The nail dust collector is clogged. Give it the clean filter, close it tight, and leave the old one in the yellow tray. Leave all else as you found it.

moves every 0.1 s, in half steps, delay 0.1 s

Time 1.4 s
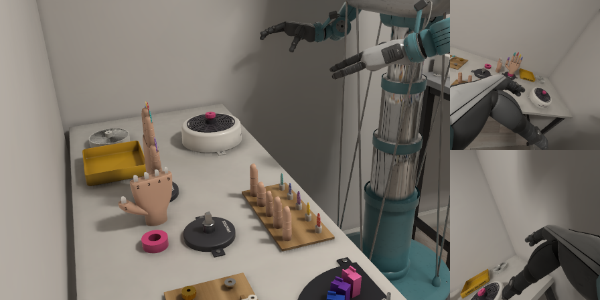C525 R538587639431531435428470562096t515488623i521606624m504606625e627528680 L574579533467543584589486542096t515512623i521394624m504394625e678540526

hold
B503502500
B510506501
B520512501
B531518502
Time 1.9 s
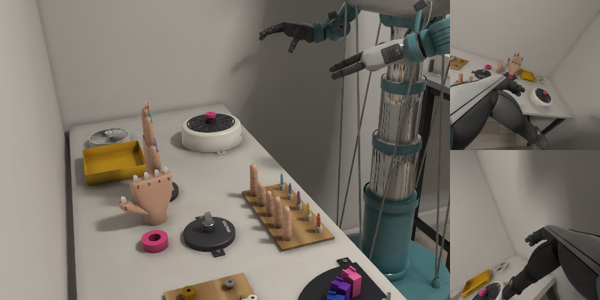C525 R537587636431531435428470562096t515488623i521606624m504606625e626528678 L573578531467543584589486543096t515512623i521394624m504394625e677540524

B540523503
B546527503
B550530503
B553532503
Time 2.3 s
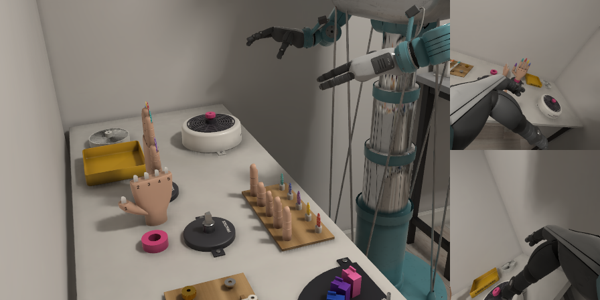C525 R523587614431531434427470562096t515488623i521606624m504606625e611528656 L560579509466543584589486543096t515512623i521394624m504394625e664540503

B554533504
B554532504
B551530503
B545527503
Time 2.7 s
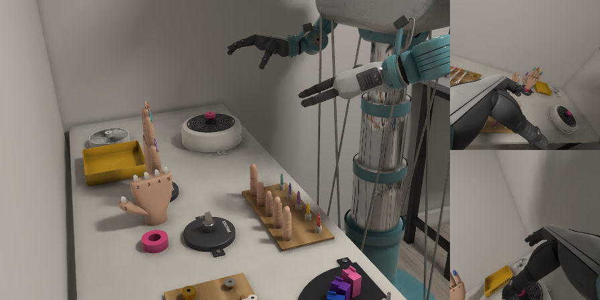C525 R510587592432531434427470561096t515488623i521606624m504606625e599528638 L548579487465543583589485544096t515512623i521394624m504394625e653540485

B539523503
B531518502
B522513501
B512507501
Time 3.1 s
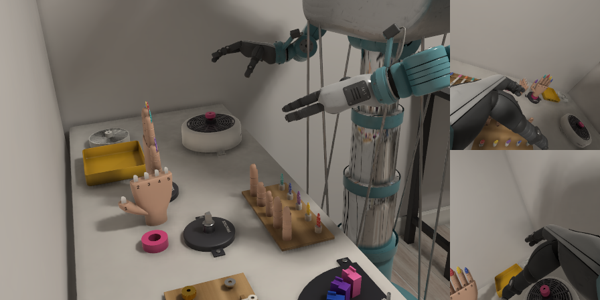C525 R499587575433532433426470560096t515488623i521606624m504606625e588528620 L538579470465543583588485545096t515512623i521394624m504394625e643540468

hold
hold
hold
hold
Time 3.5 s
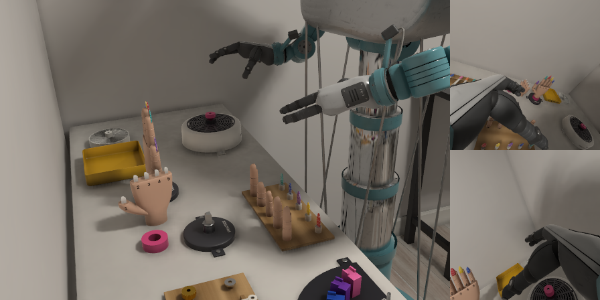C525 R499587574433531433426470560096t515488623i521606624m504606625e586528617 L538579469465543583588486545096t515512623i521394624m504394625e641540465

hold
hold
hold
hold
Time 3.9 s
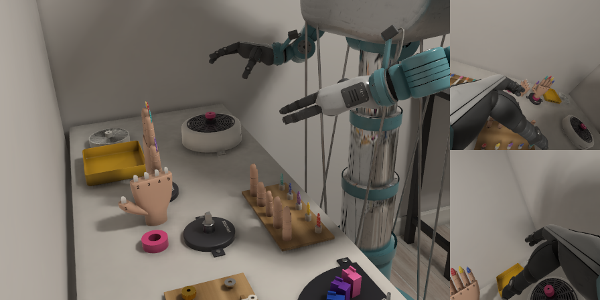C525 R499587573433531433426470560096t515488623i521606624m504606625e586528617 L538579469465543583588485545096t515512623i521394624m504394625e642540465

hold
Ri501500500m501500500
Ri502500500
Ri502500500m502500500
hold
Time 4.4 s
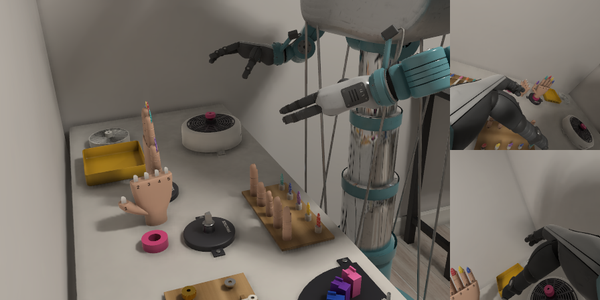C525 R499587573433531433426470560096t515488623i523605624m505606625e586528617 L538579469465543583588486545096t515512623i521394624m504394625e642540465

hold
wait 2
R494490508499496492500t500502501i501495501m500498500 L500488500
R491478516499492482500t500507501i500489501m500492500 L500474500
R486470522499488474500t500512501i500486501m500488500 L500464500
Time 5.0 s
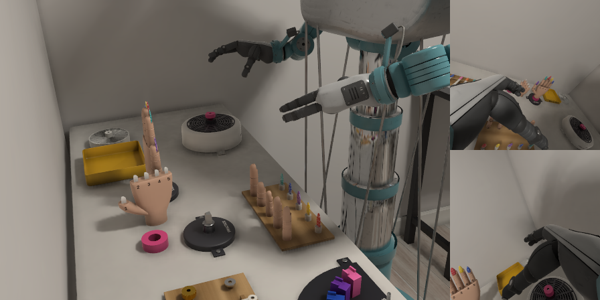C525 R498585575437535431423475558096t515490624i524600625m506603625e587525621 L538576469465543583588486545096t515512623i521394624m504394625e642540464

R484464525499484472500t500513501i500488500m500488500 L500462500
R482460527500482470500i500490500m500488500 L500458500
R481460526501484468500t500505499i500496500m500490500 L500456500
R481460526504484468500t500503498i500497500m500495500 L500456500
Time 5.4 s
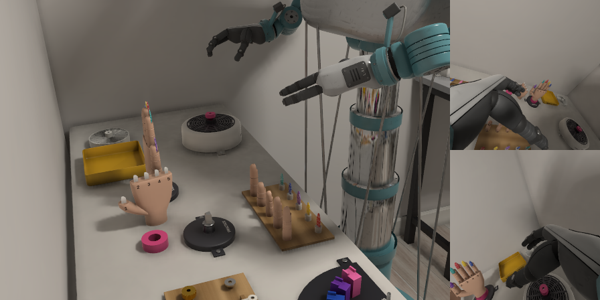C525 R495579579452546425414491550070t515503626i523586626m506590625e587517629 L538569469465543583588485545096t515512623i521394624m504394625e644539463

R480460523507484468500t500497500i500499500m500499500 L500460500
R482460521511486468500t500510500i500492499m500493499 L500464500
R483460522513488470500t500502500i500499500m500498500 L501470498
R486464525514490468500 L501482498
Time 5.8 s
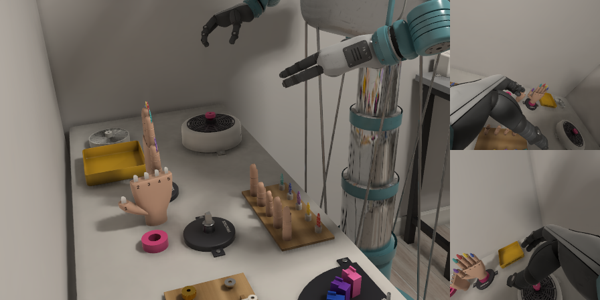C525 R492570584472559424409509540060t515507625i523582625m506583625e593516626 L538560469465543583588485545096t515512623i521394624m504394625e645538462

R484466525517492468500t500500499i500501500m500501500
R482466524518494469500i500501500m500501500
R483466522520496470500t500502500
R486468519522498471500
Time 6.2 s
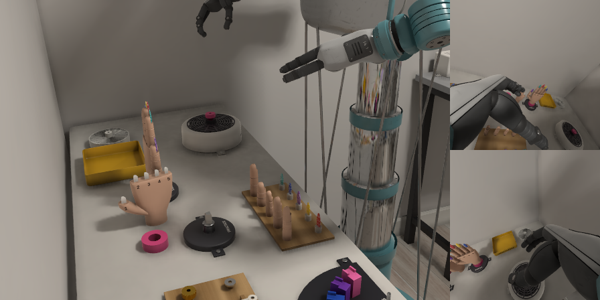C525 R489563590491572431411525538060t515509624i523583625m506584625e588518628 L538559469465543583588485545096t515512623i521394624m504394625e645538461

R487470518520500473500
R488476513517500478500
R491482508515500484500
R496490505
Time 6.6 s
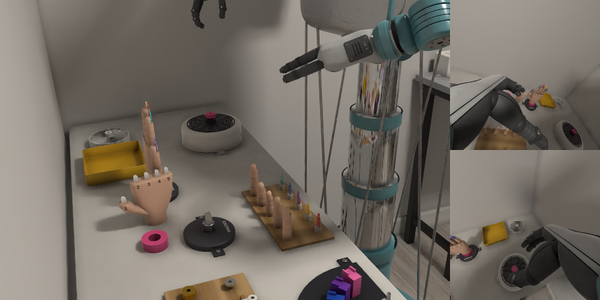C525 R487557593506581442417536542060t515509625i524584625m506584625e573516637 L538559469465543583588485545096t515512623i521394624m504394625e645538461

hold
hold
hold
hold
R500504500 L500502500
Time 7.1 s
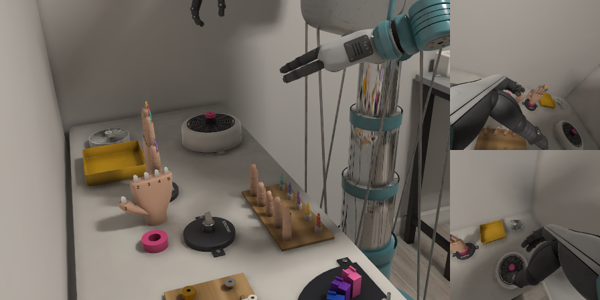C525 R487557594507582443417536542060t515509625i524584625m506584625e572516638 L538559469465543583588486545096t515512623i521394624m504394625e645538461

R500512500e500520493 L500510500e502508491
R500524500e501540488 L500524500e506518482
R500534500e500552487 L500536500e507530478
R498544499e501556488 L500544500e506534479
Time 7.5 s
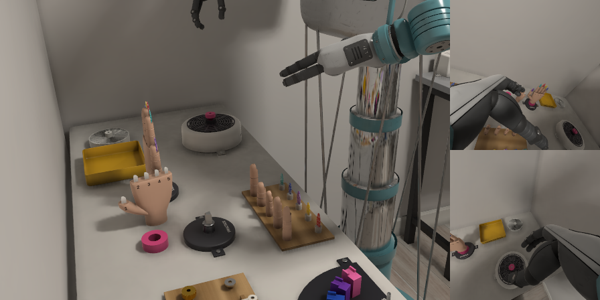C525 R487560594507582443417536542060t515509625i524584625m506584625e573520636 L538562469465543583588485545096t515512623i521394624m504394625e646539460

R500554500e504558485 L500554500e504536481
R500554500e502554487 L500554500e503536482
R500546500e502550491 L500546500e502536487
R500542500e500548493 L500542500e501536488
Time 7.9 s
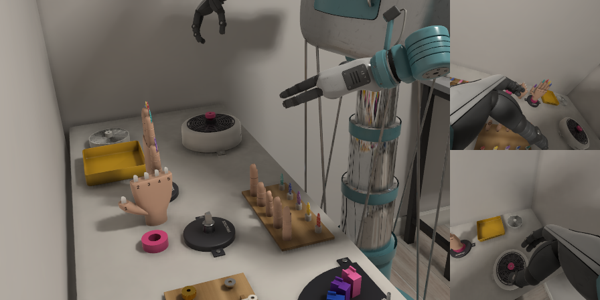C525 R487572594507582443417536542060t515509625i524584625m506584625e573534633 L538573469465543583588485545096t515512623i521394624m504394625e647549455

R500542500e500546493 L500542500e501536488
R500544500501500498500e499546494 L500544500e501536488
R500540500e499544494 L500540500e501536488
R500540500e502544494 L498538499e501536488
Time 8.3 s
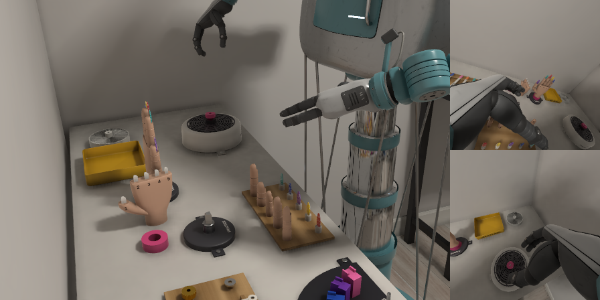C525 R486580594507582443417537542060t515509625i524584625m506584625e573542632 L538581469465543583588485545096t515512623i521394624m504394625e647555453

R500540500e502544494 L500540500e501536488
R500542500e502546494 L500544500e501536488
R500542500e502546494 L500542500e501536488
R500542500e503546492 L500542500e502536487
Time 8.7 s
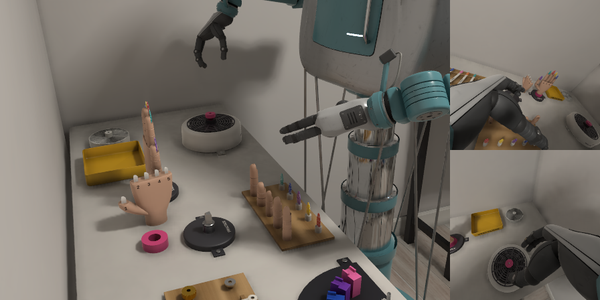C525 R487588594507582443417537542060t515509625i524584625m506584625e574551631 L538590469465543583588485545096t515512623i521394624m504394625e648562451

R500540500e503546492 L500542500e502534484
R500538500e500544493 L500538500e503532482
R500530500e501542496 L500528500e503530482
R500518500e501530496 L500516500e503518482
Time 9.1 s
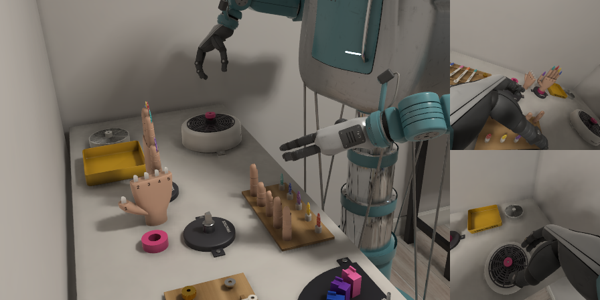C525 R487598594507582443417537543060t515509625i524584625m506584625e574563629 L538600469465543583588485545096t515512623i521394624m504394625e648571446

Le501504486
hold
hold
hold
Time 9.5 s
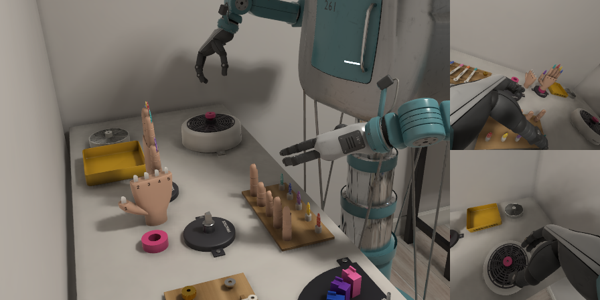C525 R487599594507582443417537542060t515509625i524584625m506584625e574565629 L538601469465543583588485545096t515512623i521394624m504394625e648572445

hold
R498510493509502502500t500504500i500496500m500496500
R496520485519502502500i500495500m500495500
R495530476528502503500t500504500
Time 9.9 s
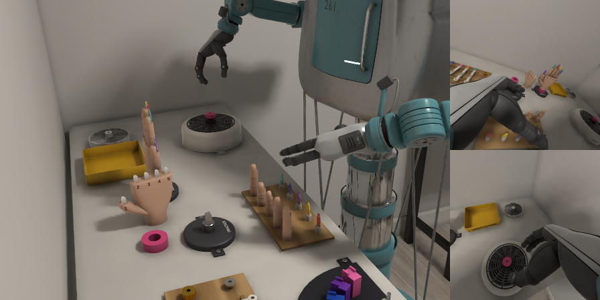C525 R486601593506584447417534545056t515511625i524582625m506582625e573565628 L538601469465543583588485545096t515512623i521394624m504394625e648572445

R493534472535502504500t500510499i500496499m500496499
R492538471539504504500t500501500i500499500m500499500
R492538471539504504500t500499500i500501500
R492540471539504504500
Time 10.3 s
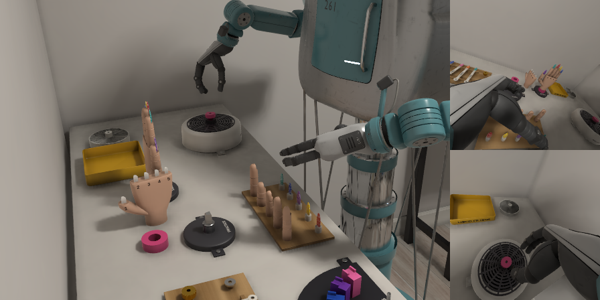C525 R484610587503596473418518554048t515516624i524579625m506579625e567572623 L538601469465543583588485545096t515512623i521394624m504394625e648572445

R492540471539502504500
R494544475535502504500
R494548481528502503500
R496546489516502502500
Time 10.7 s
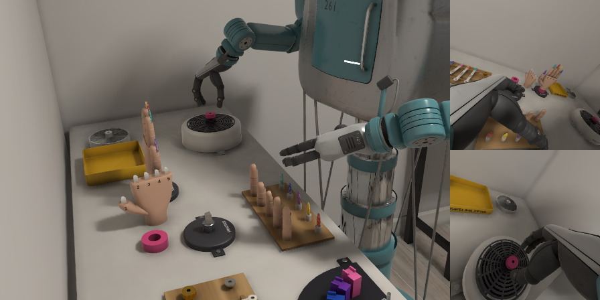C525 R483619583500600498419502558050t515514624i524580625m506579625e561578615 L538601469465543583588485545096t515512623i521394624m504394625e648572445

R498540496
R500524500
R502510501
hold
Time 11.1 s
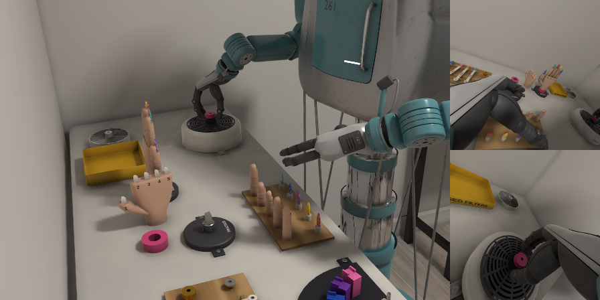C525 R483624583500600500419500559050t515514624i524580625m506579625e561579614 L538601469465543583588485545096t515512623i521394624m504394625e648572445

hold
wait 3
Rt500505500i500495500m500495500
R498500499
Rt500505500i500495500m500495500
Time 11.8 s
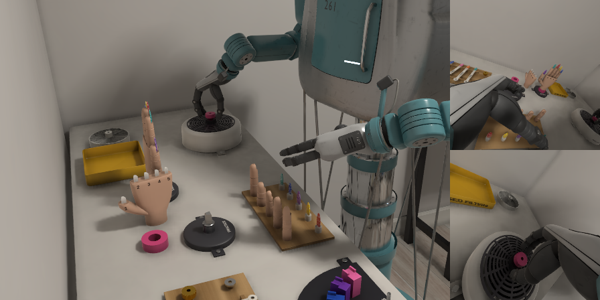C525 R483625583500600500419500559046t515516624i524577625m506576625e561579614 L538601469465543583588485545096t515512623i521394624m504394625e648572445

Rt499500500i501500500m501500500
Rt500509498i500496499m500496499
Rt500501500i500498500m500499500
Rt501507499i499496500m500496499
Rt501516497i499492499m500492498
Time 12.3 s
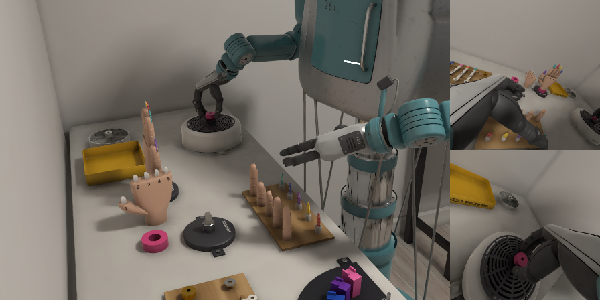C525 R483625583500600500419500559034t515523624i524573625m506572625e561579614 L538601469465543583588485545096t515512623i521394624m504394625e648572445

Rt500502500i500497500m500496500
Rt500496501i501497501m500497502
Rt500499500i501502500m500502501
Rt501515496i499494498m500495498
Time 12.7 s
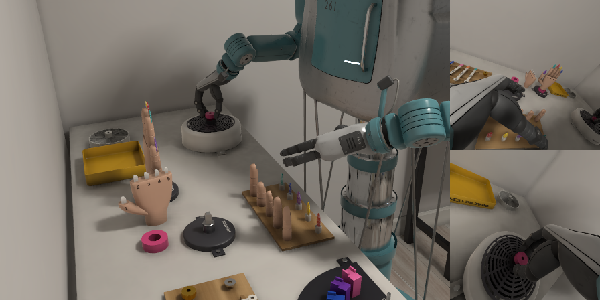C525 R483624583500600500419500559028t515525624i524568625m506567625e561579614 L538601469465543583588485545096t515512623i521394624m504394625e648572445

Rt503531490i498486496m499487495
Rt504537485i498483495m499484493
hold
Rt504535485i498484495m500485494
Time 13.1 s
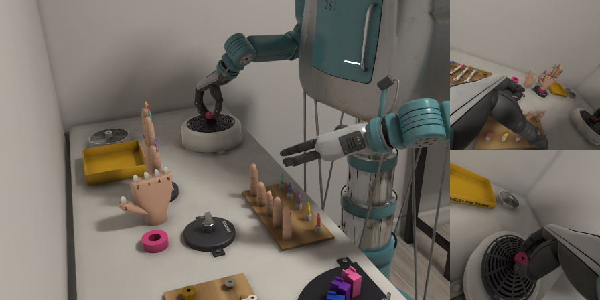C525 R483625582500600500419500559021t515529623i524565624m506565624e561579614 L538601469465543583588485545096t515512623i521394624m504394625e648572445

R499500502500476500500
R496500502500436500500e492444587
R496500502499406502500
R496500502499396502500e455386626
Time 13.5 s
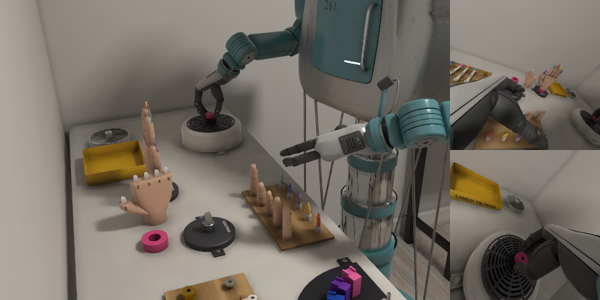C525 R483625583500600500405500532021t516528624i524564625m506564624e560569628 L538601469465543583588485545096t515512623i521394624m504394625e648572445

R497500500500394500500
R496500499500394500500
R497500498500416500500
R497500498497458500500
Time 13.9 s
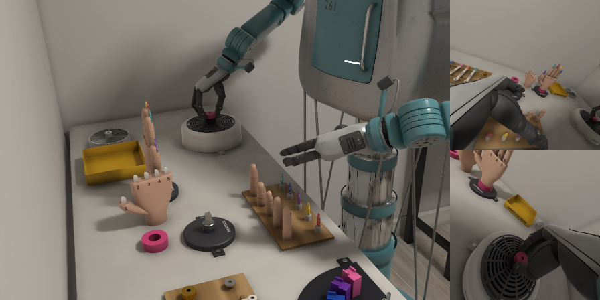C525 R483625583500600500406500467021t516528624i524564625m506564624e547549644 L538601469465543583588485545096t515512623i521394624m504394625e648572445

hold
R497500498500498500500
R497500498
hold
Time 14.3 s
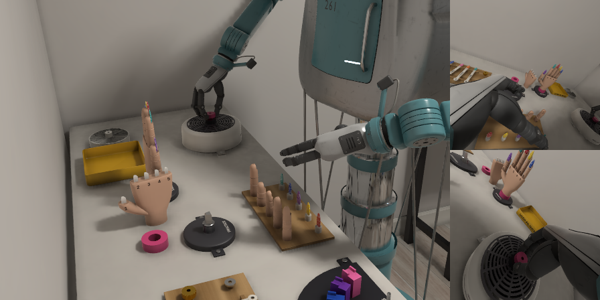C525 R483625583500600500413500450021t516528624i524564625m506564624e541542647 L538601469465543583588485545096t515512623i521394624m504394625e648572445

Rt501528490i498488496m500490496
R495500496t500510498i499496499m500496499
R494500495t500499500i500501500m500501500
R492500494i500502500
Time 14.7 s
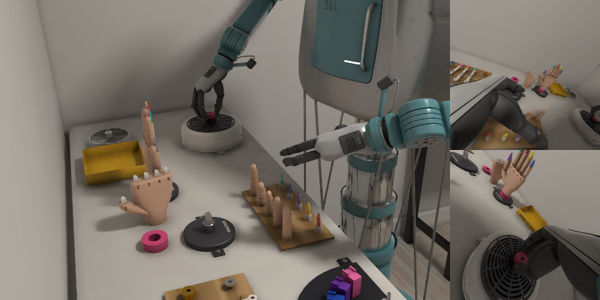C525 R483625583500600500414500450022t516527624i524564625m506564624e540542647 L538601469465543583588485545096t515512623i521394624m504394625e648572445

R489500494t500500499i500503500m500503500
R488500493t500501499i500503500m500503500
R488500493t500498499i500506500m500506500
R488500493t500495500i500511501m500512501
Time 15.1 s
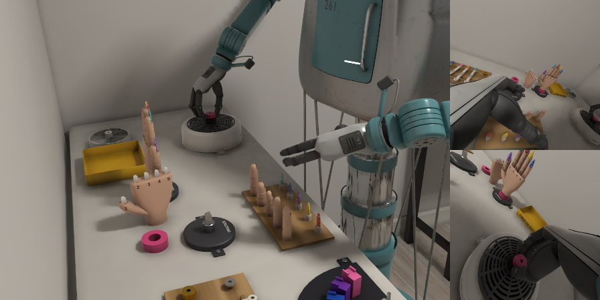C525 R481624581500600500414500450033t516519624i524567625m506567624e538542647 L538601469465543583588485545096t515512623i521394624m504394625e648572445

R485500494t499494500i500512501m500512501
R473500502t499496500m500509501e477494498
R463500510e468486499
R457500500e465494494
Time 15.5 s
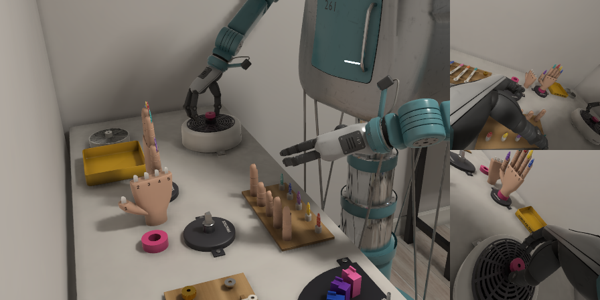C525 R478624581500600500414500450055t516508624i524579626m506579625e536542646 L538601469465543583588485545096t515512623i521394624m504394625e648572445

R459498484t498508500e467506488
R474498468t500511500e476520485
R492498457t504512500e489528484
R514498461t507510500
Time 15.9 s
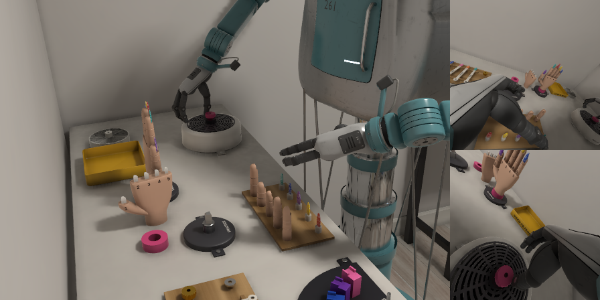C525 R471625578500600500414500449054t508511624i524580626m506580625e529544644 L537601469465543583588485545096t515512623i521394624m504394625e648572445

R533500472t508505500
R541502496t506500501
R536500515
R523500530t501495501
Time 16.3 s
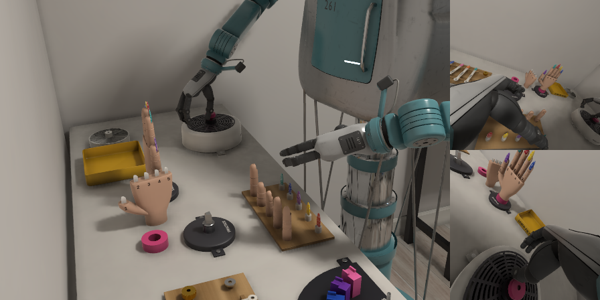C525 R476624574500600500414500450045t517520624i524580626m506580625e532547643 L538601469465543583588485545096t515512623i521394624m504394625e648572445

R506502539t498492501
R486502539t494491500
R464502531t491493500
R453502512t489498500
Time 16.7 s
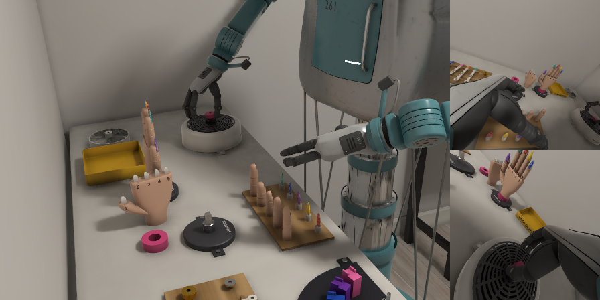C525 R478624580501600499413500450056t525509624i524580626m506580625e534541646 L538601469465543583588486545096t515512623i521394624m504394625e648572445

R454500488t488506500
R470498467t493512500
R490496457t499514500
R513496462t504512500
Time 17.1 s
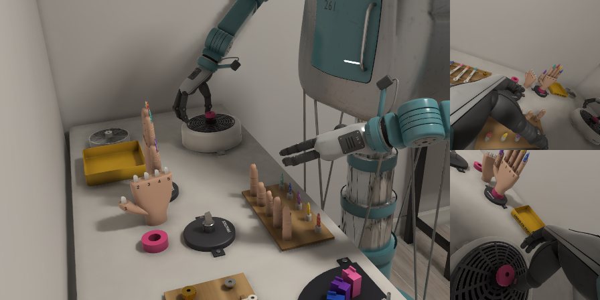C525 R471625580500600500414501450059t507506624i524580626m506580625e529542644 L537601469465543583588485545096t515512623i521394624m504394625e648572445

R530498473t508507501
R540502493t509501501
R540504513t509496501
R527504530t506491501
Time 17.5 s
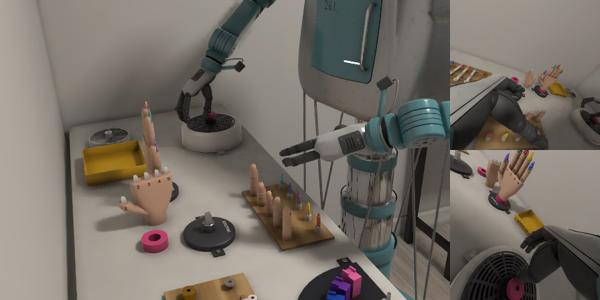C525 R475624574500600500414500449041t512524623i524580626m506580625e531546643 L538601469465543583588485545096t515512623i521394624m504394625e648572445

R509504542t502487501
R484504541t497486501
R466502532t492488501
R453502512t491494501
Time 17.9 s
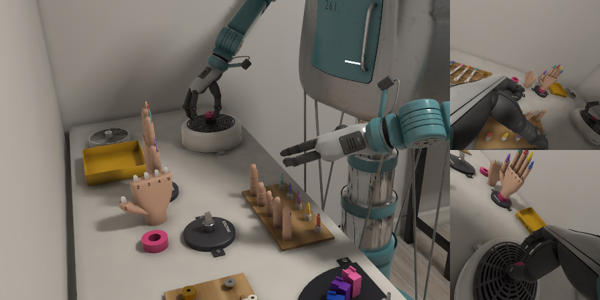C525 R479624580501600499413500450052t527513624i524580626m506580625e535542646 L538601469465543583588485545096t515512623i521394624m504394625e648572445

R456500489t490504500e461500488
R468498469t490511500
R487498458t496516500
R511498458t504516501
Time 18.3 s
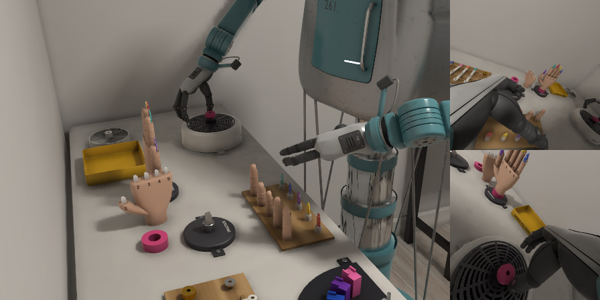C525 R471624579500600500414501449061t505504623i524580626m506580625e528542644 L538601469465543583588485545096t515512623i521394624m504394625e648572445

R530498470t509512501
R542500491t512505501
R540502513t511498501
R529504532t508493501
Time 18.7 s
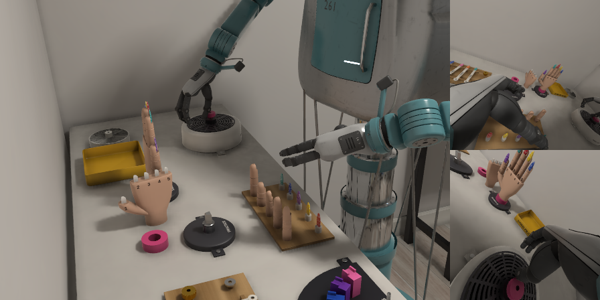C525 R475623574500600500414500449041t511524623i524580626m506580625e530545644 L538601469465543583588485545096t515512623i521394624m504394625e648572445

R514504541t503488501
R503504532t497486501
Rt492487501
Rt491492500
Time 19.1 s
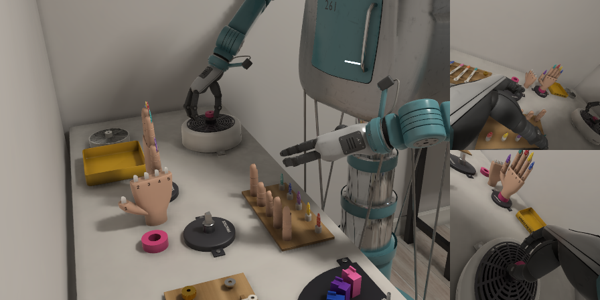C525 R480624580500600500413500450051t524514624i524580626m506580625e535541647 L538601469465543583588485545096t515512623i521394624m504394625e648572445

R496500502t491496500
Rt494499500
Rt495501500
Rt497503500
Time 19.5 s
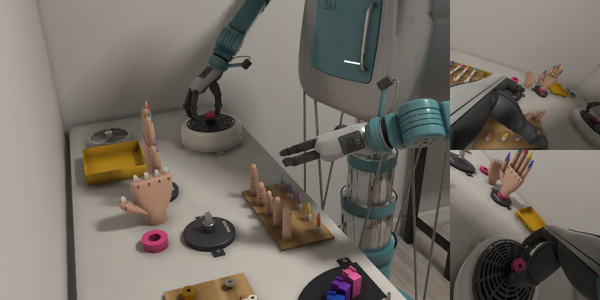C525 R479624580500600500414500450057t514508624i524580626m506580625e535541647 L538601469465543583588485545096t515512623i521394624m504394625e648572445

R489500504t499503500
R474500511t500504500
R461500508t501505500
R458498493t501507500
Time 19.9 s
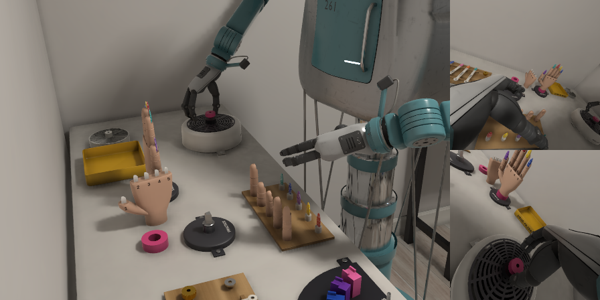C525 R477624581500600500414500450057t513508624i524580626m506580625e533540647 L538601469465543583588485545096t515512623i521394624m504394625e648572445

R466498475t502508500
R483498462t504509500
R506498459t506508500
R528500466t507505500
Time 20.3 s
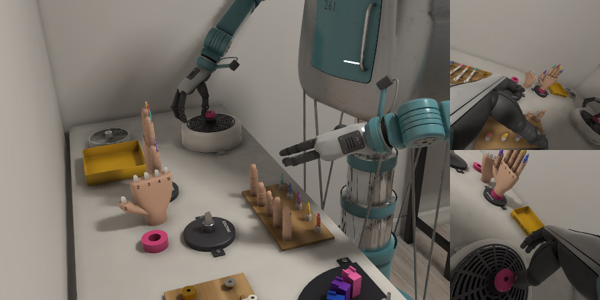C525 R470624577500600500414500449049t510516624i524580626m506580625e527543643 L537601469465543583588485545096t515512623i521394624m504394625e648572445

R538502483t506500500
R539502504e524494511
R530500523t501495501
R517502538t499493501
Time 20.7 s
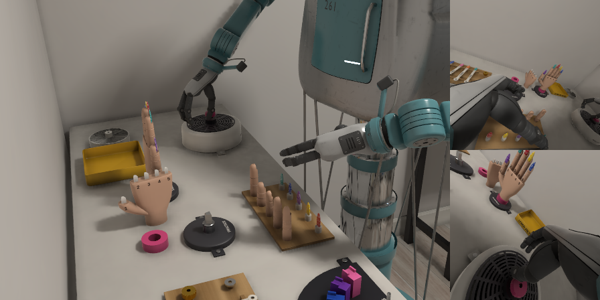C525 R477624574500600500414500450044t519521624i524580626m506580625e531545644 L538601469465543583588485545096t515512623i521394624m504394625e648572445

R496502539t496491501
R474502535t493493500
R459502522t490496500 L499500502
R453500500t489504500
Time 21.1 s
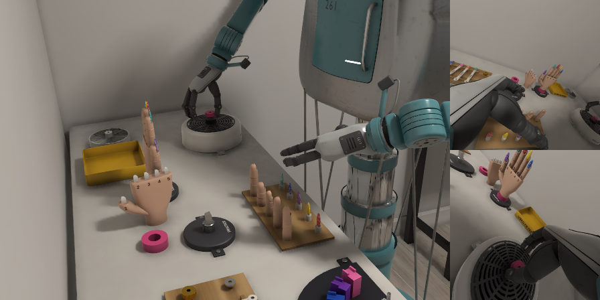C525 R478624581501600500413500450058t524507625i524580626m506580625e532539647 L538601469465543583588486545096t515512623i521394624m504394625e648571445

R462498477t491510500
R480496460t497512500
R504498461t502509500
R524500468t504505500
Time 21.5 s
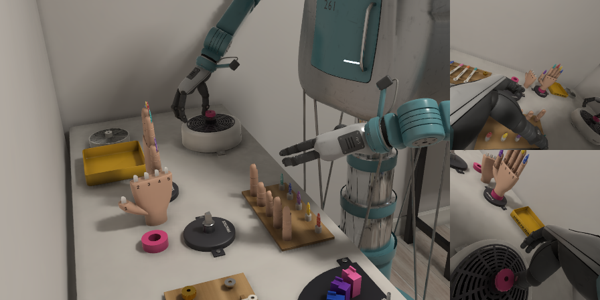C525 R471624578500600500414500450053t508512624i524580626m506580625e526541644 L537601469465543583588485545096t515512623i521394624m504394625e648571445

R535500486t505501500
R539502504t504497500
R532502524t502494501
R518502539t499492501
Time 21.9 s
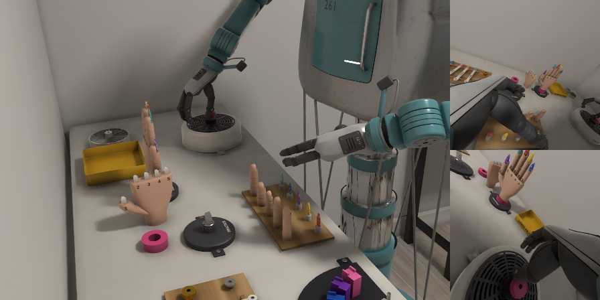C525 R478623574500600500414500450045t518520624i524580626m506580625e532543645 L538601469465543583588485545096t515512623i521394624m504394625e648571445

R512502541t497499500i500499500
R516500535t496509499i499497499m500497499e518472516
R517498520t498518497i499493499m500493498
R511498508t500522496i499490499m500490498
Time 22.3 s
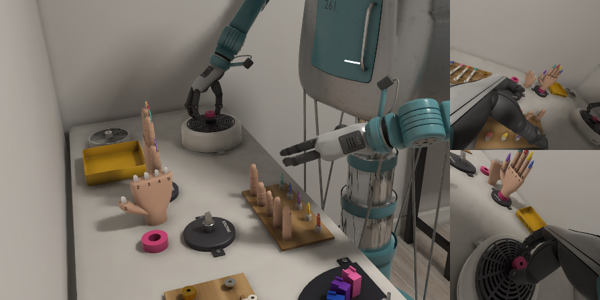C525 R481624582500600500413500450048t516517624i524579625m506580625e535538648 L538601469465543583588485545096t515512623i521394624m504394625e648572445

Rt499495501i500500501m500499501
Rt499489502
Rt499493501i501497500m500498501
Rt500499500
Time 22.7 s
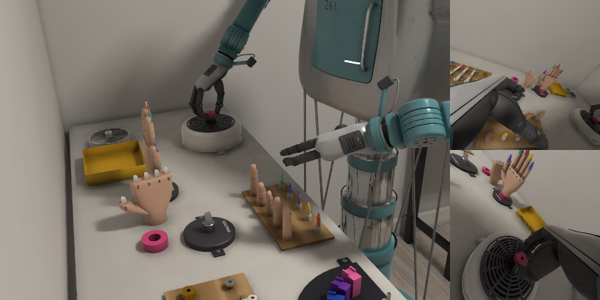C525 R483623583500600500414500450038t515521624i523575626m506575625e536537648 L538601469465543583588485545096t515512623i521394624m504394625e648572445

Ri500494500m500495500
Ri500496500m500496500
Ri500496500m500496500
Ri500495500m500495500
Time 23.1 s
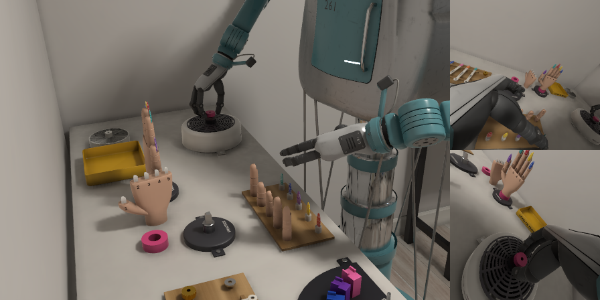C525 R483623583500600500414500450034t515520624i524569625m506570625e536537648 L538601469465543583588485545096t515512623i521394624m504394625e648572445

Ri500496500m500495500
Ri500495500m500495500
Ri499500500m500495500
Rt500503500i500499500m500499500
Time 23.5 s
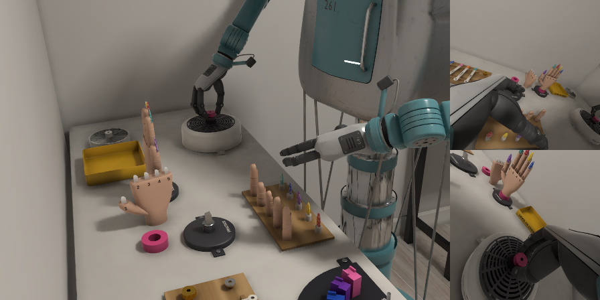C525 R482623582500600500414500450029t515520624i524564626m506564625e536537648 L538601469465543583588485545096t515512623i521394624m504394625e648572445

Rt501510498i499496498m500497498
Rt501517496i499492497m500494496
Rt502519495i499490497m500491496
hold
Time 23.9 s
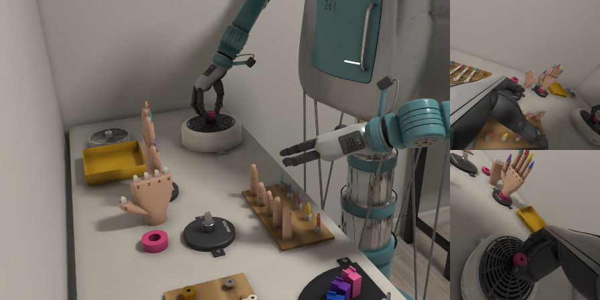C525 R482623583500600500414500450023t515525624i524563625m506563625e536537648 L538601469465543583588485545096t515512623i521394624m504394625e648572445

Rt502518496i498489497m499491497
hold
hold
hold
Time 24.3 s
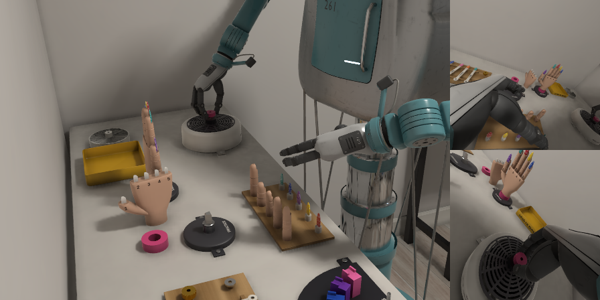C525 R482623583500600500414500450022t515526624i524563625m506562625e536537648 L538601469465543583588485545096t515512623i521394624m504394625e648572445

R500478500
R499458494
R493462472500498500500
R487482448
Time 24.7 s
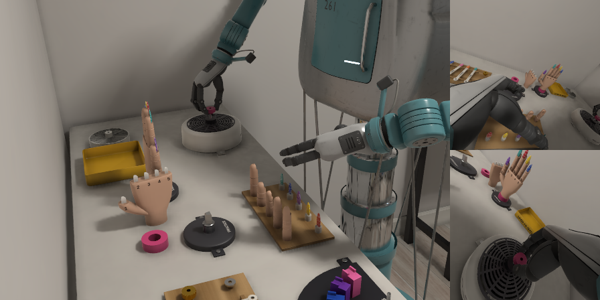C525 R482619582500600500414500450022t516525624i523563625m506562625e535534649 L538601469465543583588485545096t515512623i521394624m504394625e648572445

R479500434500498500500
R479514432500496500500e476570465
R480524427
R478528413499496502500t500518495
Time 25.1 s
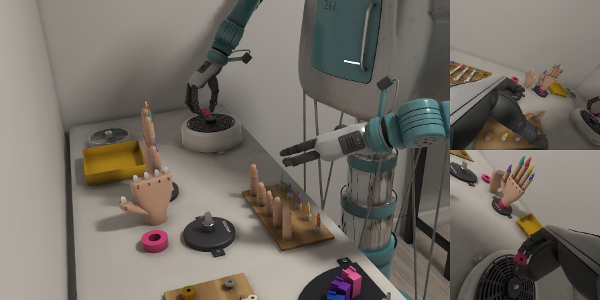C525 R479618570500600500414500448022t516525624i523563625m506562625e528542644 L538601469465543583588485545096t515512623i521394624m504394625e648572445

R474534405499494502500
R474548405
R478560419500496500500
R488568443
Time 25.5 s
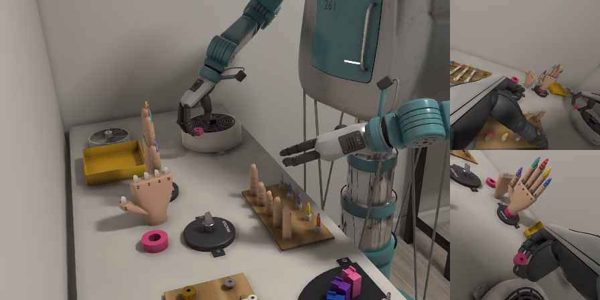C525 R473628549500600500416500445022t515525624i523563625m506562625e525567625 L538601469465543583588485545096t515512623i521394624m504394625e648572445

R491568468499498502500
R497558488
R500540497t501512497i499493498m500495498
R500520500t500503500i500498500m500499500
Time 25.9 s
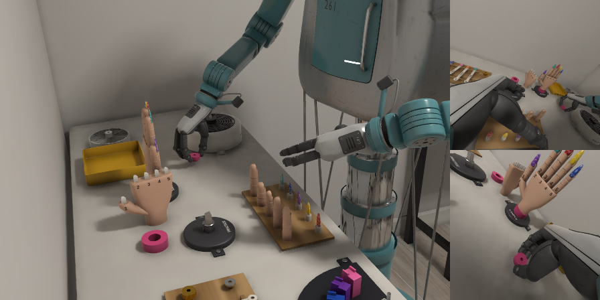C525 R472640543500600500417500444022t515525624i523563625m506562625e526572618 L538601469465543583588485545096t515512623i521394624m504394625e648572445

Rt500499500i500501500m500501500
Rt500499500i500502500m500501500
Rt500499500i500502500m500502500
Rt500498500i500503500m500502500
Rt500493500i500508500m500510500
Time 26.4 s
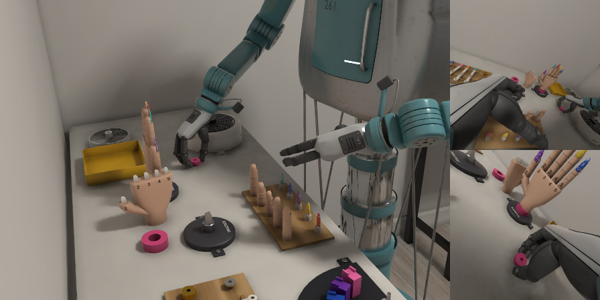C525 R472643543500600500417500444027t514523624i524565625m506564625e527573617 L538601469465543583588485545096t515512623i521394624m504394625e648572445

Ri500509500m500510500
Rt501497500i500507500m500508500
hold
hold
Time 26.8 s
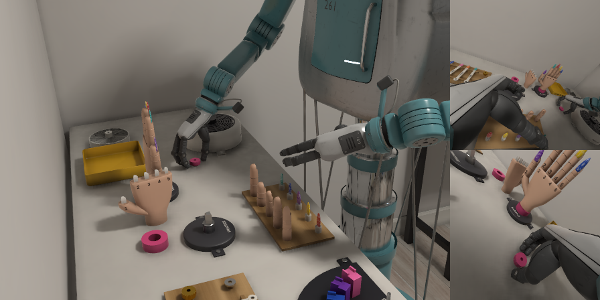C525 R472643543500600500417500444042t514517624i524574626m506574625e527573617 L538601469465543583588485545096t515512623i521394624m504394625e648572445

Rt500501500i500501500
R500496500t500497500i500504500m500504500
R500480500t500492500i500509500m500509500
R500468500t500492500
R499466502m500506500
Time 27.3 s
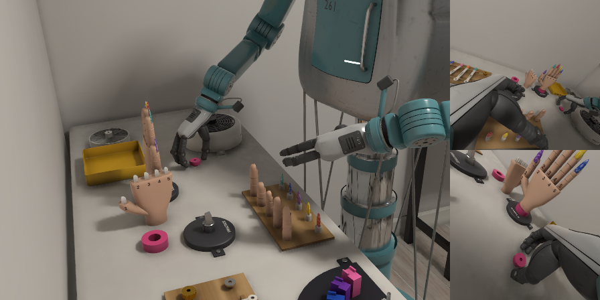C525 R472640543500600500417500444053t515513624i524581626m506581625e526572618 L538601469465543583588485545096t515512623i521394624m504394625e648572445

R500472500i500502500
R500484500
hold
hold
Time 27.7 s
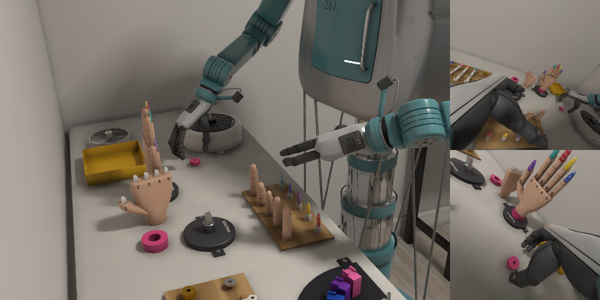C525 R472635543500600500417500444059t515510624i524584626m506584625e526571620 L538601469465543583588485545096t515512623i521394624m504394625e648572445

hold
Rt500498500i499502500m500498499
Rt500493501i498508501m499485494
Rt500486500i495516500m499468477
Rt500482499i494518498m500465460
Rt500485498i494512497m501476459
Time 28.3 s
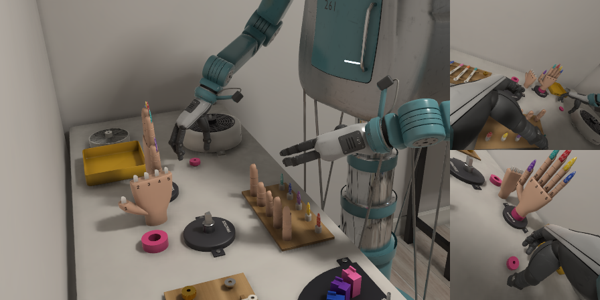C525 R472635543500600500417500444063t515502625i521593626m505567617e526571620 L538601469465543583588485545096t515512623i521394624m504394625e648572445

Ri496506498
hold
Rm500500496
R500498500t500501500i500499500
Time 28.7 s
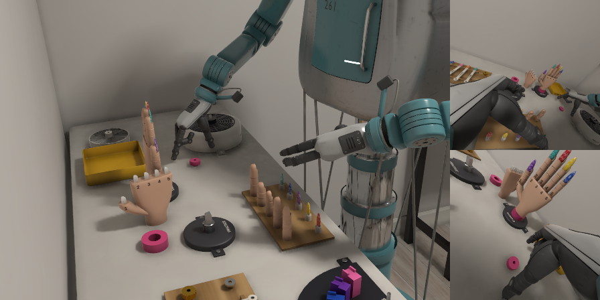C525 R472635543500600500417500444072t515488623i515606624m506543576e526571620 L538601469465543583588485545096t515512623i521394624m504394625e648572445

R502480504498502499500t500506502i500494502
R503454510496508499500t500512501i500489501
R506448522490518500500t500515501i500484501
R509460534486528502500i500488500
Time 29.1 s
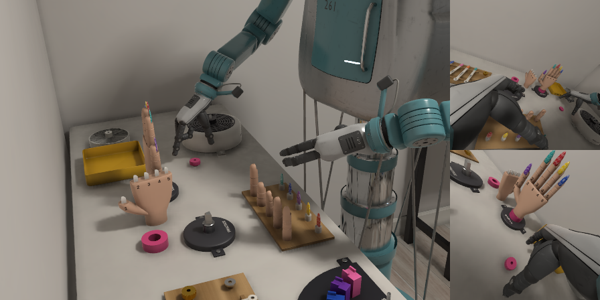C525 R472631544500600498416499446063t515494625i515600625m506544575e526570622 L538601469465543583588485545096t515512623i521394624m504394625e648572445

R512476541484532501500t500510500i500489500
R512486541483534500500t500510500i500494500
R510492540482534501500t500505500i500495500
R512494541482534501500t500503500i500497500
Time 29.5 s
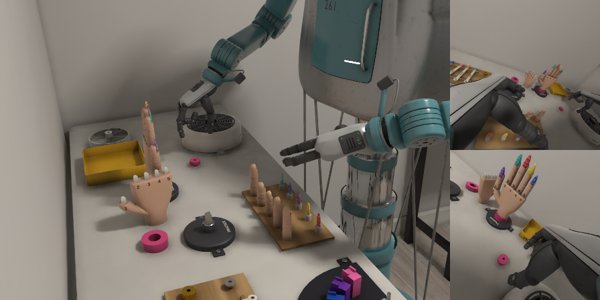C525 R474624552498599485405493470039t515510625i515584625m506544575e539568629 L538601469465543583588485545096t515512623i521394624m504394625e648572445

R512494541482534501500i500497500
R513494540483534500500t500498500i500499500e565500506
R513494540483534500500t500499500i500499500e566500502
R513494540483534502500t501509499i501491499m500500498e571502496
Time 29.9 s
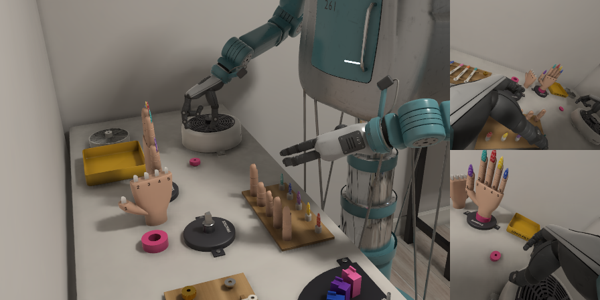C525 R476623559493596475401490492037t515511625i515581625m506544575e549567631 L538601469465543583588485545096t515512623i521394624m504394625e648572445

R513494542483536502500t500502500i500499500m500499500
R513494542483534500500t500501500i500502500
R513494540483534500500m500500501
R511494538482534501500
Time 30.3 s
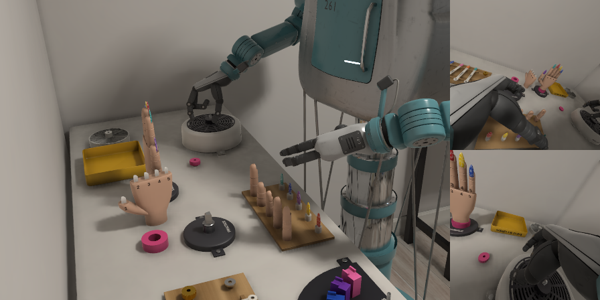C525 R479621569484592464403491522033t515513625i516580625m506543574e567567628 L538601469465543583588485545096t515512623i521394624m504394625e648572445

R513494540483534502500
R514494538483534502500
R514496538483534500500
R512496537483532500500
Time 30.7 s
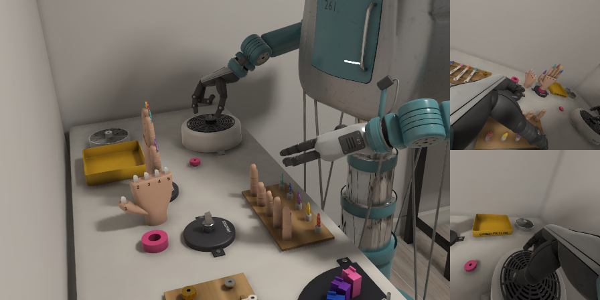C525 R481620576474587459410494543034t515513625i516581625m506544575e578568623 L538601469465543583588485545096t515512623i521394624m504394625e648572445

R512496531487528500500e538498476
R508496523490522500500e527498480
R505498514494512501500e515500486
R501498506497504500500
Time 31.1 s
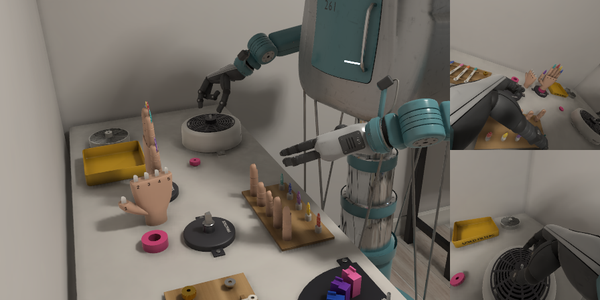C525 R483619583465583456421499561034t515513625i516581625m506544575e586567618 L538601469465543583588485545096t515512623i521394624m504394625e648572445

hold
hold
hold
R501522498e494502501
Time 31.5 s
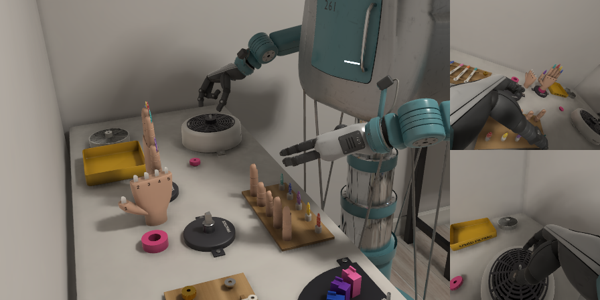C525 R483618583464582455422500562034t515513625i516581625m506544575e586567617 L538601469465543583588485545096t515512623i521394624m504394625e648572445

R501542498e489504502
R500548500e491508496
R500542500e496512489
R500526500e497508490
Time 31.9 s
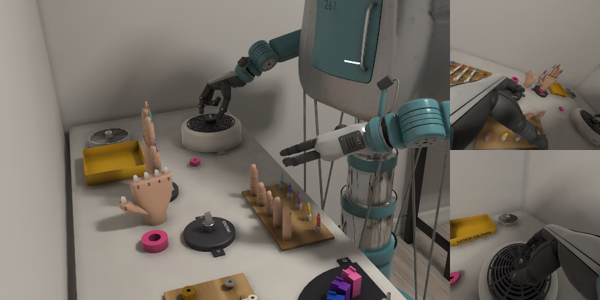C525 R483625583464582456422500562034t515513625i516581625m506544575e585568617 L538601469465543583588485545096t515512623i521394624m504394625e648572445

Re498502496
hold
Rt499504500i499497500
Rt499509500i500492500
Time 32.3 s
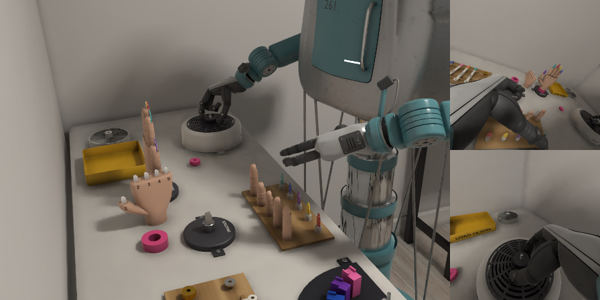C525 R483628583465582455422500562034t516513625i515580625m506544575e585569616 L538601469465543583588485545096t515512623i521394624m504394625e648571445

Rt499513500i500488500
Rt499512500i500488500
Rt499504499i500496499m500500499
Rt499511497i501488497m500500497
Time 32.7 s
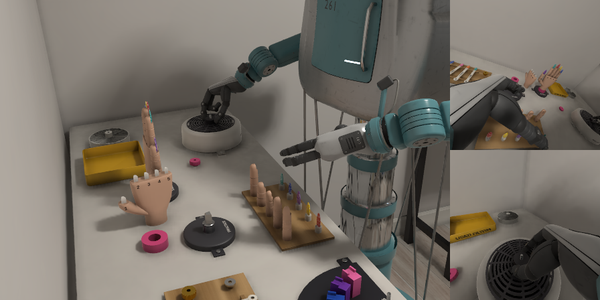C525 R483628583464582455422500562018t516524625i515570626m506544575e585569616 L538601469465543583588485545096t515512623i521394624m504394625e648571445

Rt501519494i503481494
Rt500514496i502486497m500500497
Rt500506499i501493499m500500497
R500500500m500500497
Rm500500497
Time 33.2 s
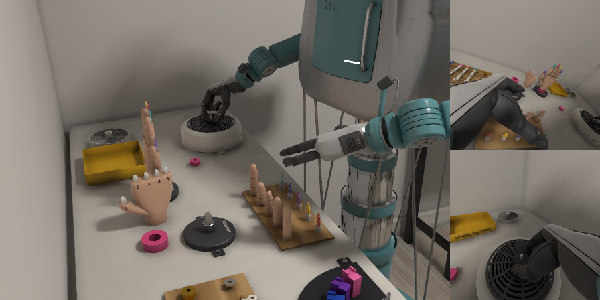C525 R483628583465582456422500562016t517525624i516569625m506544570e585569616 L538601469465543583588485545096t515512623i521394624m504394625e648571445

Rt500510498i501490498m500500497
hold
Rm500500497
R500486500
R500460500m500500497
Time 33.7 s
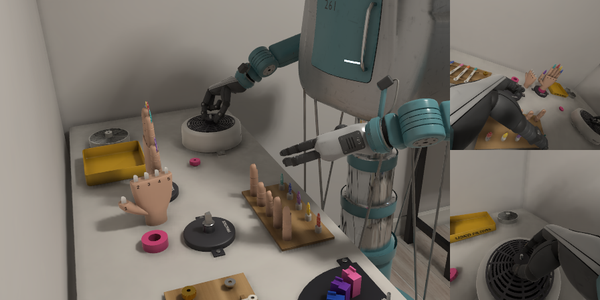C525 R483628583465582456422500562016t516525624i516569625m506544566e585569616 L538601469465543583588485545096t515512623i521394624m504394625e648571445

R495438504500502500500
R486432512500504500500e490484530
R467452530500510500500t501511498i501489498m500501499e473496530
R440484553500518500500t501513497i501487497e454512518
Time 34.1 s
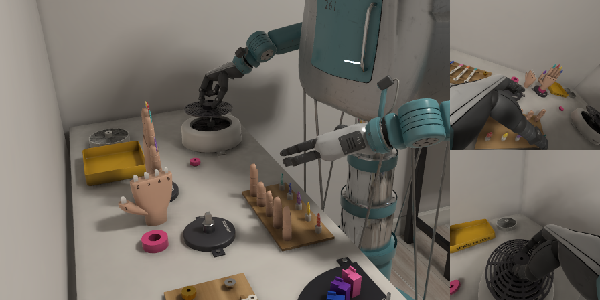C525 R481616585463582457423500564016t516525624i516569625m506544563e584566620 L538601469465543583588485545096t515512623i521394624m504394625e648571445

R421506568500522500500t501516496i501484496e441524506
R416514575500524500500t502518495i502482494e436526502
R416520575500526500500t502520494i503480493e434526498
R418524573502526501500t502522493i504478493e432526494
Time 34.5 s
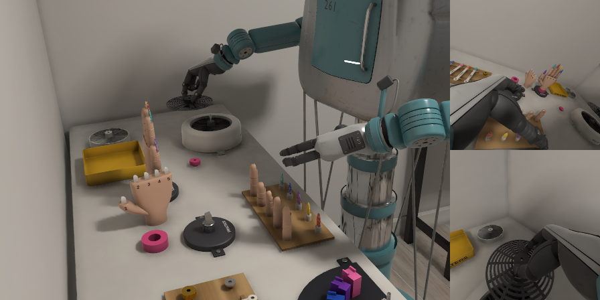C525 R465617600457582463434500576016t516525624i515568625m506545563e573570623 L538601469465543583588485545096t515512623i521394624m504394625e648572445

R423536570502524501500i503479493
R430556563502520501500
R447574548500516500500
R468584529500510500500
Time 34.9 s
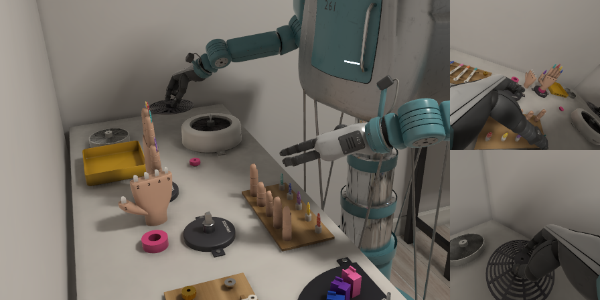C525 R448629615451582470448500586015t517526624i515567625m506545563e556577619 L538601469465543583588485545096t515512623i521394624m504394625e648572445

R486578512
R498562503e483516472
R501540498t501511497i502489497e490508483
R501518498t500499500i500499500e496504492
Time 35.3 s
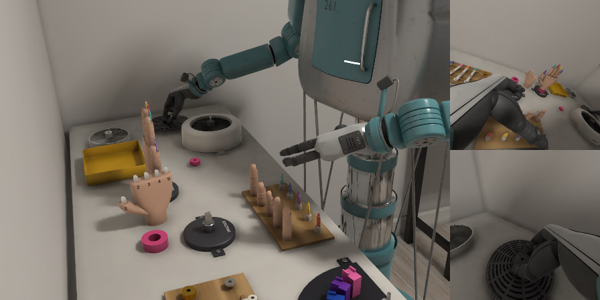C525 R446641617451582471450500587015t517526624i515567625m506545563e552580614 L538601469465543583588485545096t515512623i521394624m504394625e648572445

Ri500501500e500502497
Rt500499500i500502500
Rt500499500i500502500
Rt500498500i500502500
Rt500492500i500509500m500499504
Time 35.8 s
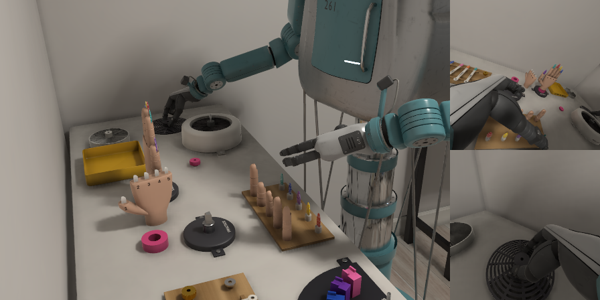C525 R446643617451582472450500587020t516523624i515570625m506545563e551580613 L538601469465543583588485545096t515512623i521394624m504394625e648572445

Rt499493500i500508500m500498507
Ri500505500m500499509
hold
Rm500501504
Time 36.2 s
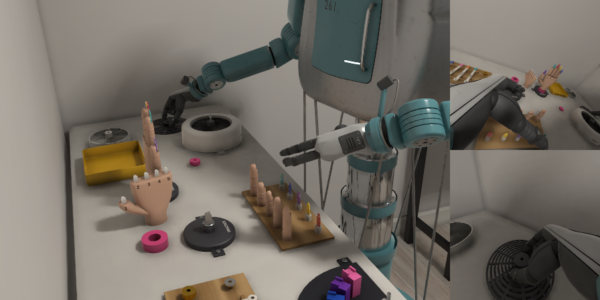C525 R446642617451582472450500587030t516516624i515578625m506543571e551580613 L538601469465543583588485545096t515512623i521394624m504394625e648572445

Rm500500502
Rm500500502
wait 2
R500476500500502500500
R501450498
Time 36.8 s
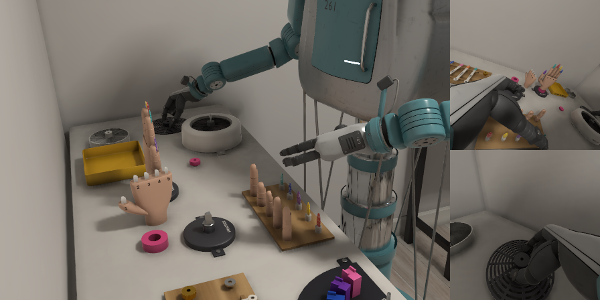C525 R446642617451582472450500587030t515515624i515578625m506543574e552580613 L538601469465543583588485545096t515512623i521394624m504394625e648572445

R512436491500496500500e522482531
R524438478500492500500e532478534
R546448459500486500500e548478526
R563460442499482502500t500503500i501498500e564480518
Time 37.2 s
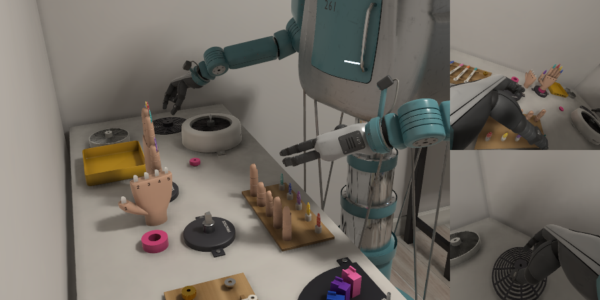C525 R450629614451582470447500585030t515515624i515578625m506543574e556577618 L538601469465543583588485545096t515512623i521394624m504394625e648572445

R572466437499478502500t500506500i501495500m500500499
R574468435499478502500t500502500i500498500m500501500
R574468435497478500500t500506499i500494499m500500499
R572470434497478500500t500499500i500501500m500500501e561470508
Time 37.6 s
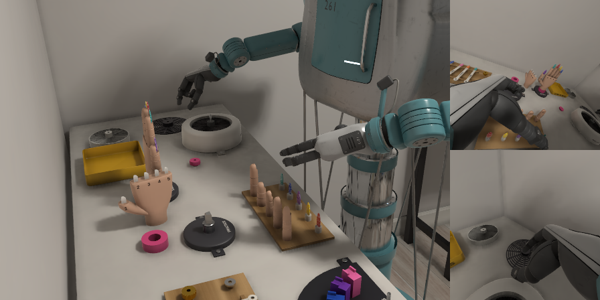C525 R465622600456582463435500576025t515519624i515575625m506544574e570573620 L538601469465543583588485545096t515512623i521394624m504394625e648572445

R572470434499478502500e557468508
R571476436499478502500e553470502
R554502451497484500500e542482494
R536532469497490500500
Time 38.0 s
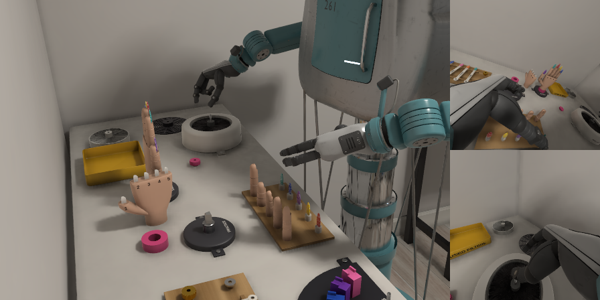C525 R480616586461581456424499565026t515519624i515575625m506544575e582567621 L538601469465543583588485545096t515512623i521394624m504394625e648572445

R516552485
R504558495e497512488
R500550500500498500500e486508502
R500536500e489506502
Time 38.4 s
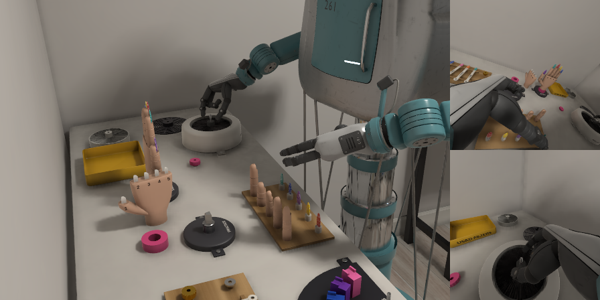C525 R483628583463580454422500563026t515518624i515575625m506544575e585568617 L538601469465543583588485545096t515512623i521394624m504394625e648572445

R500520500e495504496
Re498502499
hold
Rt500502500i500498500
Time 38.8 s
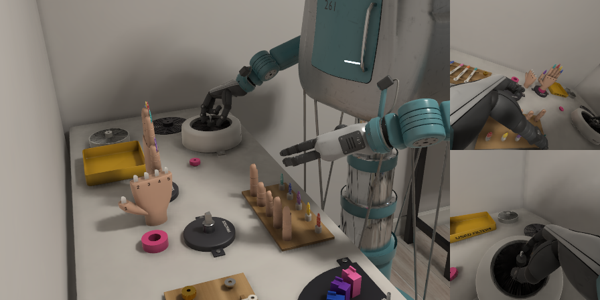C525 R483630583463580454422500562026t515518624i515575625m506544575e584569617 L538601469465543583588485545096t515512623i521394624m504394625e648572445

Rt500508500i500492500
Rt500512500i500489500
Rt500511500i500489500
Ri500492500
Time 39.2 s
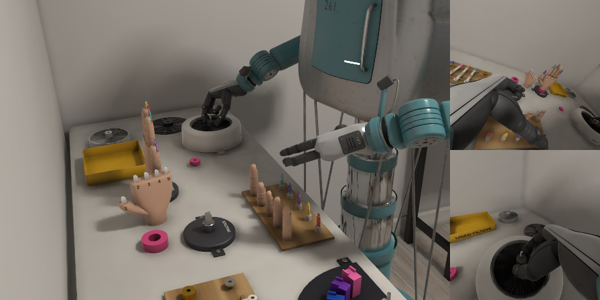C525 R483630583463581454422500562013t515527624i515567625m506544575e584569617 L538601469465543583588485545096t515512623i521394624m504394625e648572445

Rt500504499i500495499m500500499
Rt501512496i502487496m500500497
Rt502520492i504480492
Rt502520493m500500497
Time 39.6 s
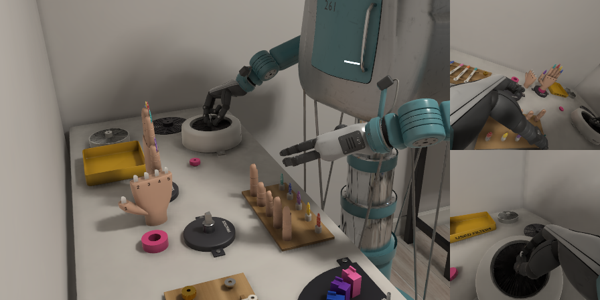C525 R483630583463581454422500563007t516531624i516563625m506544573e584569617 L538601469465543583588485545096t515512623i521394624m504394625e648572445

Rt502521493i503479492m500500497
Rm500500497
Rm500500497
Rm500500497
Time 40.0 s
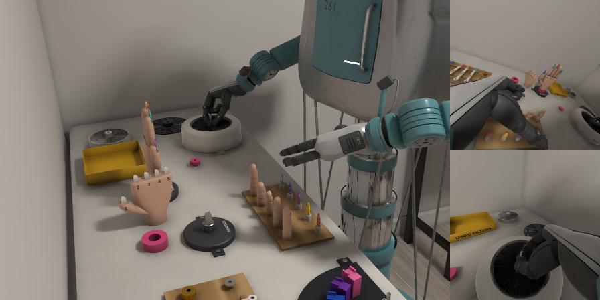C525 R483630583463581454422500563006t516532624i517562625m506544568e584569617 L538601469465543583588485545096t515512623i521394624m504394625e648572445

hold
R500486500m500500497
R500460500
R499436502m500500497
R500420503
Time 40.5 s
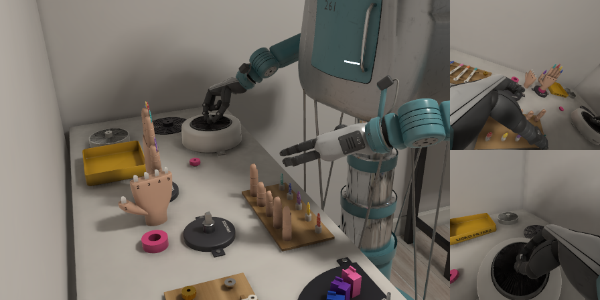C525 R483627583463580454422500563006t516532624i517562625m506544565e584568619 L538601469465543583588485545096t515512623i521394624m504394625e648572445

R495420496e491476536
R486428489t503521493m500501499e477486530
R461454478500498500500e451512516
R432490461500496500500e421544496
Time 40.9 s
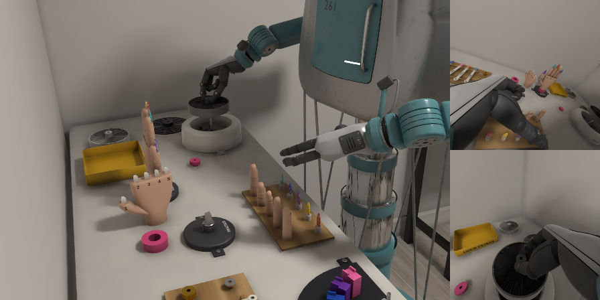C525 R482611582463581454422500563006t516532624i517562625m506544563e582563625 L538601469465543583588485545096t515512623i521394624m504394625e648572445

R411518448500496500500e400560480
R405526446500496500500
R405524446500494500500
R408524446500494500500
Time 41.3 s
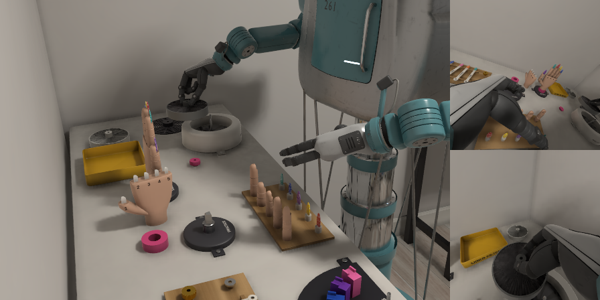C525 R465612573464581453420500560007t516532624i517562625m506545563e563574622 L538601469465543583588485545096t515512623i521394624m504394625e648572445

R408526446500494500500e405530454
R405526446e407522450
R405524446499496502500e411514446
R408526446499494502500
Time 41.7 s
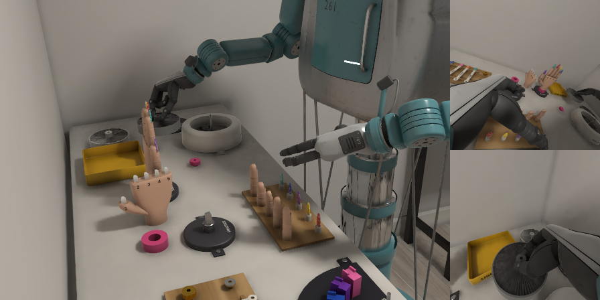C525 R443618560466581451418500557007t516532624i517562625m506545563e538581609 L538601469465543583588485545096t515512623i521394624m504394625e648572445

R410526447500494500500
R411524448500496500500
R422522454500496500500
R442518464
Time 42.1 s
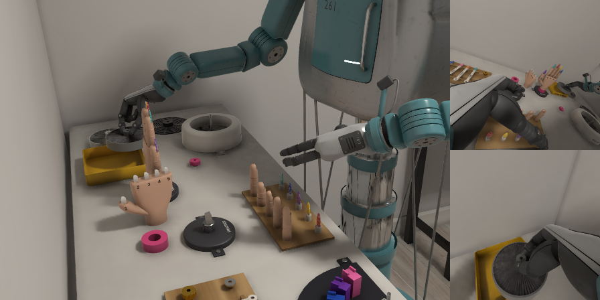C525 R426623551468581450416500554007t516532624i517562625m506545563e525581599 L538601469465543583588485545096t515512623i521394624m504394625e648572445

R464510478499498502500
R486504489
hold
hold
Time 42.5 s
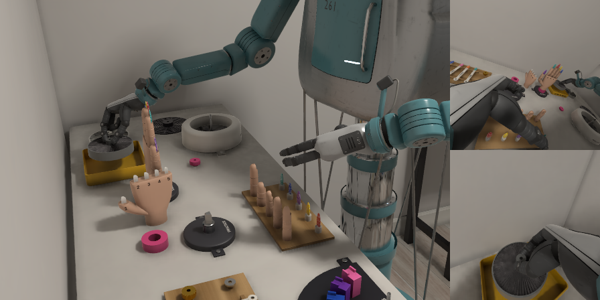C525 R417625545469580449415500553007t516532624i517562625m506545563e517580591 L538601469465543583588485545096t515512623i521394624m504394625e648572445

hold
hold
R501526498
R501550498
R502554497
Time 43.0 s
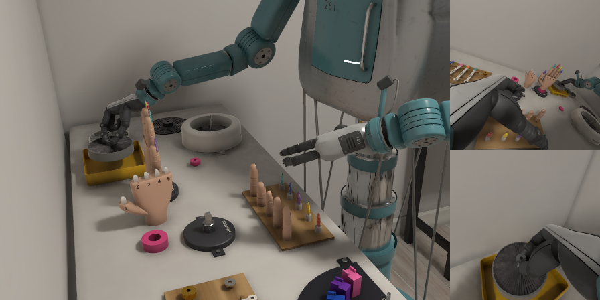C525 R417627545468580449415500553007t516532624i517562625m506545563e517580591 L538601469465543583588485545096t515512623i521394624m504394625e648572445

R501544498t502516495i501484495e496500489
R502526501t501505499i500494499e495498496
Rt500499500i501500500e498500499
R500500500t500499500i501501500
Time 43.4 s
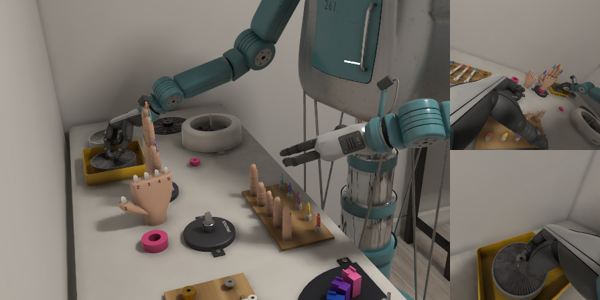C525 R417636545468580449415500553007t516531624i516563625m506545563e517580588 L538601469465543583588485545096t515512623i521394624m504394625e648572445

Rt500499500i501502500
Rt500498500i500502500
Rt500493500i500506500m500500502
Rt499493500i499507500m500499506
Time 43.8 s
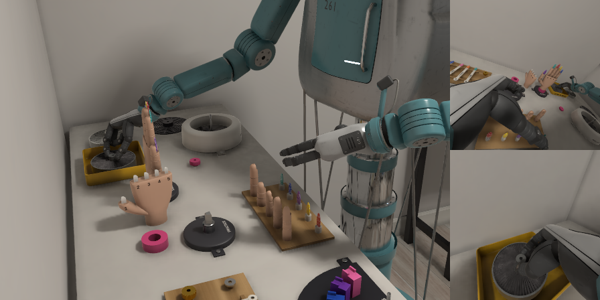C525 R417636545468580449415500553013t516527624i517567626m506545563e517580588 L538601469465543583588485545096t515512623i521394624m504394625e648572445

Ri499505500
Ri499502500m500500506
Rm500500506
hold
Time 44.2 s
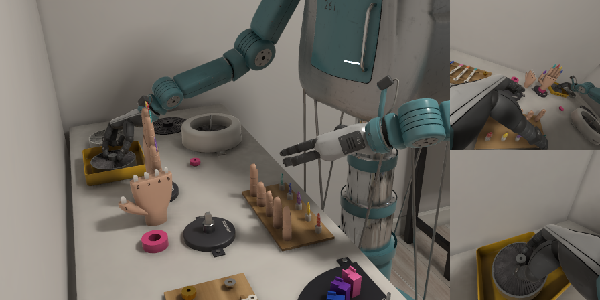C525 R417636545468580449415500553020t516522624i516571626m506544570e517580588 L538601469465543583588485545096t515512623i521394624m504394625e648572445

hold
R500474500t500497500i500502500m500500501
R499448504t500496500i500504500m500500501
R494442521500504500500
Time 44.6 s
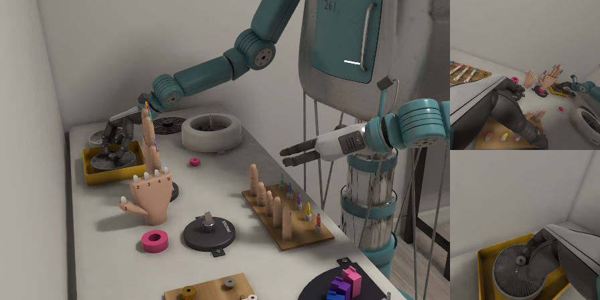C525 R417631545468580449415500553023t515520624i516573626m506544574e517580590 L538601469465543583588485545096t515512623i521394624m504394625e648572445

R488454543500510500500
R480474570500516500500
R473494592500520500500
R472508604500524500500e494490528
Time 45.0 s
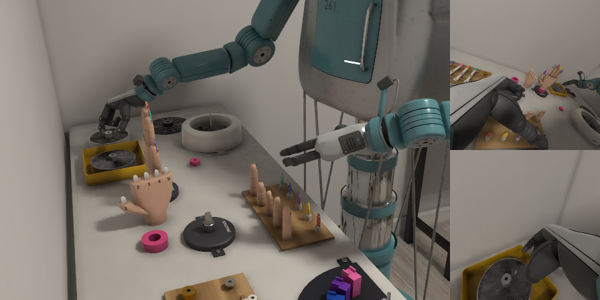C525 R414625556464580452420500560026t515519624i516575626m506544574e517579594 L538601469465543583588485545096t515512623i521394624m504394625e648572445

R471510606500524500500
R472510604500524500500
R472508597500522500500
R478506579500518500500
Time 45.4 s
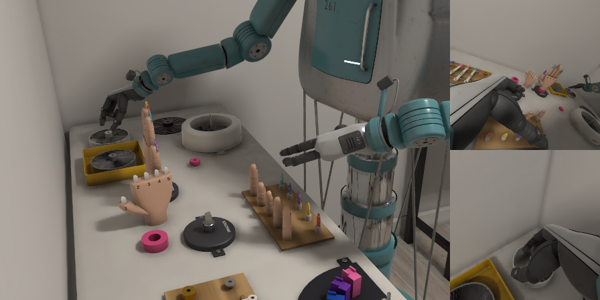C525 R408627578457580459431500573026t515519624i516575626m506544574e516577599 L538601469465543583588485545096t515512623i521394624m504394625e648572445

R484504555500514500500
R491502528
hold
hold
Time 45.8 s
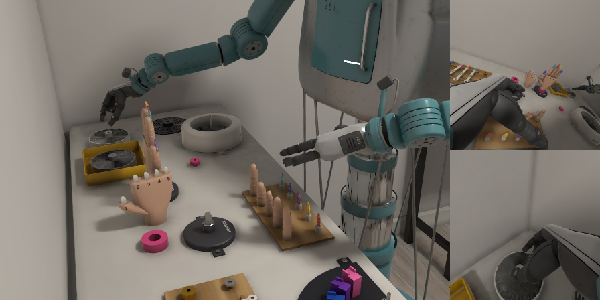C525 R405627589453580462437500578026t515519624i516575626m506544574e513575600 L538601469465543583588485545096t515512623i521394624m504394625e648572445

hold
hold
R501524498
R501544496
R501550496
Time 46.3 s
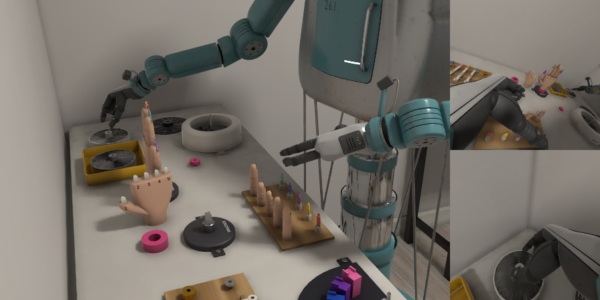C525 R405631588454580462437500578026t515519624i516575626m506544574e513575600 L538601469465543583588485545096t515512623i521394624m504394625e648572445

R501540498
R503524500
R501508498
hold
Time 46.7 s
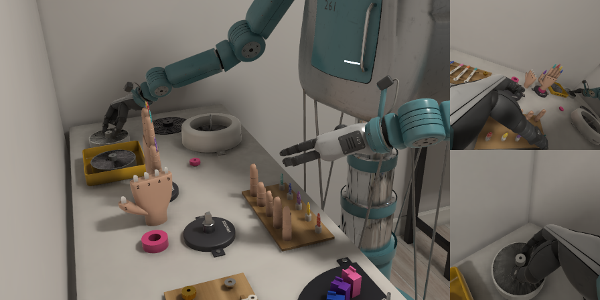C525 R405637588453580462437500578026t516519624i516575626m506544574e512576595 L538601469465543583588485545096t515512623i521394624m504394625e648572445

Rt499503500i499497500
Rt499509500i499491500
Rt500512500i500488500
Rt500512500i501487500
Rt500506500i501493500
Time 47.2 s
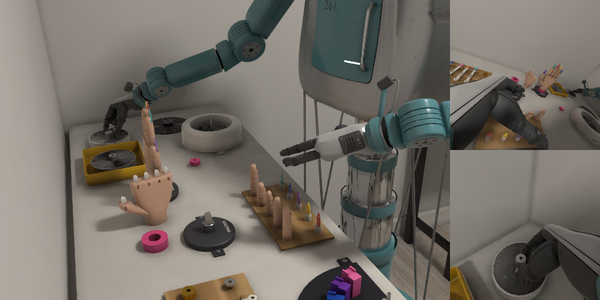C525 R405637588453580462437500578015t515526624i515568626m506544574e511576595 L538601469465543583588485545096t515512623i521394624m504394625e648572445

Ri500499500
Rt500506498i501491497m500500499
Rt501513495i502484494m500500497
Rt500509497i501488496
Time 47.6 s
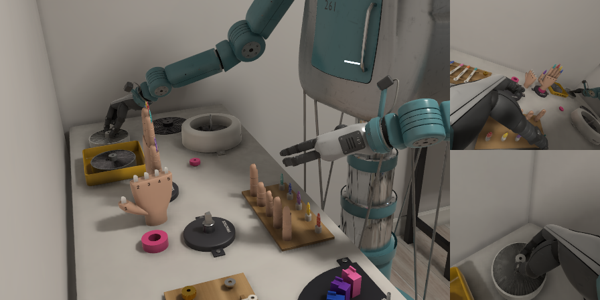C525 R405637588453580462437500578008t516530625i516563626m506544574e511576595 L538601469465543583588485545096t515512623i521394624m504394625e648572445

Rm500500497
Rm500500497
Rm500500497
hold
Rm500500497
R499486502
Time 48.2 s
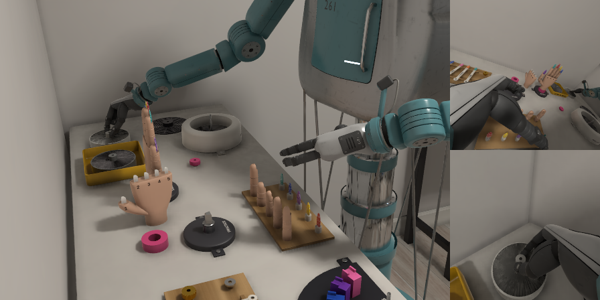C525 R405637588454580462437500578008t516530624i515562625m507544569e511576595 L538601469465543583588485545096t515512623i521394624m504394625e648572445

R499460502e509498524
R506430502m500500497e522498541
R520410500e532500551
R542408497499498502500t501512496i502488496m500500497e546502559
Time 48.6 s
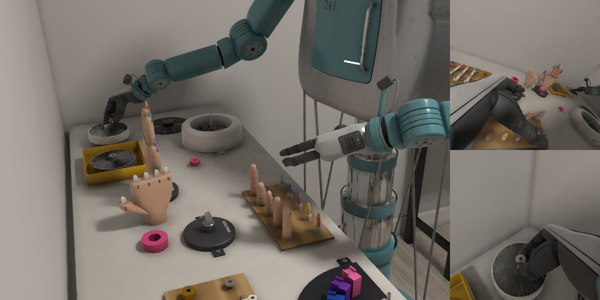C525 R405630588453580463437500578008t515530624i515562625m507544566e514575600 L538601469465543583588485545096t515512623i521394624m504394625e648572445

R568422496499494502500t502514496i503486496m500501498
R591442496500492500500t502517495i503483495
R605462496500490500500t502519494i503481493
R611480496500490500500t503521493i503479492
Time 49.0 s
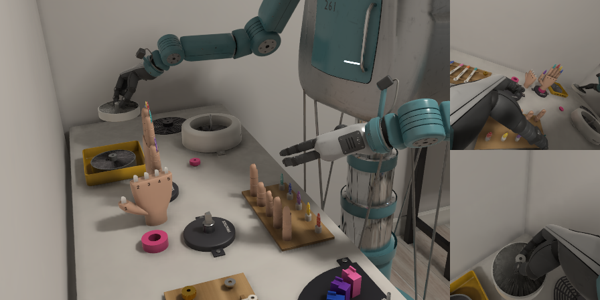C525 R421612587454580461434499575007t515531624i516561626m507545563e531576615 L538601469465543583588485545096t515512623i521394624m504394625e648572445

R614492495498490499500i503478491e596494542
R614498495498492499500e598488539
R614502495500492500500t503522492
R614504495500490500500
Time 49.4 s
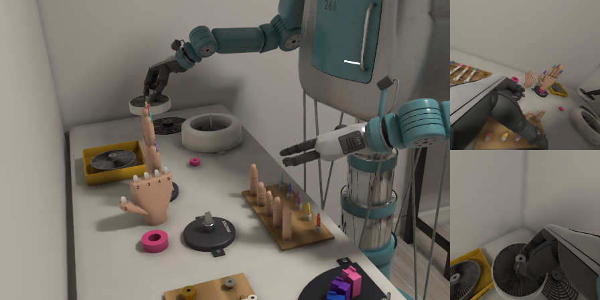C525 R442610586457580458430500571007t516531624i515561625m507545563e546575621 L538601469465543583588485545096t515512623i521394624m504394625e648572445

R612502497500490500500
R612506497500490500500e606464515
R611508496500492500500e604458508
R596514495500492500500
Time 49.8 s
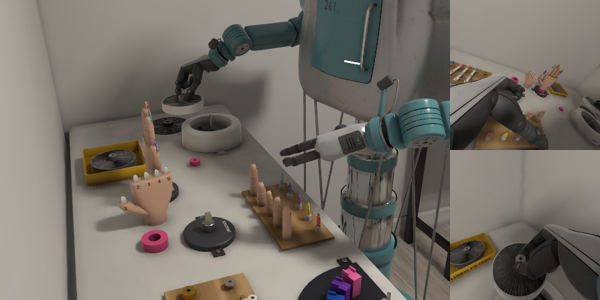C525 R467611585460580455425499566007t516531624i515561625m507545563e569570625 L538601469465543583588485545096t515512623i521394624m504394625e648572445

R572522497500494500500
R544522498498496499500
R521512498t501518494i503481493
Rt501511497i502488496
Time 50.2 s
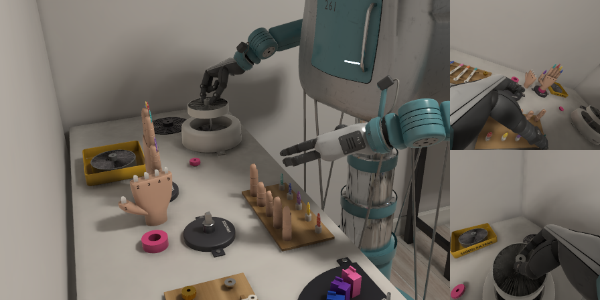C525 R483614584462580453422500563007t516531624i515561625m507545563e585563623 L538601469465543583588485545096t515512623i521394624m504394625e648572445

Rt501509498i502491497
hold
Rt501510497
Ri501491497
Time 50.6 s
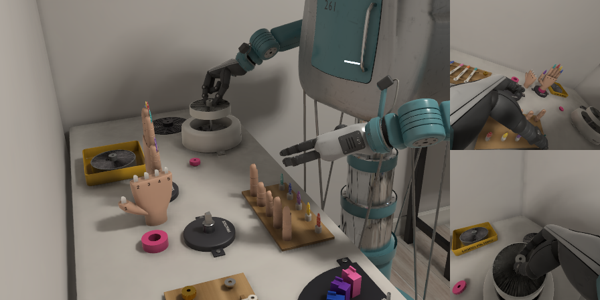C525 R483614584462580453422500563008t516530624i516561625m507545563e585563623 L538601469465543583588485545096t515512623i521394624m504394625e648572445

hold
R497502500
R497504500
R500506500
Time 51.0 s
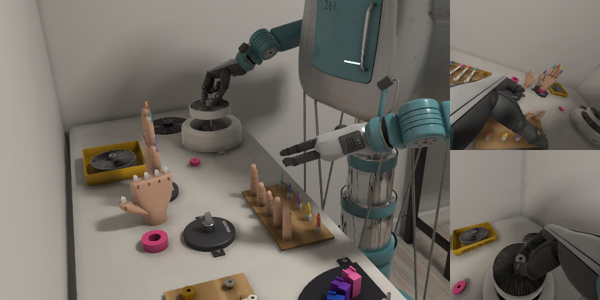C525 R483615584462580453422500563008t516530624i516562625m507545563e585564623 L538601469465543583588485545096t515512623i521394624m504394625e648572445

R502508501
R500510500
R500512500
hold
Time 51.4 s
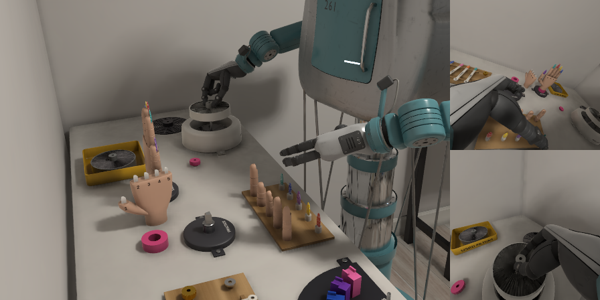C525 R483616584462580453422500563008t516530624i516562625m507545563e585564622 L538601469465543583588485545096t515512623i521394624m504394625e648572445

R500504500
hold
hold
hold
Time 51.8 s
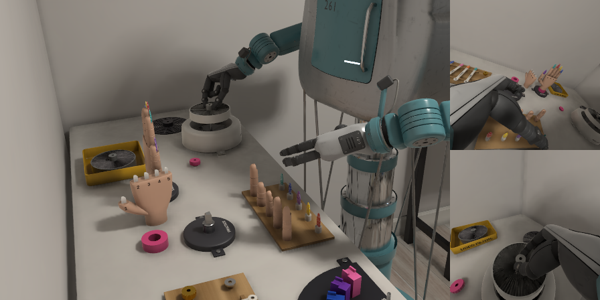C525 R483618584462580453422500563008t516530624i516562625m507545563e585565622 L538601469465543583588485545096t515512623i521394624m504394625e648572445

R500518500
R500536500
R500546500
R501546498
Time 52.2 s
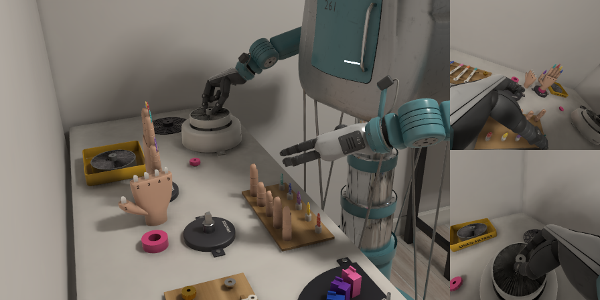C525 R483622584462580453422500563008t516530624i516562625m507545563e585566620 L538601469465543583588485545096t515512623i521394624m504394625e648572445

R501540498
R502530501t501507498i501493498e496508492
R502518501t500502499i500497499
R500506500t500499500i500501500
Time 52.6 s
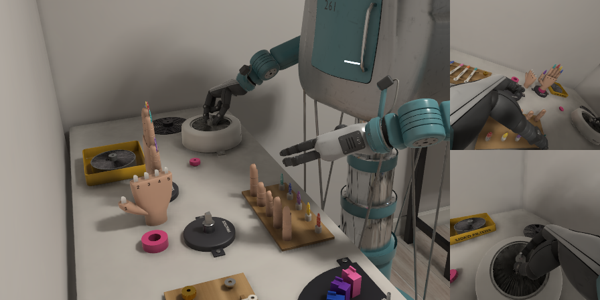C525 R483630584462580453422500563008t516530624i516562625m507545563e585569616 L538601469465543583588485545096t515512623i521394624m504394625e648572445

Rt500499500i500501500
Rt500498500i500502500
Rt500498500i500502500
Rt500494500i500507500m500500502
Rt500493500i500507500
Ri500506500m500498507
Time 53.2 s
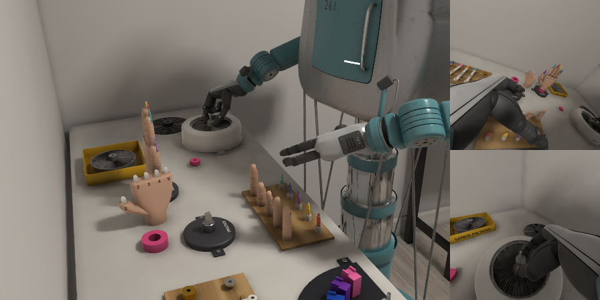C525 R483630583462580453422500563014t515526624i515566625m507545563e585569616 L538601469465543583588485545096t515512623i521394624m504394625e648572445

Rt500498500m500498508
Rm499499507
Rm499500505
hold
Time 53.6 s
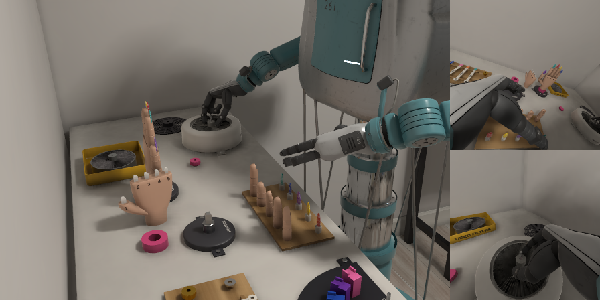C525 R483630583462580453422500563021t515521624i515572625m507543571e585569616 L538601469465543583588485545096t515512623i521394624m504394625e648572445

hold
R499474502t500494500i500506500
R499444502t500491500i500508500
R499426502
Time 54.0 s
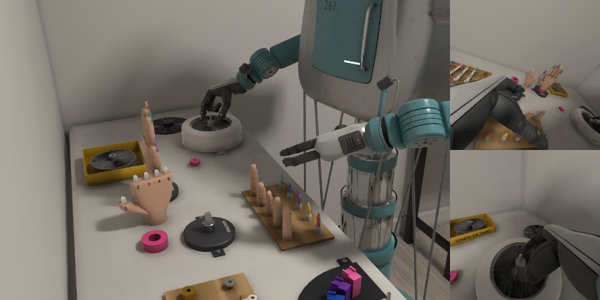C525 R483627584462580453422500563025t515519624i515575626m506543574e585568617 L538601469465543583588485545096t515512623i521394624m504394625e648572445

R492428507501502498500
R466464529501510498500e471496526
R439508554501518498500i500501500e450518513
R424534568501522498500e443530500
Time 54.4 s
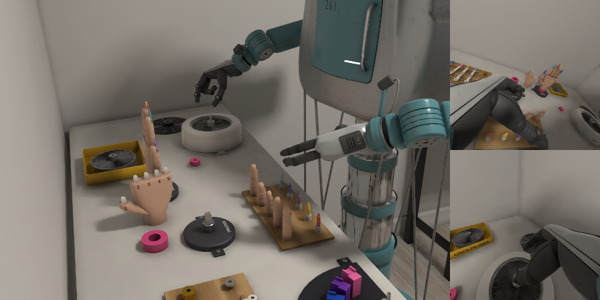C525 R477617590460580456427500568034t515513624i515580625m506543574e580566624 L538601469465543583588485545096t515512623i521394624m504394625e648572445

R423540570503522500500e440534493
R423540570503524500500e437532490
R424540568501524498500
R424540568502522497500
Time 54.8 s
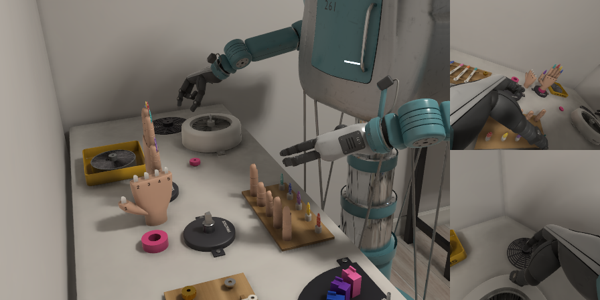C525 R462625603454581463437500578034t515513624i515581625m506543574e570571623 L538601469465543583588485545096t515512623i521394624m504394625e648572445

R429538564504522498500
R444530551503518500500
R461520536501512498500
R478510519501506498500
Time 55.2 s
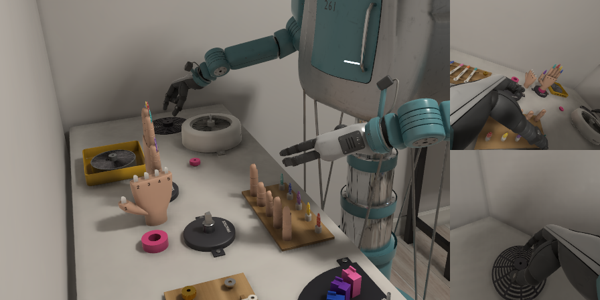C525 R449632616451582471449500586034t515513624i515581625m506543574e556577619 L538601469465543583588485545096t515512623i521394624m504394625e648572445

hold
R500500500
hold
hold
R500524500e496504492
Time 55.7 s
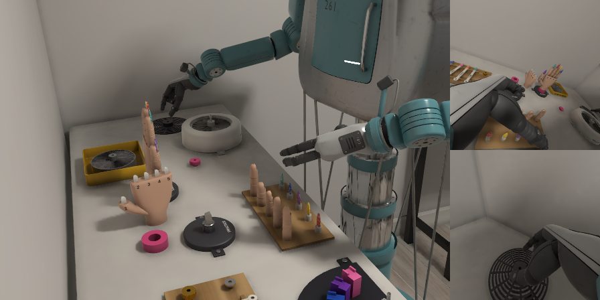C525 R447633617451582472450500587034t515513624i515581625m506543574e553577619 L538601469465543583588485545096t515512623i521394624m504394625e648572445

R500544500e492510484
R500548500e493512480
R501540498e493512482
R503524500e497506488
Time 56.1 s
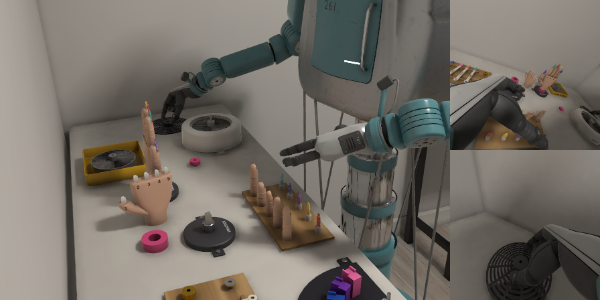C525 R447641617451582472450500587034t515513624i515581625m506543574e552579616 L538601469465543583588485545096t515512623i521394624m504394625e648572445

Re499502494
R500502500
Rt500504501i500497500
Rt500509500i500492500
Rt499512500i499488500
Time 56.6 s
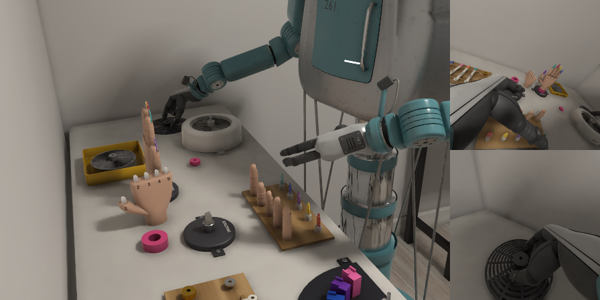C525 R447643617451582472450500587034t516513624i515580625m506543574e551580614 L538601469465543583588485545096t515512623i521394624m504394625e648571445

Rt499511500i500488500
Rt499503499i500496499
Rt500511498i501487497m500500498
Rt501519495i503480494m501500497
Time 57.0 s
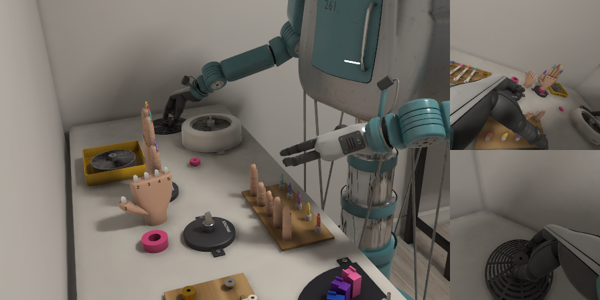C525 R447643617451582472450500587018t516523624i515570625m506543574e551580614 L538601469465543583588485545096t515512623i521394624m504394625e648572445

Rt501522494i503478493
Rt501522493i503478493m500500497
Rm500500497
Rm500500497
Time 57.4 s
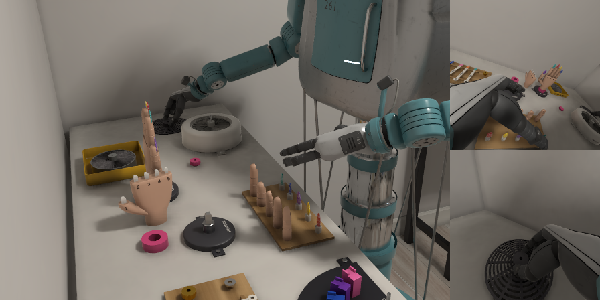C525 R447643617451582472450500587015t516526624i516568625m506543570e551580614 L538601469465543583588485545096t515512623i521394624m504394625e648572445

Rt501521494m500500497
Rt500514497i501485496m500500497
Rt500512497i501487497m500500497
R500486500t500510498i501490498m500500497
R500462500t501513497i502487497
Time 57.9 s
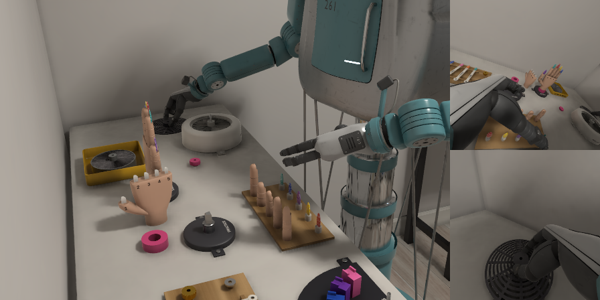C525 R447643617451582472450500587015t516525624i515568625m507543566e551580614 L538601469465543583588485545096t515512623i521394624m504394625e648572445

R501432498t500509498i501490498m500501498e515480534
R510408490500498500500e522472544
R524404478500492500500t500510498i501489498m500501499e533470542
R543414462500486500500t501513497i502487496m500501499e544470535
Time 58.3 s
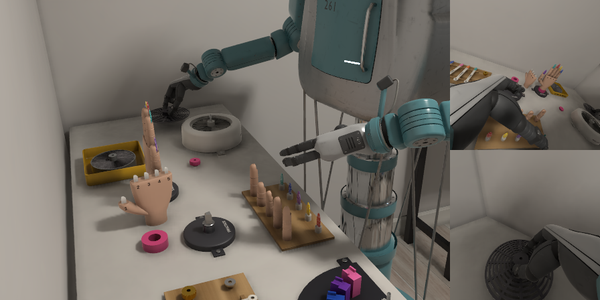C525 R448630616451582472450500587016t516525624i515568625m506544563e555576620 L538601469465543583588485545096t515512623i521394624m504394625e648572445

R559438444500482500500t501515496i502484495e554472525
R572464434499478502500t501518495i502483495e560476513
R578486429499476502500t502520494i503481494e565480504
R580496427500476500500t502523493i504479493e565482496
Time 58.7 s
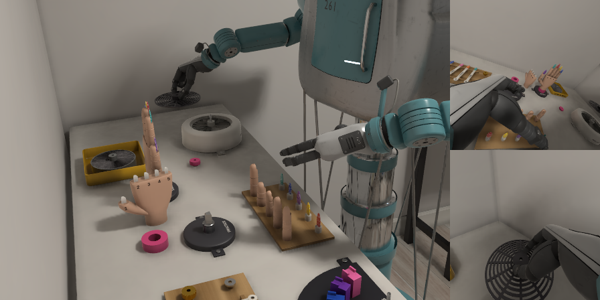C525 R460616605455582466440500580016t516525624i515567625m506545562e566570626 L538601469465543583588485545096t515512623i521394624m504394625e648572445

R578504426500476500500e562482491
R577510428500476500500e558482489
R567520440498480499500t501515496i501485496
R547532458498486499500t501509498i500492498
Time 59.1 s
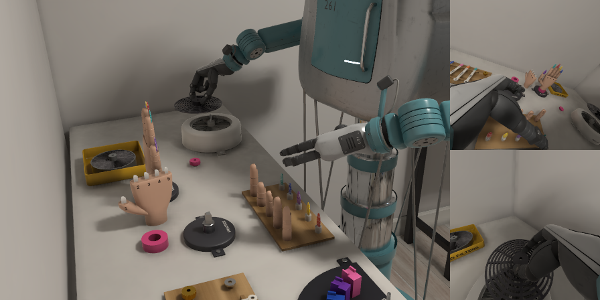C525 R476616590461583459427499568016t516525624i516567625m506545562e579567623 L538601469465543583588485545096t515512623i521394624m504394625e648572445

R526530475500492500500
R510516490500496500500i501491498
hold
R500500500
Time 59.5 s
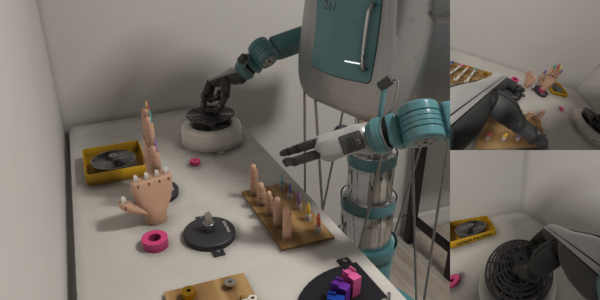C525 R483622583464583456422499563017t516525624i515568625m506545562e584567620 L538601469465543583588485545096t515512623i521394624m504394625e648572445

R500500500
hold
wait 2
R499502502
R499506502
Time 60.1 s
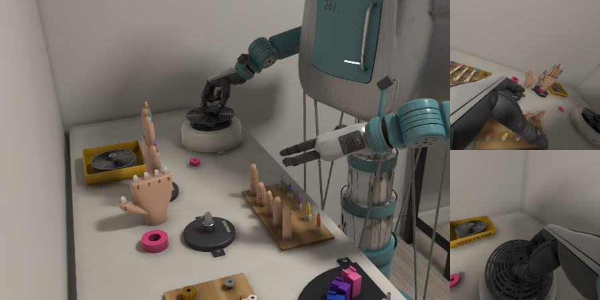C525 R483622583464583456422500563017t516525624i515568625m506545562e584566620 L538601469465543583588485545096t515512623i521394624m504394625e648572445

R500510500
R500512500
R500512500
R500508500
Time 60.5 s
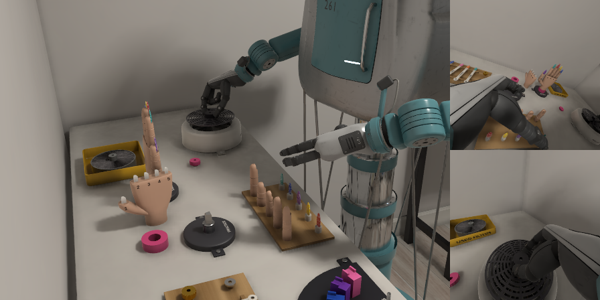C525 R483624583464582456422500563017t516525624i515568625m506545562e584567620 L538601469465543583588485545096t515512623i521394624m504394625e648572445

hold
hold
hold
R500508500
R500516500
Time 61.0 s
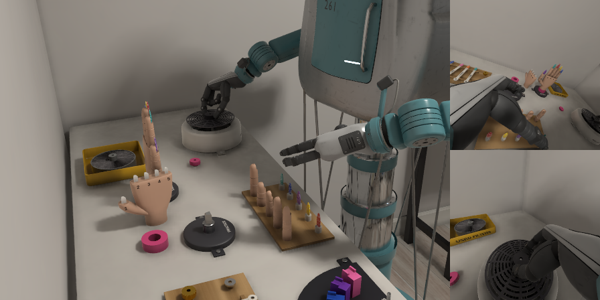C525 R483625583464582456422500563017t516525624i515568625m506545562e584567619 L538601469465543583588485545096t515512623i521394624m504394625e648572445

R500518500
R500514500t500507499i501493499
R500508500t500502500i500498500
Rt500499500i500501500
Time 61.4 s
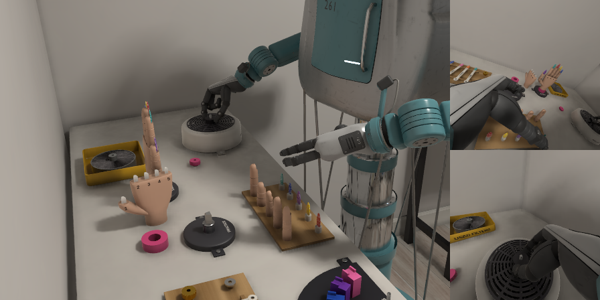C525 R483628583464582456422500563017t516525624i515569625m506545562e584569618 L538601469465543583588485545096t515512623i521394624m504394625e648572445

Rt500499500i500501500
Rt500498500i500502500
Rt500498500i500502500
Rt500494500i500506500m500499502
Rt499491500i500509500m500499506
Rt499491500i500509500m500500507
Rt499493500i500507500m500500506
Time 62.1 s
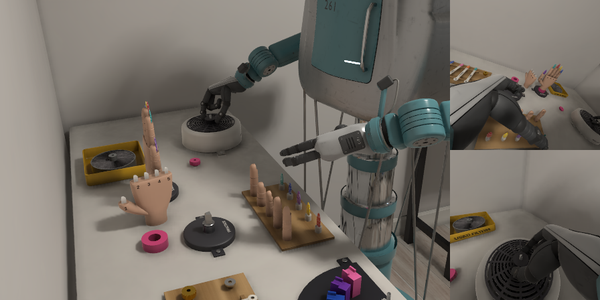C525 R483628583464582456422500563026t516518624i515575625m506544565e584569617 L538601469465543583588485545096t515512623i521394624m504394625e648572445

Rt499495500i500501500m500500506
Rt499497500i500498500
R500498500t499494500i500502500
R500484500t499493500i500504500m500500501
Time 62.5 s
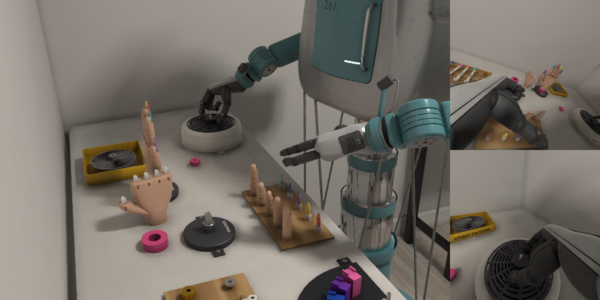C525 R483628583464582456422500563035t516512624i515580625m506544573e584569617 L538601469465543583588485545096t515512623i521394624m504394625e648572445

R500470500t499496500m500500501e500488517
R500464500t500501500
R500468500i500501500
R500480500
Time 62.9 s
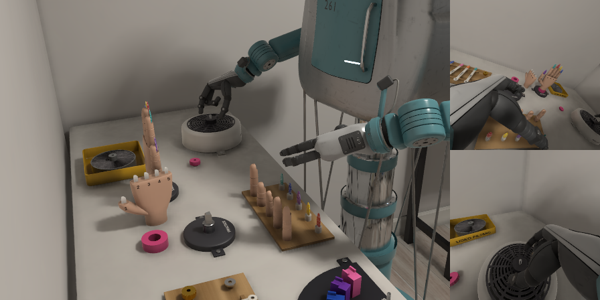C525 R483623583464582456422500563042t515507624i515584625m506544574e584567620 L538601469465543583588485545096t515512623i521394624m504394625e648572445

hold
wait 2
Ri500501500m500500501
Rt500495501i502507501m499500512
Rt500487501i505515501m498513534
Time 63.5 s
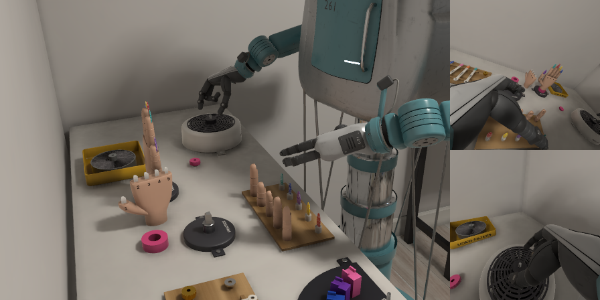C525 R483620583464583456422500563040t515509624i515584625m506544574e584566621 L538601469465543583588485545096t515512623i521394624m504394625e648572445

Rt500482499i507517499m499543547
Rt500484498i507513498m501558537
Rm502547516
Rm502526502
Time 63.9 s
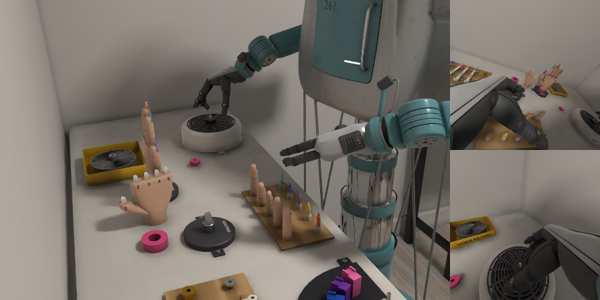C525 R483621583464582456422500563084t515492624i522601626m505580624e584566621 L538601469465543583588485545096t515512623i521394624m504394625e648572445

hold
Rm500504499
Ri500501500
hold
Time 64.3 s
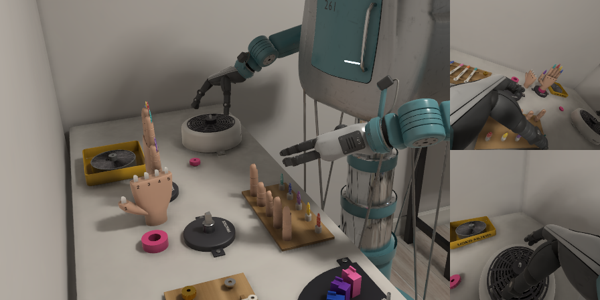C525 R483621583464582456422500563096t515488623i524605624m507606625e584566621 L538601469465543583588485545096t515512623i521394624m504394625e648572445

Rt500505501i500499500m500499500
R498500493502494501500t500512502i500494501m500493500
R494502485507486500500t500517501i500488501m500488500
R492502477510478500500t500514500i500486500m500488500
R490502470513472500500t500511500i500488500m500488500
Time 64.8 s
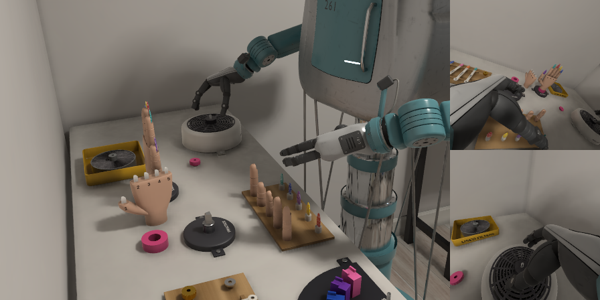C525 R482621581468584457417497555075t515504624i524593625m506595625e581566623 L538601469465543583588485545096t515512623i521394624m504394625e648572445

R488500466516468499500t500511500i500489500m500488500
R488500463517468500500i500488500m500488500
R488502463517466500500t500506500i500495500m500489500e439494532
R488502463516466499500t500503500i500495500m500495500e434492531
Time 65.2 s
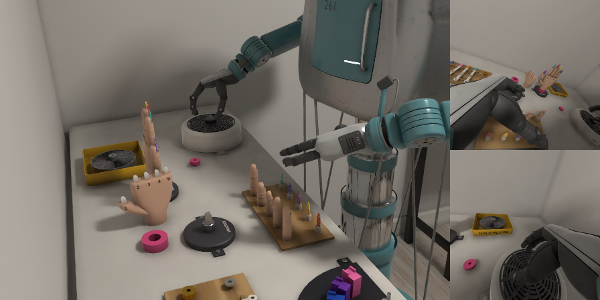C525 R481621574476589460407492537053t515514624i524581625m506583625e573566628 L538601469465543583588485545096t515512623i521394624m504394625e648572445

R488502463516466499500t501500500i500499500m500500499e432492527
R490502463516468499500t501507499i500495499m500498499e433492520
R490502463517466500500t500501500i500498500m500498500
R488500463516466499500t500507499i500496500m500495500
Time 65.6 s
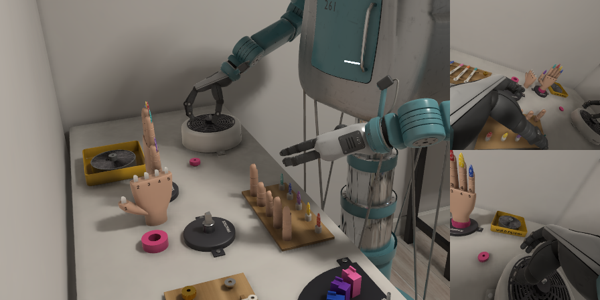C525 R479622567486593466401489512045t516518624i524577625m506579624e559564633 L538601469465543583588485545096t515512623i521394624m504394625e648572445

R488502463516466499500t499498501i500501501m500499501
R488502463514468501500t500498500i500501500
R490502463514468501500
R490500463516466499500m500501500
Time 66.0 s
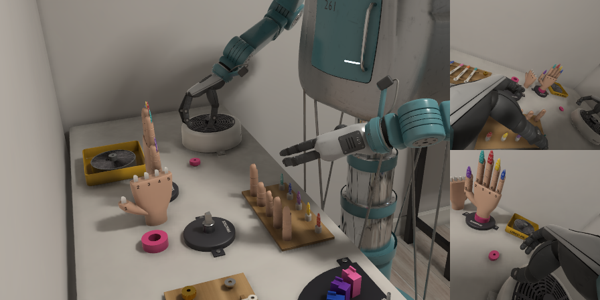C525 R476623559493597475402489487044t515517624i524577625m506577625e544563635 L538601469465543583588485545096t515512623i521394624m504394625e648572445

R489502462517466500500t500499500
R489502462517468500500
R490502463516468499500
R490502463516466499500
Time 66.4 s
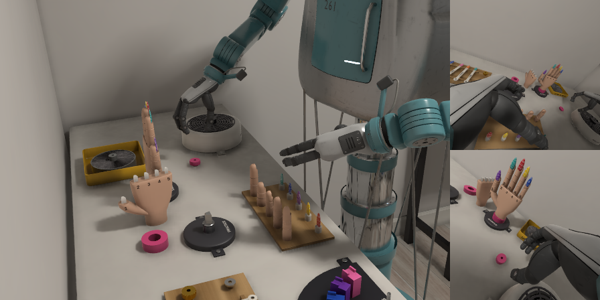C525 R474623551498599488409493459046t515516624i524577625m506577625e528562631 L538601469465543583588485545096t515512623i521394624m504394625e648572445

R490510463516466499500
R489522464516468499500
R492536471510476500500
R496546482506484499500
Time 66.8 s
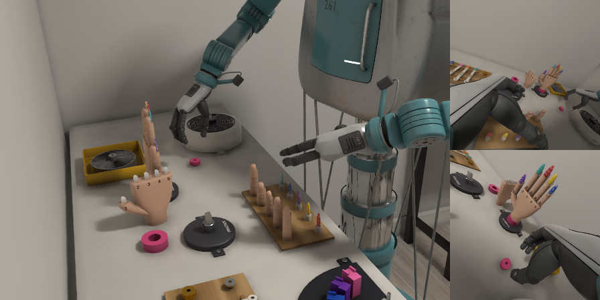C525 R472627544500600498419499441046t515516624i524577625m506577625e520562627 L538601469465543583588485545096t515512623i521394624m504394625e648572445

R500538493503492500500
R500518497
hold
hold
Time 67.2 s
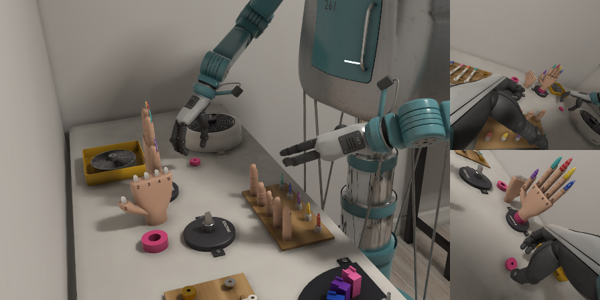C525 R472633543500600500423500437046t515516624i524577625m506577625e519565623 L538601469465543583588485545096t515512623i521394624m504394625e648572445

hold
R500522500
R501544498
R503548500
R500538500
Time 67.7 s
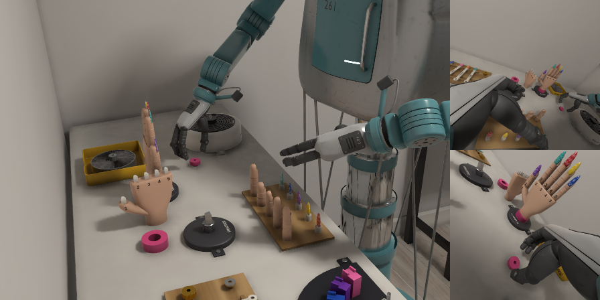C525 R472639543500600500423500437046t515516624i524577625m506577625e521568621 L538601469465543583588485545096t515512623i521394624m504394625e648572445

R500524500
hold
hold
Rt500503500i500498500m500497500
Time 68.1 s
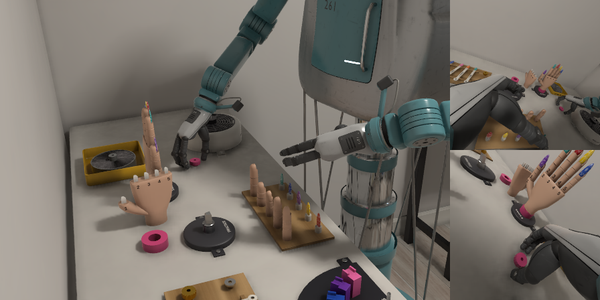C525 R472643543500600500423500437046t515516624i524577625m506577625e522569619 L538601469465543583588485545096t515512623i521394624m504394625e648572445

Rt500505500i500495500m500495500
Rm500495500
Rt500504500i500495500m500495500
Rt500504500i500496500m500495500
Ri500496500m500495500
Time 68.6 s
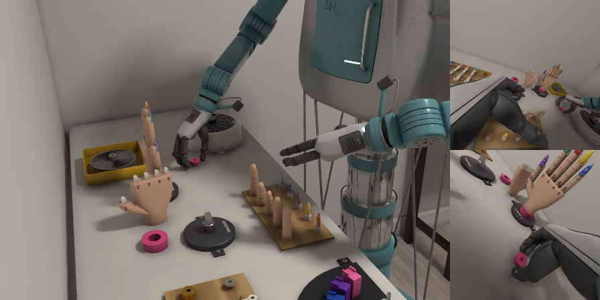C525 R472643543500600500423500437036t515521624i524572625m506572625e522569619 L538601469465543583588485545096t515512623i521394624m504394625e648572445

Rt500504500i500496500m500495500
Rt500504500i500496500m500495500
Rt500504500i500496500m500495500
Rt500499500i500496500m500497500
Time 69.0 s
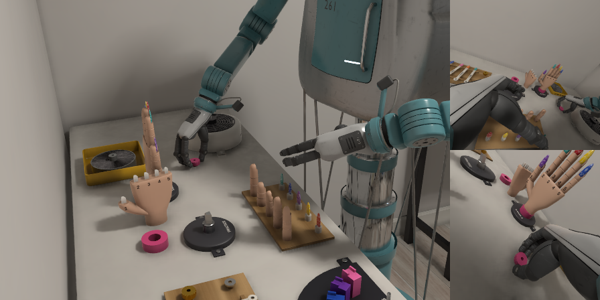C525 R472643543500600500423500437026t516525624i524566625m506565626e522569619 L538601469465543583588485545096t515512623i521394624m504394625e648572445

Rt500501500i501500500m500499500
Rt500509498i500498499m500496498
Rt501518496i499495498m500493497
Rt502522493i498491497m499490495
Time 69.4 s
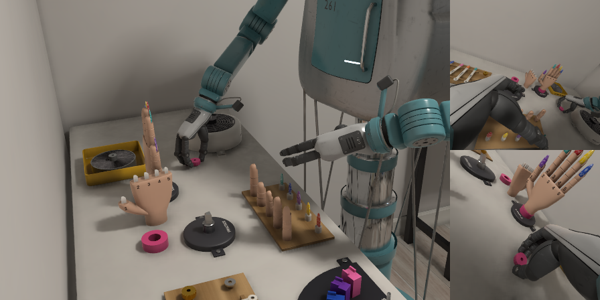C525 R472643543500600500423500437024t516526624i524565625m506564626e522569619 L538601469465543583588485545096t515512623i521394624m504394625e648572445

Rt501520494
Rt501520494i498490497m499489496
Rm500489496
hold
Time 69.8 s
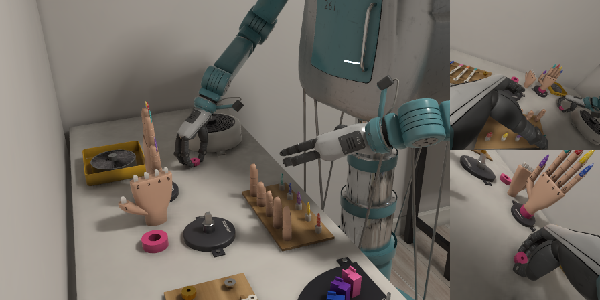C525 R472643543500600500423500437021t516528624i524565625m505564625e522569619 L538601469465543583588485545096t515512623i521394624m504394625e648572445

hold
R500476500
R502452501e486478519
R502428504500502500500
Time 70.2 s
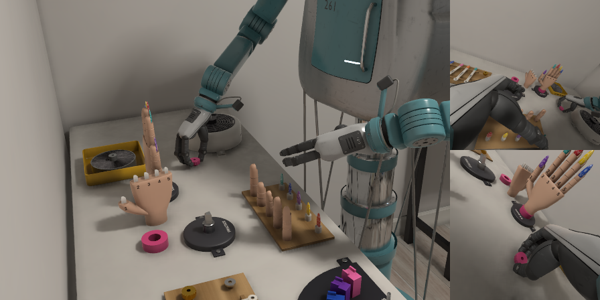C525 R472639543500600500423500437021t516528624i523565625m506564625e520567621 L538601469465543583588485545096t515512623i521394624m504394625e648572445

R503414512500506500500
R507410528500510500500
R512420547501516498500
R518442569501524498500
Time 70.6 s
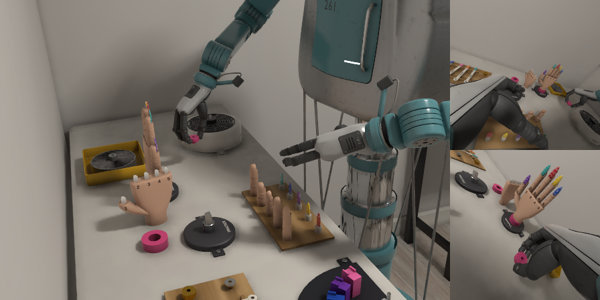C525 R473622547500600499419499441021t516528624i523565625m506564625e519558630 L538601469465543583588485545096t515512623i521394624m504394625e648572445

R521466586500532500500
R525486594500534500500
R525498594500534500500t500520494
R523504592500534500500e518428539
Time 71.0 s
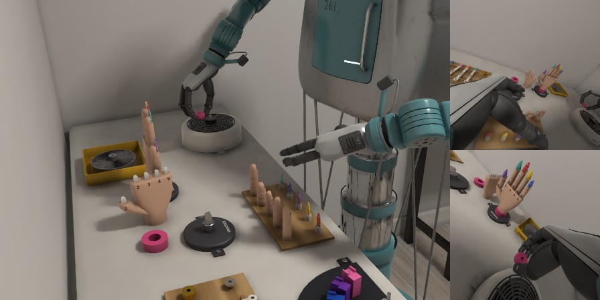C525 R477615562500600500409500458021t516528624i523565625m506564625e523547640 L538601469465543583588485545096t515512623i521394624m504394625e648572445

R522510587501532498500e520438533
R520520567501524498500e527470520
R514526548503516500500
R508520526502510501500
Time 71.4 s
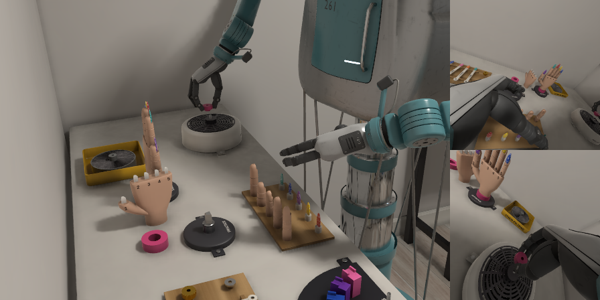C525 R482617579500600499402500478021t515528624i523565625m506564625e528535647 L538601469465543583588485545096t515512623i521394624m504394625e648571445

hold
hold
hold
R500502500
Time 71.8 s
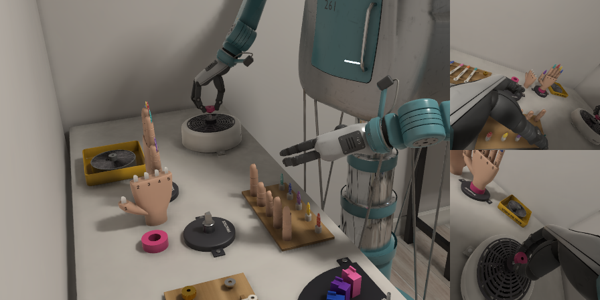C525 R483620583500600500401500483021t515528624i523565625m506564625e531536647 L538601469465543583588485545096t515512623i521394624m504394625e648571445

R500504500
R500508500
R501512498
R501516498
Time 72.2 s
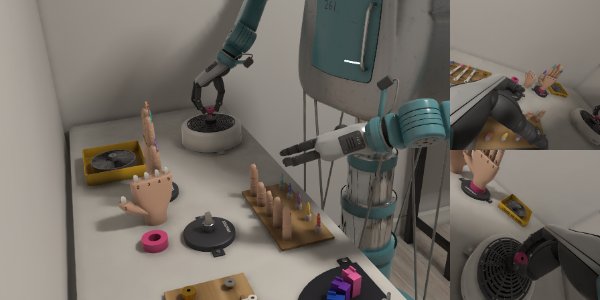C525 R483621583500600500401500483021t515528624i523565625m506564625e532537647 L538601469465543583588485545096t515512623i521394624m504394625e648571445

R500516500t499520494i499490498
R500512500
hold
hold
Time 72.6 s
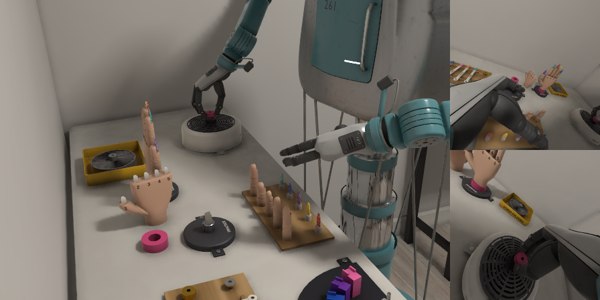C525 R483623583500600500401500483021t514527624i524564625m506564625e533540646 L538601469465543583588485545096t515512623i521394624m504394625e648571445

R499500502500546500500
R498502503500592500500e557618450
R499502502500612500500
R500502500501606498500t501516496i499494498m500492497
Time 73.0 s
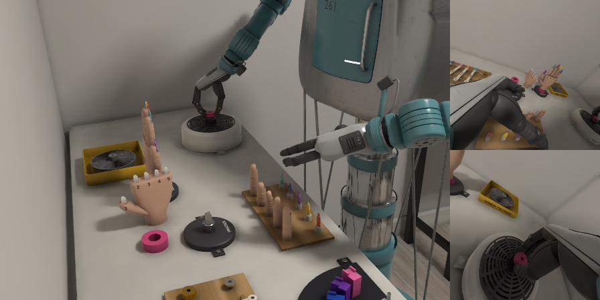C525 R483623583499600499406500535021t514527624i524563625m506563625e542560637 L538601469465543583588485545096t515512623i521394624m504394625e648572445

R499502502501568498500t500505499i500498499m500497499
R498502503501526498500t501500500i500501500m500501500
R495500506t501499500i500502500m500501500
R492500507t501499500i500503501m500502500
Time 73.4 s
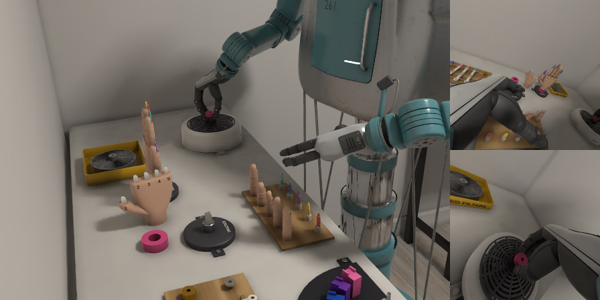C525 R482623583500600500421500561025t513524625i524564625m506565625e544570628 L538601469465543583588485545096t515512623i521394624m504394625e648572445

R490502507t501499500i500503500m500503500
R488502509t501497499i500506500m500507500
R488500509t502493499i500511500m500511500e490492507
R488500509t502491499i500512500m500512500
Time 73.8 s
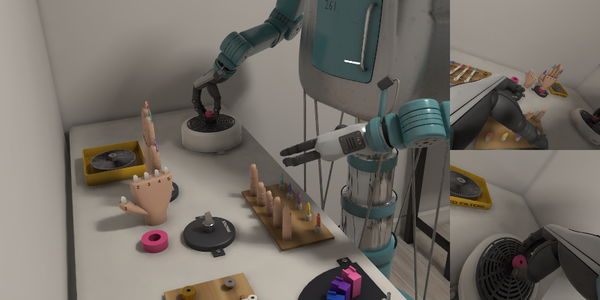C525 R481624584501600500421501561037t513517625i524569625m506570625e544569628 L538601469465543583588485545096t515512623i521394624m504394625e648572445

R491500506t502493500m500509500
Rt502496500
Rt502499500
Rt501502500
Rt500503500
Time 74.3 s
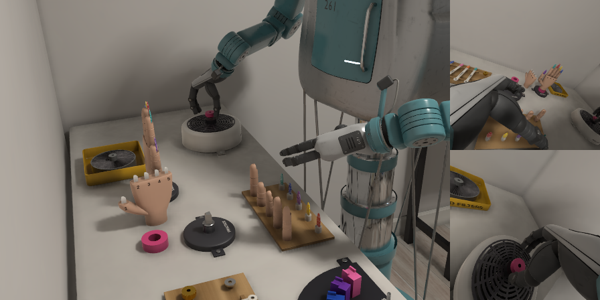C525 R480624585500600500421500561056t516509624i524580625m506581626e542568629 L538601469465543583588485545096t515512623i521394624m504394625e648572445

Rt499504500
hold
R490500497t499504501
R473500492
R461500498t501505500
R459500512t502508500
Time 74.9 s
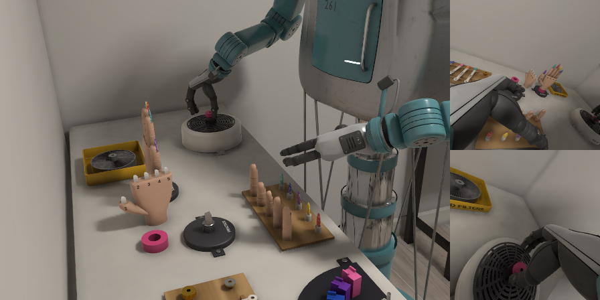C525 R477624584501600500421501561058t513507625i524580625m506581626e541569628 L538601469465543583588485545096t515512623i521394624m504394625e648572445

R468500529t501510500
R486500542t498511500
R509502542t496508499
R529502532t493504499
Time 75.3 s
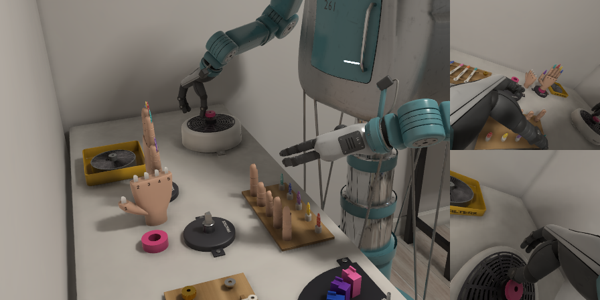C525 R471623589500600500421500561049t519516625i524580625m506581626e539568629 L537601469465543583588485545096t515512623i521394624m504394625e648572445

R539502512e523484520
R538500489t496496500
R528500473t498493500
R513502460t501490501
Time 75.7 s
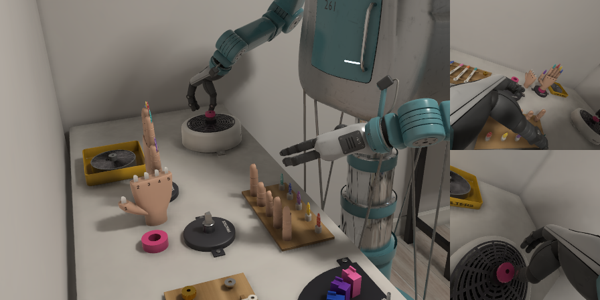C525 R479624591500600500421500561043t511522623i524580625m506581626e543565633 L538601469465543583588485545096t515512623i521394624m504394625e648572445

R491502458t503490501
R471500468t507492501
R458498486t510498501
R456498509t510503501
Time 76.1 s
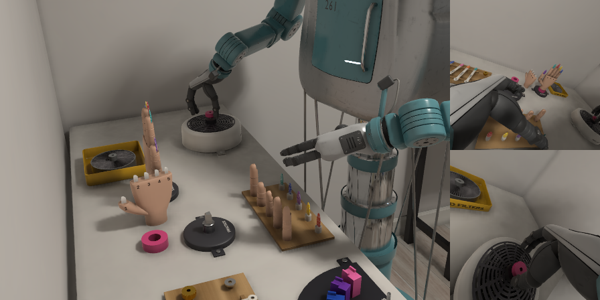C525 R477624584501600500421501561060t510505624i524580625m506581626e542569628 L538601469465543583588485545096t515512623i521394624m504394625e648572445

R467500528t507507501
R486500539t502510500e498476526
R508500539t498510500
R528500533t494509500
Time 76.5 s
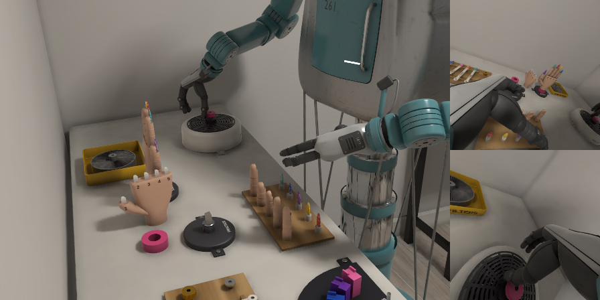C525 R471624589500600499421500561056t526510624i524580625m506581626e539568629 L538601469465543583588485545096t515512623i521394624m504394625e648572445

R541502516
R543502492t490497500
R533504472t490491500
R517504458t493485501
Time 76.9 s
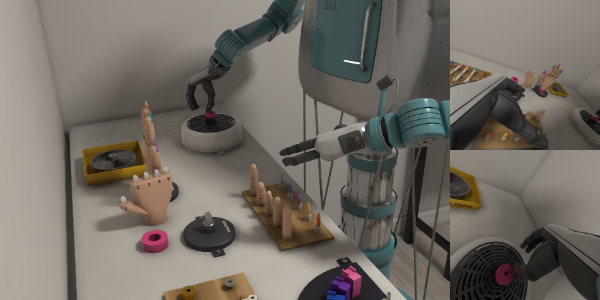C525 R478623591500600500421500561039t515527623i524580625m506581626e543565633 L538601469465543583588485545096t515512623i521394624m504394625e648572445

R492502457t499483501
R472502464t506486501
R459502484t510493501
R457500508t511500501
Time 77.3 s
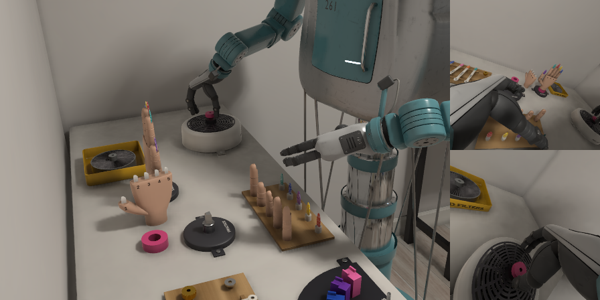C525 R477624584501600500421501561061t508504623i524580625m506581626e542569628 L538601469465543583588485545096t515512623i521394624m504394625e648572445

R467498528t508505501e485486514
R484498541t504509501e498476526
R507500540t499512500e513474530
R528500533t494511500
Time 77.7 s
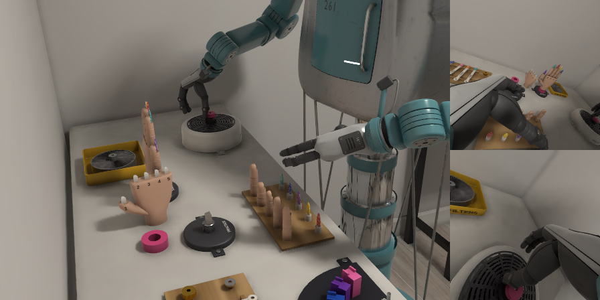C525 R472624589500600499421501561061t526504624i524580625m506581626e539568629 L538601469465543583588485545096t515512623i521394624m504394625e648572445

R538502519t488509500
R544504498t484501500
R538506473t486493501
R522506457t489486501
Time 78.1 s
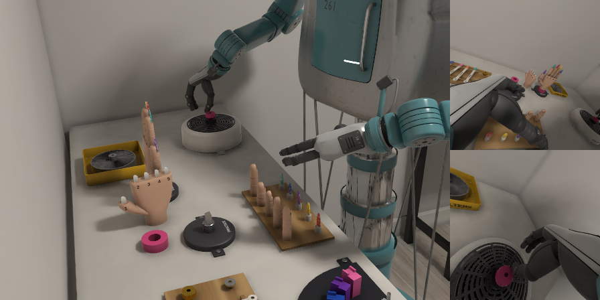C525 R478623592500600500421500562038t516528622i524580625m506581626e543565633 L538601469465543583588485545096t515512623i521394624m504394625e648572445

R507504458t497482502
R498502473t504484501
Rt508490501
Rt507497501
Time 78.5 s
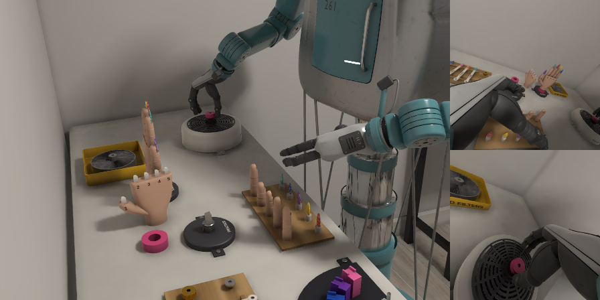C525 R480624585500600500421500561056t509509624i524580625m506581626e544569629 L538601469465543583588485545096t515512623i521394624m504394625e648572445

Rt505504501
Rt503506500
R500500500t501505500
R491500498t501504500
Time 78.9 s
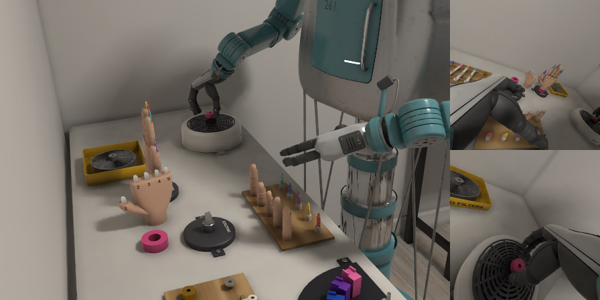C525 R480624585500600500421500561055t515510625i524580625m506581626e543569628 L538601469465543583588485545096t515512623i521394624m504394625e648572445

R473500492t501504500
R460500497t501505500
R457500510t502508500e474496501
R468500529t501510499
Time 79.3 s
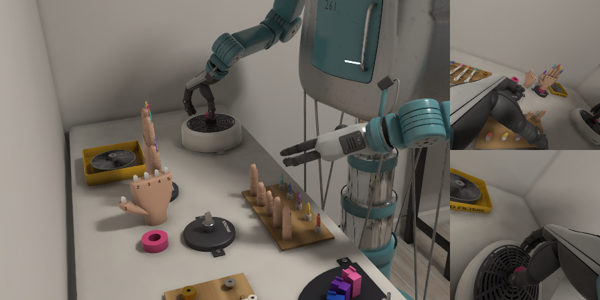C525 R474624584501600500421501561058t516507625i524580625m506581626e541570626 L538601469465543583588485545096t515512623i521394624m504394625e648572445

R487500540t498510499
R510500540t496508499
R527502530t495503500
R536502512t496499500
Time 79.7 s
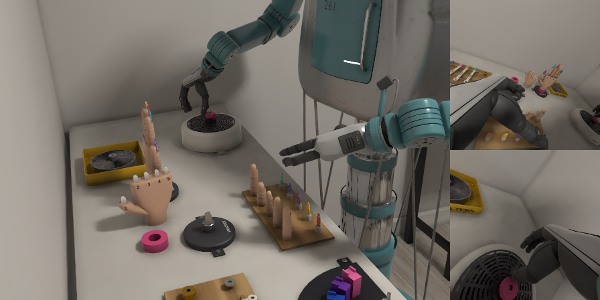C525 R473624591500600500421500561045t517520624i524580625m506581626e540567630 L538601469465543583588485545096t515512623i521394624m504394625e648572445

R537500490t497496500
R529500474t498494501
R514502461t501491501
R493502460t503490501e480522473
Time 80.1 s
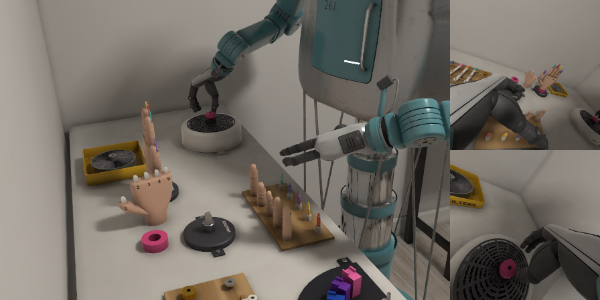C525 R480624588500600500421500561047t509518624i524580625m506581626e545567630 L538601469465543583588485545096t515512623i521394624m504394625e648572445

R472500467t506492501
R459500484t509497501
R456500505t510504501
R465498526t507509500
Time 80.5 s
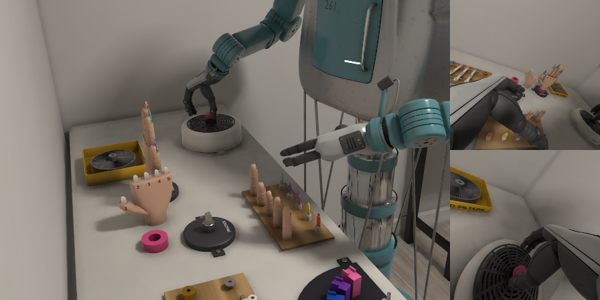C525 R475624584501600500421501561062t514503624i524580625m506581626e541570627 L538601469465543583588485545096t515512623i521394624m504394625e648572445

R480498540t503511500
R489500542t499511500
R485500534t494509500
R482500501t494505500
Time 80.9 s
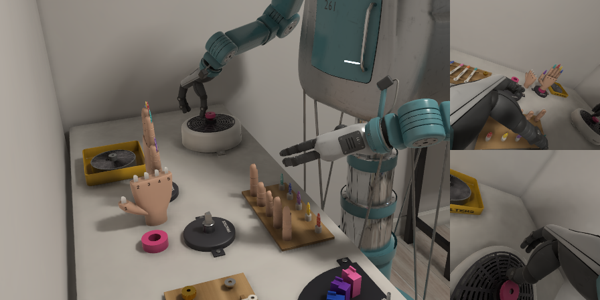C525 R470624592500600500421500561050t520515624i524580625m506581626e540567630 L538601469465543583588485545096t515512623i521394624m504394625e648572445

R487500460t496500500e476520475
R507500440t497497500e484528465
R534500445e503524472
R554500471
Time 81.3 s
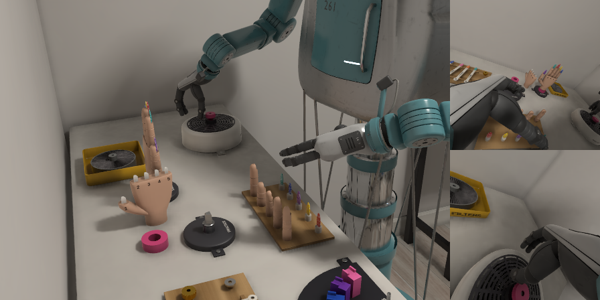C525 R470624584500600500421500561050t516515624i524580625m506581626e537570626 L537601469465543583588485545096t515512623i521394624m504394625e648572445

R558500506
R546500522
R521500516
hold
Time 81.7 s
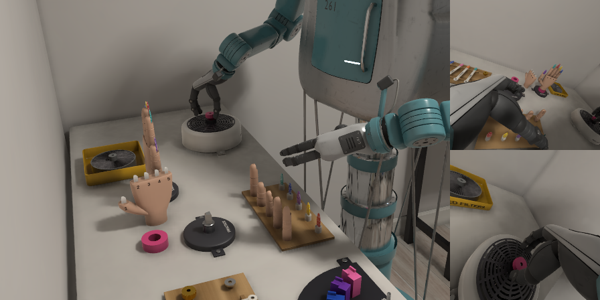C525 R481624584500600500421500561052t515514624i524580625m506581626e543570628 L538601469465543583588485545096t515512623i521394624m504394625e648572445

hold
R500500500
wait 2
Re487492508
Re470478517
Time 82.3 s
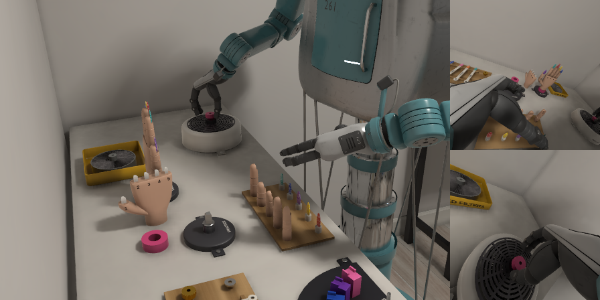C525 R481624584500600500421500561052t515514624i524580625m506581626e544569628 L538601469465543583588485545096t515512623i521394624m504394625e648572445

Re456468522
Re453466520
R501500498t500504500i500497500m500496500e458470516
R509500494i499498500m500498500e477486508
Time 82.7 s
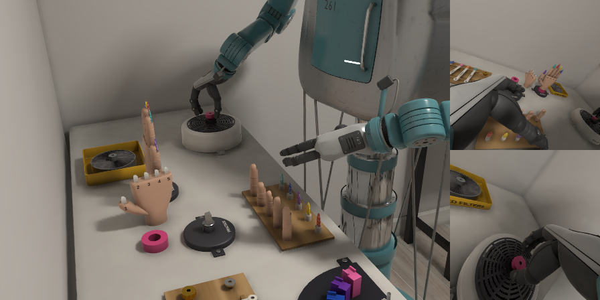C525 R481624584500600500421500561052t515514624i524580625m506581626e536564632 L538601469465543583588485545096t515512623i521394624m504394625e648571445

R514500491500490500500t501511499i499494500m500495499e494490508
R509500494500454500500t500502500i500499500m500498500e488450536
R501500498500416500500t500508499i500495499m500494499e467398560
R500500500500396500500t499496500i500501500m500500501
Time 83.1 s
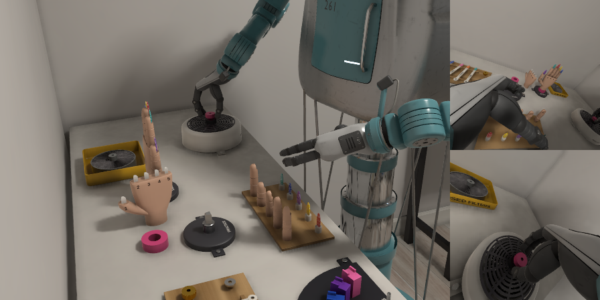C525 R482624583500600500413500550040t516521624i524575625m506576625e532558636 L538601469465543583588485545096t515512623i521394624m504394625e648572445

R500500497500392500500m500501500
R500500497498394499500
R500500497498394499500
R500500497498394499500
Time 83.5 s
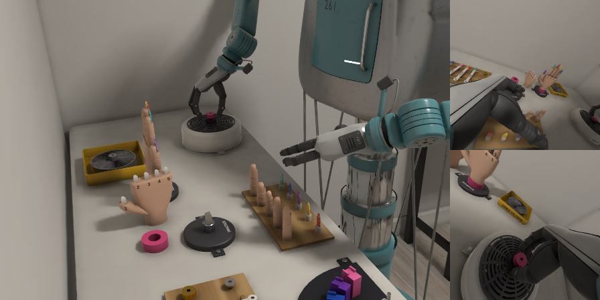C525 R482624583499600500406499467043t515518624i524576625m506576625e516525644 L538601469465543583588485545096t515512623i521394624m504394625e648572445

R500500497500394500500
R500500500500402500500
R501498498498408499500
R503500500500406497500
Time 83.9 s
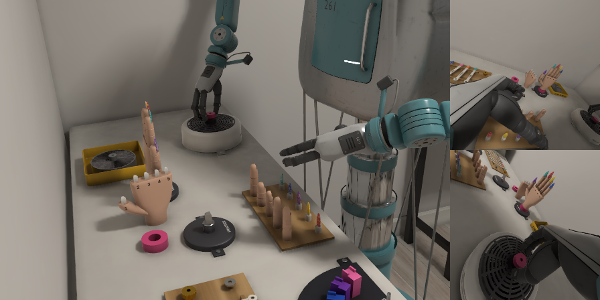C525 R482624582499600500446499416044t515517624i524576625m506576625e510517641 L538601469465543583588485545096t515512623i521394624m504394625e648572445

R502500501501400498500
R502502504503396500500
R503502502501396498500
R503500500501424498500
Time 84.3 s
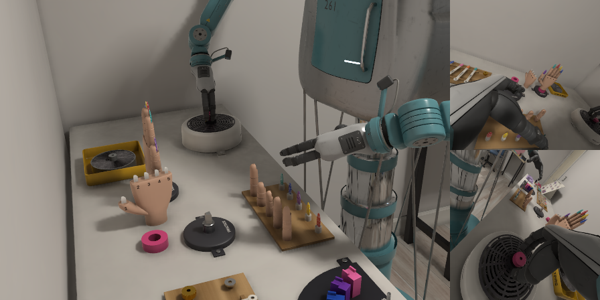C525 R482624582499600500514500401044t515517624i524576625m506576625e515530643 L538601469465543583588485545096t515512623i521394624m504394625e648572445

hold
R503500500500492500500
R503500500t500501500i500499500m500499500
Rt500505500i500495500m500495500
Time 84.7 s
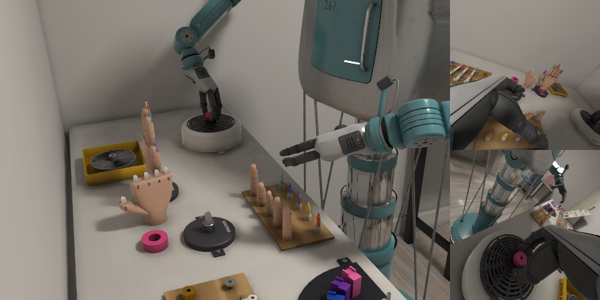C525 R482624582500600500547500412044t515517624i524576625m506576625e514539639 L538601469465543583588485545096t515512623i521394624m504394625e648572445

hold
Ri500495500m500495500
Rt500503500i500495500m500495500
Rt500503500i500495500m500495500
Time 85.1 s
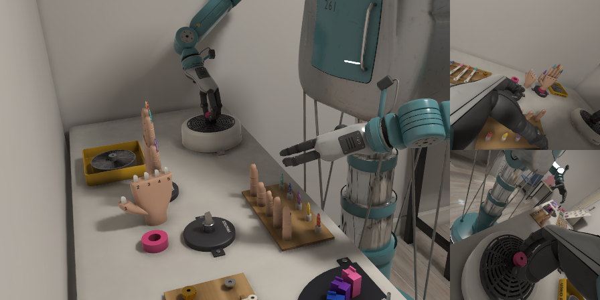C525 R483624582500600500547500412035t515522624i523571625m506571625e514539639 L538601469465543583588485545096t515512623i521394624m504394625e648572445

Rt500503500i500495500m500495500
Rt500503500i500495500m500495500
Rt500504500i500495500m500495500
Rt500499500i500500499m500498500
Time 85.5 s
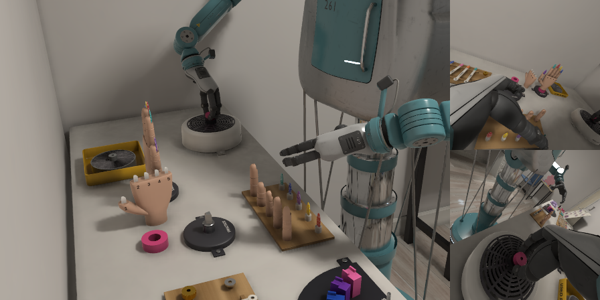C525 R483624582500600500547500412026t515524624i524566626m506565625e515538639 L538601469465543583588485545096t515512623i521394624m504394625e648572445

Rt501506499i500497499m500498499
Rt501515496i499493497m500494497
R500500500500502500500t502518495i499491497m500492496
R500500500500530500500t501514496i499492498m500494497
R500500500500572500500t502514497m500493498e511446526
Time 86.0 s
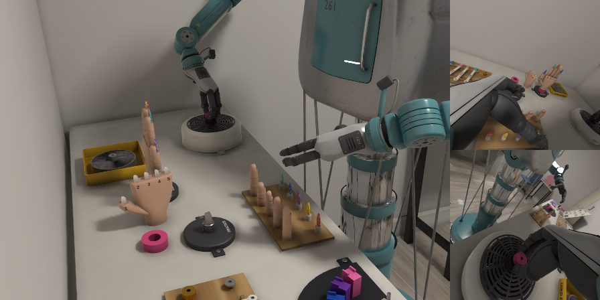C525 R482624582500600500544500410022t515526624i524564625m506563625e515538639 L538601469465543583588485545096t515512623i521394624m504394625e648572445

R500500500500598500500i498491498
R500498500498604499500t503516496m499492497
R500498497497606500500t504519495i498490497m499491496
R497500498500606500500t505521494i498489497m499490496
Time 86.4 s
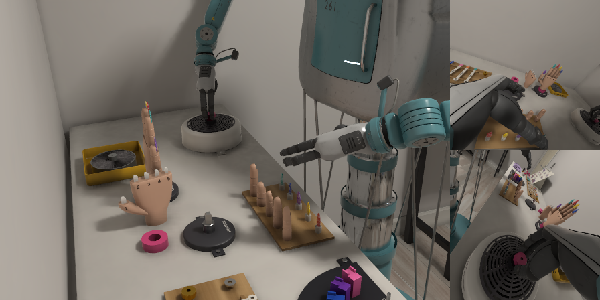C525 R483624582500600500467500405022t513526624i524563625m506563625e511519642 L538601469465543583588485545096t515512623i521394624m504394625e648571445

R496498499499606502500
R496500502502606501500t506523493i498491497e538540519
R498498503502606501500t507523493e571580528
R498500503502606501500
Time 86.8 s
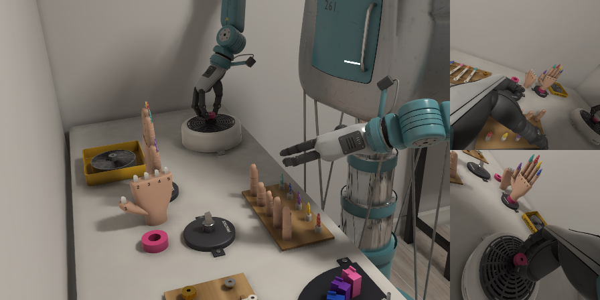C525 R482624582500600500415500447021t511526624i524562625m506562625e512520643 L538601469465543583588485545096t515512623i521394624m504394625e648572445

R499500502500606500500
R500500503500606500500t511522494
R502500501500606500500
R501500498500606500500e552636424
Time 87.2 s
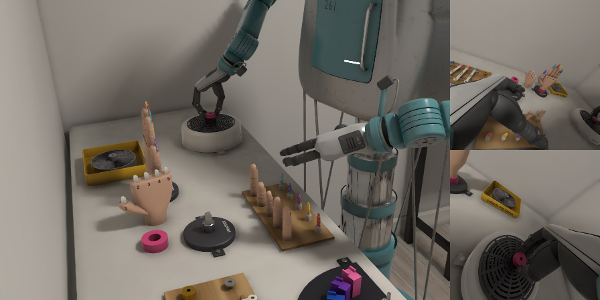C525 R482624583500600500402500520019t507529623i524563625m506561624e530545643 L538601469465543583588485545096t515512623i521394624m504394625e648571445

R502498494500576500500t516519494i498488496m500494497
R499498492500534500500
Rt519516495i497486495
hold
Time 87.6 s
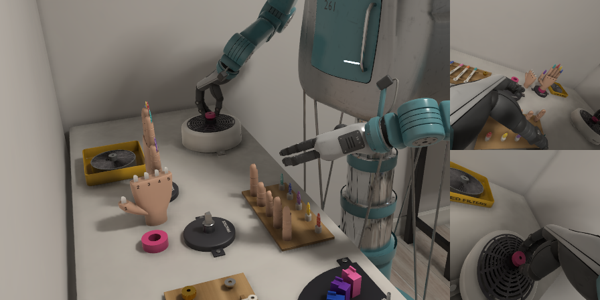C525 R483625584501600500420501560014t506533622i525564625m506559623e537564633 L538601469465543583588485545096t515512623i521394624m504394625e648572445

hold
Rt513509498i498490497m500498500
Rt503502500i500497500m500500501
Rt500499500i501501500m500501500
R496498489499500502500t500498500i500501500m500502500
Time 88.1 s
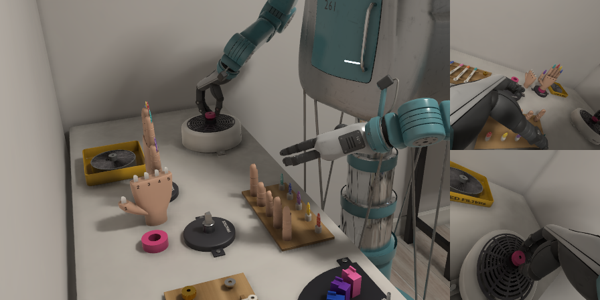C525 R483624584501600500420501560015t505533622i524566626m505559624e537564632 L538601469465543583588485545096t515512623i521394624m504394625e648572445

Rt502498500i500501499m500502499
Rt502497500i500501499m500502499
Rt504492501i500505499m501508500
Rt507487502i500510500m501514501
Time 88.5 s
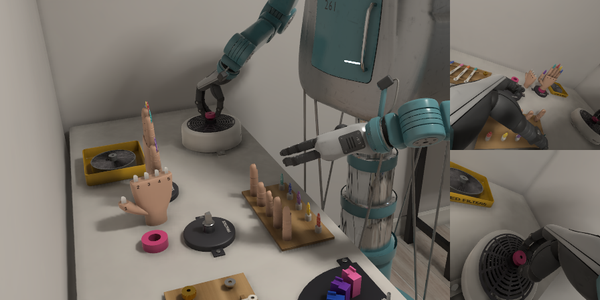C525 R484625583501600500420501561021t506530622i524569625m505563623e537565632 L538601469465543583588485545096t515512623i521394624m504394625e648572445

Rt507490502i499508500m501515501
Ri500503500m501509501
Rt503498500m500501501
R499500502
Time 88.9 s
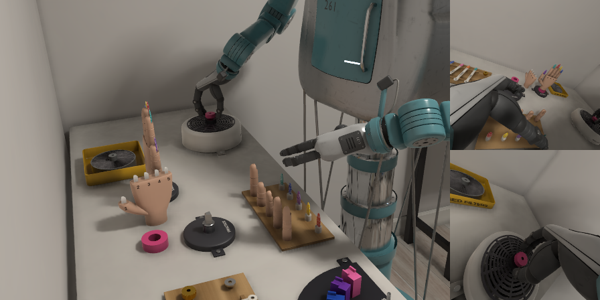C525 R483624583500600500420501560043t514519624i524576625m507577625e537565632 L538601469465543583588485545096t515512623i521394624m504394625e648572445

R499492502t501496500i500503500m500502500
R499468502t501490500i500509500m500509500
R501448508494500501500t501485500i500514500m500514500
R505442524483498500500t500483500i500517500m500517500
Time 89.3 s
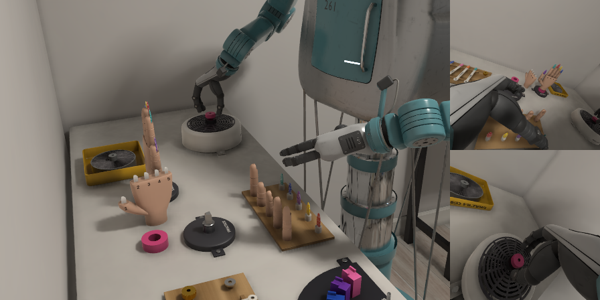C525 R483620583500600499420501560054t515512624i524582625m506582625e537564632 L538601469465543583588485545096t515512623i521394624m504394625e648572445

R509446534470498497500t500482500i500517500m500517500
R511452538464496495500t500483499i499513500m500516500
R511460538462496497500
R512462541462496497500i500505499e608452526
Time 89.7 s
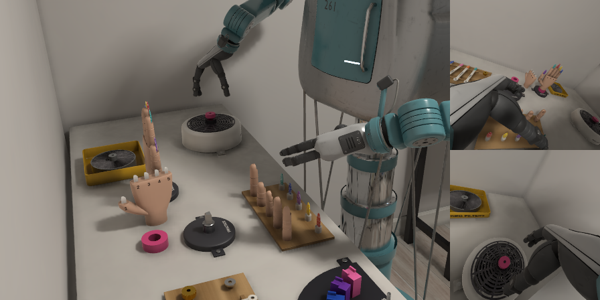C525 R485609589503597477419516556096t515490624i524603625m506603625e543548645 L538601469465543583588485545096t515512623i521394624m504394625e648572445

R511464546464498498500m500502500e619478504
R511464546466498499500e605482494
R507468540468498499500e578480493
R506476532473498500500e553484492
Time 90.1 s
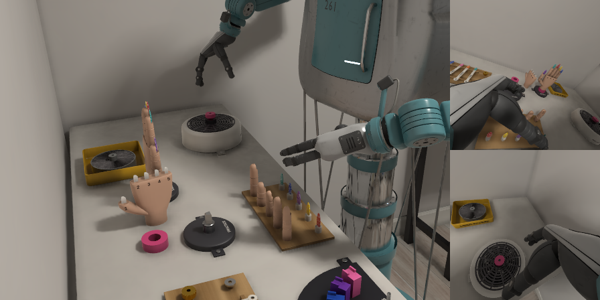C525 R488601597505588453418531548096t515487623i524606624m506606625e565540647 L538601469465543583588485545096t515512623i521394624m504394625e648572445

R504484521480498500500e530492493
R503490510
R500496503
hold
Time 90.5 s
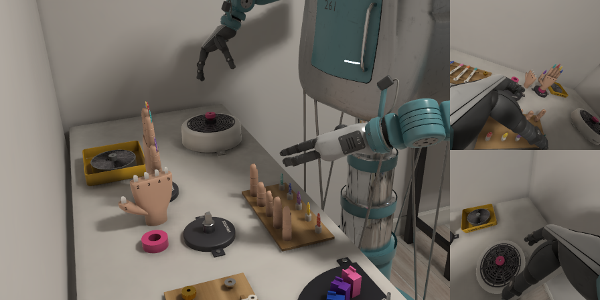C525 R488598600506582443417536543096t515487623i524606624m506606625e573538646 L538601469465543583588485545096t515512623i521394624m504394625e648572445

hold
hold
hold
hold
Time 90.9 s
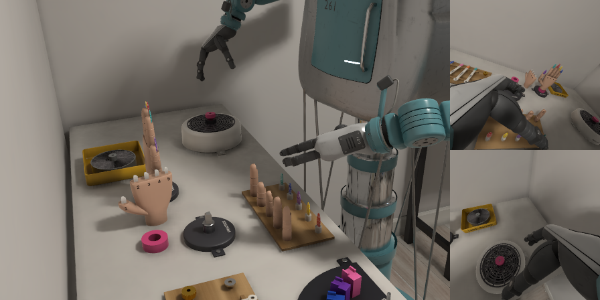C525 R488598600506582443418536544096t515487623i524606624m506606625e573538646 L538601469465543583588485545096t515512623i521394624m504394625e648572445

hold
hold
hold
hold
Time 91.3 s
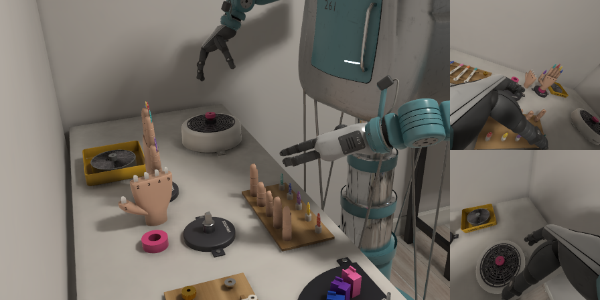C525 R488598600506582443418536544096t515487623i524606624m506606625e573538646 L538601469465543583588485545096t515512623i521394624m504394625e648572445

done
